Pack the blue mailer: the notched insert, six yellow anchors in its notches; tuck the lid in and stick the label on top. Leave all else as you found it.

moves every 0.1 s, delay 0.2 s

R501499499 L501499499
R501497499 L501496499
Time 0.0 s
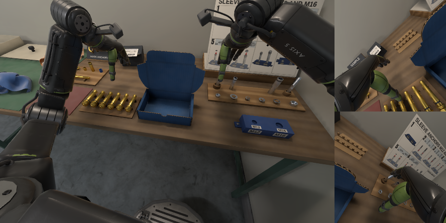C547 R548560355499600500528500596096t515488623i521606624m504606625r487607622l472604602e596539283 L454568368500600500473500404096t515512623i521394624m504394625r487393622l472396602e411576311

R500491498e500493500 L501491499e500492500
R500484498e500485500 L500484499e500485499
R501478499e500479500 L500477498e500479500
R501474499e499476500 L501473498e501476502
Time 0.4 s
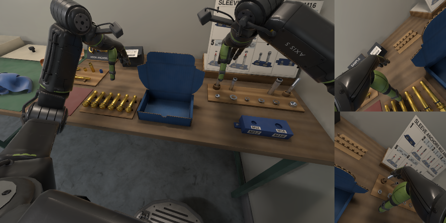C548 R548560355499600500528500596096t515488623i521606624m504606625r487607622l472604602e596539283 L454568368500600500473500404096t515512623i521394624m504394625r487393622l472396602e411576311

R501473499e499477500 L501473499e501476502
R501477499e499479500 L501477499e501479501
R501480499e500481500 L501480499e501481500
R501479499e500480500 L500479499e500480500
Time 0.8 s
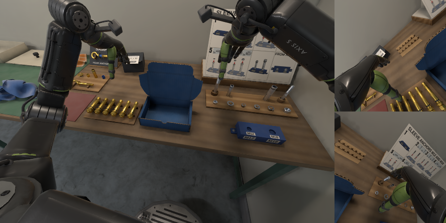C547 R548558355499600500528500596096t515488623i521606624m504606625r487607622l472604602e596540283 L454566368500600500473500404096t515512623i521394624m504394625r487393622l472396602e411576312

R501479498e500481500 L500479499e500480500
R501480498e500481500 L501479498e500481500
R500480499e500481500 L501479498e500481500
R500480499e499481501 L501479499e500481500
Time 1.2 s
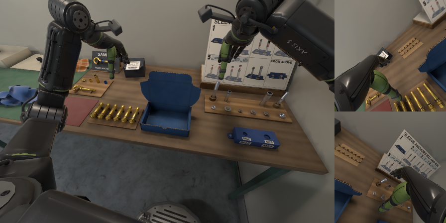C548 R549558355499600500528500596096t515488623i521606624m504606625r487607622l472604602e596538283 L454566368500600500473500404096t515512623i521394624m504394625r487393622l472396602e411575312

R501483499e500483500 L500483499e499483498
R501490498e501489500 L500490499e499489497
hold
L501499498
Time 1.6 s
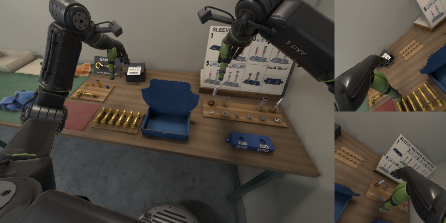C548 R549560355499600500528500596096t515488623i521606624m504606625r487607622l472604602e596539283 L453568368500600500473500404096t515512623i521394624m504394625r487393622l472396602e411576311

hold
hold
hold
L501498499
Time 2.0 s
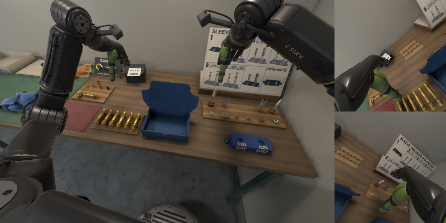C548 R548560355499600500528500596096t515488623i521606624m504606625r487607622l472604602e596540283 L453568368500600500473500404096t515512623i521394624m504394625r487393622l472396602e411577311

R499500499500500502500
R498502498500501505500
R496505497499502508500
R494506497499503512500
R492508496498505515500e506509497
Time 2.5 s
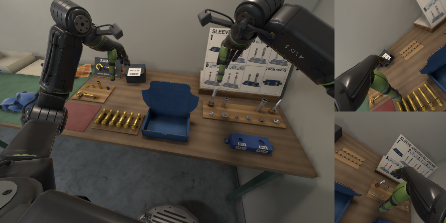C548 R548561355496600500528501596096t515488623i521606624m504606625r487607622l472604602e597541283 L454568368500600500473500404096t515512623i521394624m504394625r487393622l472396602e411577311

R490509494497506518500e509510495
R489510494496507521500e510515494
R488509493495508525500e510519494
R487509491493510527500e510521493
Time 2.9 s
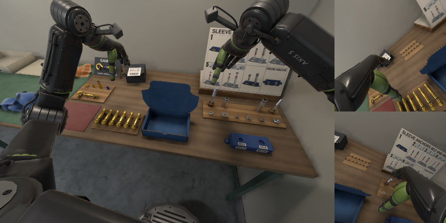C548 R542566353471596498534513593096t515488623i521606624m504606625r487607622l472604602e601547281 L454569368500600500473500404096t515512623i521394624m504394625r487393622l472396602e411577311

R487505490492512530500e512520491
R488503490490514533500e512522490
R490500489487516535500e512524488
R492496489484517537500e512527485
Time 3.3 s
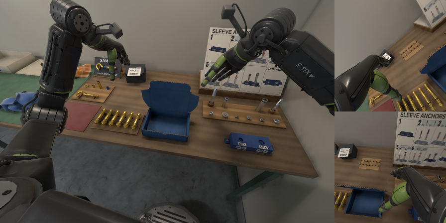C548 R535567350433575496538538584096t515488623i521606624m504606625r487607622l472604602e606555277 L453567368500600500473500404096t515512623i521394624m504394625r487393622l472396602e411576311

R497495489481518538500e513528482
R501492489479519539500e514525480
R506488490476520541500e514525477
R512486490473520542500e513526475
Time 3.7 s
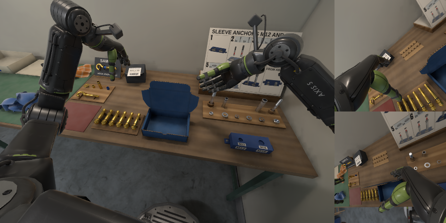C548 R531565346404528505525575561096t515488623i521606624m504606625r487607622l472604602e612567269 L453568368500600500473500404096t515512623i521394624m504394625r487393622l472396602e411577311

R518486491470519543500e513525472
R523487492467518544500
R528487492465517544500
R533490492463516545500
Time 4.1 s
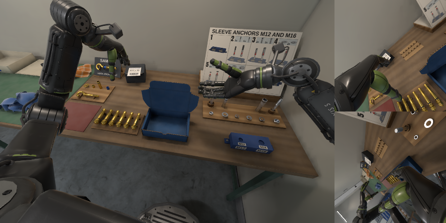C548 R537557344410474534481596521096t515488623i521606624m504606625r487607622l472604602e617577257 L453568368500600500473500404096t515512623i521394624m504394625r487393622l472396602e411576311

R536493492463515545500
R538496491462513546500
R501499499500500500500
hold
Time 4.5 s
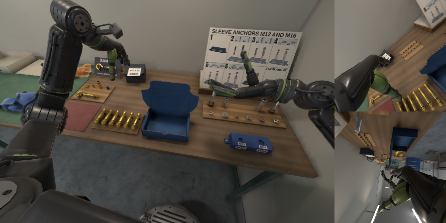C548 R549553343441455567433574490096t515488623i521606624m504606625r487607622l472604602e621582247 L454568368500600500473500404096t515512623i521394624m504394625r487393622l472396602e411576311

hold
hold
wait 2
B502506500
B507518500
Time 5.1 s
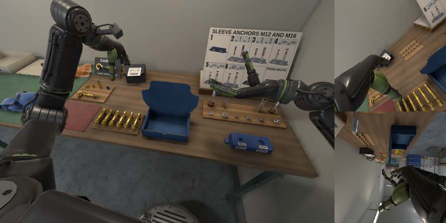C548 R549553343441455567433574490096t515488623i521606624m504606625r487607622l472604602e621582247 L454568368500600500473500404096t515512623i521394624m504394625r487393622l472396602e411576311

B512532501
B517543501
B519551501
B520554500
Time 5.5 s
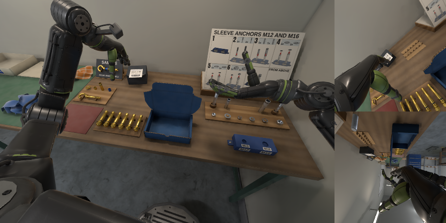C547 R548553343441455567433573490096t515488623i521606624m504606625r487607622l472604602e616582251 L453568368499600500473500404096t515512623i521394624m504394625r487393622l472396602e406577314

B520552500
B517545500
B513535500
B508521500
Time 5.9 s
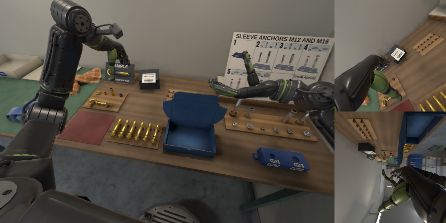C548 R549553343440455567433574490096t515488623i521606624m504606625r487607622l472604602e622582247 L454569368500600500473500404096t515512623i521394624m504394625r487393622l472396602e412576311

hold
hold
hold
hold
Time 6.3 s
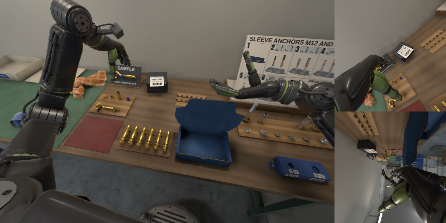C548 R550553342440455567433574490096t515488623i521606624m504606625r487607622l472604602e623582245 L454568367500600500473500404096t515512623i521394624m504394625r487393622l472396602e413576310

hold
hold
hold
hold
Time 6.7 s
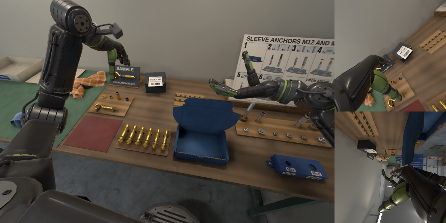C547 R549553343441455567433574490096t515488623i521606624m504606625r487607622l472604602e620582247 L453568368500600500473500404096t515512623i521394624m504394625r487393622l472396602e410576311

hold
hold
hold
Li499500500m500510500r500504501
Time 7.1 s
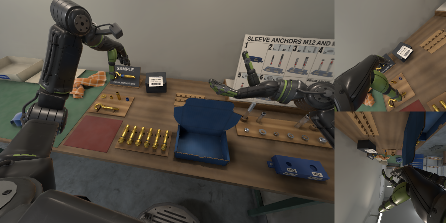C547 R549553343441455567433574490096t515488623i521606624m504606625r487607622l472604602e621582247 L453568368500600500473500404096t515512623i521394624m504394625r487393622l472396602e411576311

Li497500500m500534493r500524499l501512505
Li495500500m501554471r501557481l504543504
Li495500500m502548457r502559455l507562480
Lm502525463r503536451l505548456
Lm501507481r501510466l502520458
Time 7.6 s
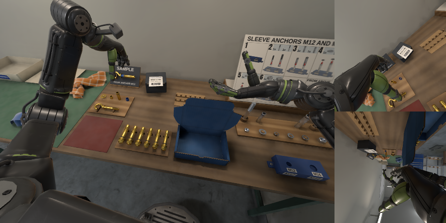C547 R549553343441455567433574490096t515488623i521606624m504606625r487607622l472604602e621582247 L453568368500600500473500404084t515512623i518395624m504431615r487425619l473414609e411576311

Lm500502493l500501477
Lm500500495r500500495l500499493
Lm500500496l500499497
L506502500500500499500t500489502i500517502r500499499l501500498e500499500
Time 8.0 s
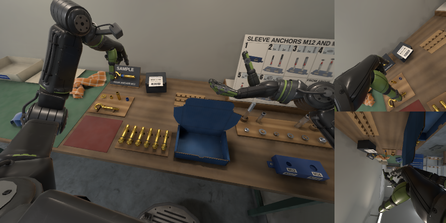C547 R549553343441455567433574490096t515488623i521606624m504606625r487607622l472604602e621582247 L453568368500600500473500404072t515512623i515395624m506456578r490461568l478461563e411576311

L518507503500499498500l501500499e499496501
L529513506499499497500t500486501i500514501e502495503
L538517508499499496500t500490500i500503500e512501507
L543519509499499495500t500492499i500503499
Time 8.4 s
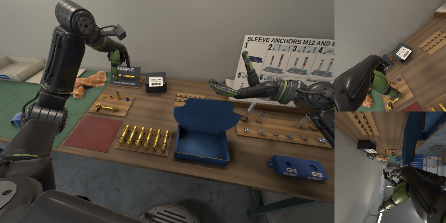C547 R549553343441455567433574490096t515488623i521606624m504606625r487607622l472604602e621582247 L459571369502600500474500404054t515502625i515410626m506456575r490460566l479461560e411575312

L545519509499498495500t500496500i501509500m500500499r500500499l500500499
L545519509499498495500t500498500i500502500m501500500r501500500l501500500
L544520509500499494500m501500500r500500501l501500500
L543520508500499494500m500500501r500500501
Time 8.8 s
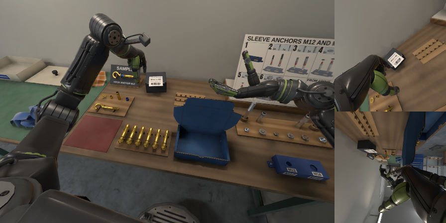C547 R549553343441455567433574490096t515488623i521606624m504606625r487607622l472604602e621582247 L477579373509600497475499403041t515493625i515418625m506456574r490460566l479461559e422579316

L543520508499498495500m499500500
L544520509499498495500
L544520509500498495500
L544520509500499495500
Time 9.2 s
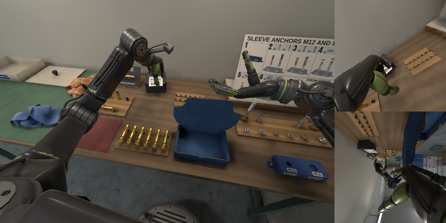C547 R549553343441455567433574490096t515488623i521606624m504606625r487607622l472604602e621582247 L497588378516599496478499403042t515492625i515415626m506456574r490460566l479461560e435583318

L543519509499499495500
L542519509499498494500
L542519509500498494500
L536516507500499496500
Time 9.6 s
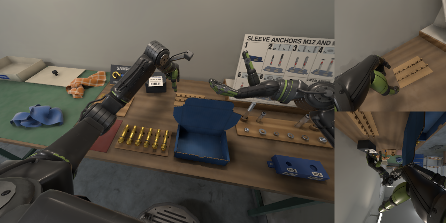C547 R549553343441455567433574490096t515488623i521606624m504606625r487607622l472604602e620582247 L514596382523597494479499402042t515492625i515415626m506456574r490460566l479461560e445585318

L527512505500499497500
L515507503
L505501501501499498500
hold
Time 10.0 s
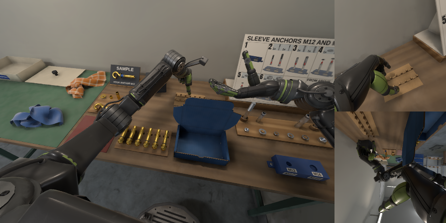C548 R549553343441455567433574490096t515488623i521606624m504606625r487607622l472604602e620582247 L531604385529595494481499402042t515492625i515415626m506456574r490460566l479461560e458586317

hold
hold
hold
hold
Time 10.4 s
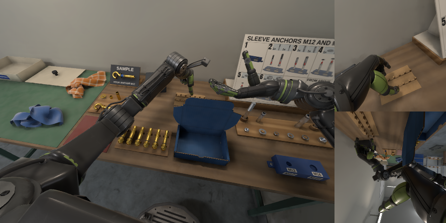C547 R549553343441455567433574490096t515488623i521606624m504606625r487607622l472604602e620582247 L532604385531595495482500402042t515492625i515415626m506456574r490460566l479461560e459586317

hold
L498498499
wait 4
R501497499498501503500
R504493498495502507500
R508489496492502511500
R511486495489503516500e505497490
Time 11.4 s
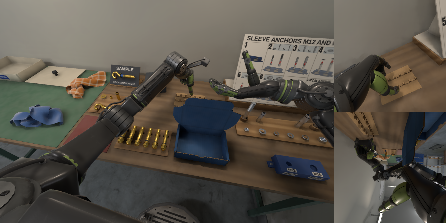C548 R550552343443455568431571489096t515488623i521606624m504606625r487607622l472604602e621582246 L531604385531595494482500402042t515492625i515415626m506456574r490460566l479461560e458586317

R516484495485504521500e507496487
R519482494482504526500e508496484
R523480494479504530500
R526479493476504534500
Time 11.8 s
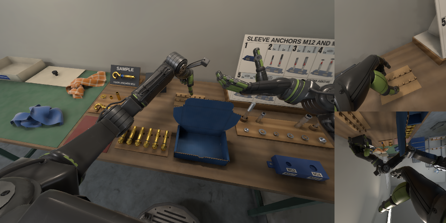C547 R555547341456455578416552482096t515488623i521606624m504606625r487607622l472604602e623581242 L531604385531595495482500402042t515492625i515415626m506456574r490460566l479461560e458586317

R528481492473504537500
R530482491471503540500
R531484490470502543500
R530487490470501546500
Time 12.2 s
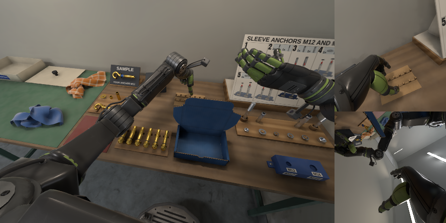C547 R569539339483475595403489479096t515488623i521606624m504606625r487607622l472604602e627577231 L531604385531595494482500402042t515492625i515415626m506456574r490460566l479461560e458586317

R529490489469501548500
R526494489468500548500
R523498488469500548500
R520501488470501549500
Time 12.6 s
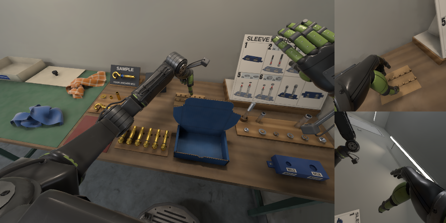C547 R583536335488513599436423502096t515488623i521606624m504606625r487607622l472604602e631570219 L531604386531595494482500402042t515492625i515415626m506456574r490460566l479461560e458586317

R517505488469502549500
R513508487470503546500
R509510487472505543500
R506512486474506541500
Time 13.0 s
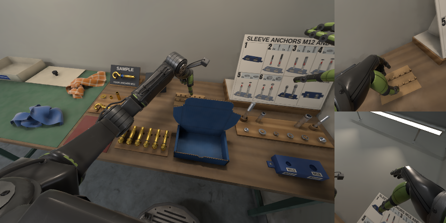C547 R591538330471539587494408539096t515488623i521606624m504606625r487607622l472604602e632564211 L531604386531595494482500402042t515492625i515415626m506456574r490460566l479461560e458586317

R504514486476507538500
R501515486477507534500
R499514487480507529500
R499513487482507524500
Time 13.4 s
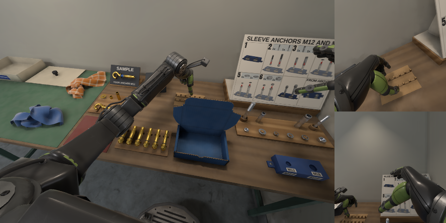C547 R594545323448546572551450569096t515488623i521606624m504606625r487607622l472604602e632553202 L531604386531595495482500402042t515492625i515415626m506456574r490460566l479461560e458586317

R498511488485506520500
R498509490488505515500
R497507492491504510500
R497503495494503506500
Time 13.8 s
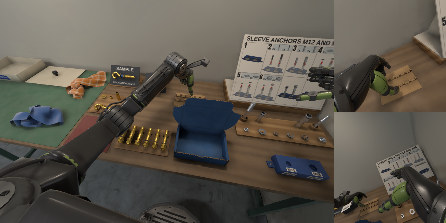C547 R593551318438542566569489571096t515488623i521606624m504606625r487607622l472604602e631548198 L531604386530595495482500402042t515492625i515415626m506456574r490460566l479461560e458586317

hold
R499499499
hold
hold
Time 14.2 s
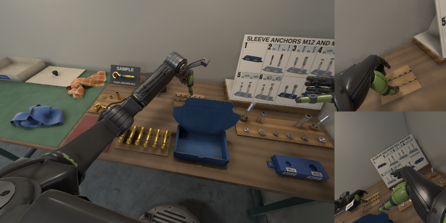C547 R593552317437542565572501569096t515488623i521606624m504606625r487607622l472604602e631548198 L531604386530595495482500402042t515492625i515415626m506456574r490460566l479461560e458586317

hold
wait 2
R497498499
hold
hold
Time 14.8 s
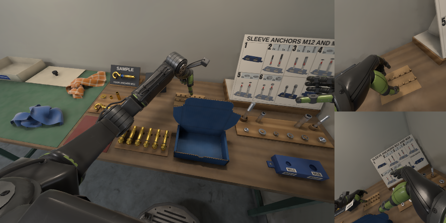C547 R593552317437543565572500569096t515488623i521606624m504606625r487607622l472604602e631547198 L531604386530595495482500402042t515492625i515415626m506456574r490460566l479461560e458586317

hold
R499502499t500509501i500491501m500491500r500491500l500493504 L498514500
R499505498t500511501i500488501m500488500r500488500l500491505 L498529501
R498508498t500514501i500487500m500488500r500488500l501491504 L498532501
R498510498t500512500i500489500m500488500r500488500l501490504 L499525500500500500500
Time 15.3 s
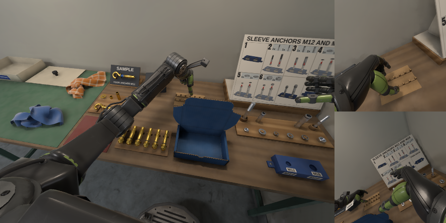C547 R593553317437542565572500569092t515493624i521599626m504601625r488601622l472601604e631546197 L531609386530595494482500402042t515492625i515415626m506456574r490460566l479461560e458589316

R498512498t500512500i500488500m500488500r500488500l500492502 L499522499
R498513498t500512500i500487500m500488500r500488500l500484501 L499519499
R499514498t500512500i500488500m500488500r500488500 L499511499
R499515498t500510500i500489500m500488500r500488500l500489500 Lt500497500i500505500
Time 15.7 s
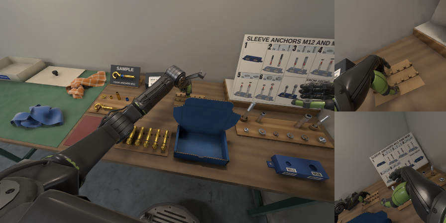C547 R592557316437542565572500569064t515507624i521586625m504587625r488587622l473589609e631545196 L531619386530595494482500402042t515492625i515415626m506456574r490460566l479461560e458592314

R498515497t500509500i500495500m500495500r500495500
R498515497t500502500i500496500m500495500r500495500l500496500 Lt500497500
R498514498t500503500m500497500 Lt500497500i500505500
R498514498i500497500m500498500 L499496500t500497500i500505500
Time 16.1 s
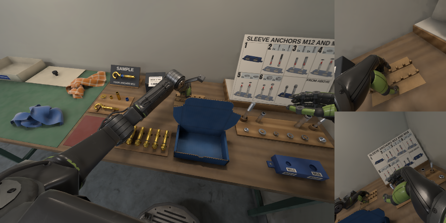C547 R592564316437542565572500570037t515520625i521572625m504573625r488573622l472574609e630544196 L531622386530595494482500402038t515490625i515419626m506456574r490460566l479461560e458593313

R498514498t500508498i500495499m500498499 L499482500t500497500i500505500e498491506
R499514498501500500500t500501500i500501500m500499500 L499465500t500497500i500505500
R499513497i500502500 L498453500t500496500i500505500
R498512497 L498448499t500495500i500506500
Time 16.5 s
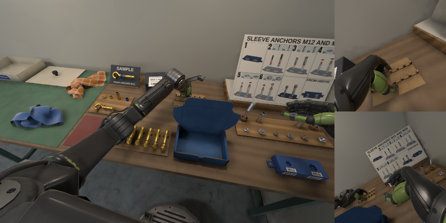C547 R592572315437542565572500570028t515526624i521567625m504570625r488571622l472572609e630545196 L531617386530595494482500402031t515486625i515424626m506456574r490460566l479461560e457590315

R498510498 L498446499t500495500i500506500
R498508499 L499446499t500495500i500506500
R499507499 L499446500t500495500i500506500
R499505499 L499447500t500495500i500506500
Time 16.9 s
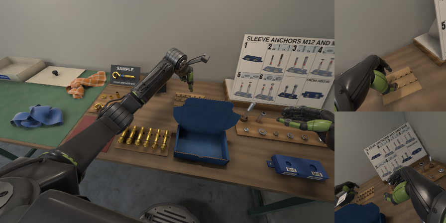C547 R592577315437542565572500570031t515524625i521570625m504570625r488571622l472572609e630546196 L531595386530595495482500402022t515481625i515431626m506456574r490460566l479461560e459580320

L500447499t500494500i500506500
L499448499t500494500i500506500
L499456499t500494500i501506500
L499466499t500494500i501507500
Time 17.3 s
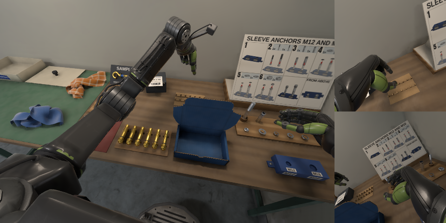C547 R592579315437542565572500570031t515524625i521570625m504570625r488571622l472572609e631547196 L531575386530595494482500402014t515476625i516438626m506456574r490460566l479461560e462570323

R499499499 L498481500t500494500i501507500
Lt499494499i500506499
Lt499494499i500504499
L499499499t500494500
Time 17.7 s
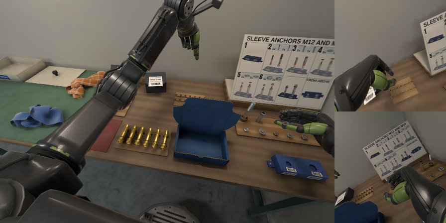C547 R592579315437542565572500570031t515524625i521570625m504570625r488571622l472572609e630547196 L531561387530595494482500402001t515467625i517446626m506456574r490460566l479461560e465559324

L499501499t500503500i499494500
L499515499t500517500i498479500
L499530499t500529500i498469500e492521498
L498543500i499474500e490528497
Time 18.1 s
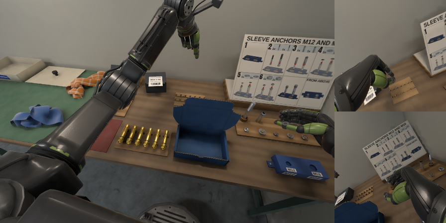C547 R592579314437542565572500570031t515524625i521570625m504570625r488571622l472572609e630547196 L531562386530595494482500402000t515465624i516446625m506456574r490460566l479461560e465561324

L498549500i500484500e490532494
L499551499
L499551499
L498552499
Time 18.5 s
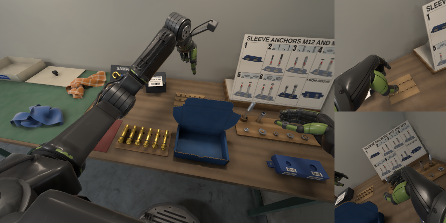C547 R592580314437542565572500570031t515524625i521570625m504570625r488571622l472572609e631547196 L531581387530595494482500402040t515491625i515415626m506456574r490460566l479461560e461575321

L499550499
L499541499
L499530499
L499515499
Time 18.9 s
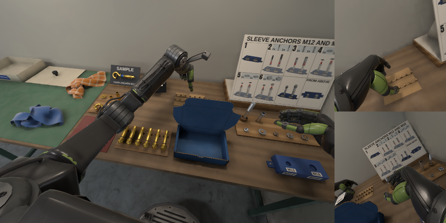C547 R592580314437542565572500570031t515524625i521570625m504570625r488571622l472572609e631547196 L531604387530595494482500402042t515492625i515414626m506456574r490460566l479461560e458586317

hold
hold
hold
hold
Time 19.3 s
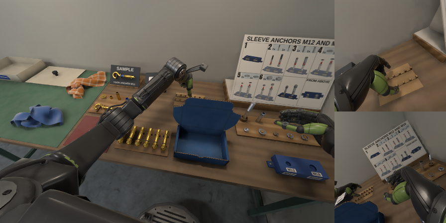C547 R592580314437542565572500570031t515524625i521570625m504570625r488571622l472572609e631547196 L531610386530595494482500402042t515492625i515414626m506456574r490460566l479461560e458588316

L499507500
L499515500
L499519499
L499518499
L499518499
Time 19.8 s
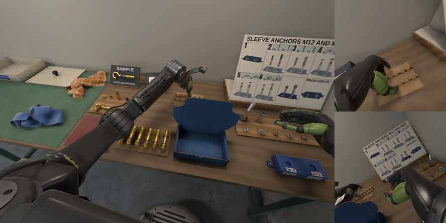C547 R592580314437542565572500570031t515524625i521570625m504570625r488571622l472572609e631547196 L531614387530595494482500402042t515492625i515414626m506456574r490460566l479461560e458590315

L499517499
L499510500500499499500
hold
hold
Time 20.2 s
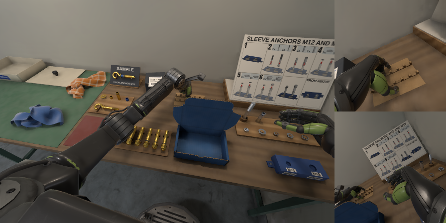C547 R592580314437542565572500570031t515524625i521570625m504570625r488571622l472572609e631547196 L531622386530595494482500402042t515492625i515414626m506456574r490460566l479461560e458593313

Lt500494500i500503500
hold
Lt500495500i500503500
Lt500497500i500503500
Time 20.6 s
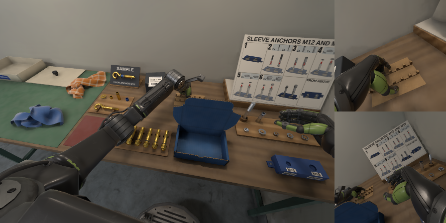C547 R592580314437542565572500570031t515524625i521570625m504570625r488571622l472572609e631547196 L531622387531595494483500401037t515488625i515416626m506456574r490460566l479461560e458593313

Lt500497500i500504500
Lt500497500i500504500
Lt500496500i500505500
Lt500496500i500505500
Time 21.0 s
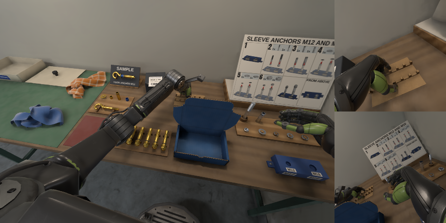C547 R592580314437542565572500570031t515524625i521570625m504570625r488571622l472572609e631547196 L531622387531595494483500401031t515484625i515421626m506456574r490460566l479461560e458593313

Lt500496500i500506500
Lt500496500i500506500
Lt500498499i500504499r500500499
Lt501492498i501509498m500500498r500500498l500500498
Lt501486497i501514497m500500497r500500497
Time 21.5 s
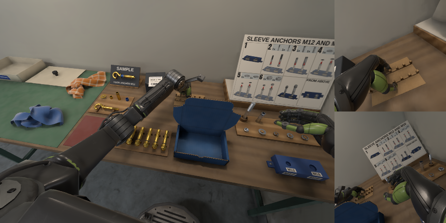C547 R592580314437542565572500570031t515524625i521570625m504570625r488571622l472572609e631547196 L531622387531595494483500401026t515482624i515426626m506456574r490460566l479461559e458593313

Lt501485497m500500497r500500497l500500497
Lt501485497i501514497m500500497r500500497
Lm500500497r500500497l501500498
Li502515497m500500497r500500497l501499498
Lm500500497r500500497l500499498
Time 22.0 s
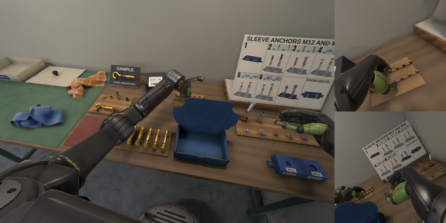C547 R592580314437542565572500570031t515524625i521570625m504570625r488571622l472572609e631547196 L531622387531595494483500401024t515480624i515426625m506456570r490460562l479461556e458593313

hold
Lm501500497r500499497l500500498
hold
L499496499m500500497l500499498
L498482499
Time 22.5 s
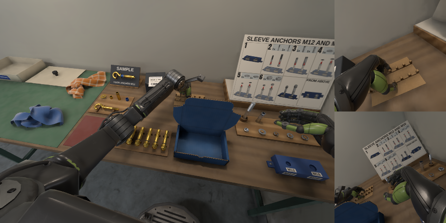C547 R592580314437542565572500570031t515524625i521570625m504570625r488571622l472572609e631547196 L531622387531595494483500401024t515480624i515426625m506456566r490460559l479460554e458593313

L498465499m500499498r499499499l500499499e498485509
L499453500
L499449500
L499447499r500498499
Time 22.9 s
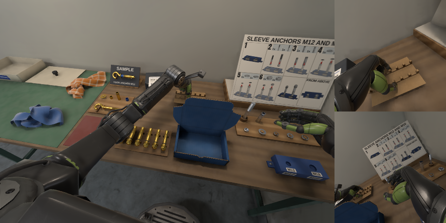C547 R592580314437542565572500570031t515524625i521570625m504570625r488571622l472572609e631547196 L531613386531595495483500401024t515480624i515426625m506456563r490459557l478459552e458588316

L498446499
L498446499
L499447499500500501500
L499447499
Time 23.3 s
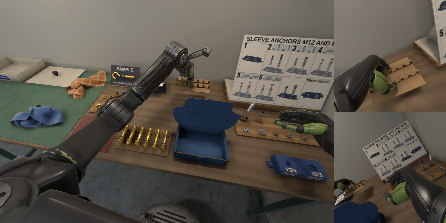C547 R592580314437542565572500570031t515524625i521570625m504570625r488571622l472572609e631547196 L531593387531595495483500401024t515480624i515426625m507455562r490457556l478458551e459580320

L499448499
L498456499
L499466499
L499481500
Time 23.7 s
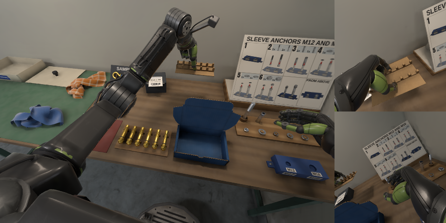C547 R592580314437542565572500570031t515524625i521570625m504570625r488571622l472572609e630547196 L531568386530595495483500401024t515480624i515426625m507455562r490457556l478458551e464563324

hold
hold
L498499499
hold
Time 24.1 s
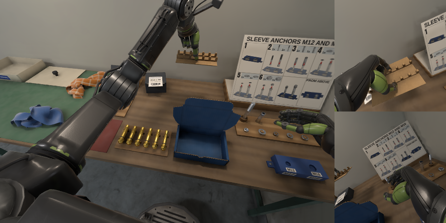C547 R592580314437542565572500570031t515524625i521570625m504570625r488571622l472572609e630547196 L531561387530595494483500402024t515480624i515426625m507455562r490457556l478458551e465560324

hold
hold
Re500505499 Le501499500
R499499499
Re500506499 Le501500499
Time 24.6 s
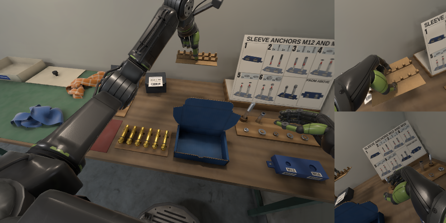C547 R592580314437542565572500570031t515524625i521570625m504570625r488571622l472572609e631547196 L531561386530595494483500401024t515480624i515426625m507455562r490457556l478458551e465560324

Le499497501
L499499499
Re500504499 Le500499499
hold
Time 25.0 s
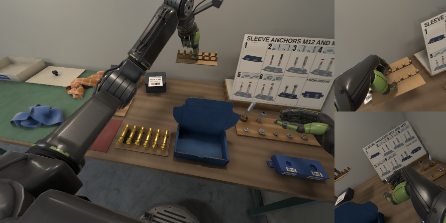C547 R592579314437542565572500570031t515523625i521570625m504570625r488571622l472572609e630548196 L531561386530595495483500401024t515480624i515426625m507455562r490457556l478458551e465559324

hold
Re500504499 Le501499499
hold
hold
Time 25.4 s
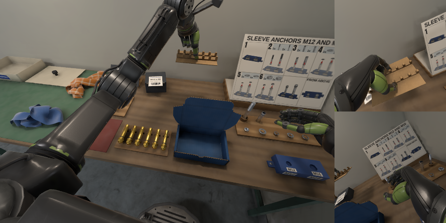C547 R592579314437542565572500570031t515523625i521570625m504570625r488571622l472572609e630549195 L531560386530595494483500401024t515480624i515426625m507455562r490457556l478458551e465559324

hold
Re501500501
Re501500501
hold
hold
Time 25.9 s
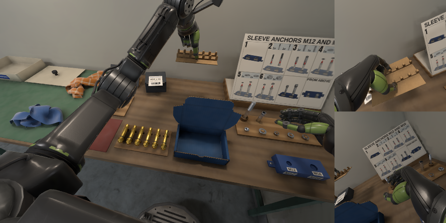C547 R592579314437542565572500570031t515523625i521570625m504570625r488571622l472572609e630550195 L531560386530595494483500401024t515480624i515426625m507455562r490457556l478458551e465559324

R498499499
R498499499500500501500
Lt500486498
hold
hold
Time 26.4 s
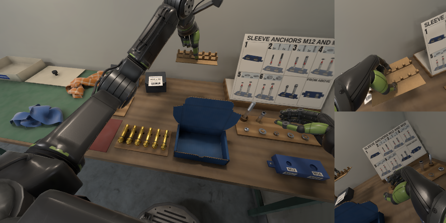C547 R592579314437541565572500570031t515523625i521570625m504570625r488571622l472572609e630550195 L531560386530595494483500401024t515480624i515427625m507455562r490457556l478458551e465559324

hold
hold
hold
R498494512500498499500 L500499482501501500500
R498489525500495499500 L501499465501503500500e484512501
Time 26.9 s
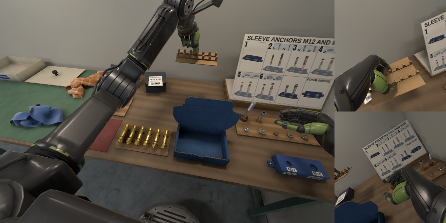C547 R592579314436541565572500570031t515523625i521570625m504570625r488571622l472572609e630550195 L531560386530595494483500401024t514480624i515427625m507455562r490457556l478458551e465559324

R498486535500494500500 L502500453500504499500e476507503
R498484539500494500500 L502501448499504500500e481508501
R498483540500493499500 L502501444499504500500e491511499
R499483538500493499500 L503500445499504500500e494507499
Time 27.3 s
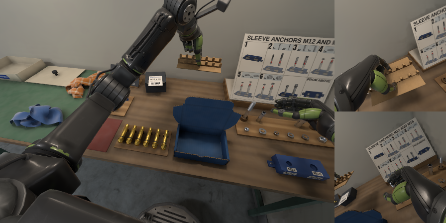C547 R591574328431542560566500575031t515523625i521570625m504570625r488571622l472572609e633554209 L532560368531595494478501402024t514480624i515427625m507455562r490457556l478458551e457563325

R499485532500495499500 L502499452499504500500e492499501
R498489524500496500500 L501499464499503500500e492494502
R498494513 L500499480500502500500e496496501
L499498492e500498500
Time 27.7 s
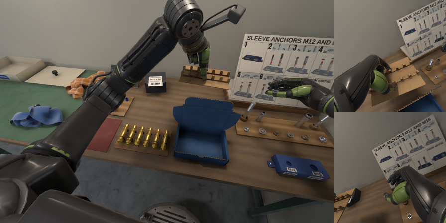C547 R591568342427542553559500581031t515523625i521570625m504570625r488571622l472572609e633555223 L533561348530595493474501404024t514480624i515427625m507455562r490457556l478458551e454564325

Le500499500
hold
L499499500499500500500
R499498499
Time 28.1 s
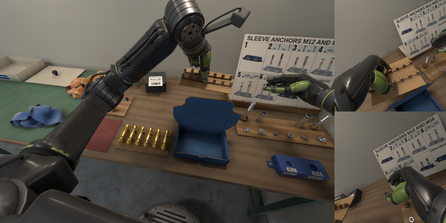C547 R591568343426542553559500581031t515523625i521570625m504570625r488571622l472572609e633555224 L534561347530595493473501404024t514480624i515427625m507455562r490457556l478458551e453564325

Re499505502 L499499499t502485497
Re499511501
Re499514501
R498499499e498517502
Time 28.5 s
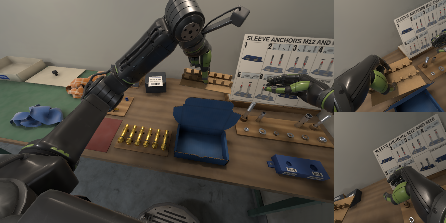C547 R591568343427542553559500581031t515523625i521570625m504570625r488571622l472572609e633556224 L534561347530595492473500404024t514480624i515427625m507455562r490457556l478458551e453564325

Re497519503
R498499500500500499500e496519505
R498499500e496519504
Re495522504
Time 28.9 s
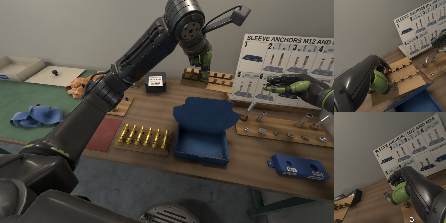C547 R591568343427543553559500581031t515523625i521570625m504570625r488571622l472572609e632565225 L534561347530595492473500404024t514480624i515427625m507455562r490457556l478458551e453564325

Re493524506
Re492525506
R498498500500499500500e490527509
R497499500e487529511
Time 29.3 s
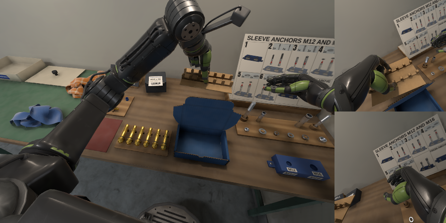C547 R591568343427543553559500581031t515523625i521570625m504570625r488571622l472572609e629575227 L534561347530595492473500404024t514480624i515427625m507455562r490457556l478458551e453564325

Re485530512
Re483530513
Re480530515
R498498499e477529517
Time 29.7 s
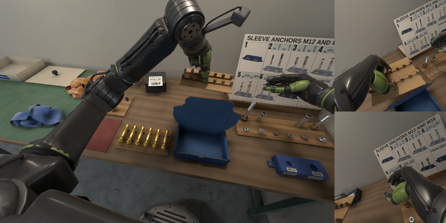C547 R591568343427543553558500581031t515523625i521570625m504570625r488571622l472572609e625584231 L534561347530595492473500404024t514480624i515427625m507455562r490457556l478458551e453564325

Re479524516
hold
hold
hold
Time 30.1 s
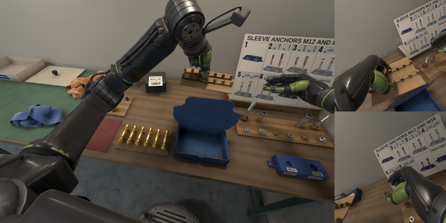C547 R591568343427543553559500581031t515523625i521570625m504570625r488571622l472572609e615597238 L534561347530595492473500404024t514480624i515427625m507455562r490457556l478458551e454564325

B497499501
B488495505
B475488510
B462482515
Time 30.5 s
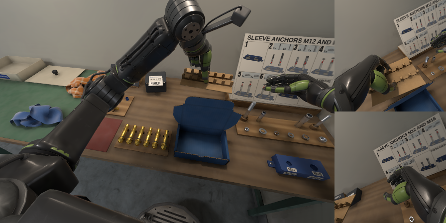C548 R591568343427543553559500581031t515523625i521570625m504570625r488571622l472572609e615596236 L534561346530595491473500404024t514480624i515427625m507455562r490457556l478458551e454564323

B452478518
B449477519
B450477519
B456480517
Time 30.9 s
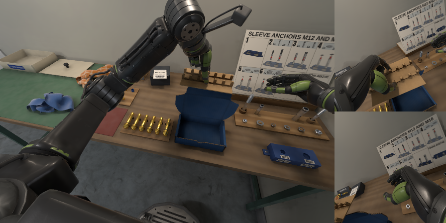C548 R591567342427543553558500581031t515523625i521570625m504570625r488571622l472572609e615596239 L534561345530595492473500404024t514480624i515427625m507455562r490457556l478458551e454564328

B466485513
L498501504500500500500 B479490508
hold
hold
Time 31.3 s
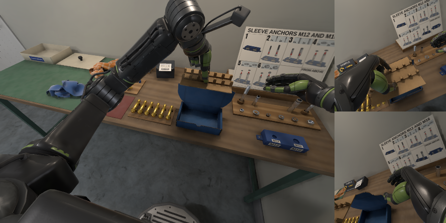C547 R591567344427542553559500581031t515523625i521570625m504570625r488571622l472572609e615596241 L534561347530595492473501404024t514480624i515427625m507455562r490457556l478458551e453564328

hold
hold
hold
hold
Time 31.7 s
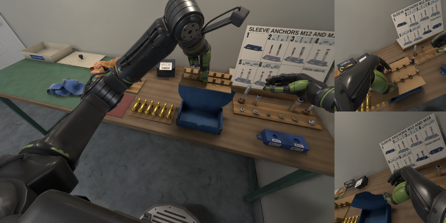C548 R591568343427543553558500581031t515523625i521570625m504570625r488571622l472572609e615596237 L533561347530595492473500404024t514480624i515427625m507455562r490457556l478458551e453564324

hold
hold
hold
hold
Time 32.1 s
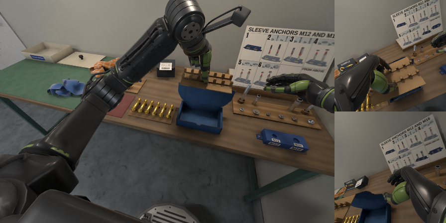C547 R591568343427543553559500581031t515523625i521570625m504570625r488571622l472572609e615596238 L534561347530595492473501404024t514480624i515427625m507455562r490457556l478458551e453564325

L500513499
L502529499
L503540499
L503544500
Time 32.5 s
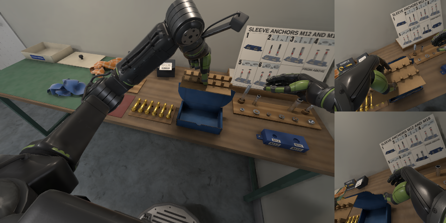C547 R591568343427543553559500581031t515523625i521570625m504570625r488571622l472572609e615596238 L534567347530595492473500404024t514480624i515427625m507455562r490457556l478458551e452568324

L503547500
L503548499
L503548501
L503546503
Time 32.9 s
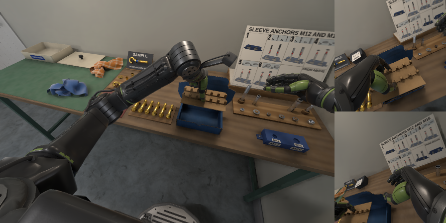C547 R591568343427543553559500581031t515523625i521570625m504570625r488571622l472572609e615596238 L536585347530595492473500404024t514480624i515427625m507455562r490457556l478458551e450577321

L503539507e495516492
L503528509e497509495
L501515507
hold
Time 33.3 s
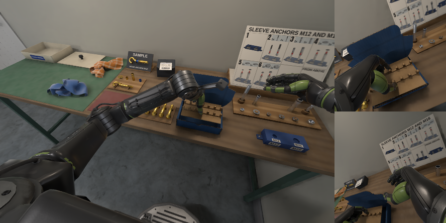C547 R591568343427543553559500581031t515523625i521570625m504570625r488571622l472572609e615596238 L538605350529595492473500404024t514480624i515427625m507455562r490457556l478458551e447588317

hold
hold
L499499499
hold
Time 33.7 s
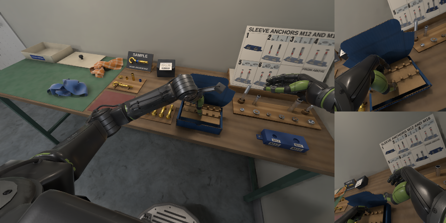C547 R591568343427543553559500581031t515523625i521570625m504570625r488571622l472572609e615596238 L538607350530595492473501404024t514480624i515427625m507455562r490457556l478458551e447589316

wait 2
L498507501
L497515502500499500500
L497521501
L499521500
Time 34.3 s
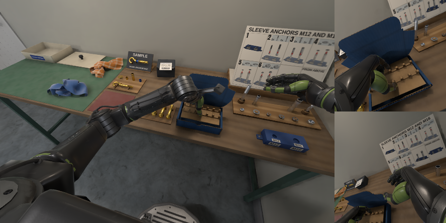C547 R591568343427543553559500581031t515523625i521570625m504570625r488571622l472572609e615596238 L538609351530595492473500404024t514480624i515427625m507455562r490457556l478458551e447589316

L499522500
L499519499
L499512499
hold
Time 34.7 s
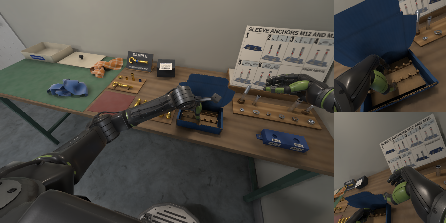C547 R591568343427543553559500581031t515523625i521570625m504570625r488571622l472572609e615596238 L538620351529595492474500404024t514480624i515427625m507455562r490457556l478458551e445595313

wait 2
Lt501492499i501507499
Lt499500500i500501500
Lt500502500i500498500
Lt500504500i500496500
Lt500510500i500490500m500501503r500501502l500501502
Lt501509500i500491500m500501507r500503503l500501504
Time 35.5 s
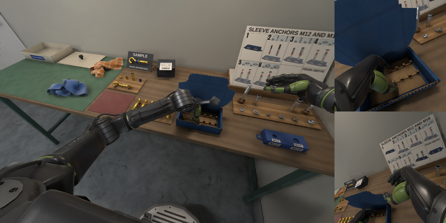C547 R591568343427543553559500581031t515523625i521570625m504570625r488571622l472572609e615596238 L538621351530595492474500404028t514482624i515425625m507455562r490457556l478458551e445595312

Lt501506500m500502507r500501505l500501503
Li500499500m500500506r500501503l501501505
Lm500500505r500500502
Lr500500502l501501504
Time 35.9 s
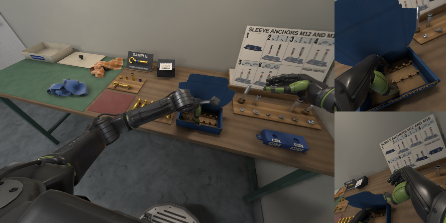C547 R591568343427543553559500581031t515523625i521570625m504570625r488571622l472572609e615596238 L538621351530595492474500404040t515491624i515415625m507457569r490459560l478460555e445595312

L498492500t500499500r500500502l500500502
L496479500r500500502
L493468501m500500501r500500502l500500501
L489462502501502500500r500500502e493481511
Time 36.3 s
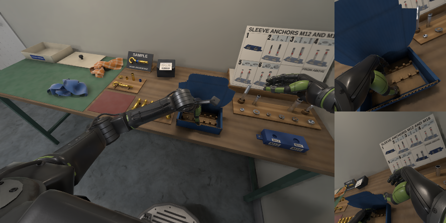C547 R591568343427543553559500581031t515523625i521570625m504570625r488571622l472572609e615596238 L538619351529595492474500404040t515491624i515416626m507457573r490459563l479461559e445594313

L481468504502507500500t500489500i500511500r500501502
L470480506505512500500
L463491507506516500500t500489500i500512500r500500501
L463497507507517500500t500491500
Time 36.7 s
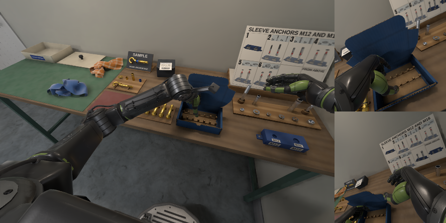C547 R591568343427543553559500581031t515523625i521570625m504570625r488571622l472572609e615596238 L531605353529595493467503406031t515485625i515422626m507457574r490460565l478461560e437587316

L464499508507517500500t500497500i500506500
L465500508507517500500t500497500
L465500507507517500500i500504499
L465500507507517500500t500493498i501507498m500500499r500500499l500500499
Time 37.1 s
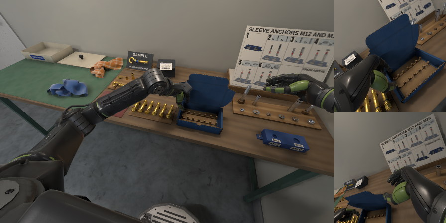C547 R591568343427543553558500581031t515523625i521570625m504570625r488571622l472572609e616596238 L516604356527596496445512418017t515476625i515431626m507457574r490460566l478461560e420585312

L466500507507517500500t500498500i499500500m499500500r499500500
L466500507507517500500i500498500r500500501
L466500507507517500500r500500501l501500500
L466500507507517500500i500499500
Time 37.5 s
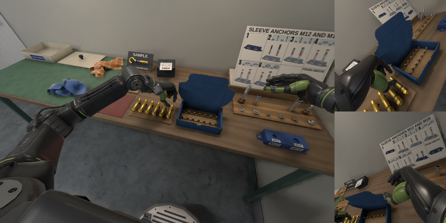C547 R591568343427543553559500581031t515523625i521570625m504570625r488571622l472572609e616596238 L503604359526596499428519434011t515472624i516436625m506457574r490460565l478461559e410583308

L466500507507518500500
L466500506507518500500
L466500506507517500500
L466499507507517500500
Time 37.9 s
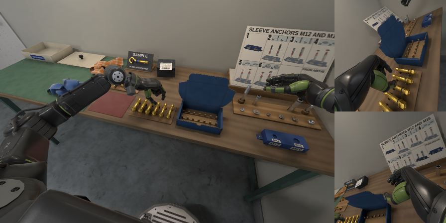C547 R591568343427543553559500581031t515523625i521570625m504570625r488571622l472572609e616596238 L487604363527596503412526460014t515474625i515433625m506457574r490460566l479461559e400580302

L465500507507517501500
L465500507508518501500
L465501506507518500500
L464502506507517500500
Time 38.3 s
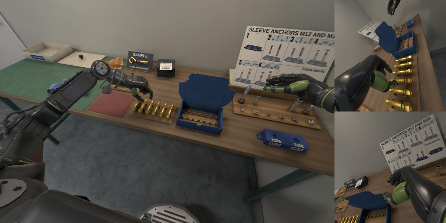C547 R591568343427543553559500581031t515523625i521570625m504570625r488571622l472572609e616596238 L474604366528596506406528483014t515474625i515433625m506457574r490460566l479461559e398579301

L468508504506514501500
L477517500505510501500
L487518497503506501500
hold
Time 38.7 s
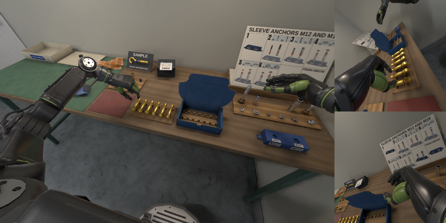C547 R591568343427543553559500581031t515523625i521570625m504570625r488571622l472572609e616596238 L459606369530595509405529509014t515474625i515433625m506457574r490460566l479461559e399579302

hold
hold
L500499499
hold
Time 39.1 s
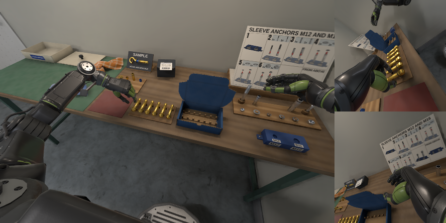C547 R591568343427543553559500581031t515523625i521570625m504570625r488571622l472572609e616596238 L455611369529595510405528515014t515474625i515433625m506457574r490460566l479461559e399580301

hold
hold
hold
L502499499
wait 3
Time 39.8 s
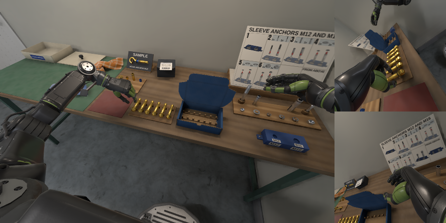C547 R591568343427543553559500581031t515523625i521570625m504570625r488571622l472572609e616596238 L456611369529595510405528515014t515474625i515433625m506457574r490460566l479461559e399580301

L507505500e503500503
L514511501500501500500
L514515501
L509515501
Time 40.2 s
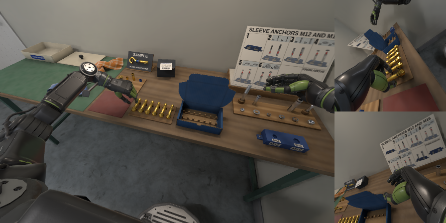C547 R591568343427543553559500581031t515523625i521570625m504570625r488571622l472572609e616596238 L459614369529595510405528515014t515474625i515433625m506457574r490460566l479461559e401581302

L504509500
L501502499
hold
Lt500494500i500503501
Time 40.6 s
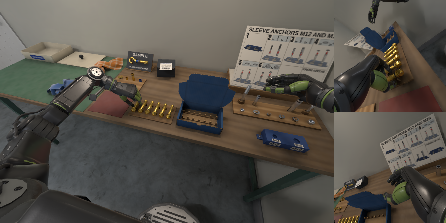C547 R591568343427543553559500581031t515523625i521570625m504570625r488571622l472572609e616596238 L461618370529595510405528515013t515474625i515434625m506457574r490460566l479461559e403583302

hold
Lt500494500i500504500
Lt500500499i500506500
Li500506500
Li501506500
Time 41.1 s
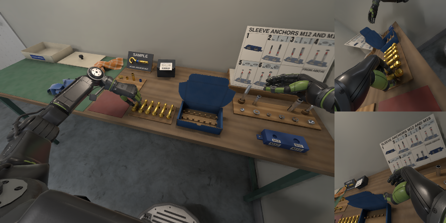C547 R591568343427543553559500581031t515523625i521570625m504570625r488571622l472572609e616596238 L461618370529595509405528515007t515470625i516438626m506457574r490460566l479461559e403583302

Li501506500
Lt500498500i500503499
Lt501493499i501506497m500500498r500500498l500500499
Lt501490498i501508497m501500497r500500497l500500497
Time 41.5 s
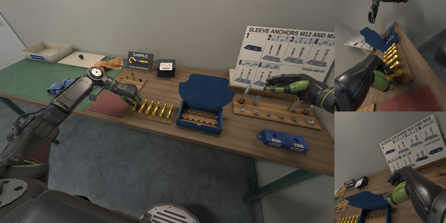C547 R591568343427543553559500581031t515523625i521570625m504570625r488571622l472572609e616596238 L461618370529595509405528515006t515471624i516443626m506457574r490460566l479461559e402583302

Lm501500497r500500497
Lm500500497r500500497l501500497
L500490499m500500497r500500497
L500476499m500500497r500500497l501499498
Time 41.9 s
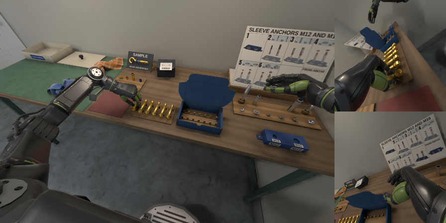C547 R591568343427543553559500581031t515523625i521570625m504570625r488571622l472572609e616596238 L461619370529595509405528515004t515470624i516444626m507457571r490460563l479461557e403583302

L505465498m500500497r500500497l500500498
L514462496500500499500
L527471492500500498500m500500497r500499497l500500498
L540485489499500496500e507502505
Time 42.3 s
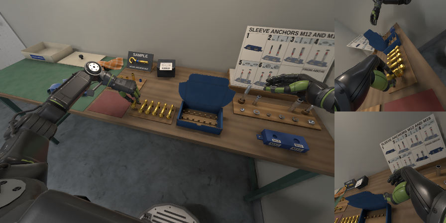C547 R591568343427543553559500581031t515523625i521570625m504570625r488571622l472572609e616596238 L462610369529595510405528515004t515470624i516444626m506457568r490460560l479460554e402580303

L547495487499500496500m500500497
L549498486499500496500m500499498r499499499l500499499
L549498486499500495500
L549499486499500495500
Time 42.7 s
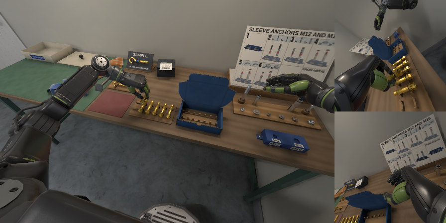C547 R591568343427543553559500581031t515523625i521570625m504570625r488571622l472572609e616596238 L480603365534594508407532515005t515470624i516444626m507456564r490459557l479460552e406581306

L549499486499500496500m500499499r500499499l500499499
L549499486499500496500e522508509
L549498486499500496500e523507509
L548498486499500496500e525508508
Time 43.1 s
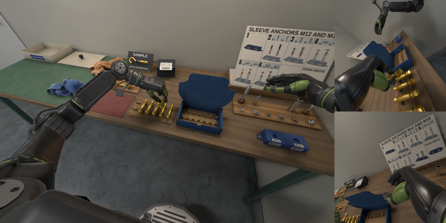C547 R591568343427543553559500581031t515523625i521570625m504570625r488571622l472572609e616596238 L501603359540592506409538514005t515470624i516444626m507455563r490458556l478459551e415586309

L548498486500500496500e528508507
L548499486500500496500e529508506
L548499486499500495500e530507506
L548499486499500495500
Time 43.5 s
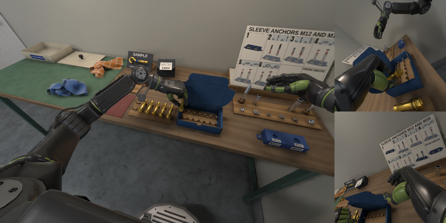C547 R591568343427543553559500581031t515523625i521570625m504570625r488571622l472572609e616596238 L523603353545589505411544514005t515470624i516444626m507455563r490458556l478458551e427589312

L547499487500500496500
L547503486499500496500
L537511489499500496500
L520522493
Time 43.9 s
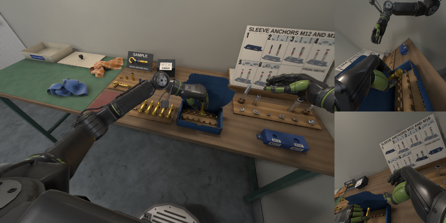C547 R591568343427543553559500581031t515523625i521570625m504570625r488571622l472572609e615596238 L544603348550587503414549514005t515470624i516444626m507455563r490458556l478458551e441592314

L505522498
L499511499
hold
hold
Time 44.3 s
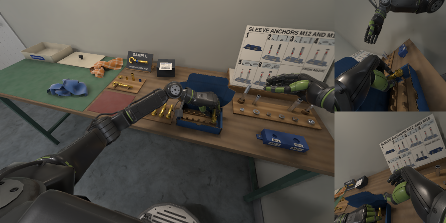C547 R591568343427543553559500581031t515523625i521570625m504570625r488571622l472572609e615596238 L552612346552585502415551513005t515470624i516444626m507455563r490458556l478458551e445596312

hold
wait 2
L498498500
hold
L498498500
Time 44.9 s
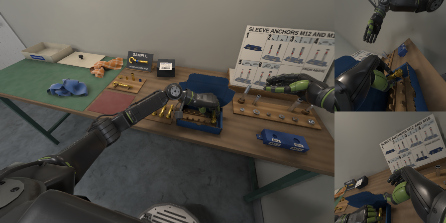C547 R591568343427543553559500581031t515523625i521570625m504570625r488571622l472572609e615596238 L553612346552585503415552513005t515470624i516444626m507455563r490458556l478458551e445596312

hold
hold
L502506500500501500500
L506514501500502500500
L505516500500502500500
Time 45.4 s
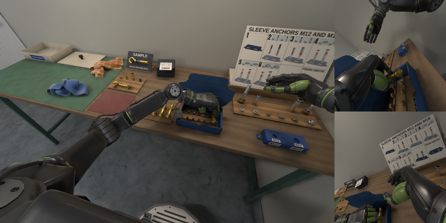C547 R591568343427543553559500581031t515523625i521570625m504570625r488571622l472572609e615596238 L552612346552585503415551513005t515470624i516444626m507455563r490458556l478458551e445596312

L501513500
L499507500
hold
L499498499
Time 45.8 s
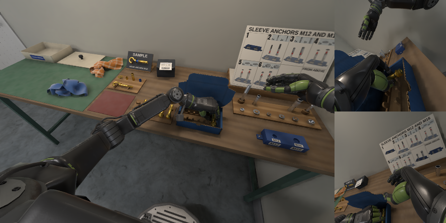C547 R591568343427543553559500581031t515523625i521570625m504570625r488571622l472572609e615596238 L554619346552585501415551515005t515470624i516444626m507455563r490458556l478458551e449598310

hold
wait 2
Lt501495499i501504499
Lt500499500i500501500
Lt500502500i500498500
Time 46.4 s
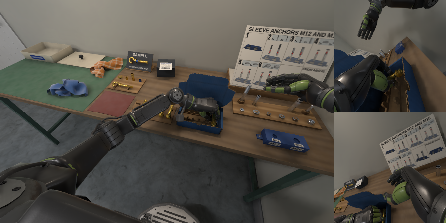C547 R591568343427543553559500581031t515523625i521570625m504570625r488571622l472572609e615596238 L554619346552585501416551515005t515470624i516444626m507455563r490458556l478458551e449598310

Lt500504500i499496500
Lt500505500i499496500
hold
Lt500503500
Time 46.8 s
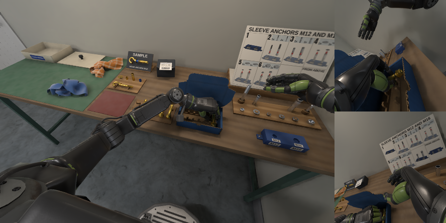C547 R591568343427543553559500581031t515523625i521570625m504570625r488571622l472572609e615596238 L554619346552585501416551515011t515473624i516440626m507455563r490458556l478458551e449598310

Lt500503500
hold
Lt500503500
L499500499
hold
L497493499t500504501
L494481499
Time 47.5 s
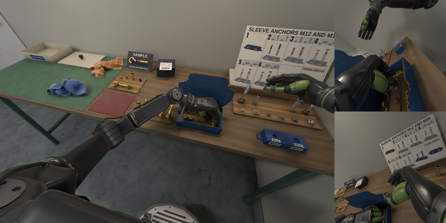C547 R591568343427543553559500581031t515523625i521570625m504570625r488571622l472572609e615596238 L554619346552585501416551515012t515474624i515439626m507455563r490458556l478458551e449598310

L489469501i499493499m500500503r500502503l500501501e488486509
L482465501t500497500i500493499m500502507r500502506l501502505
L471472504501500502500t500496500m500503506r500500505l500501504
L458484509501500503500i500498500m500501506r500500503l500501503
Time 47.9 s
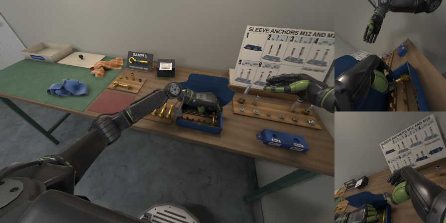C547 R591568343427543553559500581031t515523625i521570625m504570625r488571622l472572609e615596238 L550608347552585502415551515017t515477625i515434625m507455566r490460559l478460553e444594313

L450494513501500504500m500499504r500500502l501502503
L447499513501500504500m500499503r500500502
L447499513501500504500m500500502r500500502l501501502
L448499513501499504500r500500502e468490495
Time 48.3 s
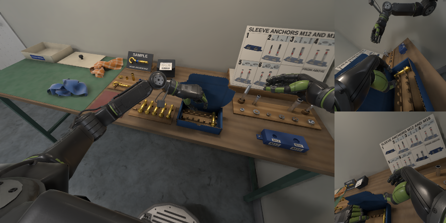C547 R591568343427543553559500581031t515523625i521570625m504570625r488571622l472572609e615596238 L530604352547588504413546516015t515474625i515432625m507456572r490459563l479462557e430591313

L448499513501499505500m499500501r500500502l500499501
L449500513501500505500r500500502
L449500513501500505500m500500501l500499501
L448500513501500504500l500500501
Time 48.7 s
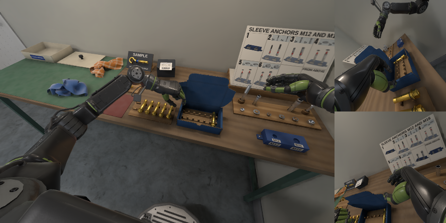C547 R591568343427543553559500581031t515523625i521570625m504570625r488571622l472572609e616596238 L510604357542591506410541515015t515474625i515432625m506457573r490460565l479461558e419588310

L448500513501499504500
L449500513501499505500
L448500512501500505500e482487494
L448501512501500505500e483486494
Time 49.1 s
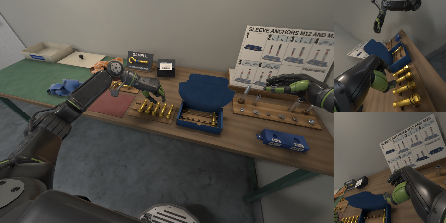C547 R591568343427543553559500581031t515523625i521570625m504570625r488571622l472572609e616596238 L485605364535593508407534515015t515474625i515432625m507457574r490460566l479461559e407583306

L457507509501499504500
L471517502501499503500
L484518498
L494509498
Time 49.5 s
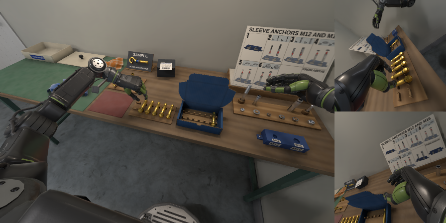C547 R591568343427543553559500581031t515523625i521570625m504570625r488571622l472572609e616596238 L467608367530595510405529515015t515474625i515432625m507457574r490460566l479461559e401580303

hold
hold
hold
hold
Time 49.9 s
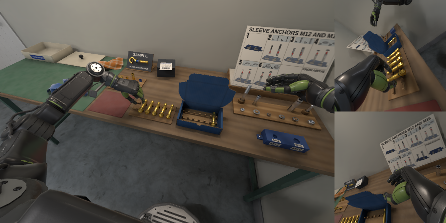C547 R591568343427543553559500581031t515523625i521570625m504570625r488571622l472572609e616596238 L465611367530595510405528515015t515474625i515432625m507457574r490460566l479461559e401581302

hold
hold
L501499499
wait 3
L505506499
L510513498
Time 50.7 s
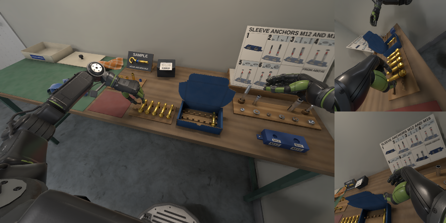C547 R591568343427543553559500581031t515523625i521570625m504570625r488571622l472572609e616596238 L465611367530595510405528515015t515474625i515432625m507457574r490460566l479461559e401581302

L510516499
L507514500
L503508500
L501502499
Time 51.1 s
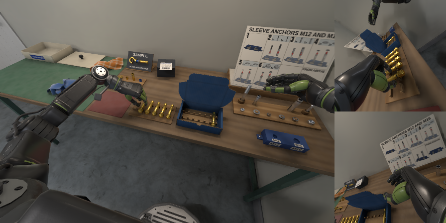C547 R591568343427543553559500581031t515523625i521570625m504570625r488571622l472572609e616596238 L469617367530595510405528515015t515474625i515432625m507457574r490460566l479461559e403584302

hold
hold
Lt500495500i500504501
Li500504500
Lt500495500i500505500
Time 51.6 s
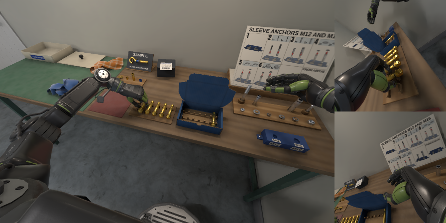C547 R591568343427543553559500581031t515523625i521570625m504570625r488571622l472572609e616596238 L469618367530595510405528515014t515474625i515434625m507457574r490460566l479461559e403584302

Lt500495500i501506500
Lt500500499
Li501506500
Lt500501500i500506500
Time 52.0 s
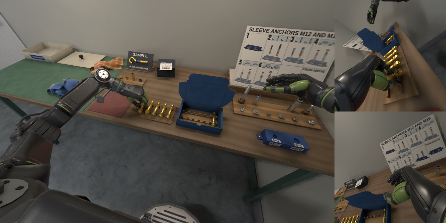C547 R591568343427543553559500581031t515523625i521570625m504570625r488571622l472572609e616596238 L469618367529595510405528515006t515469625i516440626m507457574r490460566l479461559e403584302

Lt500494499i500504498
Lt501489498i501507497m500500497r500500497l500499498
Lt501488497i501507497l501500497
Lm500500497r500500497l501499497
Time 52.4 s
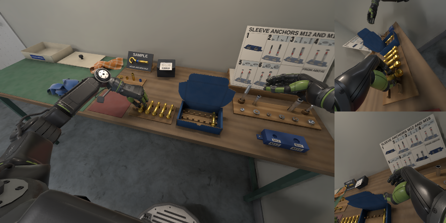C547 R591568343427543553559500581031t515523625i521570625m504570625r488571622l472572609e616596238 L469618367530595510405528515005t515470625i516444626m507457574r490460566l479461559e403584302

Lm500500497r500500497l501499497
L500496499i502509497m500500497r500500497
L500482499m500500497r500500497l500500498
L502467499m500500497r500500497l500500498
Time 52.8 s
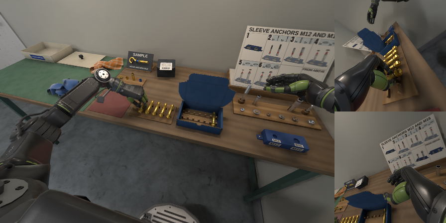C547 R591568343427543553559500581031t515523625i521570625m504570625r488571622l472572609e616596238 L469618367530595510405528515003t515468624i516443626m507457570r490460562l479460556e403584302

L511462496500501499500
L524466493499501498500t501491498m500500497r500499497l500499498
L539479489499500497500e510499509
L548493487499500496500m500500497e514505508
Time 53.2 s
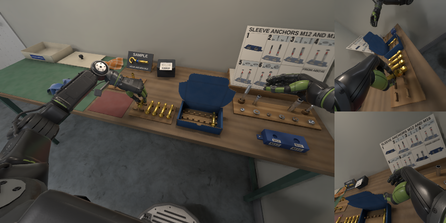C547 R591568343427543553559500581031t515523625i521570625m504570625r488571622l472572609e616596238 L471608367530595510405528516003t515468624i517443626m507456567r490460559l479460553e403581304

L552499486499500495500
L552499486499500494500m500499498r499499499l500499499
L552499485498500494500
L552499485499500495500
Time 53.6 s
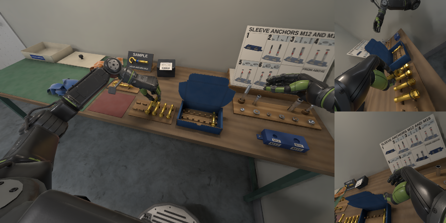C547 R591568343427543553559500581031t515523625i521570625m504570625r488571622l472572609e616596238 L491603362535593508407534515004t515468624i517443626m507456564r490459557l478459552e409582307

L552498485499500495500
L552498485499500494500e528508508
L551499486499500494500
L550500486499500495500
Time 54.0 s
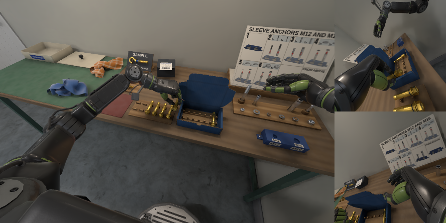C547 R591568343427543553559500581031t515523625i521570625m504570625r488571622l472572609e616596238 L517603355543590505410542514004t515468624i517443626m507455563r490458556l478458551e423588311

L550502486499500495500
L548505487499500495500
L533516490
L515525494500500498500
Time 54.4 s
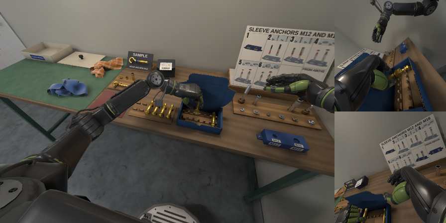C547 R591568343427543553559500581031t515523625i521570625m504570625r488571622l472572609e615596238 L537604350549587503413548514004t515468624i517443626m507455563r490458556l478458551e434591313

L502518498
L499505500
hold
hold
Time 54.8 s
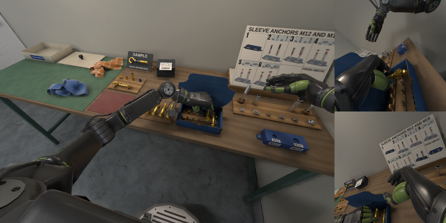C547 R591568343427543553559500581031t515523625i521570625m504570625r488571622l472572609e615596238 L546612347552585503415551513004t515468624i517443626m507455563r490458556l478458551e441596311

hold
hold
L497498499
L497498500
hold
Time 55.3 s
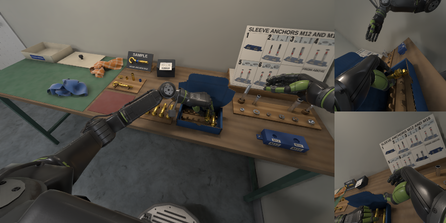C547 R591568343427543553559500581031t515523625i521570625m504570625r488571622l472572609e615596238 L546612347552585503415551513004t515468624i517443626m507455563r490458556l478458551e441596311

Lt502490497r500499500
L499498499
hold
L500502499
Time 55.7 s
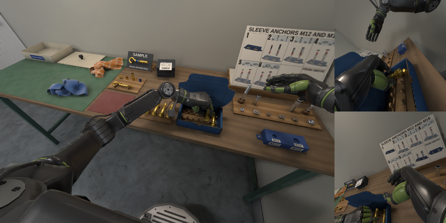C547 R591568343427543553559500581031t515523625i521570625m504570625r488571622l472572609e615596238 L546612348552585503415551513004t516468624i517443626m507455563r490457556l478458551e441596311

L504509499500499500500
L505514499
L502514499500499500500
L500510499e500503498
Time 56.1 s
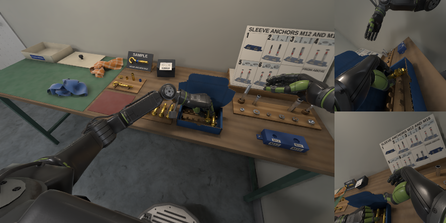C547 R591568343427543553559500581031t515523625i521570625m504570625r488571622l472572609e615596238 L547616348552586503415551513004t516468624i517443626m507455563r490457556l478458551e442598310

Le499500500
hold
hold
L499499499
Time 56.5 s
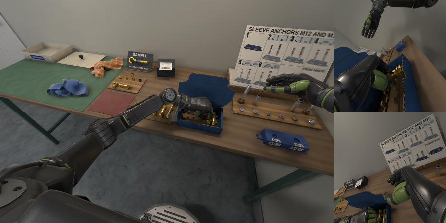C547 R591568343427543553559500581031t515523625i521570625m504570625r488571622l472572609e615596238 L548619348552586503415551512004t516468624i517443626m507455563r490457556l478458551e442599310

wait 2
Lt500495499i500504499
Lt500499500i500501500
Lt500502500i500498500
Lt500504500i500496500
Lt500504500i500495500
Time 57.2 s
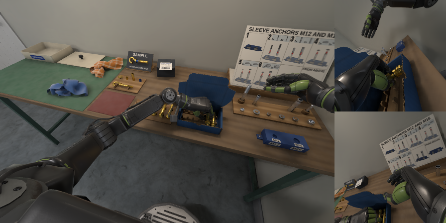C547 R591568343427543553559500581031t515523625i521570625m504570625r488571622l472572609e615596238 L548619347552586503415551512006t516470625i516442626m507455563r490457556l478458551e442599310

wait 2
Lt501502500i500498500
hold
Li499497500
Lt501502499
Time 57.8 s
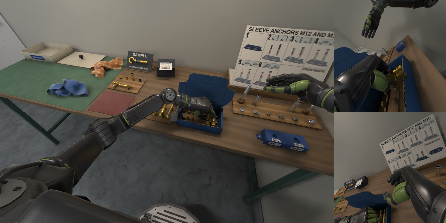C547 R591568343427543553559500581031t515523625i521570625m504570625r488571622l472572609e615596238 L548618348552586503415551512011t516473625i517438625m507455563r490457556l478458551e442598310

hold
L497493499t501503500
L494481499
L489470500t500504500i500496500m500501505r500501502l500502504
L483466501t499499500i500497500m500501506r500502506l500501503
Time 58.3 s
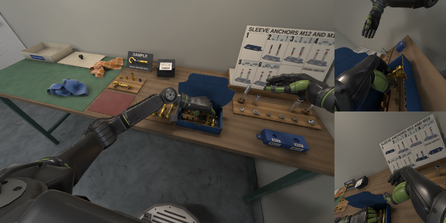C547 R591568343427543553559500581031t515523625i521570625m504570625r488571622l472572609e615596238 L547617347551586503415551512014t516475624i516435626m507455563r490457556l478458551e441597310

L474472504501500501500m500499507r500501504l501502505
L461484508501500503500i499500500m500500506l501500503
L452493511501500505500m499500505r500500502l500500503e468488499
L450498512501500505500l500500502e468488497
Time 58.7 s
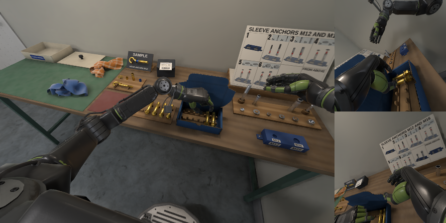C547 R591568343427543553559500581031t515523625i521570625m504570625r488571622l472572609e615596238 L538605349550586504414550512016t516475624i516432626m507456569r490459561l478460555e432592312

L450499513501500505500m500500502r500500502
L450500512501501505500r500500502l500500501
L450500513502501505500m500500501r500500502l500500501
L450500513502500505500r500500502
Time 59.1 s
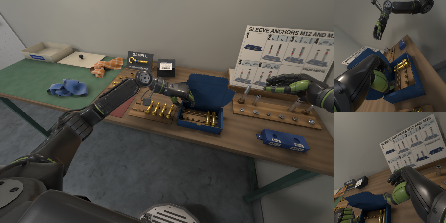C547 R591568343427543553559500581031t515523625i521570625m504570625r488571622l472572609e616596238 L520604354545589506411544513015t516474624i515432626m506456573r490459563l478460558e422589311

L450500513501500506500
L450500512501500506500r500501501
L451500512501500505500r500501501l501501501
L451502512501500505500e482487494
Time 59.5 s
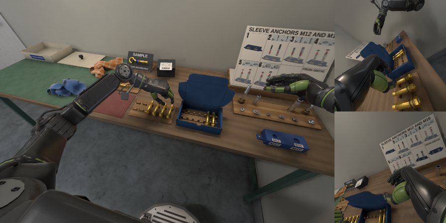C547 R591568343427543553559500581031t515523625i521570625m504570625r488571622l472572609e616596238 L498604360538592508408536514015t516474624i515432626m506456574r490459565l478460559e411585307

L458508508501500505500
L472516502
L486517498
L495509498500500501500
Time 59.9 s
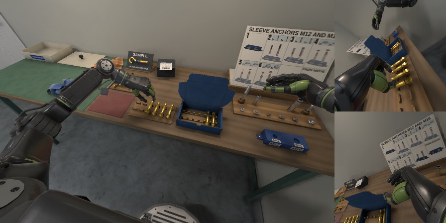C547 R591568343427543553559500581031t515523625i521570625m504570625r488571622l472572609e616596238 L477606365531595510406529515015t516474624i515432626m506456574r490460566l479461560e403581304

hold
hold
hold
hold
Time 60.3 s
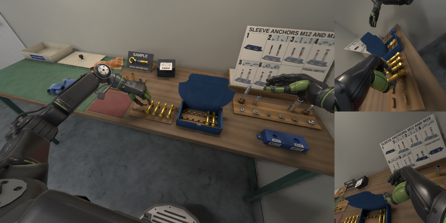C547 R591568343427543553559500581031t515523625i521570625m504570625r488571622l472572609e616596238 L473611364530595510405528515015t516474624i515432626m506456574r490460566l479461560e402582302

hold
hold
L501499499
L502499499
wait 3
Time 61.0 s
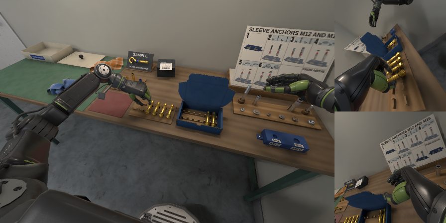C547 R591568343427543553559500581031t515523625i521570625m504570625r488571622l472572609e616596238 L474611364530595510405528515015t516474624i515432626m506456574r490460566l479461560e402582303

L505506499
L510513500
L510516500
L507514500
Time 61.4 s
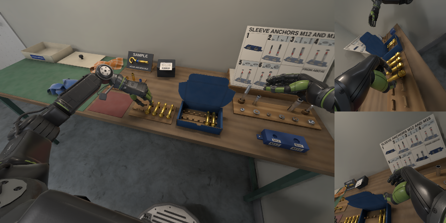C547 R591568343427543553559500581031t515523625i521570625m504570625r488571622l472572609e616596238 L476614365530595510405528515015t516474624i515432626m506456574r490460566l479461560e404583303

L503508500
L501502500501500500500
hold
hold
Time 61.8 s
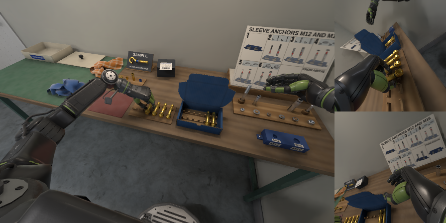C547 R591568343427543553559500581031t515523625i521570625m504570625r488571622l472572609e616596238 L478618365530595510405528515014t516474624i515433625m506456574r490460566l479461560e405585303

Lt499496500i500505500
hold
Lt500496500i501505500
Lt500496500i501506500
hold
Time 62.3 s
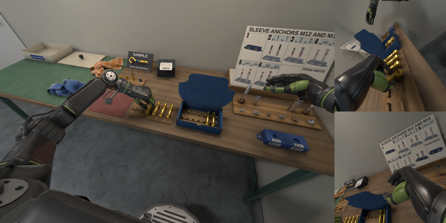C547 R591568343427543553559500581031t515523625i521570625m504570625r488571622l472572609e616596238 L478618365530595510405528515009t515471624i515438626m506456574r490460566l479461560e405585303

Lt500502500i500506500
Lt500499500i500502500
Lt501494499i501505498m500500499r500500499l500500499
Lt501489498i501508497m500500497r500500497l501500497
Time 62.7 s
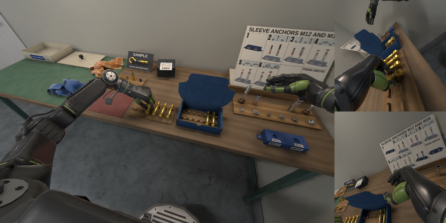C547 R591568343427543553559500581031t515523625i521570625m504570625r488571622l472572609e616596238 L478618365530595510405528515006t515471624i516442626m506456574r490460566l479461560e405585303

hold
Lt501490497i502509497m500500497r500500497l501499497
Lm500500497r500500497l501500497
L500496499m500500497r500500497l500500498
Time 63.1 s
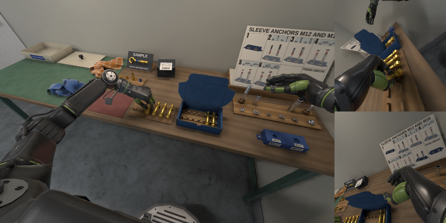C547 R591568343427543553559500581031t515523625i521570625m504570625r488571622l472572609e616596238 L478618365530595510405528515004t515469624i516443626m506456572r490460563l479461557e405585303

L500483499i501509497m500500497r500500497l500500498
L501468498
L509462496500500499500m500500497r500499497l500499498
L521466494499500498500
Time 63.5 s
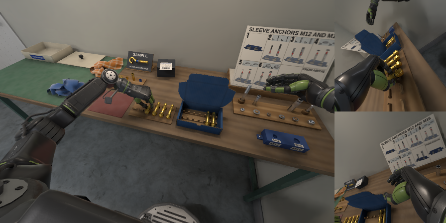C547 R591568343427543553559500581031t515523625i521570625m504570625r488571622l472572609e616596238 L478616365530595510405528515004t515468624i517443626m506456568r490460560l479461554e405584303

L536479490498501496500m500500497l500499498
L546492488498501495500m500500497r500499499e518506509
L549498487499500494500e519508508
L550499486499500493500e521510507
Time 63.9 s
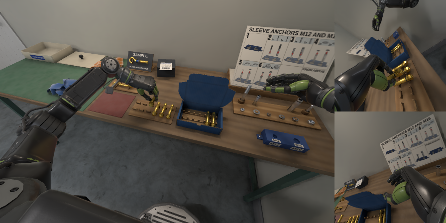C547 R591568343427543553559500581031t515523625i521570625m504570625r488571622l472572609e616596238 L490603362534594508407532515004t515468624i517443626m506456565r490459557l478459552e410583308

L549500486498500493500t501491498m500499499r499499499l500499500
L549499486498500494500
L549499486499500494500
L550499487499500494500
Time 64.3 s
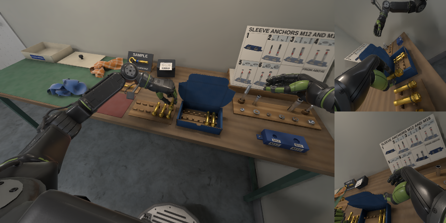C547 R591568343427543553559500581031t515523625i521570625m504570625r488571622l472572609e616596238 L509603357541591506409540515004t515469624i517443626m506456563r490458557l478459551e417586310

L549502487499500494500
L546506488499500494500
L529517491499500496500
L512524496
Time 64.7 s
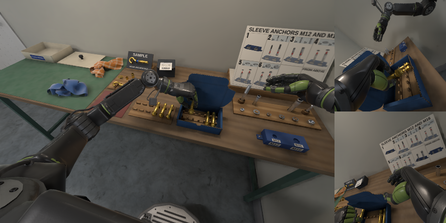C547 R591568343427543553559500581031t515523625i521570625m504570625r488571622l472572609e615596238 L534604351550587504414549514005t515469624i517443626m506455562r489458556l478458551e434593312

L502517498
L499505499
hold
L499499499500500499500
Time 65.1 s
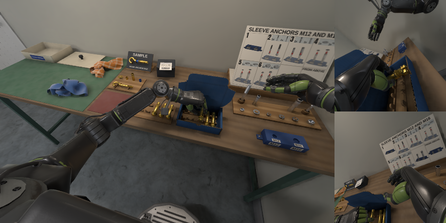C547 R591568343427543553559500581031t515523625i521570625m504570625r488571622l472572609e615596238 L540612349552586503415551513005t515469624i517443626m506455562r489458556l478458551e436596310

Le498498501
hold
L498498500
L499499500
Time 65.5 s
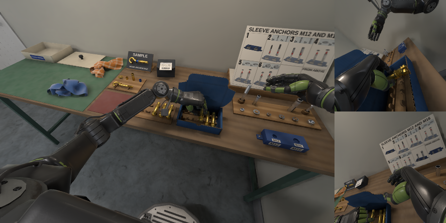C547 R591568343427543553559500581031t515523625i521570625m504570625r488571622l472572609e615596238 L540612349552585503415552513005t515469624i517443626m506455562r489458556l478458551e436596310

L502505500
L505512501
L503515500
L501512500
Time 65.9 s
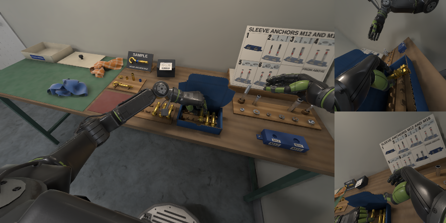C547 R591568343427543553559500581031t515523625i521570625m504570625r488571622l472572609e615596238 L541614350552585503415552513005t515469624i517443626m506455562r489458556l478458551e437597310

L499506499
L499501499
hold
hold
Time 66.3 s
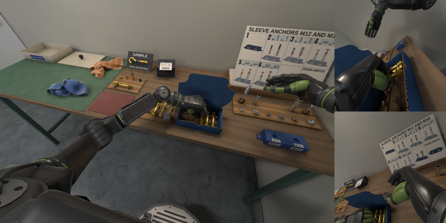C547 R591568343427543553559500581031t515523625i521570625m504570625r488571622l472572609e615596238 L541619350552585503415552513005t515469624i517443626m506455562r489458556l478458551e438599309

hold
hold
L498498500
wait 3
L499499499t500495499i500504499
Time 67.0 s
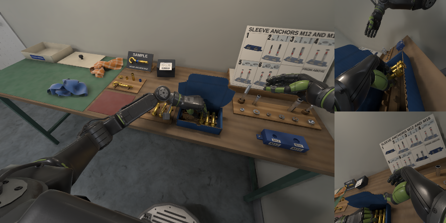C547 R591568343427543553559500581031t515523625i521570625m504570625r488571622l472572609e615596238 L541619350552585503415552513005t515469624i517443626m506455562r489458556l478458551e438599309

Lt500501500i500501500
Lt500502500i500498500
Lt500504500i500496500
Lt500504500i499495500
hold
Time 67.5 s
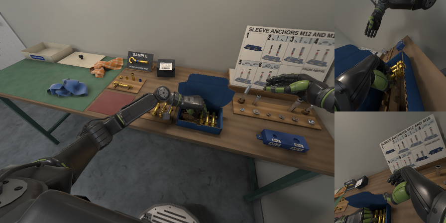C547 R591568343427543553559500581031t515523625i521570625m504570625r488571622l472572609e615596238 L541619350552585503415552513008t515471625i516441626m506455562r489458556l478458551e438599309

Li500498500
Lt500503500
Lt501503500
hold
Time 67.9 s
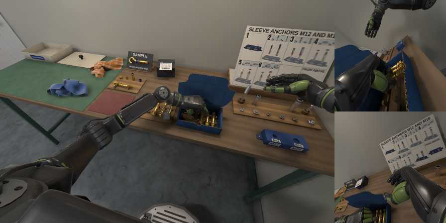C547 R591568343427543553559500581031t515523625i521570625m504570625r488571622l472572609e615596238 L541619350552585503415552513011t515473624i516438626m506455562r489458556l478458551e438599309

Lt501503500
hold
L497492499t501503501
L494479499
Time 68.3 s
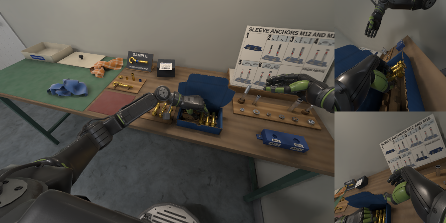C547 R591568343427543553559500581031t515523625i521570625m504570625r488571622l472572609e615596238 L541619350552585503415552513012t515474624i516438626m506455562r489458556l478458551e438599309

L487469500501500500500t499501501i499495500m500501505r500500502l501502502
L479465502501500501500t499498500m500501504r500502506l500501503
L467472505501500503500m500501508r500500505l501502506
L455485509501500505500m500500505r500500503
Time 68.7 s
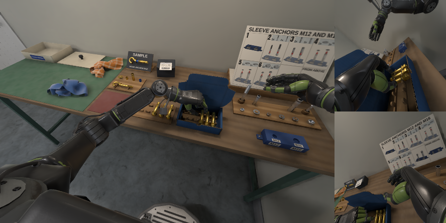C547 R591568343427543553559500581031t515523625i521570625m504570625r488571622l472572609e615596238 L536608350551586504415551514016t515476625i516434626m506456566r490459559l478460553e433594311

L448496512501499507500m500499504r500500502l500500503e468486498
L446499513502499507500t500499500m500500502r500500502l500500502e468485496
L446499512502500507500m500500502r500500502
L446499512502500508500m500500502r500500502
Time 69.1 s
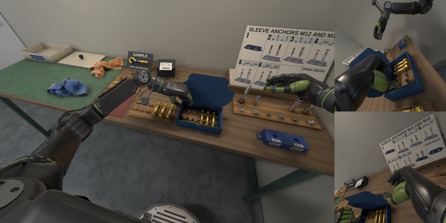C547 R591568343427543553559500581031t515523625i521570625m504570625r488571622l472572609e616596238 L515604355543590507410542514015t515474625i515432626m506456571r490459563l478460558e420588310

L446500513502500508500m500500502l501500501
L447501513502500507500
L455507509501500506500r500501501
L468517502500500505500
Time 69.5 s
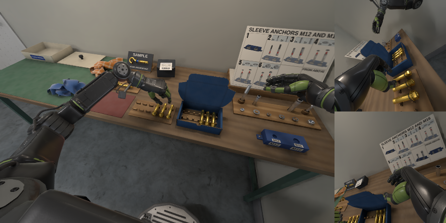C547 R591568343427543553559500581031t515523625i521570625m504570625r488571622l472572609e616596238 L491605361533594510406532515014t515474625i515432626m507456574r490459565l479461559e409583307

L483518498
L494509498
hold
hold
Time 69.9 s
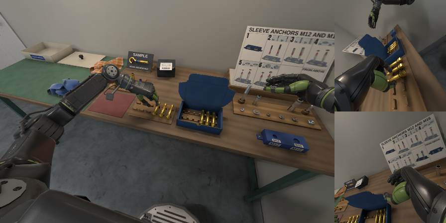C547 R591568343427543553559500581031t515523625i521570625m504570625r488571622l472572609e616596238 L482611362529595510405528515014t515474625i515432626m507456574r490460566l479461559e405583304

hold
L500499499501500500500
hold
hold
hold
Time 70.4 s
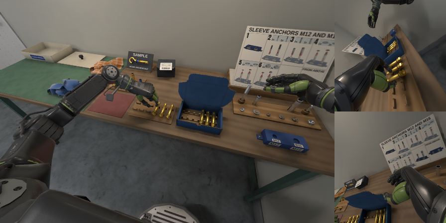C547 R591568343427543553559500581031t515523625i521570625m504570625r488571622l472572609e616596238 L482611362529595510405528515014t515474625i515432626m507456574r490460566l479461559e405584304

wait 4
L506506499
L511514500
L510517500
L507515501
L503509500499500500500
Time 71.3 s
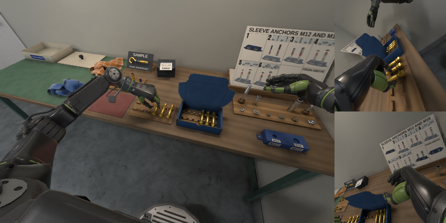C547 R591568343427543553559500581031t515523625i521570625m504570625r488571622l472572609e616596238 L485615362529595510405528515014t515474625i515432626m507456574r490460566l479461559e407586304

hold
hold
Lt500494500i500506500
hold
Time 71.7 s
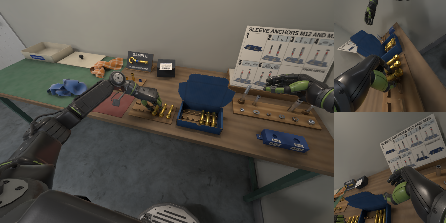C547 R591568343427543553559500581031t515523625i521570625m504570625r488571622l472572609e616596238 L486618362529595509405528515014t515474625i515433626m507456574r490460566l479461559e408587304

L500499499t500494500i500506500
Lt500494500i501506500
Lt500500499i501506500
Lt500500499
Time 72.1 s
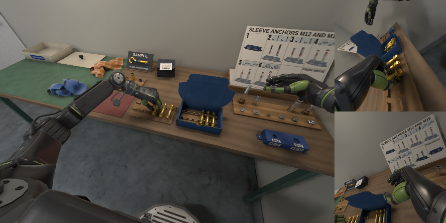C547 R591568343427543553559500581031t515523625i521570625m504570625r488571622l472572609e616596238 L486618362529595509405528515005t515468625i516440626m507456574r490460566l479461559e408587304

Lt501493498i501505498
Lt501487497i501508497m500500497r500500497l500500498
Lt501487497i501508497
Lm500500497r500500497l501500497
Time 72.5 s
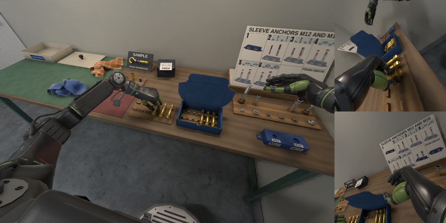C547 R591568343427543553559500581031t515523625i521570625m504570625r488571622l472572609e616596238 L486618362529595509405528515004t515469625i516442626m507456574r490460566l479461559e408587304

L500496499m500500497r500500497e498495502
L500481499m500500497l501499498
L502466499501500501500m500500497r500500497l500500498
L511463497502500506500
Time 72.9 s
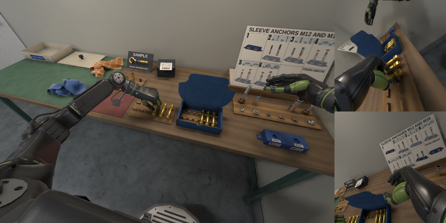C547 R591568343427543553559500581031t515523625i521570625m504570625r488571622l472572609e616596238 L486616362529595509405528515003t515467625i516442626m507456569r490460561l479460556e407585305

L520468495504500512500i501509497m500500497r500499497l500500498
L528479493505501516500
L532491492505500518500m500500497r500499498l500499498
L533497491505500519500
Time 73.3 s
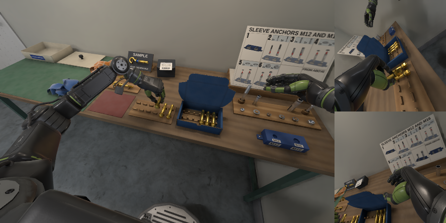C547 R591568343427543553559500581031t515523625i521570625m504570625r488571622l472572609e616596238 L493603361514598514402512516003t515467625i516442626m507456566r490459558l479460553e412578312

L532498491506500518500m500499498r500499498l500499498
L532498491506500518500
L531499492506500518500
L531499492506501519500m500500499r500498499l500499500
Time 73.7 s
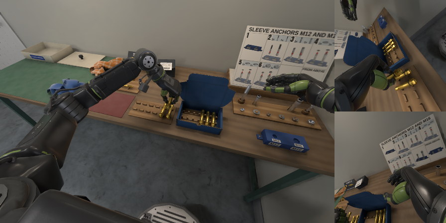C547 R591568343427543553559500581031t515523625i521570625m504570625r488571622l472572609e616596238 L507603358487597521403483516004t515467624i516441626m507455563r490458556l478459551e428572320

L531500491506501519500
L532502491506500518500
L529507492505500517500
L521518494504500512500
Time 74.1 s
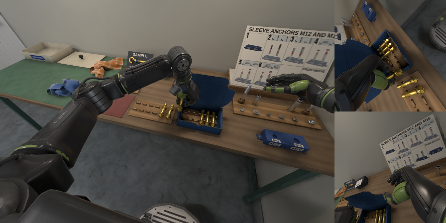C547 R591568343427543553559500581031t515523625i521570625m504570625r488571622l472572609e615596238 L519604355461587529412455514004t515467624i516441626m507455563r490457555l478458551e449566324

L511526496502500506500
L502519498501500502500
hold
hold
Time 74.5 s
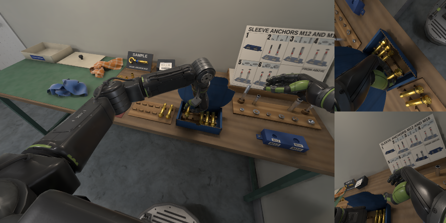C547 R591568343427543553559500581031t515523625i521570625m504570625r488571622l472572609e615596238 L525612353450580532418444512003t515466624i516441626m507455563r490457555l478458551e459567323

hold
Lt501491498
hold
hold
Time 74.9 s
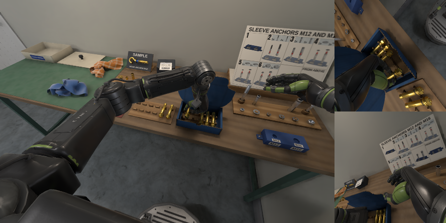C547 R591568343427543553559500581031t515523625i521570625m504570625r488571622l472572609e615596238 L525612353450580532418444512003t515466624i516441626m507455563r490457555l478458551e459567323

hold
hold
L498499500
hold
hold
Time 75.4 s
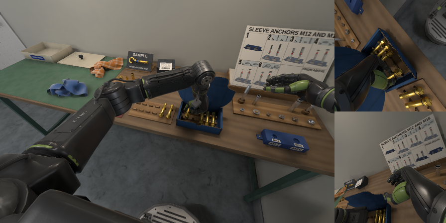C547 R591568343427543553559500581031t515523625i521570625m504570625r488571622l472572609e615596238 L525612353450581532418444512004t515466625i516441626m507455563r490457555l478458551e459567323

hold
L495505500
L492512501
L493514501e495504500
L497512500
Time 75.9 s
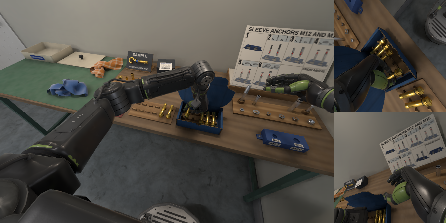C547 R591568343427543553559500581031t515523625i521570625m504570625r488571622l472572609e615596238 L524614354450581532418444512004t515466625i516441626m507455563r490457555l478458551e458569323

L499506500
hold
hold
hold
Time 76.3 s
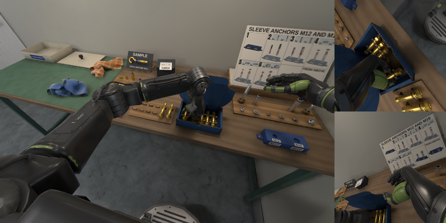C547 R591568343427543553559500581031t515523625i521570625m504570625r488571622l472572609e615596238 L523619354450581532418444512003t515466625i516441626m507455563r490457555l478458551e457570323

Lt501496499i501505499
Lt499500500i500501500
Lt500502500i500498500
Lt500504500i500496499
Lt500506500i499494499m500500502r500501502l500501501
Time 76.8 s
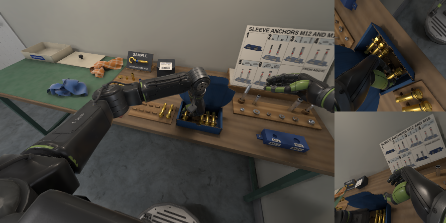C547 R591568343427543553559500581031t515523625i521570625m504570625r488571622l472572609e615596238 L523619354450581532418444512005t515467625i515440627m507455563r490457555l478458551e457570323

Lt500503500m500503504r500504504l501502505
Li500498500m500500505r500501505l500501503
Li500501500m500500504r500501503l501502503
Lm499500507r500499504l501502503
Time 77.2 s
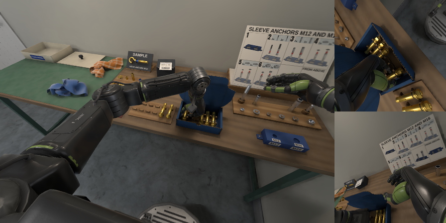C547 R591568343427543553559500581031t515523625i521570625m504570625r488571622l472572609e615596238 L523618354450581532418444512011t515471625i515434626m507457566r490459559l478460554e457570323

Lr500500504
L500493498t500500499m500500505
L503481496r500500502l500500501
L504471495500500499500r500500502l500500501
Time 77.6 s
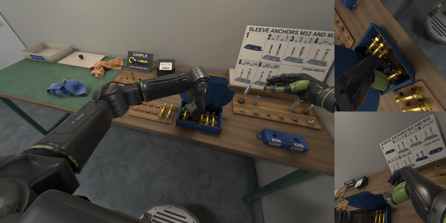C547 R591568343427543553559500581031t515523625i521570625m504570625r488571622l472572609e615596238 L523618354450581532418444512010t515471625i515435626m506457572r490459563l479462557e457570323

L502467495499500497500
L495472498498500493500t500503501i500498500r500501501l500499501
L483483502496500488500
L474492506495500484500l500499501
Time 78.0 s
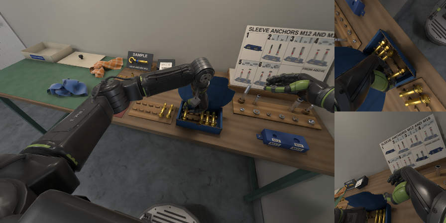C547 R591568343427543553559500581031t515523625i521570625m504570625r488571622l472572609e615596238 L525608353452582532417446512010t515471624i515435626m507457574r490459565l479462558e458565324

L471497507495500483500
L472498506495500483500
L473499506494500483500
L473500506494500483500
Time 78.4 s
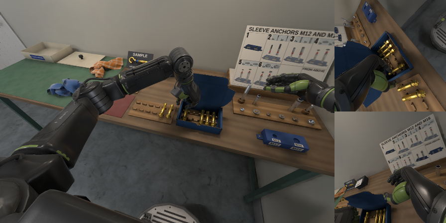C547 R591568343427543553558500581031t515523625i521570625m504570625r488571622l472572609e615596238 L515604355474593526406469516014t515474625i515433626m507456574r490460566l478461560e437570323

L472500506495500483500
L473500506495500483500
L472500507495500483500
L472501507495499484500e472509483
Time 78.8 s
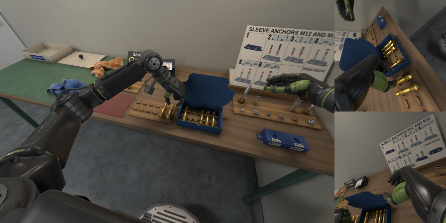C547 R591568343427543553559500581031t515523625i521570625m504570625r488571622l472572609e616596238 L505604357498598519402495517014t515474625i515433626m507456574r490460566l478461560e421576316

L472503506495499483500e474509482
L476509503496500486500
L482518499497500490500
L490517497498500494500
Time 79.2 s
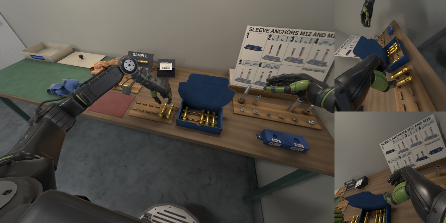C547 R591568343427543553559500581031t515523625i521570625m504570625r488571622l472572609e616596238 L494605360523597512403521516014t515474625i515433626m507456574r490460566l478461560e410581309

L495508498
L499500499
hold
hold
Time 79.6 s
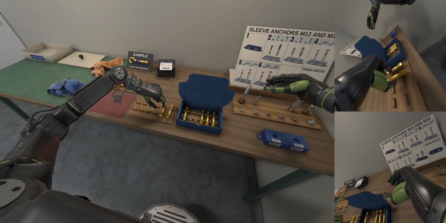C547 R591568343427543553559500581031t515523625i521570625m504570625r488571622l472572609e616596238 L490611360530595509405528515014t515474625i515433626m507456574r490460566l478461560e408584306

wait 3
L501499499
hold
hold
L500499499
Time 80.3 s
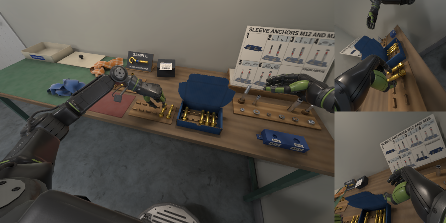C547 R591568343427543553559500581031t515523625i521570625m504570625r488571622l472572609e616596238 L491611360530595509405528515014t515474625i515433626m507456574r490460566l478461560e408584306

hold
L501500499
L505507499
L509514499
L510517500501499500500
L507515500
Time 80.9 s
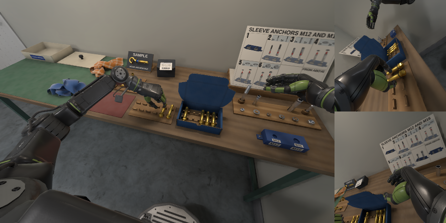C547 R591568343427543553559500581031t515523625i521570625m504570625r488571622l472572609e616596238 L492612360530595509405528515014t515474625i515433626m507456574r490460566l478461560e409585306

L503509499
hold
hold
Lt500493500i500505500
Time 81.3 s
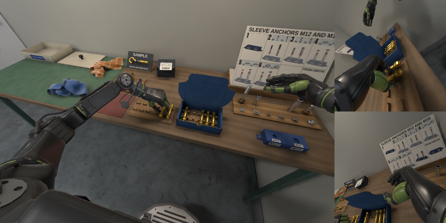C547 R591568343427543553559500581031t515523625i521570625m504570625r488571622l472572609e616596238 L495618360529595510405528515014t515474625i515434625m507456574r490460566l478461560e411588306

hold
Lt500493500i500506500
Lt500494500i501506500
Lt500499499i501506500
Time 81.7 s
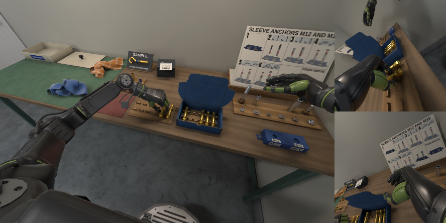C547 R591568343427543553559500581031t515523625i521570625m504570625r488571622l472572609e616596238 L495618360529595510405528515008t515469625i515437626m507456574r490460566l478461560e411588306

Lt500497499i500502500
Lt501492498i501506498m500500499r500500499l501500499
L500499500t501487497i501509497m500500497r500500497l501500497
hold
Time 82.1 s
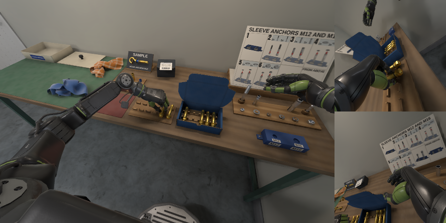C547 R591568343427543553559500581031t515523625i521570625m504570625r488571622l472572609e616596238 L495618360529595510405528515005t515468625i516441626m507456574r490460566l478461560e411588306

Lt501489497m500500497r500500497l501500497
L500496499m500500497r500500497l500500498
L500483499m500500497l500500498
L501469499500500501500i502509497m500500497r500500497l500500498
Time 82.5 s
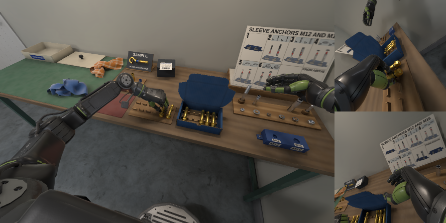C547 R591568343427543553559500581031t515523625i521570625m504570625r488571622l472572609e616596238 L495619360529595510405528515003t515467625i516441626m507456571r491460562l479461556e411588306

L508464497501500505500
L517467495503500509500m500500497r499500497l500499498
L525478494504500513500
L529489493505500516500i501509497m500500497r500499498l500499498
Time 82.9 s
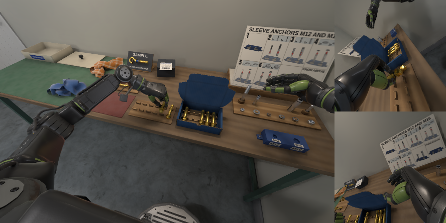C547 R591568343427543553559500581031t515523625i521570625m504570625r488571622l472572609e616596238 L497607359525596511404523515003t515466625i516441626m507456567r491460559l479461554e413582310

L531496492505501517500
L530498492505500517500m500499498r500499499l500499499
L530498492505500517500e537482517
L530498492505500516500
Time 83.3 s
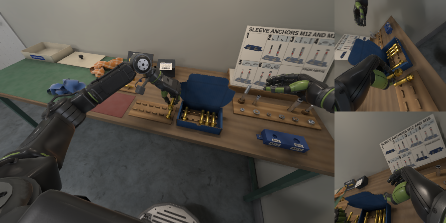C547 R591568343427543553559500581031t515523625i521570625m504570625r488571622l472572609e615596238 L509603357501598518401499516003t515466625i516441626m507456564r490459557l478459552e427575319

L530499492505500516500t501490497m500500499r500498499
L530501491505500517500
L530503492505500517500
L528507492505500516500
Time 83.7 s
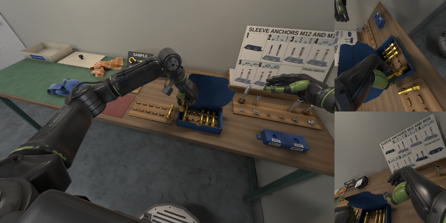C547 R591568343427543553559500581031t515523625i521570625m504570625r488571622l472572609e615596238 L521603354477594524405473515003t515466625i516441626m507455563r490458556l478459551e446568324

L519517494504501510500
L509524497502501505500
L501517499
L499505499
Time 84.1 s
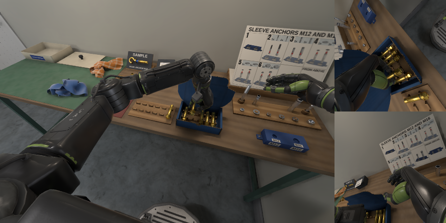C547 R591568343427543553559500581031t515523625i521570625m504570625r488571622l472572609e615596238 L530607352460587530412455514003t515466625i516440626m507455563r490457556l478459551e458566324

hold
hold
hold
hold
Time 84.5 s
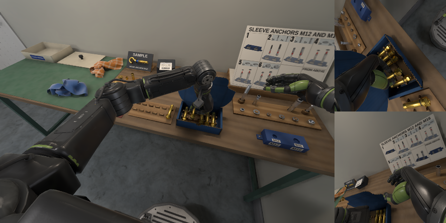C547 R591568343427543553559500581031t515523625i521570625m504570625r488571622l472572609e615596238 L531612352458586530413453514003t515466625i516440626m507455563r490457556l478459551e460568323

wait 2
L498498499
hold
L498498500
hold
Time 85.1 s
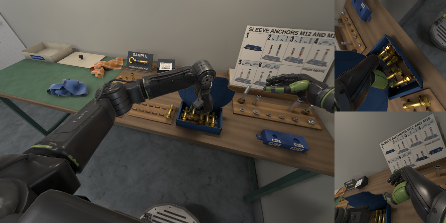C547 R591568343427543553559500581031t515523625i521570625m504570625r488571622l472572609e615596238 L531612352459586530413453514003t515466625i516440626m507455563r490457556l478459551e460568323

hold
L499499499
L497503499
L494510501
L493514501t502491498r499499500
L495513501
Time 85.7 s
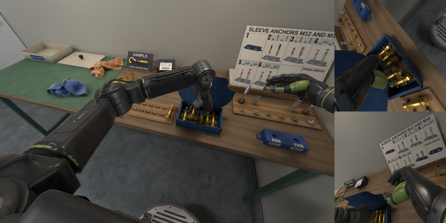C547 R591568343427543553559500581031t515523625i521570625m504570625r488571622l472572609e615596238 L530614352459586530413453514003t515466625i516440626m507455563r490457556l478459551e459569323

L498509500
hold
hold
hold
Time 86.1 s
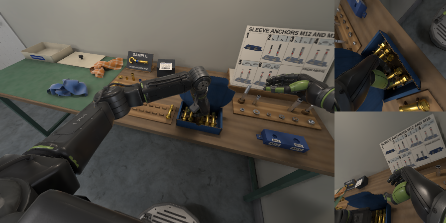C547 R591568343427543553559500581031t515523625i521570625m504570625r488571622l472572609e615596238 L529619352459586530413453514003t516466625i516440626m507455563r490457556l478459551e458571323

Lt500493498i500508498
Lt500498499i500503499
Lt500501500i500499500
Lt500503500i500497500
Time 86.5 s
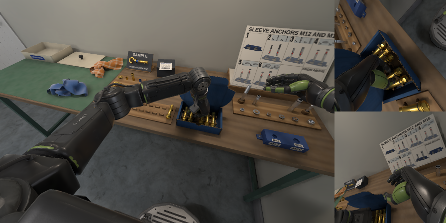C547 R591568343427543553559500581031t515523625i521570625m504570625r488571622l472572609e615596238 L529619352459586530413453514003t516466625i516440626m507455563r490457556l478459551e458571323

Lt500505500i500495500
Lt500507500i500496499m500501505r500502503l500501501
Lt499505500m500501504r500501503l501502505
Li500500499m499501508r500502506l500501504
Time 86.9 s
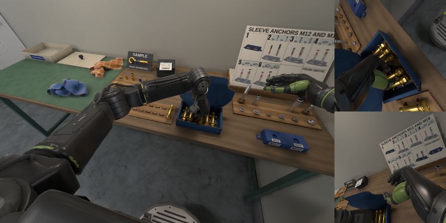C547 R591568343427543553559500581031t515523625i521570625m504570625r488571622l472572609e615596238 L529619353459586530413453514009t516469625i516436626m507455563r490457556l478459551e458571323

Lr500501504
Lt500499499m500499504r500500502l500500502
L499498499m500500502r500500502
L501487498t500498500m500500502r500500502l501500502
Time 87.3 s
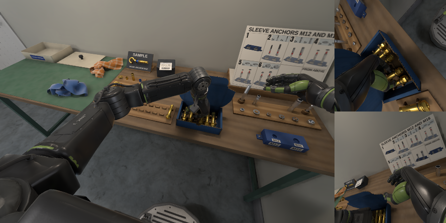C547 R591568343427543553559500581031t515523625i521570625m504570625r488571622l472572609e615596238 L529619353459586530413453514012t515473625i516434625m506457571r490459562l478460556e458571323

L503474496m500500502r500500502
L502467495500500497500m500500502r500500502l500500502
L497467496499500495500t499502500i499498500e492486504
L486478500497500490500l500500501
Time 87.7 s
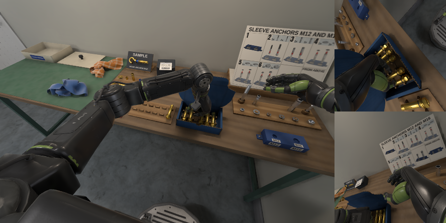C547 R591568343427543553559500581031t515523625i521570625m504570625r488571622l472572609e615596238 L530614352459586530413453514011t515471624i516434625m506457573r490459564l478460558e459569323

L476489504495500485500t500502500r500501501l501501501
L470496507494499483500
L470498507495499482500
L471500507495500482500
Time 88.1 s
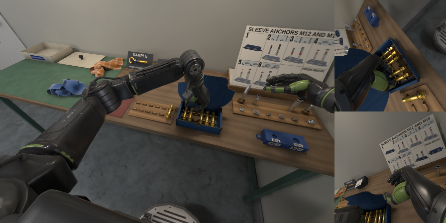C547 R591568343427543553559500581031t515523625i521570625m504570625r488571622l472572609e615596238 L524604352475593526406470515014t515473625i515433625m506457574r490460566l478461560e443569324

L471500506495500483500
L471500506495500483500
L471501507495500483500
L471502507494500483500
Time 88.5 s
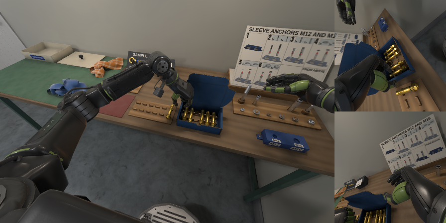C547 R591568343427543553559500581031t515523625i521570625m504570625r488571622l472572609e615596238 L513604355500598519401497516014t515473625i515433625m506457574r490460566l479461560e425577318

L471505505495500483500
L477513502497500487500
L484519498498500492500
L493514497
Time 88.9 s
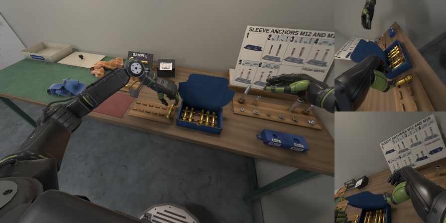C547 R591568343427543553559500581031t515523625i521570625m504570625r488571622l472572609e616596238 L502606357525596512404523515014t515473625i515433625m506457574r490460566l479461560e413583309

L498504498499500499500
hold
hold
hold
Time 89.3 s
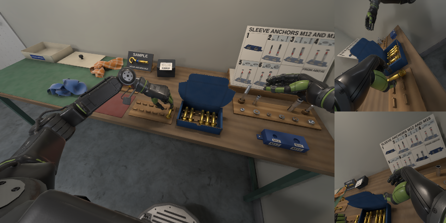C547 R591568343427543553559500581031t515523625i521570625m504570625r488571622l472572609e616596238 L499611357530595510405528515014t515473625i515433625m506457574r490460566l479461560e411586307

hold
hold
L501499499
hold
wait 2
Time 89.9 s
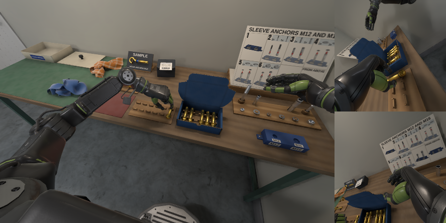C547 R591568343427543553559500581031t515523625i521570625m504570625r488571622l472572609e616596238 L499611357530595510405528515014t515473625i515433625m506457574r490460566l479461560e412586307

L505507499e503500502
L510514500
L510517500
L507516500
L503509500
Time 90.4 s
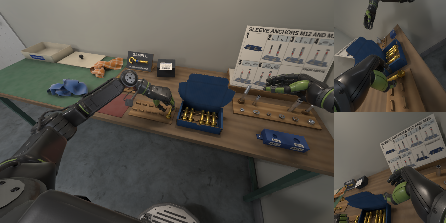C547 R591568343427543553559500581031t515523625i521570625m504570625r488571622l472572609e616596238 L501614357529595510405528515014t515473625i515433625m506457574r490460566l479461560e413586308

hold
hold
Lt500494500i500504501
hold
Lt500494500i501505500
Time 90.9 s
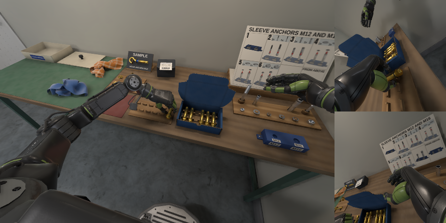C547 R591568343427543553559500581031t515523625i521570625m504570625r488571622l472572609e616596238 L503618357529595510405528515013t515473625i515433625m506457574r490460566l479461560e415588308

Li501507500
Lt500500499i501507500
Li501506500
Lt500496499i500504499
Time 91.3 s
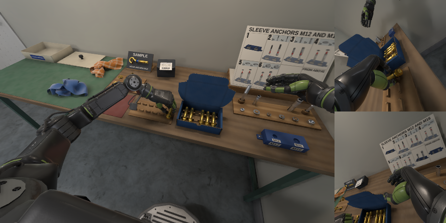C547 R591568343427543553559500581031t515523625i521570625m504570625r488571622l472572609e616596238 L503618357529595510405528515006t515468625i516438626m506457574r490460566l479461560e415588308

Lt501490498i501507497m500500498r500500498l500499498
L499496499t501487497i501508496m500500497r500500497l501500497
L499482499m500500497r500500497l501500497
L502467499500500501500t500490497i501509497m500500497r500500497l501499497
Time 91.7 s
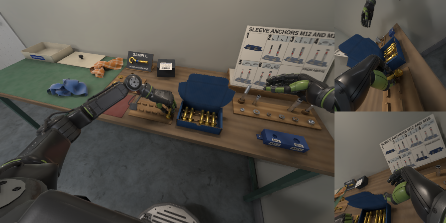C547 R591568343427543553559500581031t515523625i521570625m504570625r488571622l472572609e616596238 L503618357529595510405528515004t515468624i516442626m506457573r490460565l479461559e415588308

L513462497501500503500m500500497r500500497l501500497
L526467493502500505500m500500497r500500497l500500498
L540480490502500508500m500500497r500500497l500500498
L550492489503500510500
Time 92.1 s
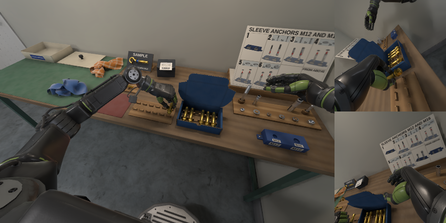C547 R591568343427543553559500581031t515523625i521570625m504570625r488571622l472572609e616596238 L507606356527596511404525515003t515467624i516441625m506456569r490460561l479461555e419582313

L554500488503500510500t501491498m500500497r500499497l500499498
L551504488503500509500
L534515491503500507500m500500497
L516523495r500499499l500499499e515505500
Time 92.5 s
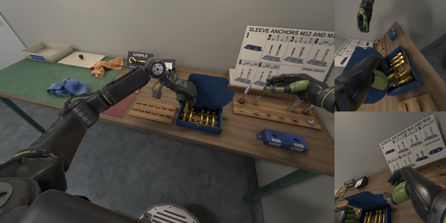C547 R591568343427543553559500581031t515523625i521570625m504570625r488571622l472572609e615596238 L528604352513598514402511516003t515467624i516441625m507456566r490460558l479460552e438579320

L504518498501500501500e504504499
Lm500499498r500499499l500499499
hold
L499498499500500499500
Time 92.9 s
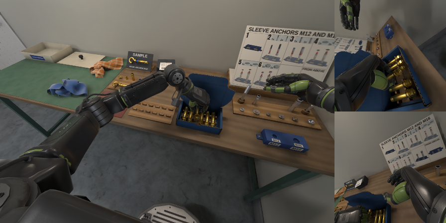C547 R591568343427543553559500581031t515523625i521570625m504570625r488571622l472572609e615596238 L535612351507598516401505516003t515467625i516441625m507456564r490459557l478459551e442580320

Lr499498499
hold
hold
hold
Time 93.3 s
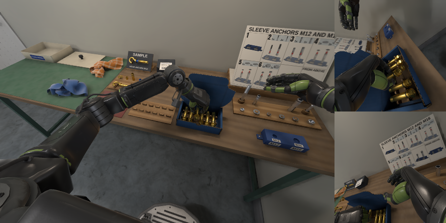C547 R591568343427543553559500581031t515523625i521570625m504570625r488571622l472572609e615596238 L535611351508598516401505516004t515467625i516441625m507455562r490457555l478458551e442580320

L498498499
hold
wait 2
L499505500
L499512500500501500500
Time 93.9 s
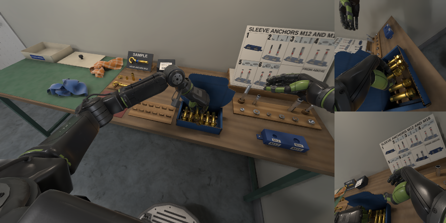C547 R591568343427543553559500581031t515523625i521570625m504570625r488571622l472572609e615596238 L535611350508598516401505516004t515467625i516441625m507455562r490457555l478458551e441580320

L499513499
L499510499
L498506499
hold
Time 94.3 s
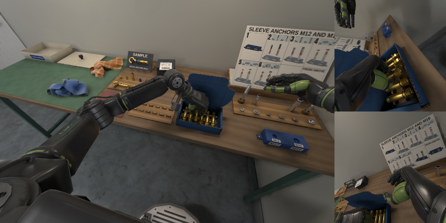C547 R591568343427543553559500581031t515523625i521570625m504570625r488571622l472572609e615596238 L535616351508598516402505517004t515467625i516441625m507455562r490457555l478458551e441582319

hold
hold
Rt500496501i500505502m500496498r500499499
Rt500486502i498516503m500483486r500487493l501494499
Rt500474500i496527500m501477470r501474477l505478490
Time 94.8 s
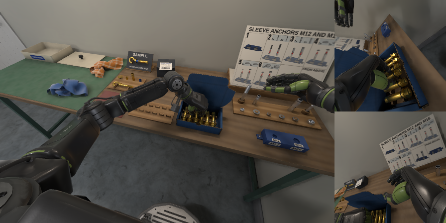C547 R591568343427543553559500581032t515523625i521570625m504570625r488571622l472572609e615596238 L535617351508598516402505517004t515467625i516441626m507455562r490457555l478458551e441583319

Rt500472498i495527497m502482461r502472456l507469472
Rt500480497m502491469r500485456l505474459
Rt500488497i498509497m501498485r501497472l502490467
Rt500495499i499503499m500498493l501499482
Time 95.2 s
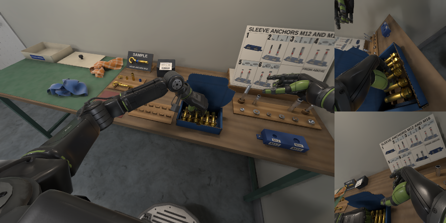C547 R591568343427543553559500581062t515495625i517601625m506545588r488540585l478543589e615596238 L535617351508598516402505517004t515467625i516441626m507455562r490457555l478458551e441583319

Rm500500495r501501497
Rr500500498
Rt500516502i500488502r500500499l500501497 Lt500495499i501505499
R498500500 Lt500499500i500501500
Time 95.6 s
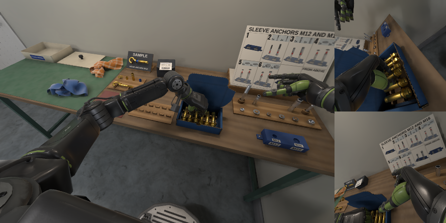C547 R591568343427543553559500581072t515488623i515606624m506543576r490540567l479538563e615596238 L535617351508598516402505517004t515467625i516441626m507455562r490457555l478458551e441583319

R497502500t500513500i500487500l500500498 Lt500502500i500498500
R497502501t500509500i500489500 Lt500504500i499497499
R497502501501499500500t500511500i500489500 L499493499t500505500i499496499
R497502501501499501500t500513500i500488500 L498481498t500505500
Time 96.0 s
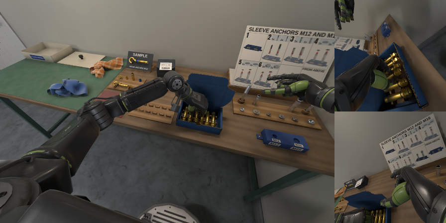C547 R591568343427543553559500581050t515503625i515592626m506544575r490540566l479539560e615597238 L535617351508598516402505517005t515467625i516439626m507455562r490457555l478458551e441583319

R497503501i500488500 L496471498499499499500m500500502r500501501l500501501
R496503501t500509500i500488500 L494469498498496498500t500501500i500499500m500503504r500501502
R496503501t500508500i500490500 L491474499496492497500m500500505r500502506l501502505
R496503502500499500500t500508500i500495500 L488482500494488494500t500499500m500502506r500501504l501501504
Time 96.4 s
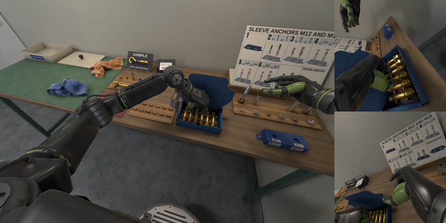C547 R590570344426542553558500582027t515517625i515575626m506544575r490540566l479539560e614598238 L534609350509598515401506516012t515472624i515435625m507455563r490457556l478459551e440579320

R496504502t500504500i500496500 L487490502493486493500m499499507r500501506l501501506
R496504502501499501500t500501499i500497499 L486493503493485493500r500501505
R496504502t501506498i501492498m500500498r500500498l500500498 L487494502493485492500m500499504l501501503
R496504501t500501500i499500500m500500499r500499500l500500499 L487495502492485492500
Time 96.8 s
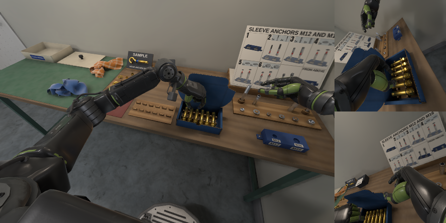C547 R589572345425541552557500582016t515525625i515568626m506544575r490540566l479539560e613599238 L530602350514599509401514500010t515471624i515435625m507458570r490459562l478460556e435579319

R496505501500499500500i499502501r500500501 L487495502492485492500r500500501l500500501
R496505502501499501500m500500501r500500501l500500501 L488495502493485493500
R496505503 L488496502493485493500
R496505502 L489496502493485492500
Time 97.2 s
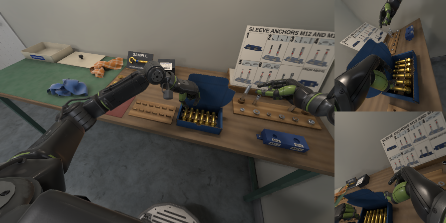C547 R587575346424540551556500583013t515527624i515566625m506544573r490540566l478539559e612601238 L525600351525597502407525472011t515471624i515435625m507457574r490460566l479461559e425583315

R496504502500499500500 L488496502492485493500e484503492
R496504502 L488496501492485493500
R496505502501499501500 L489496501493485492500
R496505502 L489496501493485492500
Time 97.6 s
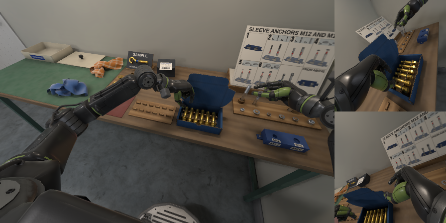C547 R586577347423539551555500583014t515526625i515567626m506543574r490540566l478539560e611602239 L521599352534594498417529452011t515471624i515435625m507457574r490460566l478461560e420585312

R496505502 L489496502493485493500
R496505502500499501500 L489496502492485493500
R496505502 L489496501492485493500
R497505502 L488496501493485493500
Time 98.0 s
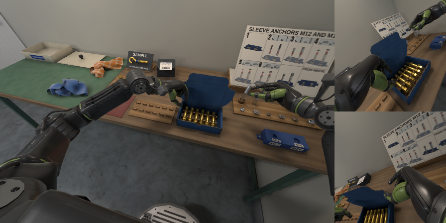C547 R584580349422538550554500584014t515526625i515567626m506543574r490540566l478539560e609603239 L516597353546589497437531429011t515471624i515435625m507457574r490460566l478461560e413588307

R497505502501500500500 L489497501493485493500
R496505501501499500500 L489497501492485492500
R496504502501499501500 L489496501492485492500
R497504502 L489496501493485493500
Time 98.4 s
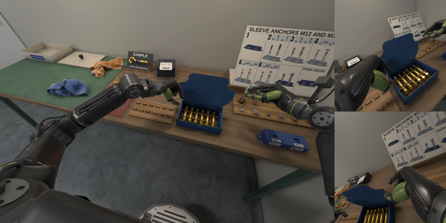C547 R583582350422537550553500584014t515526625i515567626m506543574r490540566l478539560e608605239 L512595354556583499458528414011t515471624i515435625m507457574r490460566l478461560e410591303

R497504502 L489496501493485493500
R497504501500499500500 L489496500493485493500
R497503501 L488496501492485492500
R497503501 L488496503492485492500
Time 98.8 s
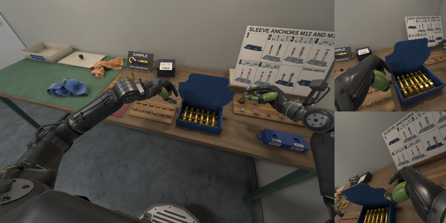C547 R582585351421536549553500585014t515526625i515567626m506543574r490540566l478539560e607606240 L507594355565576504482521404011t515471624i515435625m507457574r490460566l478461560e409595299

R498503501501500501500 L489495504492486491500t500502500i500499500
R498503501 L490495506492488490500
R498502501 L491495510493490488500i500499500e500505494
R498502501500499500500 L493496515494493486500e500504495
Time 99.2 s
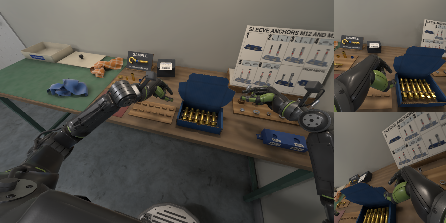C547 R581586352420535549552500585014t515526625i515567626m506543574r490540566l478539560e606606240 L503592357572569510503511401011t515471624i515435625m507457574r490460566l478461560e409598296

R498502500 L498496520495499485500
R498502500 L503498523498505485500
R499501500 L506498525501509484500
R499501500 L508498525502510485500
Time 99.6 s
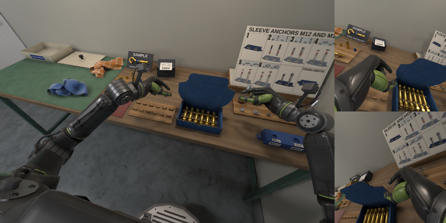C547 R580588353420535548551500586014t515526625i515567626m506543574r490540566l478539560e605607240 L502590365585552509512499401013t515473624i515434625m507457574r490460566l478461560e409600295

L506497520502508488500
R499500499 L503497510
hold
hold
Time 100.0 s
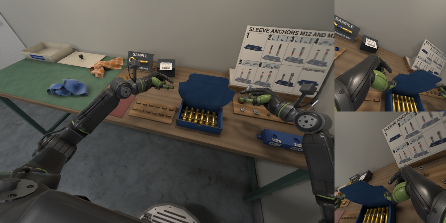C547 R580589353420535548551500586014t515526625i515567626m506543574r490540566l478539560e605607240 L505589374594534499499499400013t515473624i515434625m507456574r490460566l478461560e411599297

hold
hold
R500499500
hold
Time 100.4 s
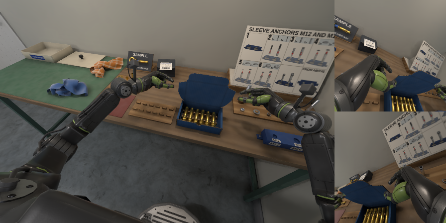C547 R580589353420535548551500586014t515526625i515567626m506543574r490540566l478539560e605607240 L505589374594534499499500400013t515473624i515434625m507456574r490460566l478461560e411599297

L500499499
L501499499
hold
hold
hold
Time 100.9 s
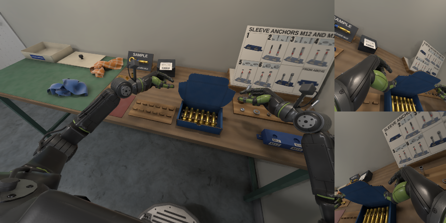C547 R580589353420535548551500586014t515526625i515567626m506543574r490540566l478539560e605607240 L505589374594534499499500400013t515473624i515434625m507456574r490460566l478461560e412599297

R495500502 L505501498
R491502505500499501500 L511502498
R490503506 L514503498500501499500
R490504506 L514503499
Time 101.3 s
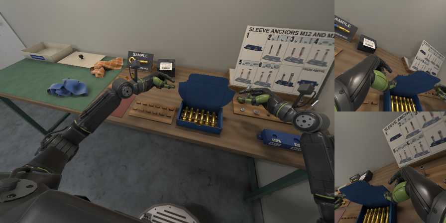C547 R578589355419534548551500586014t515526625i515567626m506543574r490540566l478539560e604608242 L507590374594534499499500400013t515473624i515434625m507456574r490460566l478461560e413600297

R490503505 L514503498
R490502505t500506500i501494500 L513503498t500494500i500504500
R494501503 L508502498
R497500501t500506500i501494500 L503500499t500495500i500504500
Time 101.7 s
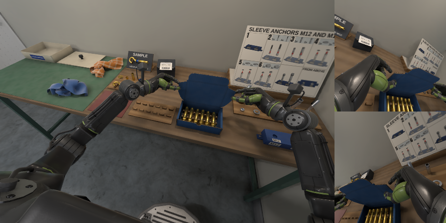C547 R574591357419534547550500586012t515527625i515566626m506543574r490540566l478539560e601609244 L513591374594534498498500400011t515472624i515434625m507457574r490460566l478461560e418603298

R498500500t500505500i500494500 L501500499t500495500i500505500
Rt500505500i500494500 L501500499t500496500
R499499500t500505500i501494500 L501499499t500495500i501505500
R499499500t500505500i501494500 L501499499t500495500i501505500
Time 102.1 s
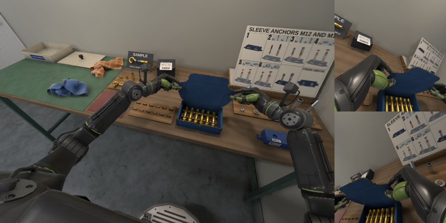C547 R573592358419534547550500586002t515534625i516558626m506544574r490540566l478539560e601609244 L514592374594534498498500400003t515466625i515440625m507457574r490460566l478461560e419603298

Rt500505500i501495500 L502499499t500495500i501505500
R498500499501501500500t500502499i500497499 L502500498500499500500t499495500i500505500
R497500497501508500500t501513495i502486494m500500499r500500498l501500499 L501500496500493500500t500494498i501506498
R495500495500514500500t503526488i505476488m500500497r500500497l501500497 L501499493500486500500t502483492i503518491m500500497r500500498l501499498
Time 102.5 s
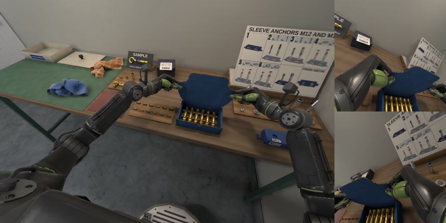C547 R572592358419534548551500586000t515538625i517553626m506544574r490540566l478539560e600609244 L515592374594534499499500400000t515460625i516444626m507457574r490460566l478461560e420603298

R494500494500518500500t504536481i506471482r500500497 L501499492500482500500t504472485i506529483r500500497
R494499495501519500500i506472483m500500497r500500497l501500497 L500499493501481500500t504471484i506531482m500500497l501500497
R494499496501519500500t505533483i507469482m500500497r500500497 L500499494501480499500m500500497r500500497l500500498
R495499496500519500500t506531484m500500497r500500497l501501498 L500498494500480499500i506531482m500500497r500500497l500500498e535520481
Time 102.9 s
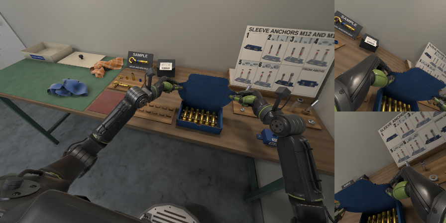C547 R571592357433533566570500571000t514541623i517552625m506544571r490540563l479539557e590617242 L515592372592534521522500402000t515457623i517446625m507456571r490460563l479460557e429614291

R495499496500519500500m500500497r500500497l500501498e465512501 L501498494500481500500t505473486m500500497r500500497l500500498e534515483
R495499496500519500500e471509501 L501498494500481500500m500500497r500500497l501499498e531511486
R495499495501519499500m500500497r500501497l500500498e474507502 L501498494500481500500e526508491
R495499495501519499500e475506504 L501498493501481499500i506531483m500500497r500499497l500499498e522505495
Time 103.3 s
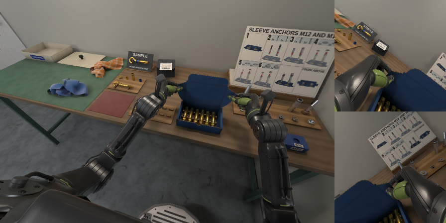C547 R571592356453533582587500550000t514541623i517552625m506544567r490540559l479540554e576623242 L515593371582534546549500413000t514456623i517445625m507456567r490460560l479460555e443621283

R494499495501519500500m500500497l500501498e477503505 L501498492501482499500e520502497
R493499495501517500500e481502505 L502498492501484500500e518500499
R492499494501511499500m500501498r500501499e490501502 L503498491501490500500i506532482m500499498r500499499l500499498e510499501
R491499493e498501498 L505499489501496500500e501499501
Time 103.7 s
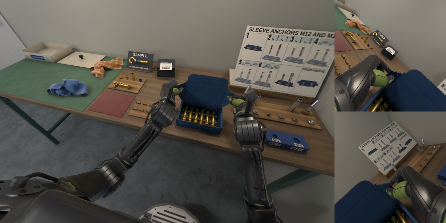C547 R569592354473533591596500528000t514541623i517552625m506544564r490541557l479540552e568624244 L515593369570533564568500426000t514456623i516445625m507456565r490459557l478459553e450622282

R489499495502501500500e502500497 L507499489502499500500e498499502
R487500496t506530485i507466481r499501499l500501499e503500499 L510499490t506475487i506532482r500499499e499499503
R486500498501499500500e502500500 L512499490501502499500e500498504
R485499499t506528486r500502499e502499501 L513499491501502499500e501498504
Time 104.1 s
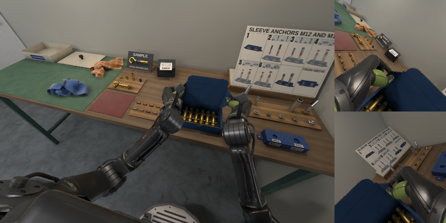C547 R566592352481531593598499520000t514543623i516554626m506545563r490542556l478541551e567624243 L517593365564531570573501432000t514455622i517444626m507455563r490458556l478458551e451622282

R488499499501498500500 L511498493501502500500
hold
R493499500500498500500
hold
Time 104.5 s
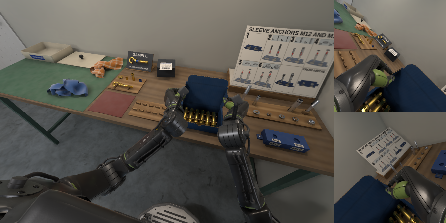C547 R564593352481530593598499520000t516541624i516554626m506545563r490543556l478542551e568624243 L519593363564530571574502433000t516457623i516444626m507455563r490458556l478458551e451621283

Rt502523490i505472487 Lt503479490i505525488
R492499500t501508497i502490497e503499502 L508498496t501493497i502509497e499498504
R491499500t500499500i500501500e506498502 L509498495t500501500i500499500e498497506
Rt500497500i500502500e504499502 Lt500503500i500498500e499498505
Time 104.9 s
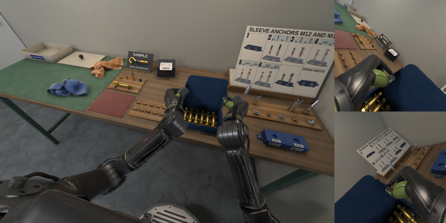C547 R564592352481531593598498520000t516541624i516555627m506545563r490543556l478542551e568624243 L519593363564530571574502433000t516457623i516443626m507455563r490458556l478458551e451621283

R495500500t499495500i499506500
Ri499505500 Lt500502500
Ri499504500
Rt500501500i499503499 Li501505498
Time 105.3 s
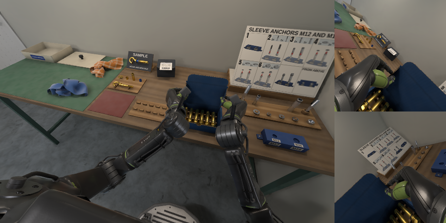C547 R562592352480530593598498521001t516536624i516560627m506545563r490543556l478542551e569624244 L520593363565530570573502432000t516460623i515437627m507455563r490458556l478458551e451620285

Ri499503498 Li501506498
Ri499504498 Li501507498
Ri500502497
Li501507498
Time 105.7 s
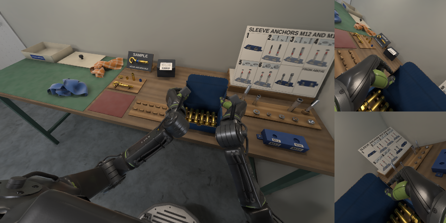C547 R562592352480530593598499521002t516537624i515563627m506545563r490543556l478542551e569624244 L520593363565530570573502432000t516460623i515437626m507455563r490458556l478458551e451620285

Ri500497499 Li501508498
Ri501495499
Ri501494499 Li501508498
Ri501492500
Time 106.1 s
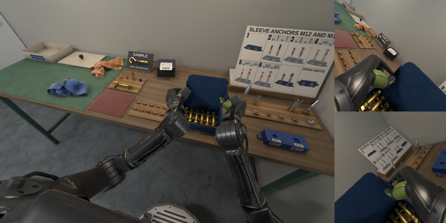C547 R562592352480531593598499522003t516537624i515566625m506545563r490543556l478542551e569624244 L520593363565530570573502432000t516460623i516439626m507455563r490458556l478458551e451620285

Ri501491500 Li501508498
Ri501491499
Ri501491499
Ri501492498 Li501508498
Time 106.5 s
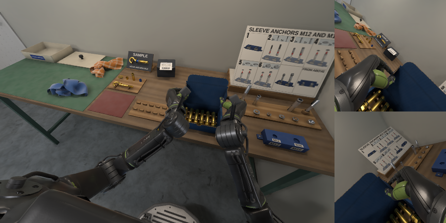C547 R562592352480531593598499522002t516537624i515563627m506545563r490543556l478542551e569624244 L520593363565530570573502432000t516461623i515440626m507455563r490458556l478458551e451620285

Ri501492498
Li501509497
Ri501493498
hold
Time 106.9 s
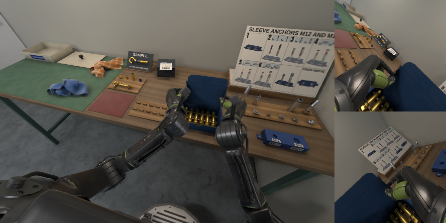C547 R562593352480531593598499522000t516537624i515560626m506545563r490543556l478542551e569624244 L520593363565530570573502432000t516461624i515440626m507455563r490458556l478458551e451620285

Lt499499500
Ri501493498
R497500497502499500500e504500497 L501500496501501500500
R495502494504498499500e509501491 L498502491502499499500t500498499e493501498
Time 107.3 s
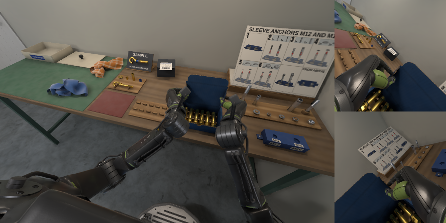C547 R562593352480531593598499522000t516537624i516560626m506545563r490543556l478542551e569624244 L520593363565530570573502432000t516462624i516441625m507455563r490458556l478458551e451620285

R494503491505498499500e511502487 L497504488504499499500e490502495
R495504489505498499500e511502486 L498505488506500499500t500498499e489504491
R495505489506499498500e508503484 L498506488506501498500t500498499
R495506490506499498500 L499507487506501498500i501507498
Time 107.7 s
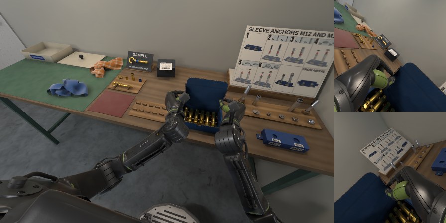C547 R560594349478525594597496523000t516537624i516559626m506545563r490543556l478542551e573624239 L519594359564525573574505433000t515461623i516442625m507455563r490458556l478458551e447622282

R496505492504499499500 L500506490505501499500
Ri501494499
L501501498t501498499
hold
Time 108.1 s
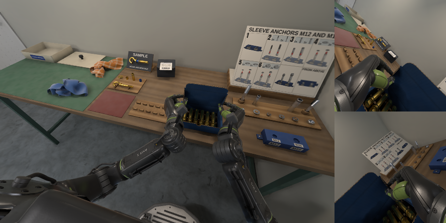C547 R560596346479520596597492523000t516537624i516559626m506545563r490543556l478542551e574626234 L518596356564519574574508434000t515461623i516441625m507455563r490458556l478458551e444623279

hold
R497505494504500499500 L500506493503501499500t501497500i501507498
R496511489508500499500 L499512488507500498500
R495515487509500498500t500500499i500494498 L498515486509500498500
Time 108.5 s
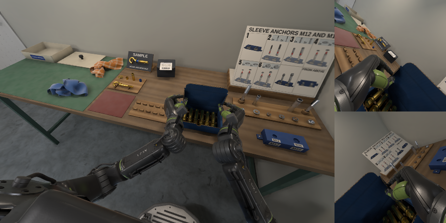C547 R560596346479519596597492523000t516537624i516559626m506545563r490543556l478542551e574626234 L518596356564518574574508434000t516460623i516441625m507455563r490458556l478458551e444623279

R496516488509500498500 L498517487509501498500
R496516490510499498500i500495498 L499518489508501498500t501497499
R496516491509499498500 L500518491508501498500
R497510495 L501512494
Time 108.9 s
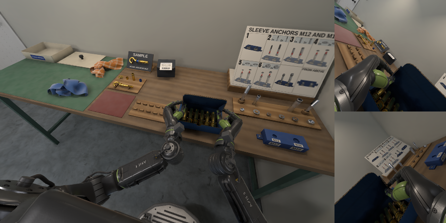C547 R559603341479505598597485521000t516536624i516558626m506545563r490543556l478542551e572628222 L517603351564505576575515436000t516460623i516441625m507455563r490458556l478458551e439626271

R498504498502500499500i500496499
hold
Rt500500501
hold
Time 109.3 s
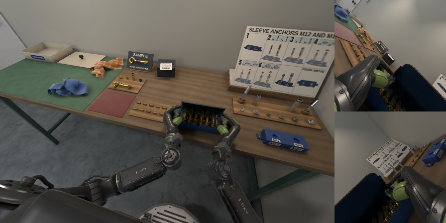C547 R558605339480501598596483520000t516537623i516558626m506545563r490543556l478542551e571628220 L516605349565500576575517436000t516460623i516441625m507455563r490458556l478458551e438626270

Ri500496499 Lt500497498
Rt499504500m500499511r500497511l501497509
Rt499505500i500498499
R500499500
Rt500505498i502490497r500500502
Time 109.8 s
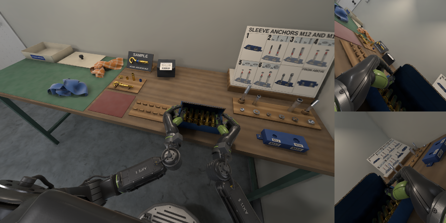C547 R558605339480501598596483520000t516539625i516559626m507543571r490540564l479539556e571628220 L516605349565500576575517436000t516460623i516441625m507455563r490458556l478458551e438626270

R501499501t501505498m500500499r500500498l500501500 Lt500497499
Rt501506498i502488497m500500498
R501499500t500507498m500500497r500500497l500500498
R504499501501503502500t500509497i502488496l500500498e499500503
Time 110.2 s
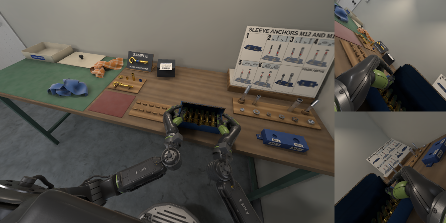C547 R559605339480501598596483520000t516541624i516558626m507544573r490540565l479540558e572628220 L516605349565500576575517436000t516460623i516441625m507455563r490458556l478458551e438626270

R506499502501506503500t500510496i502487496m500500498r500501498 L500502499500502501500t500499500i500504499
Rt501511496i502487496m500500498 L496502498500506503500e481495505
R501499501t501511495i502487495r499501498l500500499 L490503494500510504500t500499500i500504499
R501499501500501500500t501513495i502486495 L484502486500508503500t500500499i500504499
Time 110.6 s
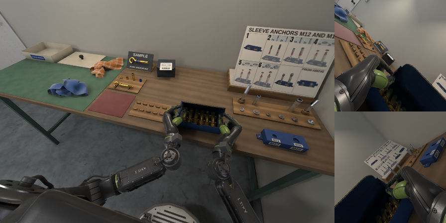C547 R561605340485500599598485515000t516541624i516556626m507544570r491541562l479540556e570628221 L516605349567501574573518434000t516460623i516440626m507455563r490458556l478458551e434625271

Rt501514494i502485494m500500499 L479499479t500507501i500499499m500500502r500501502l500501501
Rt501516494r500500499l501501499 L470491485499502502500t499514502i499490500m500501505r500501504l500502504
Rt501517493i503484493m500500499 L464483495496503504500t499514502i499488501m500501504l501503504e457481501
Rt501518493i503483493m500500499r500500499 L473478502493506507500m500501507r500501506l501501505e461476514
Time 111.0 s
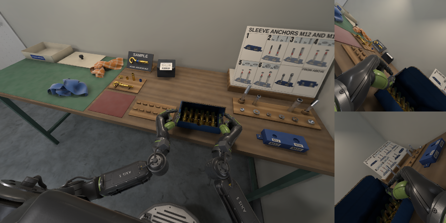C547 R561605340486500599598485514000t516541624i516555625m507544568r490541561l478540555e570629221 L507604342573504569567520428003t516466624i516440625m507456565r490459558l478459552e420622267

Rt502519492i504482492m500500498r500500499l500500499 L486476504490508510500m499500504e471475522
Rt502520492i504481492 L496476504489509512500t500502500m499499504r500501505l500500503e481476528
Rt500520491i500478490r500500499l500500499 L501478503489509512500m500500502r500500502e486475532
Rt498521490i498477489r500501499 L502479503489510512500m500500502r500500502l500500502
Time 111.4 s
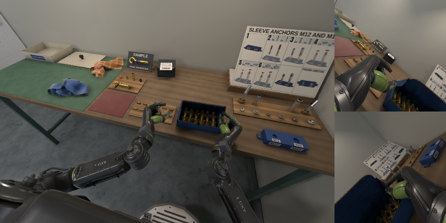C547 R561605340486500599598485514000t519542624i524555626m507544567r490541560l479541554e570629221 L499596343577520560558519420016t515474624i515431626m506457571r490460564l479461557e409614273

Rt502522490m500500499r500501499 L502480503488510512500m500500502
Rt503523489i505476489l500500499 L503480503488510512500m500500502
Rt503524488i505475488m500501499r500500499 L505480503488510512500
L507482503489510511500
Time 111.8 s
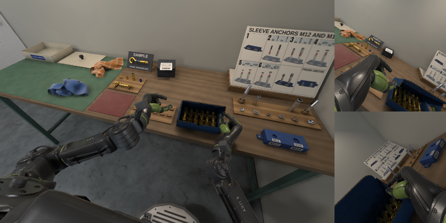C547 R561605340486499599598485514000t516542624i516555625m507544566r490542559l478541553e570629221 L500587343579545542541512410017t515475624i515431626m506457573r490460566l478461559e404599290

Rt503526487i505474486m500500499r500500499l501501499 L509483504489510511500
Rt504527487i506473486m500500499 L513485503489511512500
Rt504528486i506472485r500501499 L518487503489512512500
Rt504529485i506471485m500500499l500500499 L525492502490512511500
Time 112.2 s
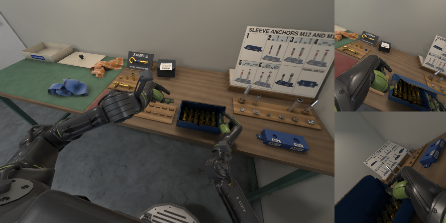C547 R561605340486499599598485514000t516542624i517554625m507544565r490542558l479541552e570629221 L503581344574563521525503403017t515475624i515431626m506457574r490460566l478461559e408589303

Rt504530484i506471484r500501499 L532496501490513510500e533484527
L538499501490514509500
L540501501491514509500
L542502500492514509500
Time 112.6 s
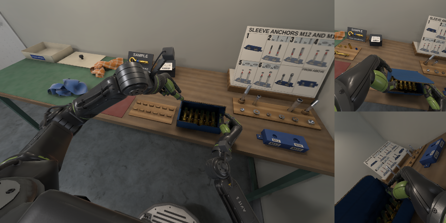C547 R561605340486499599598485514000t516542624i516554625m507545564r490543557l478541551e570629221 L516579344566575497507490401017t515475624i515431626m506457574r490460566l478461559e422582315

L542502500492513509500
L541502501492513509500
Rm500501499r499500499 L541502501492513509500
L538502501492512508500
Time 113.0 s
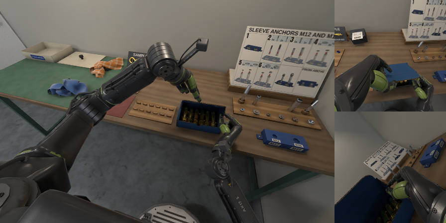C547 R561605340486499599598485514000t516542624i517554625m507544564r490543557l478541551e570629221 L531581344554581477491478403017t515475624i515431626m506457574r490460566l478461559e437578321

L532502500494510507500
L518500500497506504500
L506499499
hold
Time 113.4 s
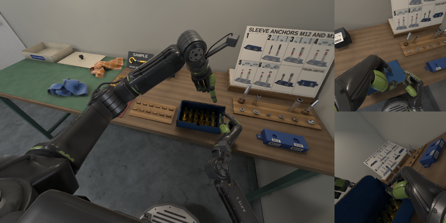C547 R561605340486499599598485514000t516542624i517554625m507546563r489543556l478541551e569629221 L546582343539583460477466409017t515475624i515431626m506457574r490460566l478461559e455571323

hold
hold
hold
L500505502501499499500
L500511504503499499500
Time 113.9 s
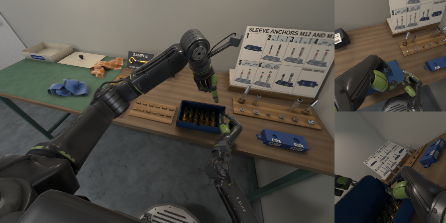C547 R561605340486499599598485514000t516542624i517554625m507546563r489543556l478541551e569629221 L546582343538583460477466409017t515475624i515431626m506457574r490460566l478461559e457570323

L499511498509499498500
L498508490515499496500
L497507486517500496500e481512497
L497509486517500496500e483511497
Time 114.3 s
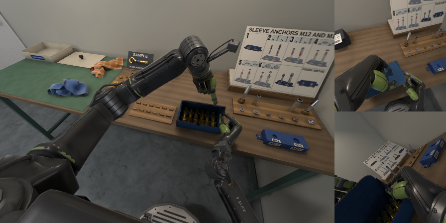C547 R561605339486499599598485514000t516542624i517554625m507546563r489543556l478541551e569629221 L546586344541585468478476406016t516475624i515431626m506457574r490460566l478461559e453575322

L497511487518500496500t498503501
L498512489518500496500t497505501
L499511492518500496500t496507501
L500512494518500496500t495508501
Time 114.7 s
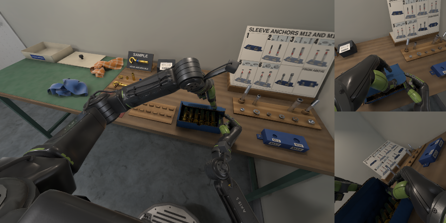C547 R561606339486500599598486514000t515541624i516554625m507546563r489543556l478541551e570629221 L545588340547588492477503403012t518470624i515431626m506457574r490460566l478461559e447579321

L500512497518500496500t495509501
L500512500518500497500t495509501
L501513503516500497500t494509501
L502513506513500497500
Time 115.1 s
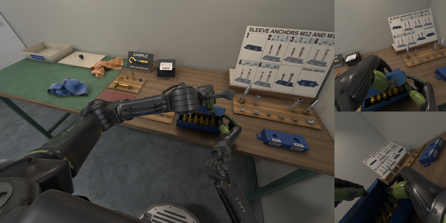C547 R561606339486500599598486514000t515541624i516554625m507546563r489543556l478541551e570629221 L545591339553584515478530407015t517473624i515431626m506457574r490460566l478461559e443585318

Rt505531483 L501510505508500499500t494507501
hold
Lt495501500
L499502501501499500500t497499500
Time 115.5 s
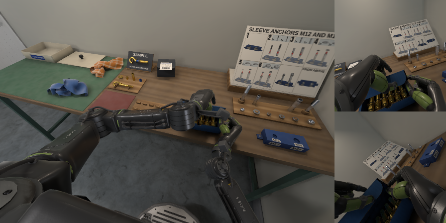C547 R561605340486500599598485514000t515541624i516554625m507546563r489543556l478541551e570629221 L546594341555579527479544413022t515480625i515431626m506457574r490460566l478461559e441589316

Lt497498500
Lt497497500
L500501501t497496500
Rt503518493i503483493 L500500501498500501500
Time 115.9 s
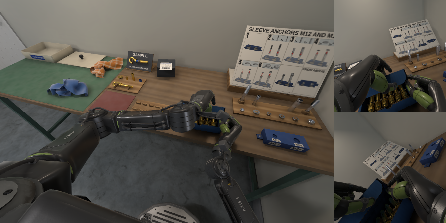C547 R561605340486500599598485514000t516541624i516554625m507546563r489543556l478541551e569629221 L546594341555578528480545413022t514481625i515431626m506457574r490460566l478461559e441589316

R500499498t500502499i500498499 L499498501493500502500t498495499e501490505
R499499497t500498500i500502500 L499495500489500503500
Rt500496500i500504500 L499494499488499503500t499496499
R499500497t500496500i500503500 L499495499490499503500t499496499
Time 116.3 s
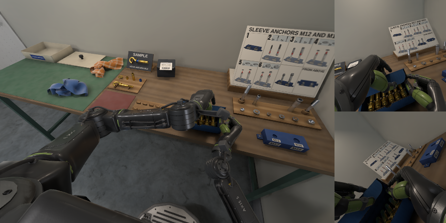C547 R561605340486500599598485514000t516540624i516555625m507546563r489543556l478541551e569629221 L545594341554581522478539410019t514478625i515431626m506457574r490460566l478461559e442586318

R499500497 L499497500495500502500t499496499
R500500493t500498500m500500502r500499502l500499502
R502501483t500498500i500501500m500498504r501497503l500499503 Lt499497499i500501499
R510501478500499500500t500498500i500502500m500498507r501497504 Lt499497499
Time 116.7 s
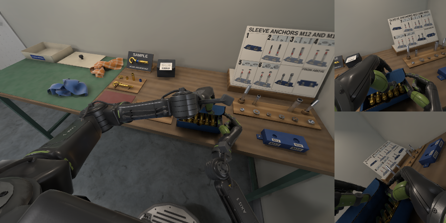C547 R561605339486500599598485514001t515536624i516559625m507546563r489543556l478541551e570629219 L545593340552585512478527406017t514476624i515430626m506457574r490460566l478461559e443584319

R525499480499498500500i499501500m500500505r500499505l501499505 Lt499497499
R532498489496496499500t500504500i500496500m499500507r500500507l501499506e536489484
R527497501492491497500e545484496 Lt500497500i500503500
R519496511489487496500i501495500e549479507 Lt501494499i501507499m500500498r500500498l500500499
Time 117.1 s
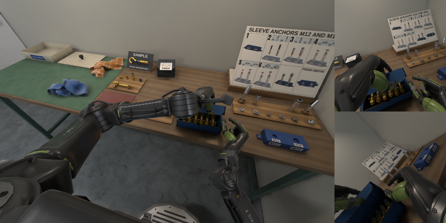C547 R568606331483501599598485517003t515534624i516560625m507544570r490540562l478540556e579626210 L545593340552585513478527406017t515475624i515430625m506457574r490460566l478461559e443584319

R513496516488486496500t500503500i501495500m500500501e549475514 Lt501490498i501511498m500500497r500500497l501500497
R509497517487486496500t499503500i500495500e548471518 Lt501492498i501508498m500500497
R507498517487486496500t499503500e547467520 Lt500493499i500506499m500500497r500500497l501499497
R507498517487486496500t500504500 Lt500494499i500504499m500500497r500500497
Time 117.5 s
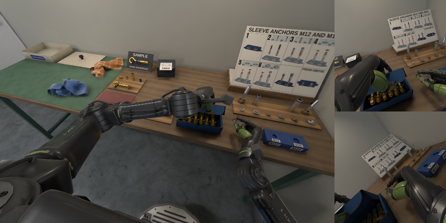C547 R575605335466518592592484537000t515539624i517554626m506544574r490540566l479539560e600616215 L545593340552585513478527406016t515475624i515431625m506457572r490460564l479461557e443584319

R507499517487485496500t501503499i501494498 Lt500495499m500500497l500500498
R506499518488485496500t502514495i503484494m500500498r500500498l500500498 Lt500496499i500503499m500500497r499499498l500500498
R505500518489485496500t503525488i505474487m500500497r500500497 Lt500497500i500502500m500500499l500500499
R503501519489484496500t504533483i506467481m500500497r500500497l501500497 Lt500496500m500500501r500499500l500500501
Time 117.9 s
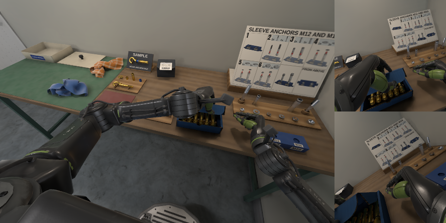C547 R577605343449536578580488558000t515540624i517551626m506544574r490540566l479539560e616600224 L545593340552585513478527406017t515475624i515431625m507457568r491460561l479460555e443584319

R502502520490483496500m500500497r500500497 Lt500495499i501504499m500500501l500500501
R500503520491483496500t506531484i506468481m500500497r500500497l501501498 Li501504499
R497505520493483495500m500500497r500500497l500500498 Lt500496499i500503499
R496505518495484496500m500500497r500500497l500500498e505459532 Li500503500m500500501r500500501
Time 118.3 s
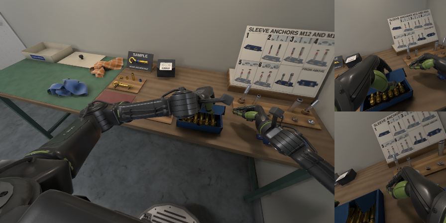C547 R577607350436548560566493575000t512543623i518549625m506544571r490540563l479539557e623587233 L545593340551585513478527406017t515475624i515431625m507457568r490459560l479460555e443584319

R496503513496488497500m500500497r500500497l500500498e502466526 Lt500494499i500505499
R496502509498492498500m500500497r500501497l500501498e500473519 Lt500493499m500500499r500500499
R495503507498493498500m500500497l500501498e498477518 Lt500494499l500500499
R498502508498494498500l500501498e496481518 Li501504499
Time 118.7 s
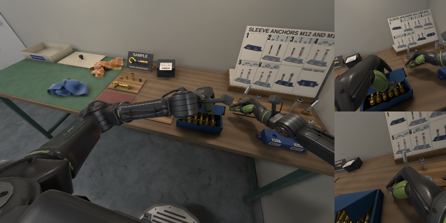C547 R576609357428557539546497589000t511543623i517549625m506544566r490540559l479540554e625569246 L545593340552585513478527406017t515475624i515431625m507457569r490459561l478460555e443584318

R497502509498493498500m500501498r499501499 Lt500495499i501504500
R495504512498490497500l500501499 Li500503500m500500501r499500501l501500501
R491506515498487497500r499501499
R486509513498486498500r500502499 Lt500496499
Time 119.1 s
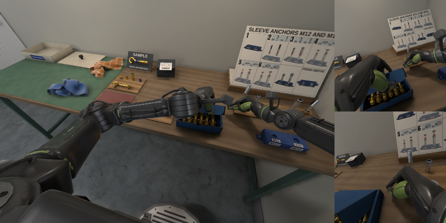C547 R575611361426560530536498593000t511543623i517549625m506544563r490541557l478541551e623567253 L545593340551585513478527406017t515475624i515431625m507457567r490459560l478460554e443584318

R478512509498488498500 Lt500497500m500500501r500500501l500500501
R478511502499493498500 Li501502500m500500502
R485505494 Lt500498500r500500502l500501501
R493501491 Li500501500m500500502l500501502
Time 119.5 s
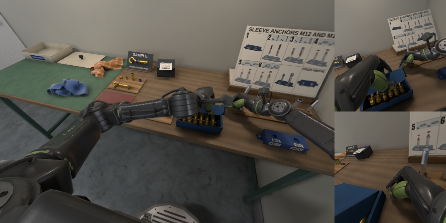C547 R568616365424563514518500598000t511543623i517549625m506545563r490543556l478542551e616575261 L545593340552585513478527406017t515476624i515431625m507457569r490459561l479460556e443584318

Lm500500502r500501502
R498500497t510521489
hold
Lm500500501r500500501l501500501
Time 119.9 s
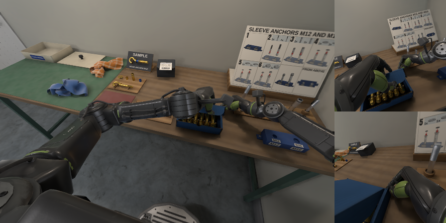C547 R566617363424564514518500598000t509553619i519540621m506545563r490543556l478542551e616574259 L545593339552585512478527406017t515476625i515431626m507457571r490459563l478461557e443584318

hold
hold
Lt501498500
Lm500499501
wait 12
L499501499501500500500
L499506496505500499500
L498512493510500497500
L498515492513500496500
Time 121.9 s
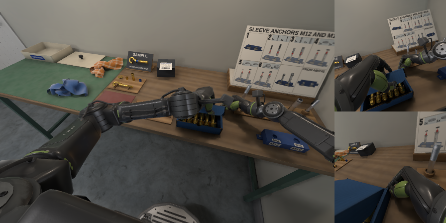C548 R566617363424564514518500598000t509553619i519540621m506545563r490543556l478542551e616574259 L545593339552585514478529407018t515476625i515431626m507456573r490460565l479461558e442585318

L498516493514500496500
L499516495513500497500
L499517496511500498500
L500517498508500498500e495512492
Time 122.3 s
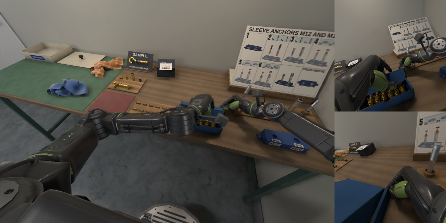C547 R566617363424564514518499598000t509553619i519540621m506545563r490543556l478542551e617574259 L544599337556578528479546414018t515476625i515431626m507456573r490460565l479461558e439593313

L500516500506500498500e496509493
L500510500504499499500e498506495
L500504500502499499500
hold
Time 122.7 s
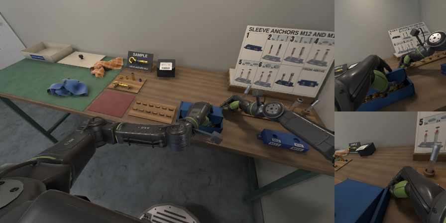C547 R566617363424564514518499598000t509553619i519540621m506545563r490543556l478542551e617574259 L544604336557574536480555419019t515478625i515431626m507456573r490460565l479461558e437596311

hold
hold
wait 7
L501501504498500500500
L501501506496500501500
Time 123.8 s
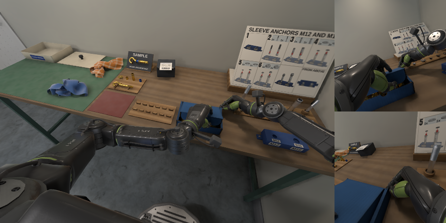C547 R566617363424564514518499598000t509553619i519540621m506545563r490543556l478542551e616574259 L544605336558573537481557420019t515478625i515431626m507456573r490460565l479461558e437597310

L501503506494500502500
L501505505492500502500r500500501
L500505504490500502500
L500503503491499502500
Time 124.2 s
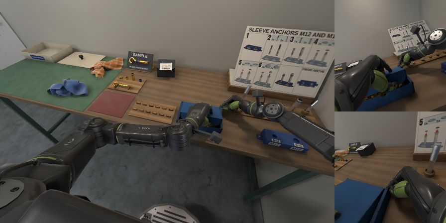C547 R566617364424564515518499598000t509553619i519540621m506545563r490543556l478542551e616575260 L545606337556576532479550416022t514480625i515431626m507456573r490460564l479461558e438596311

L499502501494499501500
hold
hold
Lt501492499
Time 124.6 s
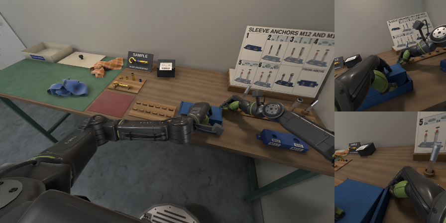C547 R566617364424564514518499598000t509553619i519539621m506545563r490543556l478542551e616574260 L545607337555580524479541411024t514482625i515430626m507456573r490460565l479461559e438594312

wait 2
L499499500506500499500
L499496499511500498500t502491499m500500499r500500499l500500499e497504497
L499494499511500497500e498503498
L499494501509500497500t501490498i500503499m500500498r500499498
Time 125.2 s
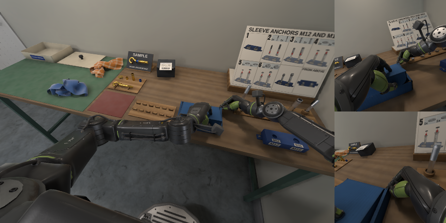C547 R566617363424564514518500598000t509553619i519539621m506545563r490543556l478542551e616574259 L544607337555579528479546414023t515481625i515430626m507456573r490460565l479461559e438596311

L500496503503500499500t500492499l500499499
L501498506497499501500t500494499
L501499508493499501500t500494499i500502500
L501499508493500501500t500493499m500500499l501500499
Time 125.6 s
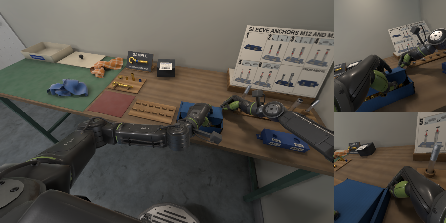C547 R566617363424564514518499598000t509553619i519539621m506545563r490543556l478542551e617574259 L545605337557575533480552417019t515478625i515432625m507456571r490459563l478460557e438595311

L500499506496500501500m500500498r500500499
hold
Lt501492499i500499500
Lt501493499m499500501r500500501
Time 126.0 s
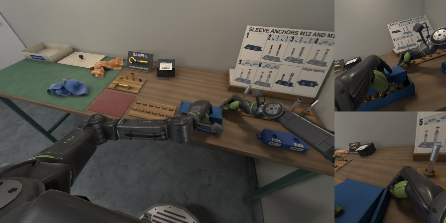C547 R566617363424564515518499598000t509553619i519539621m506545563r490543556l478542551e616574259 L545605339555579527479545413020t515480625i515434625m507456570r490459561l479460556e438594313

Li500498500r500500502l500500501
Lt501494499m500500502
Lt500493499
L500501503496500500500t500491499i500502500
L500502504492500501500t500488498i500506499m500500498r499500500l500500499
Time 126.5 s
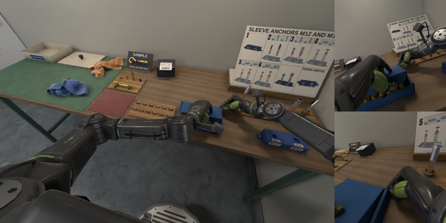C547 R566617363424564514518499598000t509553619i519539621m506545563r490543556l478542551e616574259 L545605339555579527479545413021t515480625i516432625m507456571r490459562l479460557e438594313

L500503504491500502500m500500497r500499498l500500498
L500505503490500503500t501488498i500504499m500500497
L500506503489499503500t501489498m500500497l500499498e503492505
L500505504489499503500t501490498i500502500
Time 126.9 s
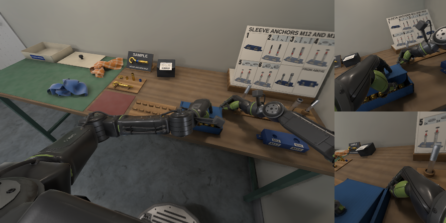C547 R566617364424564515518499598000t509553619i519540621m506545563r490543556l478542551e617574260 L545606339553583517477533408020t514480625i516434625m507456568r490458560l478460555e440592314

L499506503489500503500
L499505503489500503500t502486498i500503500
Lt502483498i500504500r499500499l501500499
Lt503481497i500505499m500500499r499500498
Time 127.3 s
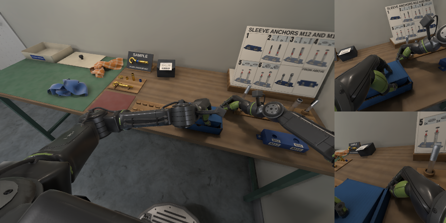C547 R566617364424564515518499598000t509553619i519539621m506545563r490543556l478542551e616575260 L545608340550586505477519405023t513484625i516435624m507456566r490458560l478459554e441589316

Lm500499498r500499498l500499498
Lt503482497i500503499m500499498r500499498
Lt503483498i500502500l500500499
hold
L499503502497500501500t503482497i500504500
L499502501492500502500t502486498i499500500m500501502r500501502l501500501
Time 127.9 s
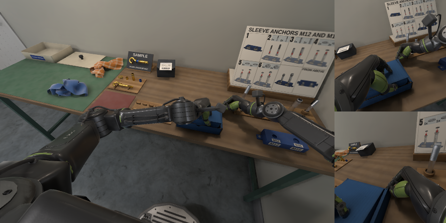C547 R566617364424564515518499598000t509553619i519539621m506545563r490543556l478542551e616575260 L545608340550587503477517404024t513485625i516435624m507455564r490457557l478459552e441588316

L499501499488500504500t502493499i499493501m500501507r500503504l501503503
L498500498485500504500t502499499i499489501m500502508r500502505l500501504
L497500497485500504500t502501499i499489501m499500507r500502504l500501503
L497502495491500503500i498489501r500501503l500500502
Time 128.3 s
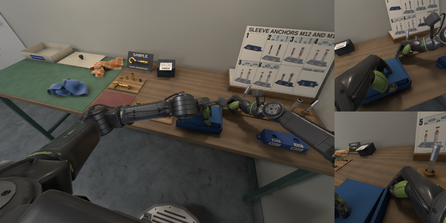C547 R566617364424564514518500598000t509553619i519539621m506545563r490543556l478542551e616575260 L545607339547588493476505403023t514482625i516432625m507456569r490460560l479461554e442587317

L498503493i498492500r500500502l500500502
L498507493500500500500m500500501r500500502
L497509494502500499500l501500502
L497510496r500500502
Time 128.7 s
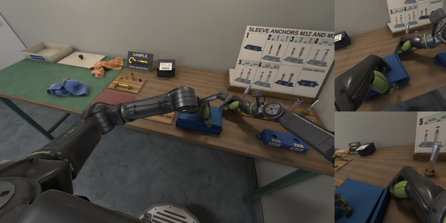C548 R566618363424564514518500598000t509553619i519538620m506545563r490543556l478542551e616574259 L544608336545588484476495403030t515484624i515421625m506456574r490461564l478461557e443586317

L498510497r500499501
Li500502500r500499501l500500501
Li500503500
Li500504500
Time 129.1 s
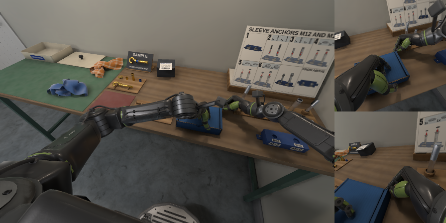C547 R566618363424564514518500598000t509553619i519538620m506545563r490543556l478542551e616574259 L544611336546588486476497403032t515484624i515418625m506456574r490460566l479461559e442588316

Li499505500
Li499505500
Li499506500
Ri504480486 L498500498e501496502
L498486498i500506500e502490506
L497471501500499501500t500496500i500507500e504484509
Ri504481487 L492465513504498502500i500506500
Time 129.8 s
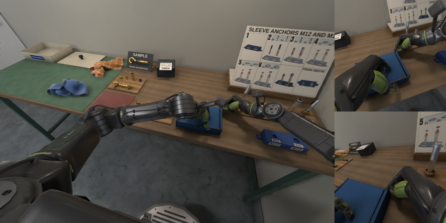C548 R566617363424564514518500598000t509553619i519538620m506545563r490543556l478542551e616574259 L544611335545588486476497403030t515484624i515423625m506456574r490460566l479461559e442588316

L485470526509497503500t500496500i500505500
L478483537512495504500t500496500i500504500
L476493541513494504500
L475497543514494505500t500496500
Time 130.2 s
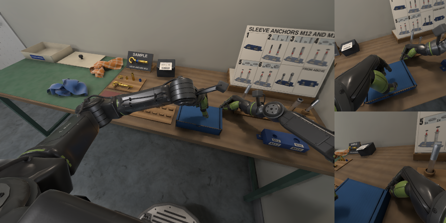C548 R566617363424564514518500598000t509553619i519537620m506545563r490543556l478542551e617574259 L538598346542591498481507402021t515479624i515430625m506457574r490460566l479461559e440579320

L476497542515494505500t500499500i500503500
L475497542515494505500t500494499i501508498m500500498r500500499l500500499e488493500
L476498542515494505500t500499500i500503499m501500500r499500500l501500500e489494500
L476498543515494505500i499497500m500500501r500500501
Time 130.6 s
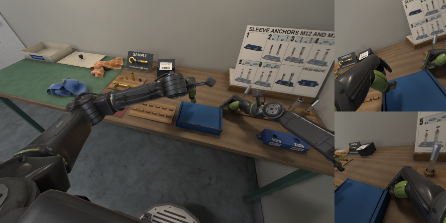C548 R566617363424564514518500598000t509554619i519537620m506545563r490543556l478542551e617574259 L527597366534592521488526404016t516476624i516434625m506457574r490460566l479461559e434577320

L476498542515494505500i499495501m500500501r500500501l500500501
L476497542515494505500
L476498542515494505500
L476499542515494505500e499500499
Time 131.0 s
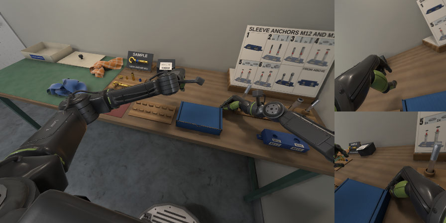C548 R566617363424564514518500598000t509554619i519537620m506545563r490543556l478542551e617574259 L517596386524587543493546411017t515476624i515431625m506457574r490460566l479461560e431576320

L476499542515494504500e501500500
R499498499500499500500 L476498543515494504500
L476499542514494505500
L478500542514495505500
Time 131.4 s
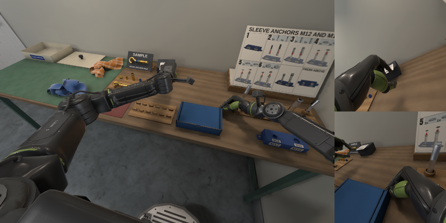C548 R566617363424564514518500598000t509554619i519537620m506545563r490543556l478542551e617574259 L506596406513577563497564423017t515476624i515431625m506457574r490460566l478461560e431576319

R499499498 L480502542513495504500
L487508536509497502500
L495513527
L499510514501499500500
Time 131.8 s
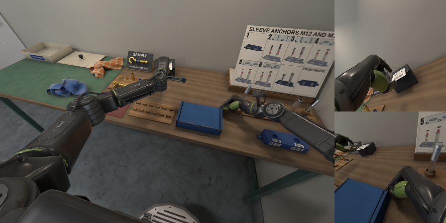C548 R566617363424564513517500599000t509554619i519537620m506545563r490543556l478542551e617574259 L498597424504565576497576435017t515476624i515431625m506457574r490460566l478461560e438578320

hold
hold
hold
hold
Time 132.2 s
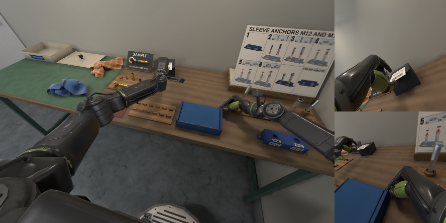C548 R566617363424564513517500599000t509554619i519537620m506545563r490543556l478542551e617574259 L497600428503565576497576435017t515476624i515431625m506457574r490460566l478461560e442579320

hold
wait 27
L499503505501500500500
L499507511
L500508513
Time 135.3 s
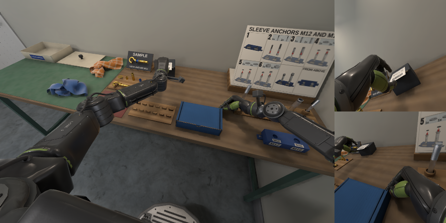C548 R566617363424564513517500599000t509554619i519536620m506545563r490543556l478542551e617574259 L497600428503565576497576435017t515476624i515431625m506457574r490460566l478461560e443579320

L500507513
L499508512
L499507511501500500500
L499503506
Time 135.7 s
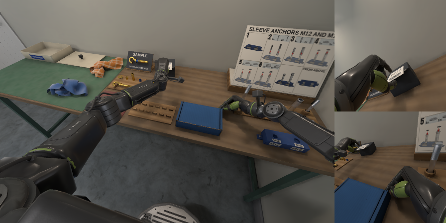C548 R566617363424564513517500599000t509554619i519536619m506545563r490543556l478542551e617574259 L497605435503564576497577436017t515476624i515431625m506457574r490460566l478461560e453579320

Lt500495500i500504500
hold
Li500505500
L499497498t499496500i500505500
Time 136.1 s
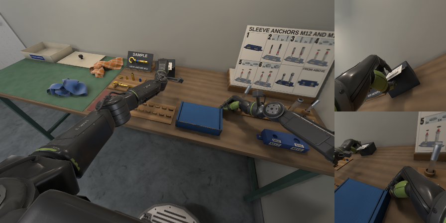C548 R566617363424564513517500599000t509554619i519536619m506545563r490543556l478542551e617574259 L497607437503564577497577436015t515475624i515432625m506457574r490460566l478461560e457578320

Li500505500
L499496497t500497500i501505500
Lt500496500i500505500
L499497498i500505500
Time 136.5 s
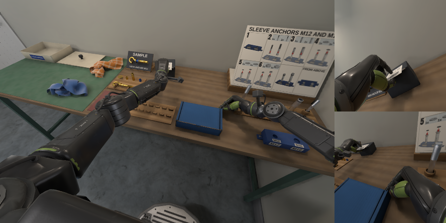C548 R566617363424564513517500599000t509554619i519536619m506545563r490543556l478542551e617574259 L497606437503564577498577436007t515469624i515438625m506457574r490460566l478461560e457578320

L499497498t500496500i501505500
Lt500496500i501506500
L499497497t500496500
L499495495t500496500i500504499
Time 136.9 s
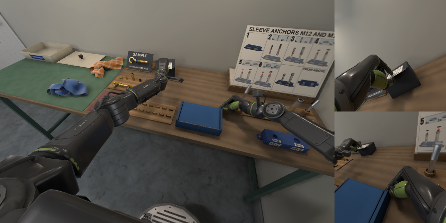C548 R566617363424564513517500599000t509554619i519536619m506545563r490543556l478542551e617574259 L497605437503564577498577436000t515464624i516445626m506457574r490460566l478461560e456578320

L498493492t500496500i500501499e488498501
L498491489t500494498i501510497m500500499r500500499l500500499
R499498499 L498487486t501488495i503517494m500500497r500500497l501500497
L499485481t502482492i504523490
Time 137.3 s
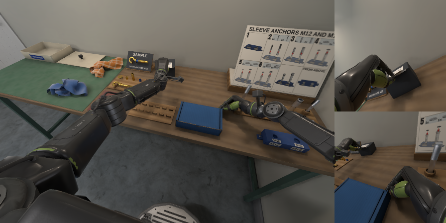C548 R566617362424564513517500599000t509554619i519536619m506545563r490543556l478542551e617574259 L497604435503564577497577436000t515461625i516447626m506457574r490460566l478461560e452578320

L500481474t502483493m500500497r500500497l501499497
L506484464500501500500t503484494i503514493m500500497r500500497l501500498
L513488455501503500500t504482493i503517492m500500497r500500497l500500498e475504495
L520493450501504499500m500500497r500500497l500500498e482505495
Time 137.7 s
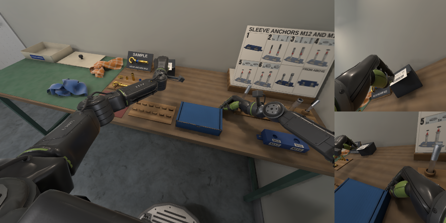C548 R566617363424564513517500599000t509554619i519536619m506545563r490543556l478542551e617574259 L497597426503564577497577437000t513459623i518453624m506457571r490460563l479460556e438579320

L524497449501504499500m500500497r500500497l500500498e490508495
L525500450501504500500t505484494i503516493m500500497r500499497l500499498e497510495
L525499451502504500500t505487496i502512495m500500497l500499498e500510495
L525499450502504500500m500499498r500499499e503510496
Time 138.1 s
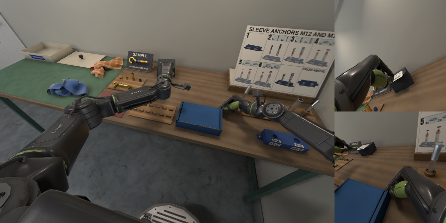C548 R566617363424564513517500599000t509554619i519536619m506545563r490543556l478542551e617574259 L507595405508562578494578438000t511459623i517452625m506457567r490460559l479460554e432582317

L526499450502505500500t505486495i502513494r500498499
L526499450502505500500t505484494i503515493
L526498450501504499500t505481492i501518491
L525499450501504499500t506484494i499515493m500500499r499499499l500499499e516511497
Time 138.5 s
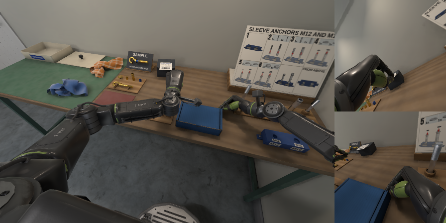C548 R566617363424564513517500599000t509554619i519536619m506545563r490543556l478542551e617574259 L518595384513560579490580441000t512457623i522453624m506456564r490458557l478459552e434587316

L525499450502504500500t508486494m500499499e518510497
L525499451502504500500t507495499i500505498e521511496
L524499453502504499500t507498501i500501500m500500502r500501501l501501501e522511496
L519499462501504500500t508497500m500501503r500501503l501501502
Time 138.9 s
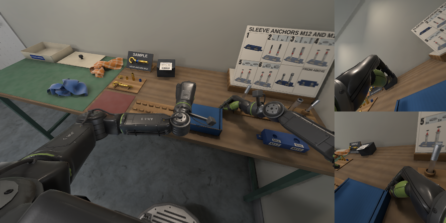C548 R566617363424564513517500599000t509554619i519536619m506545563r490543556l478542551e616574259 L529595362518558579487581443000t508454622i518457623m506455563r490457556l478458551e442592314

L513498472t508500501i500497501m500501504r500501504l501501503
L506498485500501500500t507503502i499494502m500501505r500501505l500501504
Lm500501506r500501505l500501504
Lm500500505r500501504l500501504
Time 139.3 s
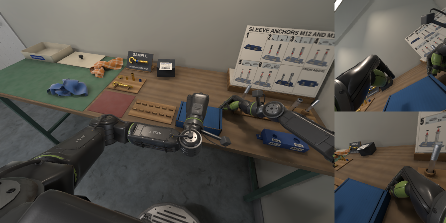C547 R566617363424564513517500599000t509554619i519536619m506545563r490543556l478542551e616574259 L537594347522557579484582445000t508456623i518455623m506456567r490458560l479459554e448595312

Lm500500503
Ri504483488 Lm500500502r500500502
Ll501500501
Lm500500501r500500501
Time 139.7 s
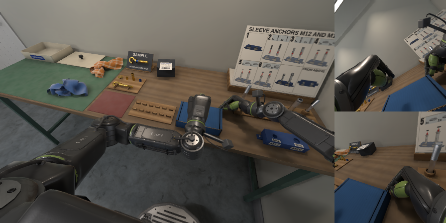C547 R566617363424564513517500599000t509554619i519536619m506545563r490543556l478542551e616574259 L537594347522557579484582445000t508457623i518453624m506457573r490460565l478461558e448595312

hold
L498499500
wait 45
L492500513500499500500t507502501i499496501
L485500527500498500500t507506501i498491502
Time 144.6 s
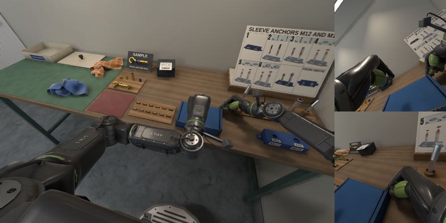C547 R566617363424564513517500599000t509554619i519536619m506545563r490543556l478542551e616574259 L537594347522557579484582445000t508457623i518453624m506457574r490460566l479461559e448595312

L479500539499497500500t507513501i498486502e480489505
L476499544499496500500t507515501i498481502e480487506
L474499547499496500500i498483500e481487505
L474500547498496500500e483488504
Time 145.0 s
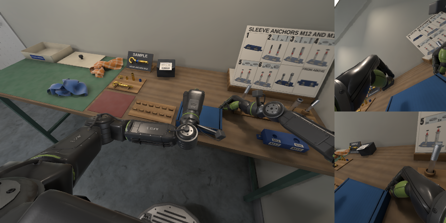C547 R566617363424564513517500599000t509554619i519536619m506545563r490543556l478542551e616575259 L530595361519558579486581443000t513465624i516447626m506457574r490460566l479461559e440591314

L474499547498496500500e486488504
L475500547499496500500e490489504
L475499547499496500500t500501500
L475499547498496500500
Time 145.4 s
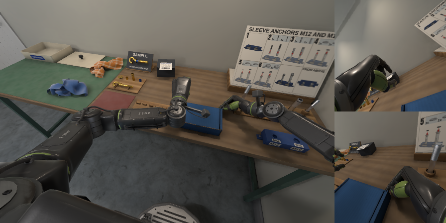C548 R566617363424564513517500598000t509554619i519536619m506545563r490543556l478542551e617574259 L519595381514560579490580441012t515472624i515433625m506457574r490460566l479461559e434586316

L475499546498496500500
L475499546499496500500e503490505
L475500547499496500500e506489506
L476500547499496500500e512490507
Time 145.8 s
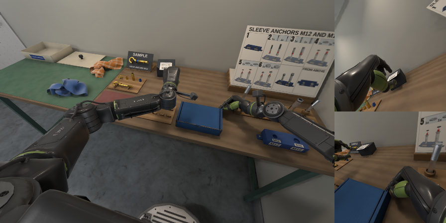C548 R566617363424564513517500598000t509554619i519536619m506545563r490543556l478542551e617574259 L510596400510562578493578438013t515473624i515433625m506457574r490460566l479461559e433583317

L479504546499496500500e519493507
Ri504483488 L483508546499497501500e527494507
L491514538500498501500e534497505
L498516528
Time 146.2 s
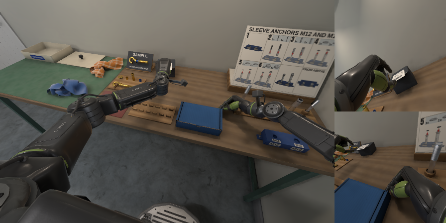C548 R566617363424564513517500598000t509554619i520536619m506545563r490543556l478542551e617574259 L499597421505564577497577436013t515473624i515433625m506457574r490460566l479461559e437579320

L501512514
hold
hold
hold
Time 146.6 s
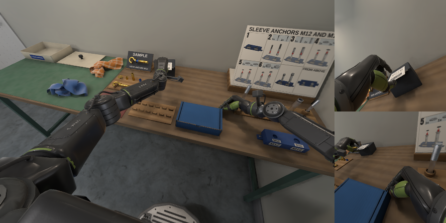C548 R566617363424564513517500599000t509554619i520535619m506545563r490543556l478542551e616574259 L496603434503564577498577436013t515473624i515433625m506457574r490460566l479461559e449578321

hold
hold
hold
hold
L500498498
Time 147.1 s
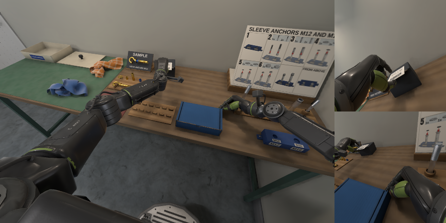C548 R566617363424564513517500599000t509554619i520536619m506545563r490543556l478542551e617574259 L497603434503564577498577436013t515473624i515433625m506457574r490460566l479461559e449578321

hold
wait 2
L501504504
L502509508499500500500
L501507505
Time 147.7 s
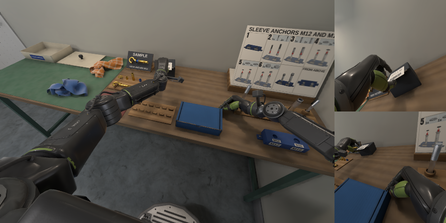C548 R566617363424564513517500599000t509554619i520536619m506545563r490543556l478542551e617574259 L497604434503564577498577436013t515473624i515433625m506457574r490460566l479461559e451578321

Lt500494500i500505500
L498498498t500498500i500501500
L498497498t501492498i501508498m500500499r500500499l500500499
Lt500496500i500505500m500500501r500501500l500500501
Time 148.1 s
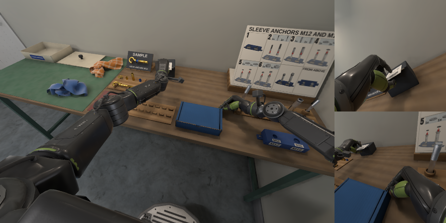C548 R566617363424564513517500599000t509554619i520536619m506545563r490543556l478542551e616574259 L498606436503565576497576436010t515470624i515435625m506457574r490460566l479461559e455578320

L499497498t500498501i500503501m500500501l500500501
L499496498t500499501i500501501r500500501
Li500502500
L500497498t500492498i501509498m500500499r500499499l500500499
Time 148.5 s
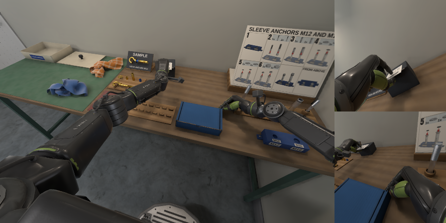C548 R566617363424564513517500599000t509554619i520536619m506545563r490543556l478542551e617574259 L498606436503565576497576436003t515466624i516440625m506457574r490460566l479461560e455578321

L499497498t500495500i501505500m499500500r500499500
Li500503500r501500500
L499498499t500502500i500498500
Lt500495498i501506498m501500499r500500499
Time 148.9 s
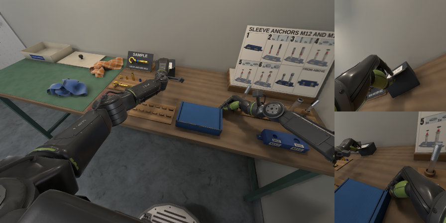C548 R566617363424564513517500599000t509554619i520536619m506545563r490543556l478542551e617574259 L498605436503565576498576436000t515462624i516446625m506457574r490459566l479461559e454578321

Lt501487495i502513495m501500497r499500497l500500497
Lt502483493i503517492l501500497
Lm500500497r500500497
Li503517493m500500497r500500497l501499498
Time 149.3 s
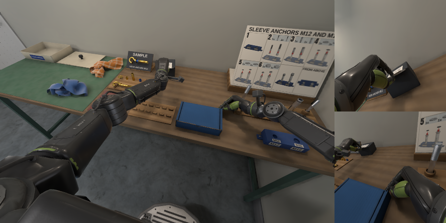C548 R566617363424564513517500599000t509554619i520536619m506545563r490543556l478542551e617574259 L498605436503564576498576436000t515460623i516447625m506457572r490460564l478461557e455578321

Lt501485494m500500497l501499498
L499499497m500500497r500500497l500500498
L500497495i501517492m500500497l500500498
L500494493m500500497r500499497l500500498
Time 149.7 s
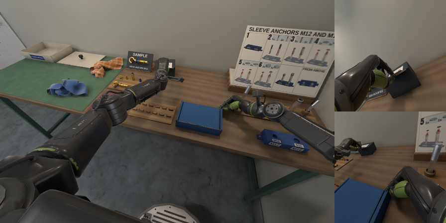C548 R566617363424564513517500599000t509554619i520536619m506545563r490543556l478542551e617574259 L497605436503564577498577436000t517459623i519448625m506457569r490460561l479460555e454578321

Ri503485490 L500489490m500500497l500499498
L498485487
Ri504483488 L498484485m500499498r500499498l500499499
Ri504482487 L498484482
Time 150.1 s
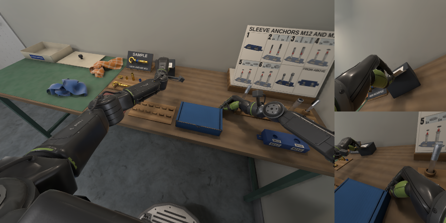C548 R566617362424564513517500599000t509554619i519536619m506545563r490543556l478542551e617574259 L498602433503564576497576436000t515458623i517448625m507456565r490459558l479459552e448578321

L498483479
L498483479t502487494m500499499r499499499l500499499e480496499
Ri504483488 L499489486e488495500
L499495494
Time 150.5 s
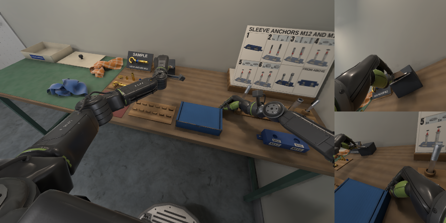C548 R566617363424564513517500599000t509554619i520535619m506545563r490543556l478542551e617574259 L497596426503564576497577436000t515458623i517448625m507455564r490458556l478459551e438577320

hold
hold
hold
L500498499
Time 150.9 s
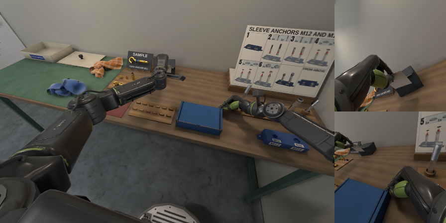C548 R566617363424564513517500599000t509554619i520536619m506545563r490543556l478542551e617574259 L497594423503565576497576436000t515458622i517449624m507454563r490457556l478458551e437577320

hold
L500498500
hold
hold
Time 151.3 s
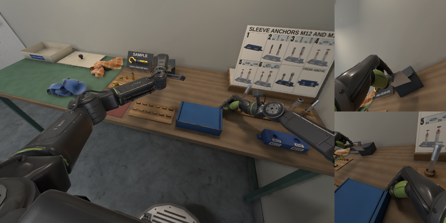C548 R566617363424564513517500599000t509554619i520536619m506545563r490543556l478542551e617574259 L497594423503564576497576436000t515458622i517449624m507454563r490457556l478458551e437577320

hold
hold
Lt503486495
hold
hold
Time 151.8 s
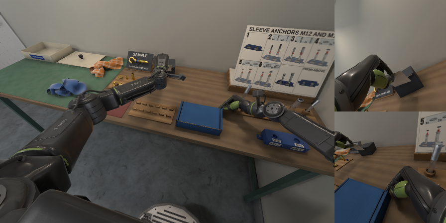C548 R566617363424564513517500599000t509554619i520536619m506545563r490543556l478542551e617574259 L497594424503564576497576436000t515458622i517449624m507454563r490457556l478458551e437576320

hold
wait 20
L507496484501502499500
L515494468501503499500
L520494457501503500500
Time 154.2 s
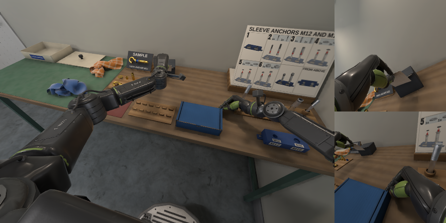C548 R566617363424564513517500599000t509554619i520536619m506545563r490543556l478542551e617574259 L497593423503564576497577436000t515458623i517448624m507454563r490457556l478458551e436577320

L522494453501504500500
L524494452502504500500e496506496
L524495452502504500500e499505497
L524496452502504499500e502507497
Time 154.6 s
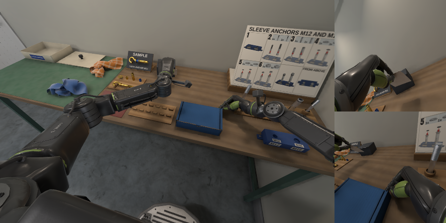C548 R566617363424564513517500599000t509554619i519536619m506545563r490543556l478542551e617574259 L506591407508563577495578437000t515458623i517448624m507455563r490457556l478458551e433580318

L524498451501504500500e505510497
L524499451501504500500e509511497
L524501451501504500500e512512497
L524504451502504500500e514512497
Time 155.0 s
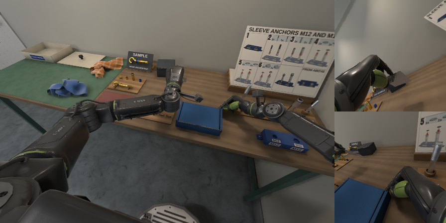C548 R566617363424564513517500599000t509554619i520536619m506545563r490543556l478542551e616574259 L518590384513561578491580440000t515458623i517448624m507455563r490457556l478458551e434584317

L524505451502504500500e517513496
L524505451501504499500e520514495
L523505453501504499500e521514494
L520505459502504500500e520513494
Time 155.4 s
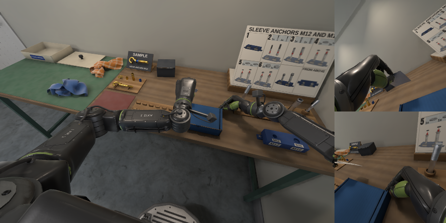C548 R566617363424564513517500599000t509554619i520536619m506545563r490543556l478542551e616574259 L527592366517559579488581442000t515458623i517448624m507455563r490457556l478458551e439588316

L515503469502503500500e516509495
L508502482
L502499494
Lt504487495
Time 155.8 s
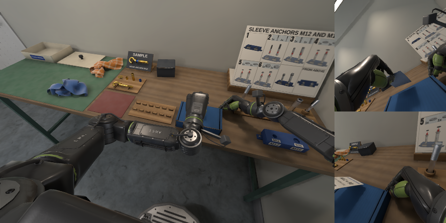C547 R566617363424564513517500599000t509554619i519536619m506545563r490543556l478542551e616575259 L537594348522557579485582445000t515458623i517448624m507455563r490457556l478458551e448594313

hold
Ri504483488
hold
hold
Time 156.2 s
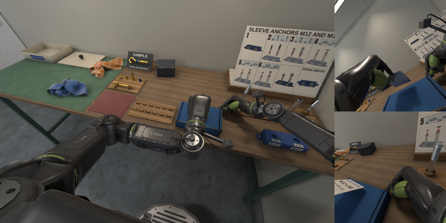C547 R566617363424564513517500599000t509554619i520536619m506545563r490543556l478542551e616575259 L537594347522557579485582445000t516458623i517449624m507455563r490457556l478458551e448594313

hold
L498499499
L497500499
hold
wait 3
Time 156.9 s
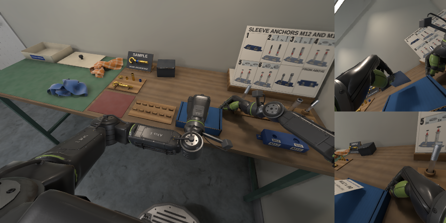C547 R566617363424564513517500598000t509554619i520536619m506545563r490543556l478542551e616575259 L536594347522557579485582445000t516458623i517449624m507455563r490457556l478458551e448594313

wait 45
L501507498499500500500
L502514496497500501500
L500516493496500501500
L498514491495500501500
L497512491493500502500
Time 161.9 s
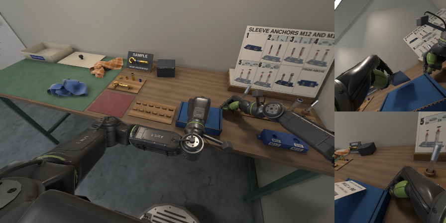C547 R566617363424564513517500598000t509554619i520536619m506545563r490543556l478542551e616575259 L537598347522559578484581443000t516458623i517449624m507455563r490457556l478458551e448596312

L497511493492500502500e500502499
L497511494491500502500e500501500
L498511495490500503500e501501499
L498511496489500503500e501501499
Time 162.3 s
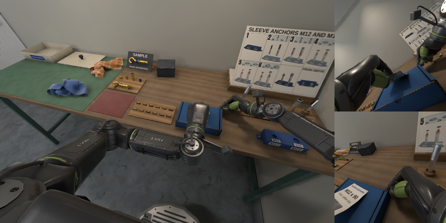C547 R566617363424564513517500598000t509554619i520536619m506545563r490543556l478542551e616575259 L536604343520567572482575436000t516458623i517449624m507455563r490457556l478458551e448598310

L498510497490500503500
L499506497493500502500
hold
hold
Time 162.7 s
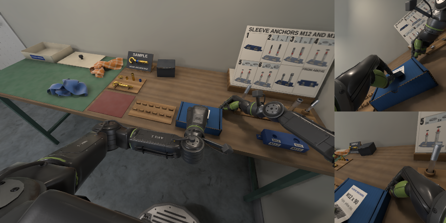C547 R566617363424564513517500598000t509554619i520535619m506545563r490543556l478542551e616575259 L536610341517578560479562425000t516458623i517449624m507455563r490457556l478458551e449599310

hold
L500499502493500502500t501493498i501509496
L500498504486500504500t499500500i500501500
L501497505483500505500t500502500i500498500
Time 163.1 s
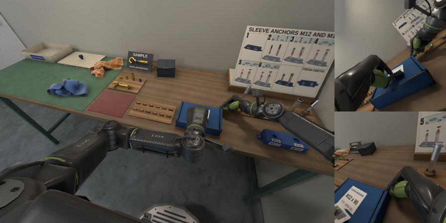C547 R566617363424564513517500599000t509554619i520535619m506545563r490543556l478542551e616575259 L536610341516580558479560423000t516458623i517448624m507455563r490457556l478458551e449598310

L500498506483500505500t500501500i500499500
L500499506483500505500t501503500i500498500e508490507
L500500506483500505500t501505500i500496500e509489507
L500500506483500505500t500516501i499486500m500502504r500500503l500502503
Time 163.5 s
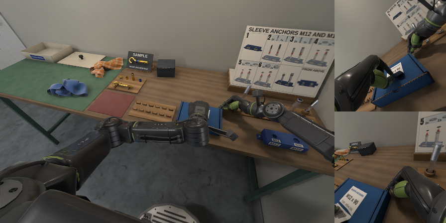C547 R566617363424564513517500598000t509554619i520535619m506545563r490543556l478542551e616575260 L536610342510593536475537411000t515459623i517446625m507455563r490457556l478458551e453595313

L500501505483500505500t500515502i499491500m500501504r500501504l500501503
L500502504483500505500t499520502i498489501m500501507r500502507l501502506
L500501504483500504500t499515501i499494501l501500504e509486507
L500501503484500504500t499512500m500499504r500500504l500500503e507480510
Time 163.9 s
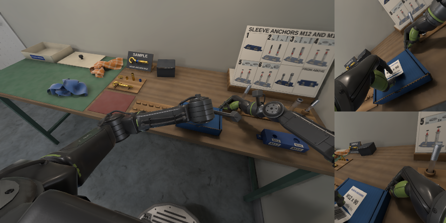C547 R566617363424564513517500599000t509554619i520535619m506545563r490543556l478542551e616574259 L536610343504599514473515405010t516471623i516436625m507456566r490458558l478459553e456592314

L499501502485500504500i500498500m500500502r500500502l500500502e506480509
L499503500490500503500t500505500i500497500m500500502r500500502
Lt500511500i500489501
L499501499t500503500i500486500m499500502r500500502l501500501e500497502
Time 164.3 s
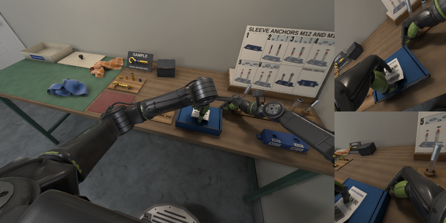C548 R566618363424564513517500598000t509554619i520535619m506545563r490543556l478542551e616575259 L537611345497599488473488404023t515482624i515432625m507456572r490459564l478460558e460584318

L499500500i500483500e498493504
L499500502t500504500i500475499l501501501e498493504
L499500502i500477499m500500501e498493503
Li500480498
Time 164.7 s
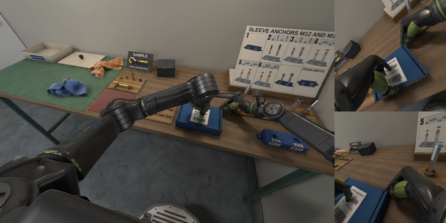C547 R566617363424564514517500598000t509554619i520535619m506545563r490543556l478542551e616575260 L537610344497599487473486405033t515489624i516425625m506456574r490459566l479460559e460582319

L498500501
L498495500503500499500i500493499e497495503
L498489499507500498500i500498500e494492504
L498485497509500498500i500509502
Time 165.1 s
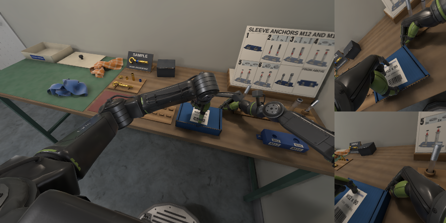C547 R566617363424564513517500599000t509554619i520535619m506545563r490543556l478542551e616575260 L537610345497599487473486405049t515493624i516403623m506456574r490459566l479461560e459580320

L498485497508500498500i500512502
L499490498505500498500i500510501
hold
L499499500
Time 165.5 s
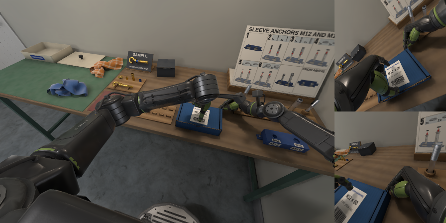C548 R566617363424564513517500599000t509554619i520535619m506545563r490543556l478542551e616574259 L537605344499600498473498404047t515494624i516408625m506456574r490459566l479461560e457578321

hold
hold
hold
L498500496508500498500t500487500i500514500
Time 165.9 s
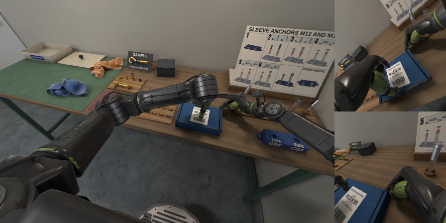C548 R566617363424564513517500598000t509554619i520535619m506545563r490543556l478542551e616574259 L537604345500600499473499404044t515494624i516412625m506456574r490459566l479461560e457578321

L497501493516500496500
L496502492519500495500t500489500i500513500
L495502493519500495500t500491500i500511500
L496503492518500495500t500492500i500510500
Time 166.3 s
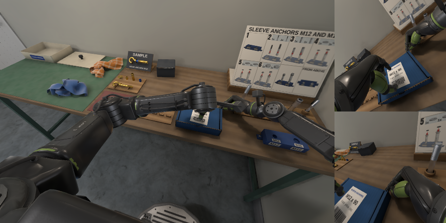C548 R566617363424564513517500599000t509554619i520535619m506545563r490543556l478542551e616574259 L536605344505598518474519405026t515482624i516426625m506456574r490459566l479461560e454580320

L497503493518500494500t500492500i500510500
L497505493519500494500t500490500i499503500
L497507495518500495500t500497500i500503500e494508496
L498512499512500497500t500496500i500503500e495506497
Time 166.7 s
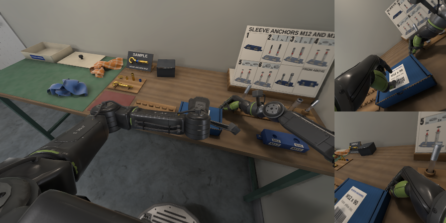C548 R566617363424564513517500599000t509554619i520535619m506545563r490543556l478542551e616574259 L536606342512590541476543413012t515473624i516436625m506456574r490459566l479461560e451584319

L500514506507500498500i500502499
L503510515t501488497i502511497m500500498r500500498l500500498
L505504523t500498499i500503499m500500499r500500499l500500499
L506501527t500494498i501509498m500500498r500500498l500500498
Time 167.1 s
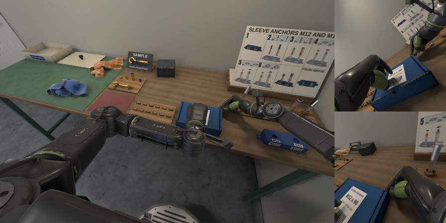C547 R566617363424564513517500598000t509554619i520535619m506545563r490543556l478542551e616575260 L536611345516582556478558421000t516463623i516441624m506456574r490460566l479461559e449587317

L507499526t501489496i502513495m500500497r500500497l500500497e503492504
L506498525t501490497i502512496l501499497
L505497523t499509503i499492503m500500502r500500502l500500502
L503498514t499509503m500500502r500500502l500500503
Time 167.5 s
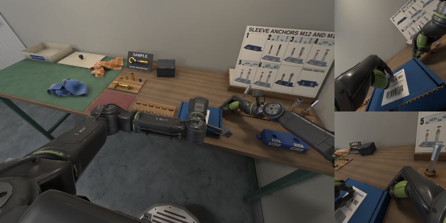C547 R566618363424564513517500599000t509554619i520535619m506545563r490543556l478542551e616575259 L539611356515582555478557421000t516458621i517448623m506456571r490460563l479461556e450585318

Li499493502m500500502r500500502
Lt500507502m500500502r500500501l500500502
Lt500508502
R500498500 L499498499t500509502m500500501
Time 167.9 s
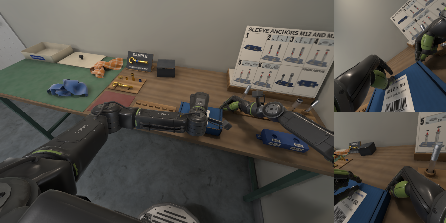C547 R566617363424564513517500598000t509554619i520535619m506545563r490543556l478542551e616575259 L540610360516582555478557421000t515462623i516440626m506456574r490460566l478461559e451584319

R507490502 L498485499t500510503
R515481504 L494470498499501500500t499515502i499494500e494485507
R517470501i503486490 L479464499497502497500t500520500i499483500e476483507
R513463497 L463469499493503495500t500521499i499476500e457483504
R510458494501502499500 L452475499491504494500t500514499
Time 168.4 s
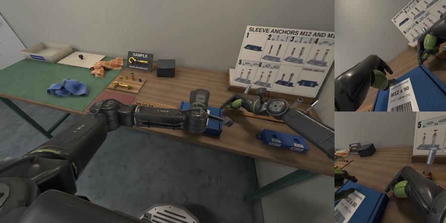C548 R570612364424564513517500598000t509554619i520535619m506545563r490543556l478542551e618572259 L539602360516582554477557421013t515475625i515436626m506456575r490460566l478461560e446579320

R508459492501505498500t509518490i503486491e513474489 L449479500490505493500
R508462490502508497500t508504498i500500499m500500502r500499502l500499501e514468486 L449483500490505493500
R506464488504511496500t504476505i497528507m500498507r500499504l500499503e514466482 L449483499490505493500
R504468487505512496500t504462507i496542507m500499507r500497507l501497506 L449483499490505494500
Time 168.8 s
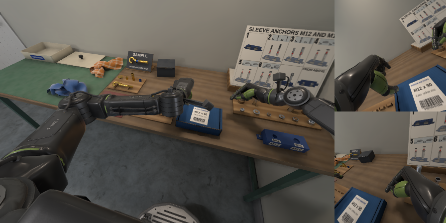C548 R575597362426565517521499598000t509554618i520535619m506545563r490543556l478542551e622564255 L522593359526586543478549416041t515491624i515415626m506456575r490460566l478461560e428574319

R500473488504512497500t501458505i496546506r500498507l501498507 L451483500490505494500
R500476489504512497500t505470502m500500506r500499505 L458485500492504494500
R500479490504511497500i499512499 L469489500494503495500
R501486494503507498500r500500502 L484494499496502498500
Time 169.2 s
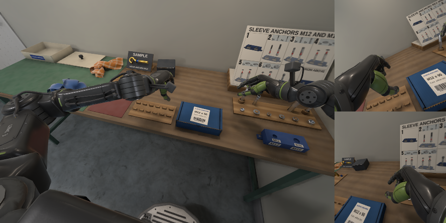C547 R577584358433567533537491593022t512522625i516574626m506544570r490540563l479539557e627551247 L501586359537588528475539411042t515492624i515415626m506456575r490460566l478461560e403567309

L495497500
hold
R500500500
hold
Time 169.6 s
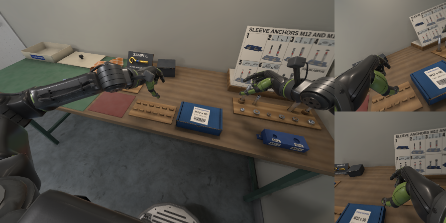C547 R578578356440568542546486588042t515508624i515585625m506544574r490540566l479539559e629549244 L493583359542588522474534410042t515492624i515415626m506456575r490460566l478461560e395563303

hold
hold
hold
hold
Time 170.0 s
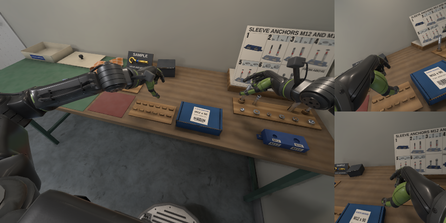C547 R578578356439567542546486588042t515508624i515586625m506544574r490540566l479539559e629549244 L493583359542588522474534410042t515492624i515415626m506456575r490460566l478461560e395563303

R501499499
L500499499
hold
hold
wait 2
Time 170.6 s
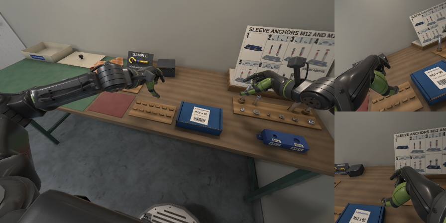C547 R578578356439567542546486588042t515508624i515586625m506544574r490540566l479539559e629549244 L493583359542588522474534410042t515492624i515415626m506456575r490460566l478461560e395563303

hold
L500499499
hold
hold
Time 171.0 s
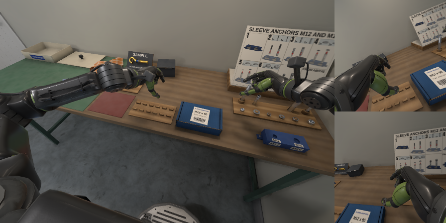C547 R578578356439568542546486588042t515508624i515586625m506544574r490540566l479539559e629549244 L493583359542588522474534410042t515492624i515415626m506456575r490460566l478461560e395563303

hold
hold
hold
hold
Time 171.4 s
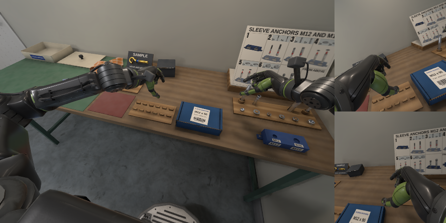C547 R578578356439568542546486588042t515508624i515586625m506544574r490540566l479539559e629549244 L493583359542588522474534410042t515492624i515415626m506456575r490460566l478461560e395563303

done
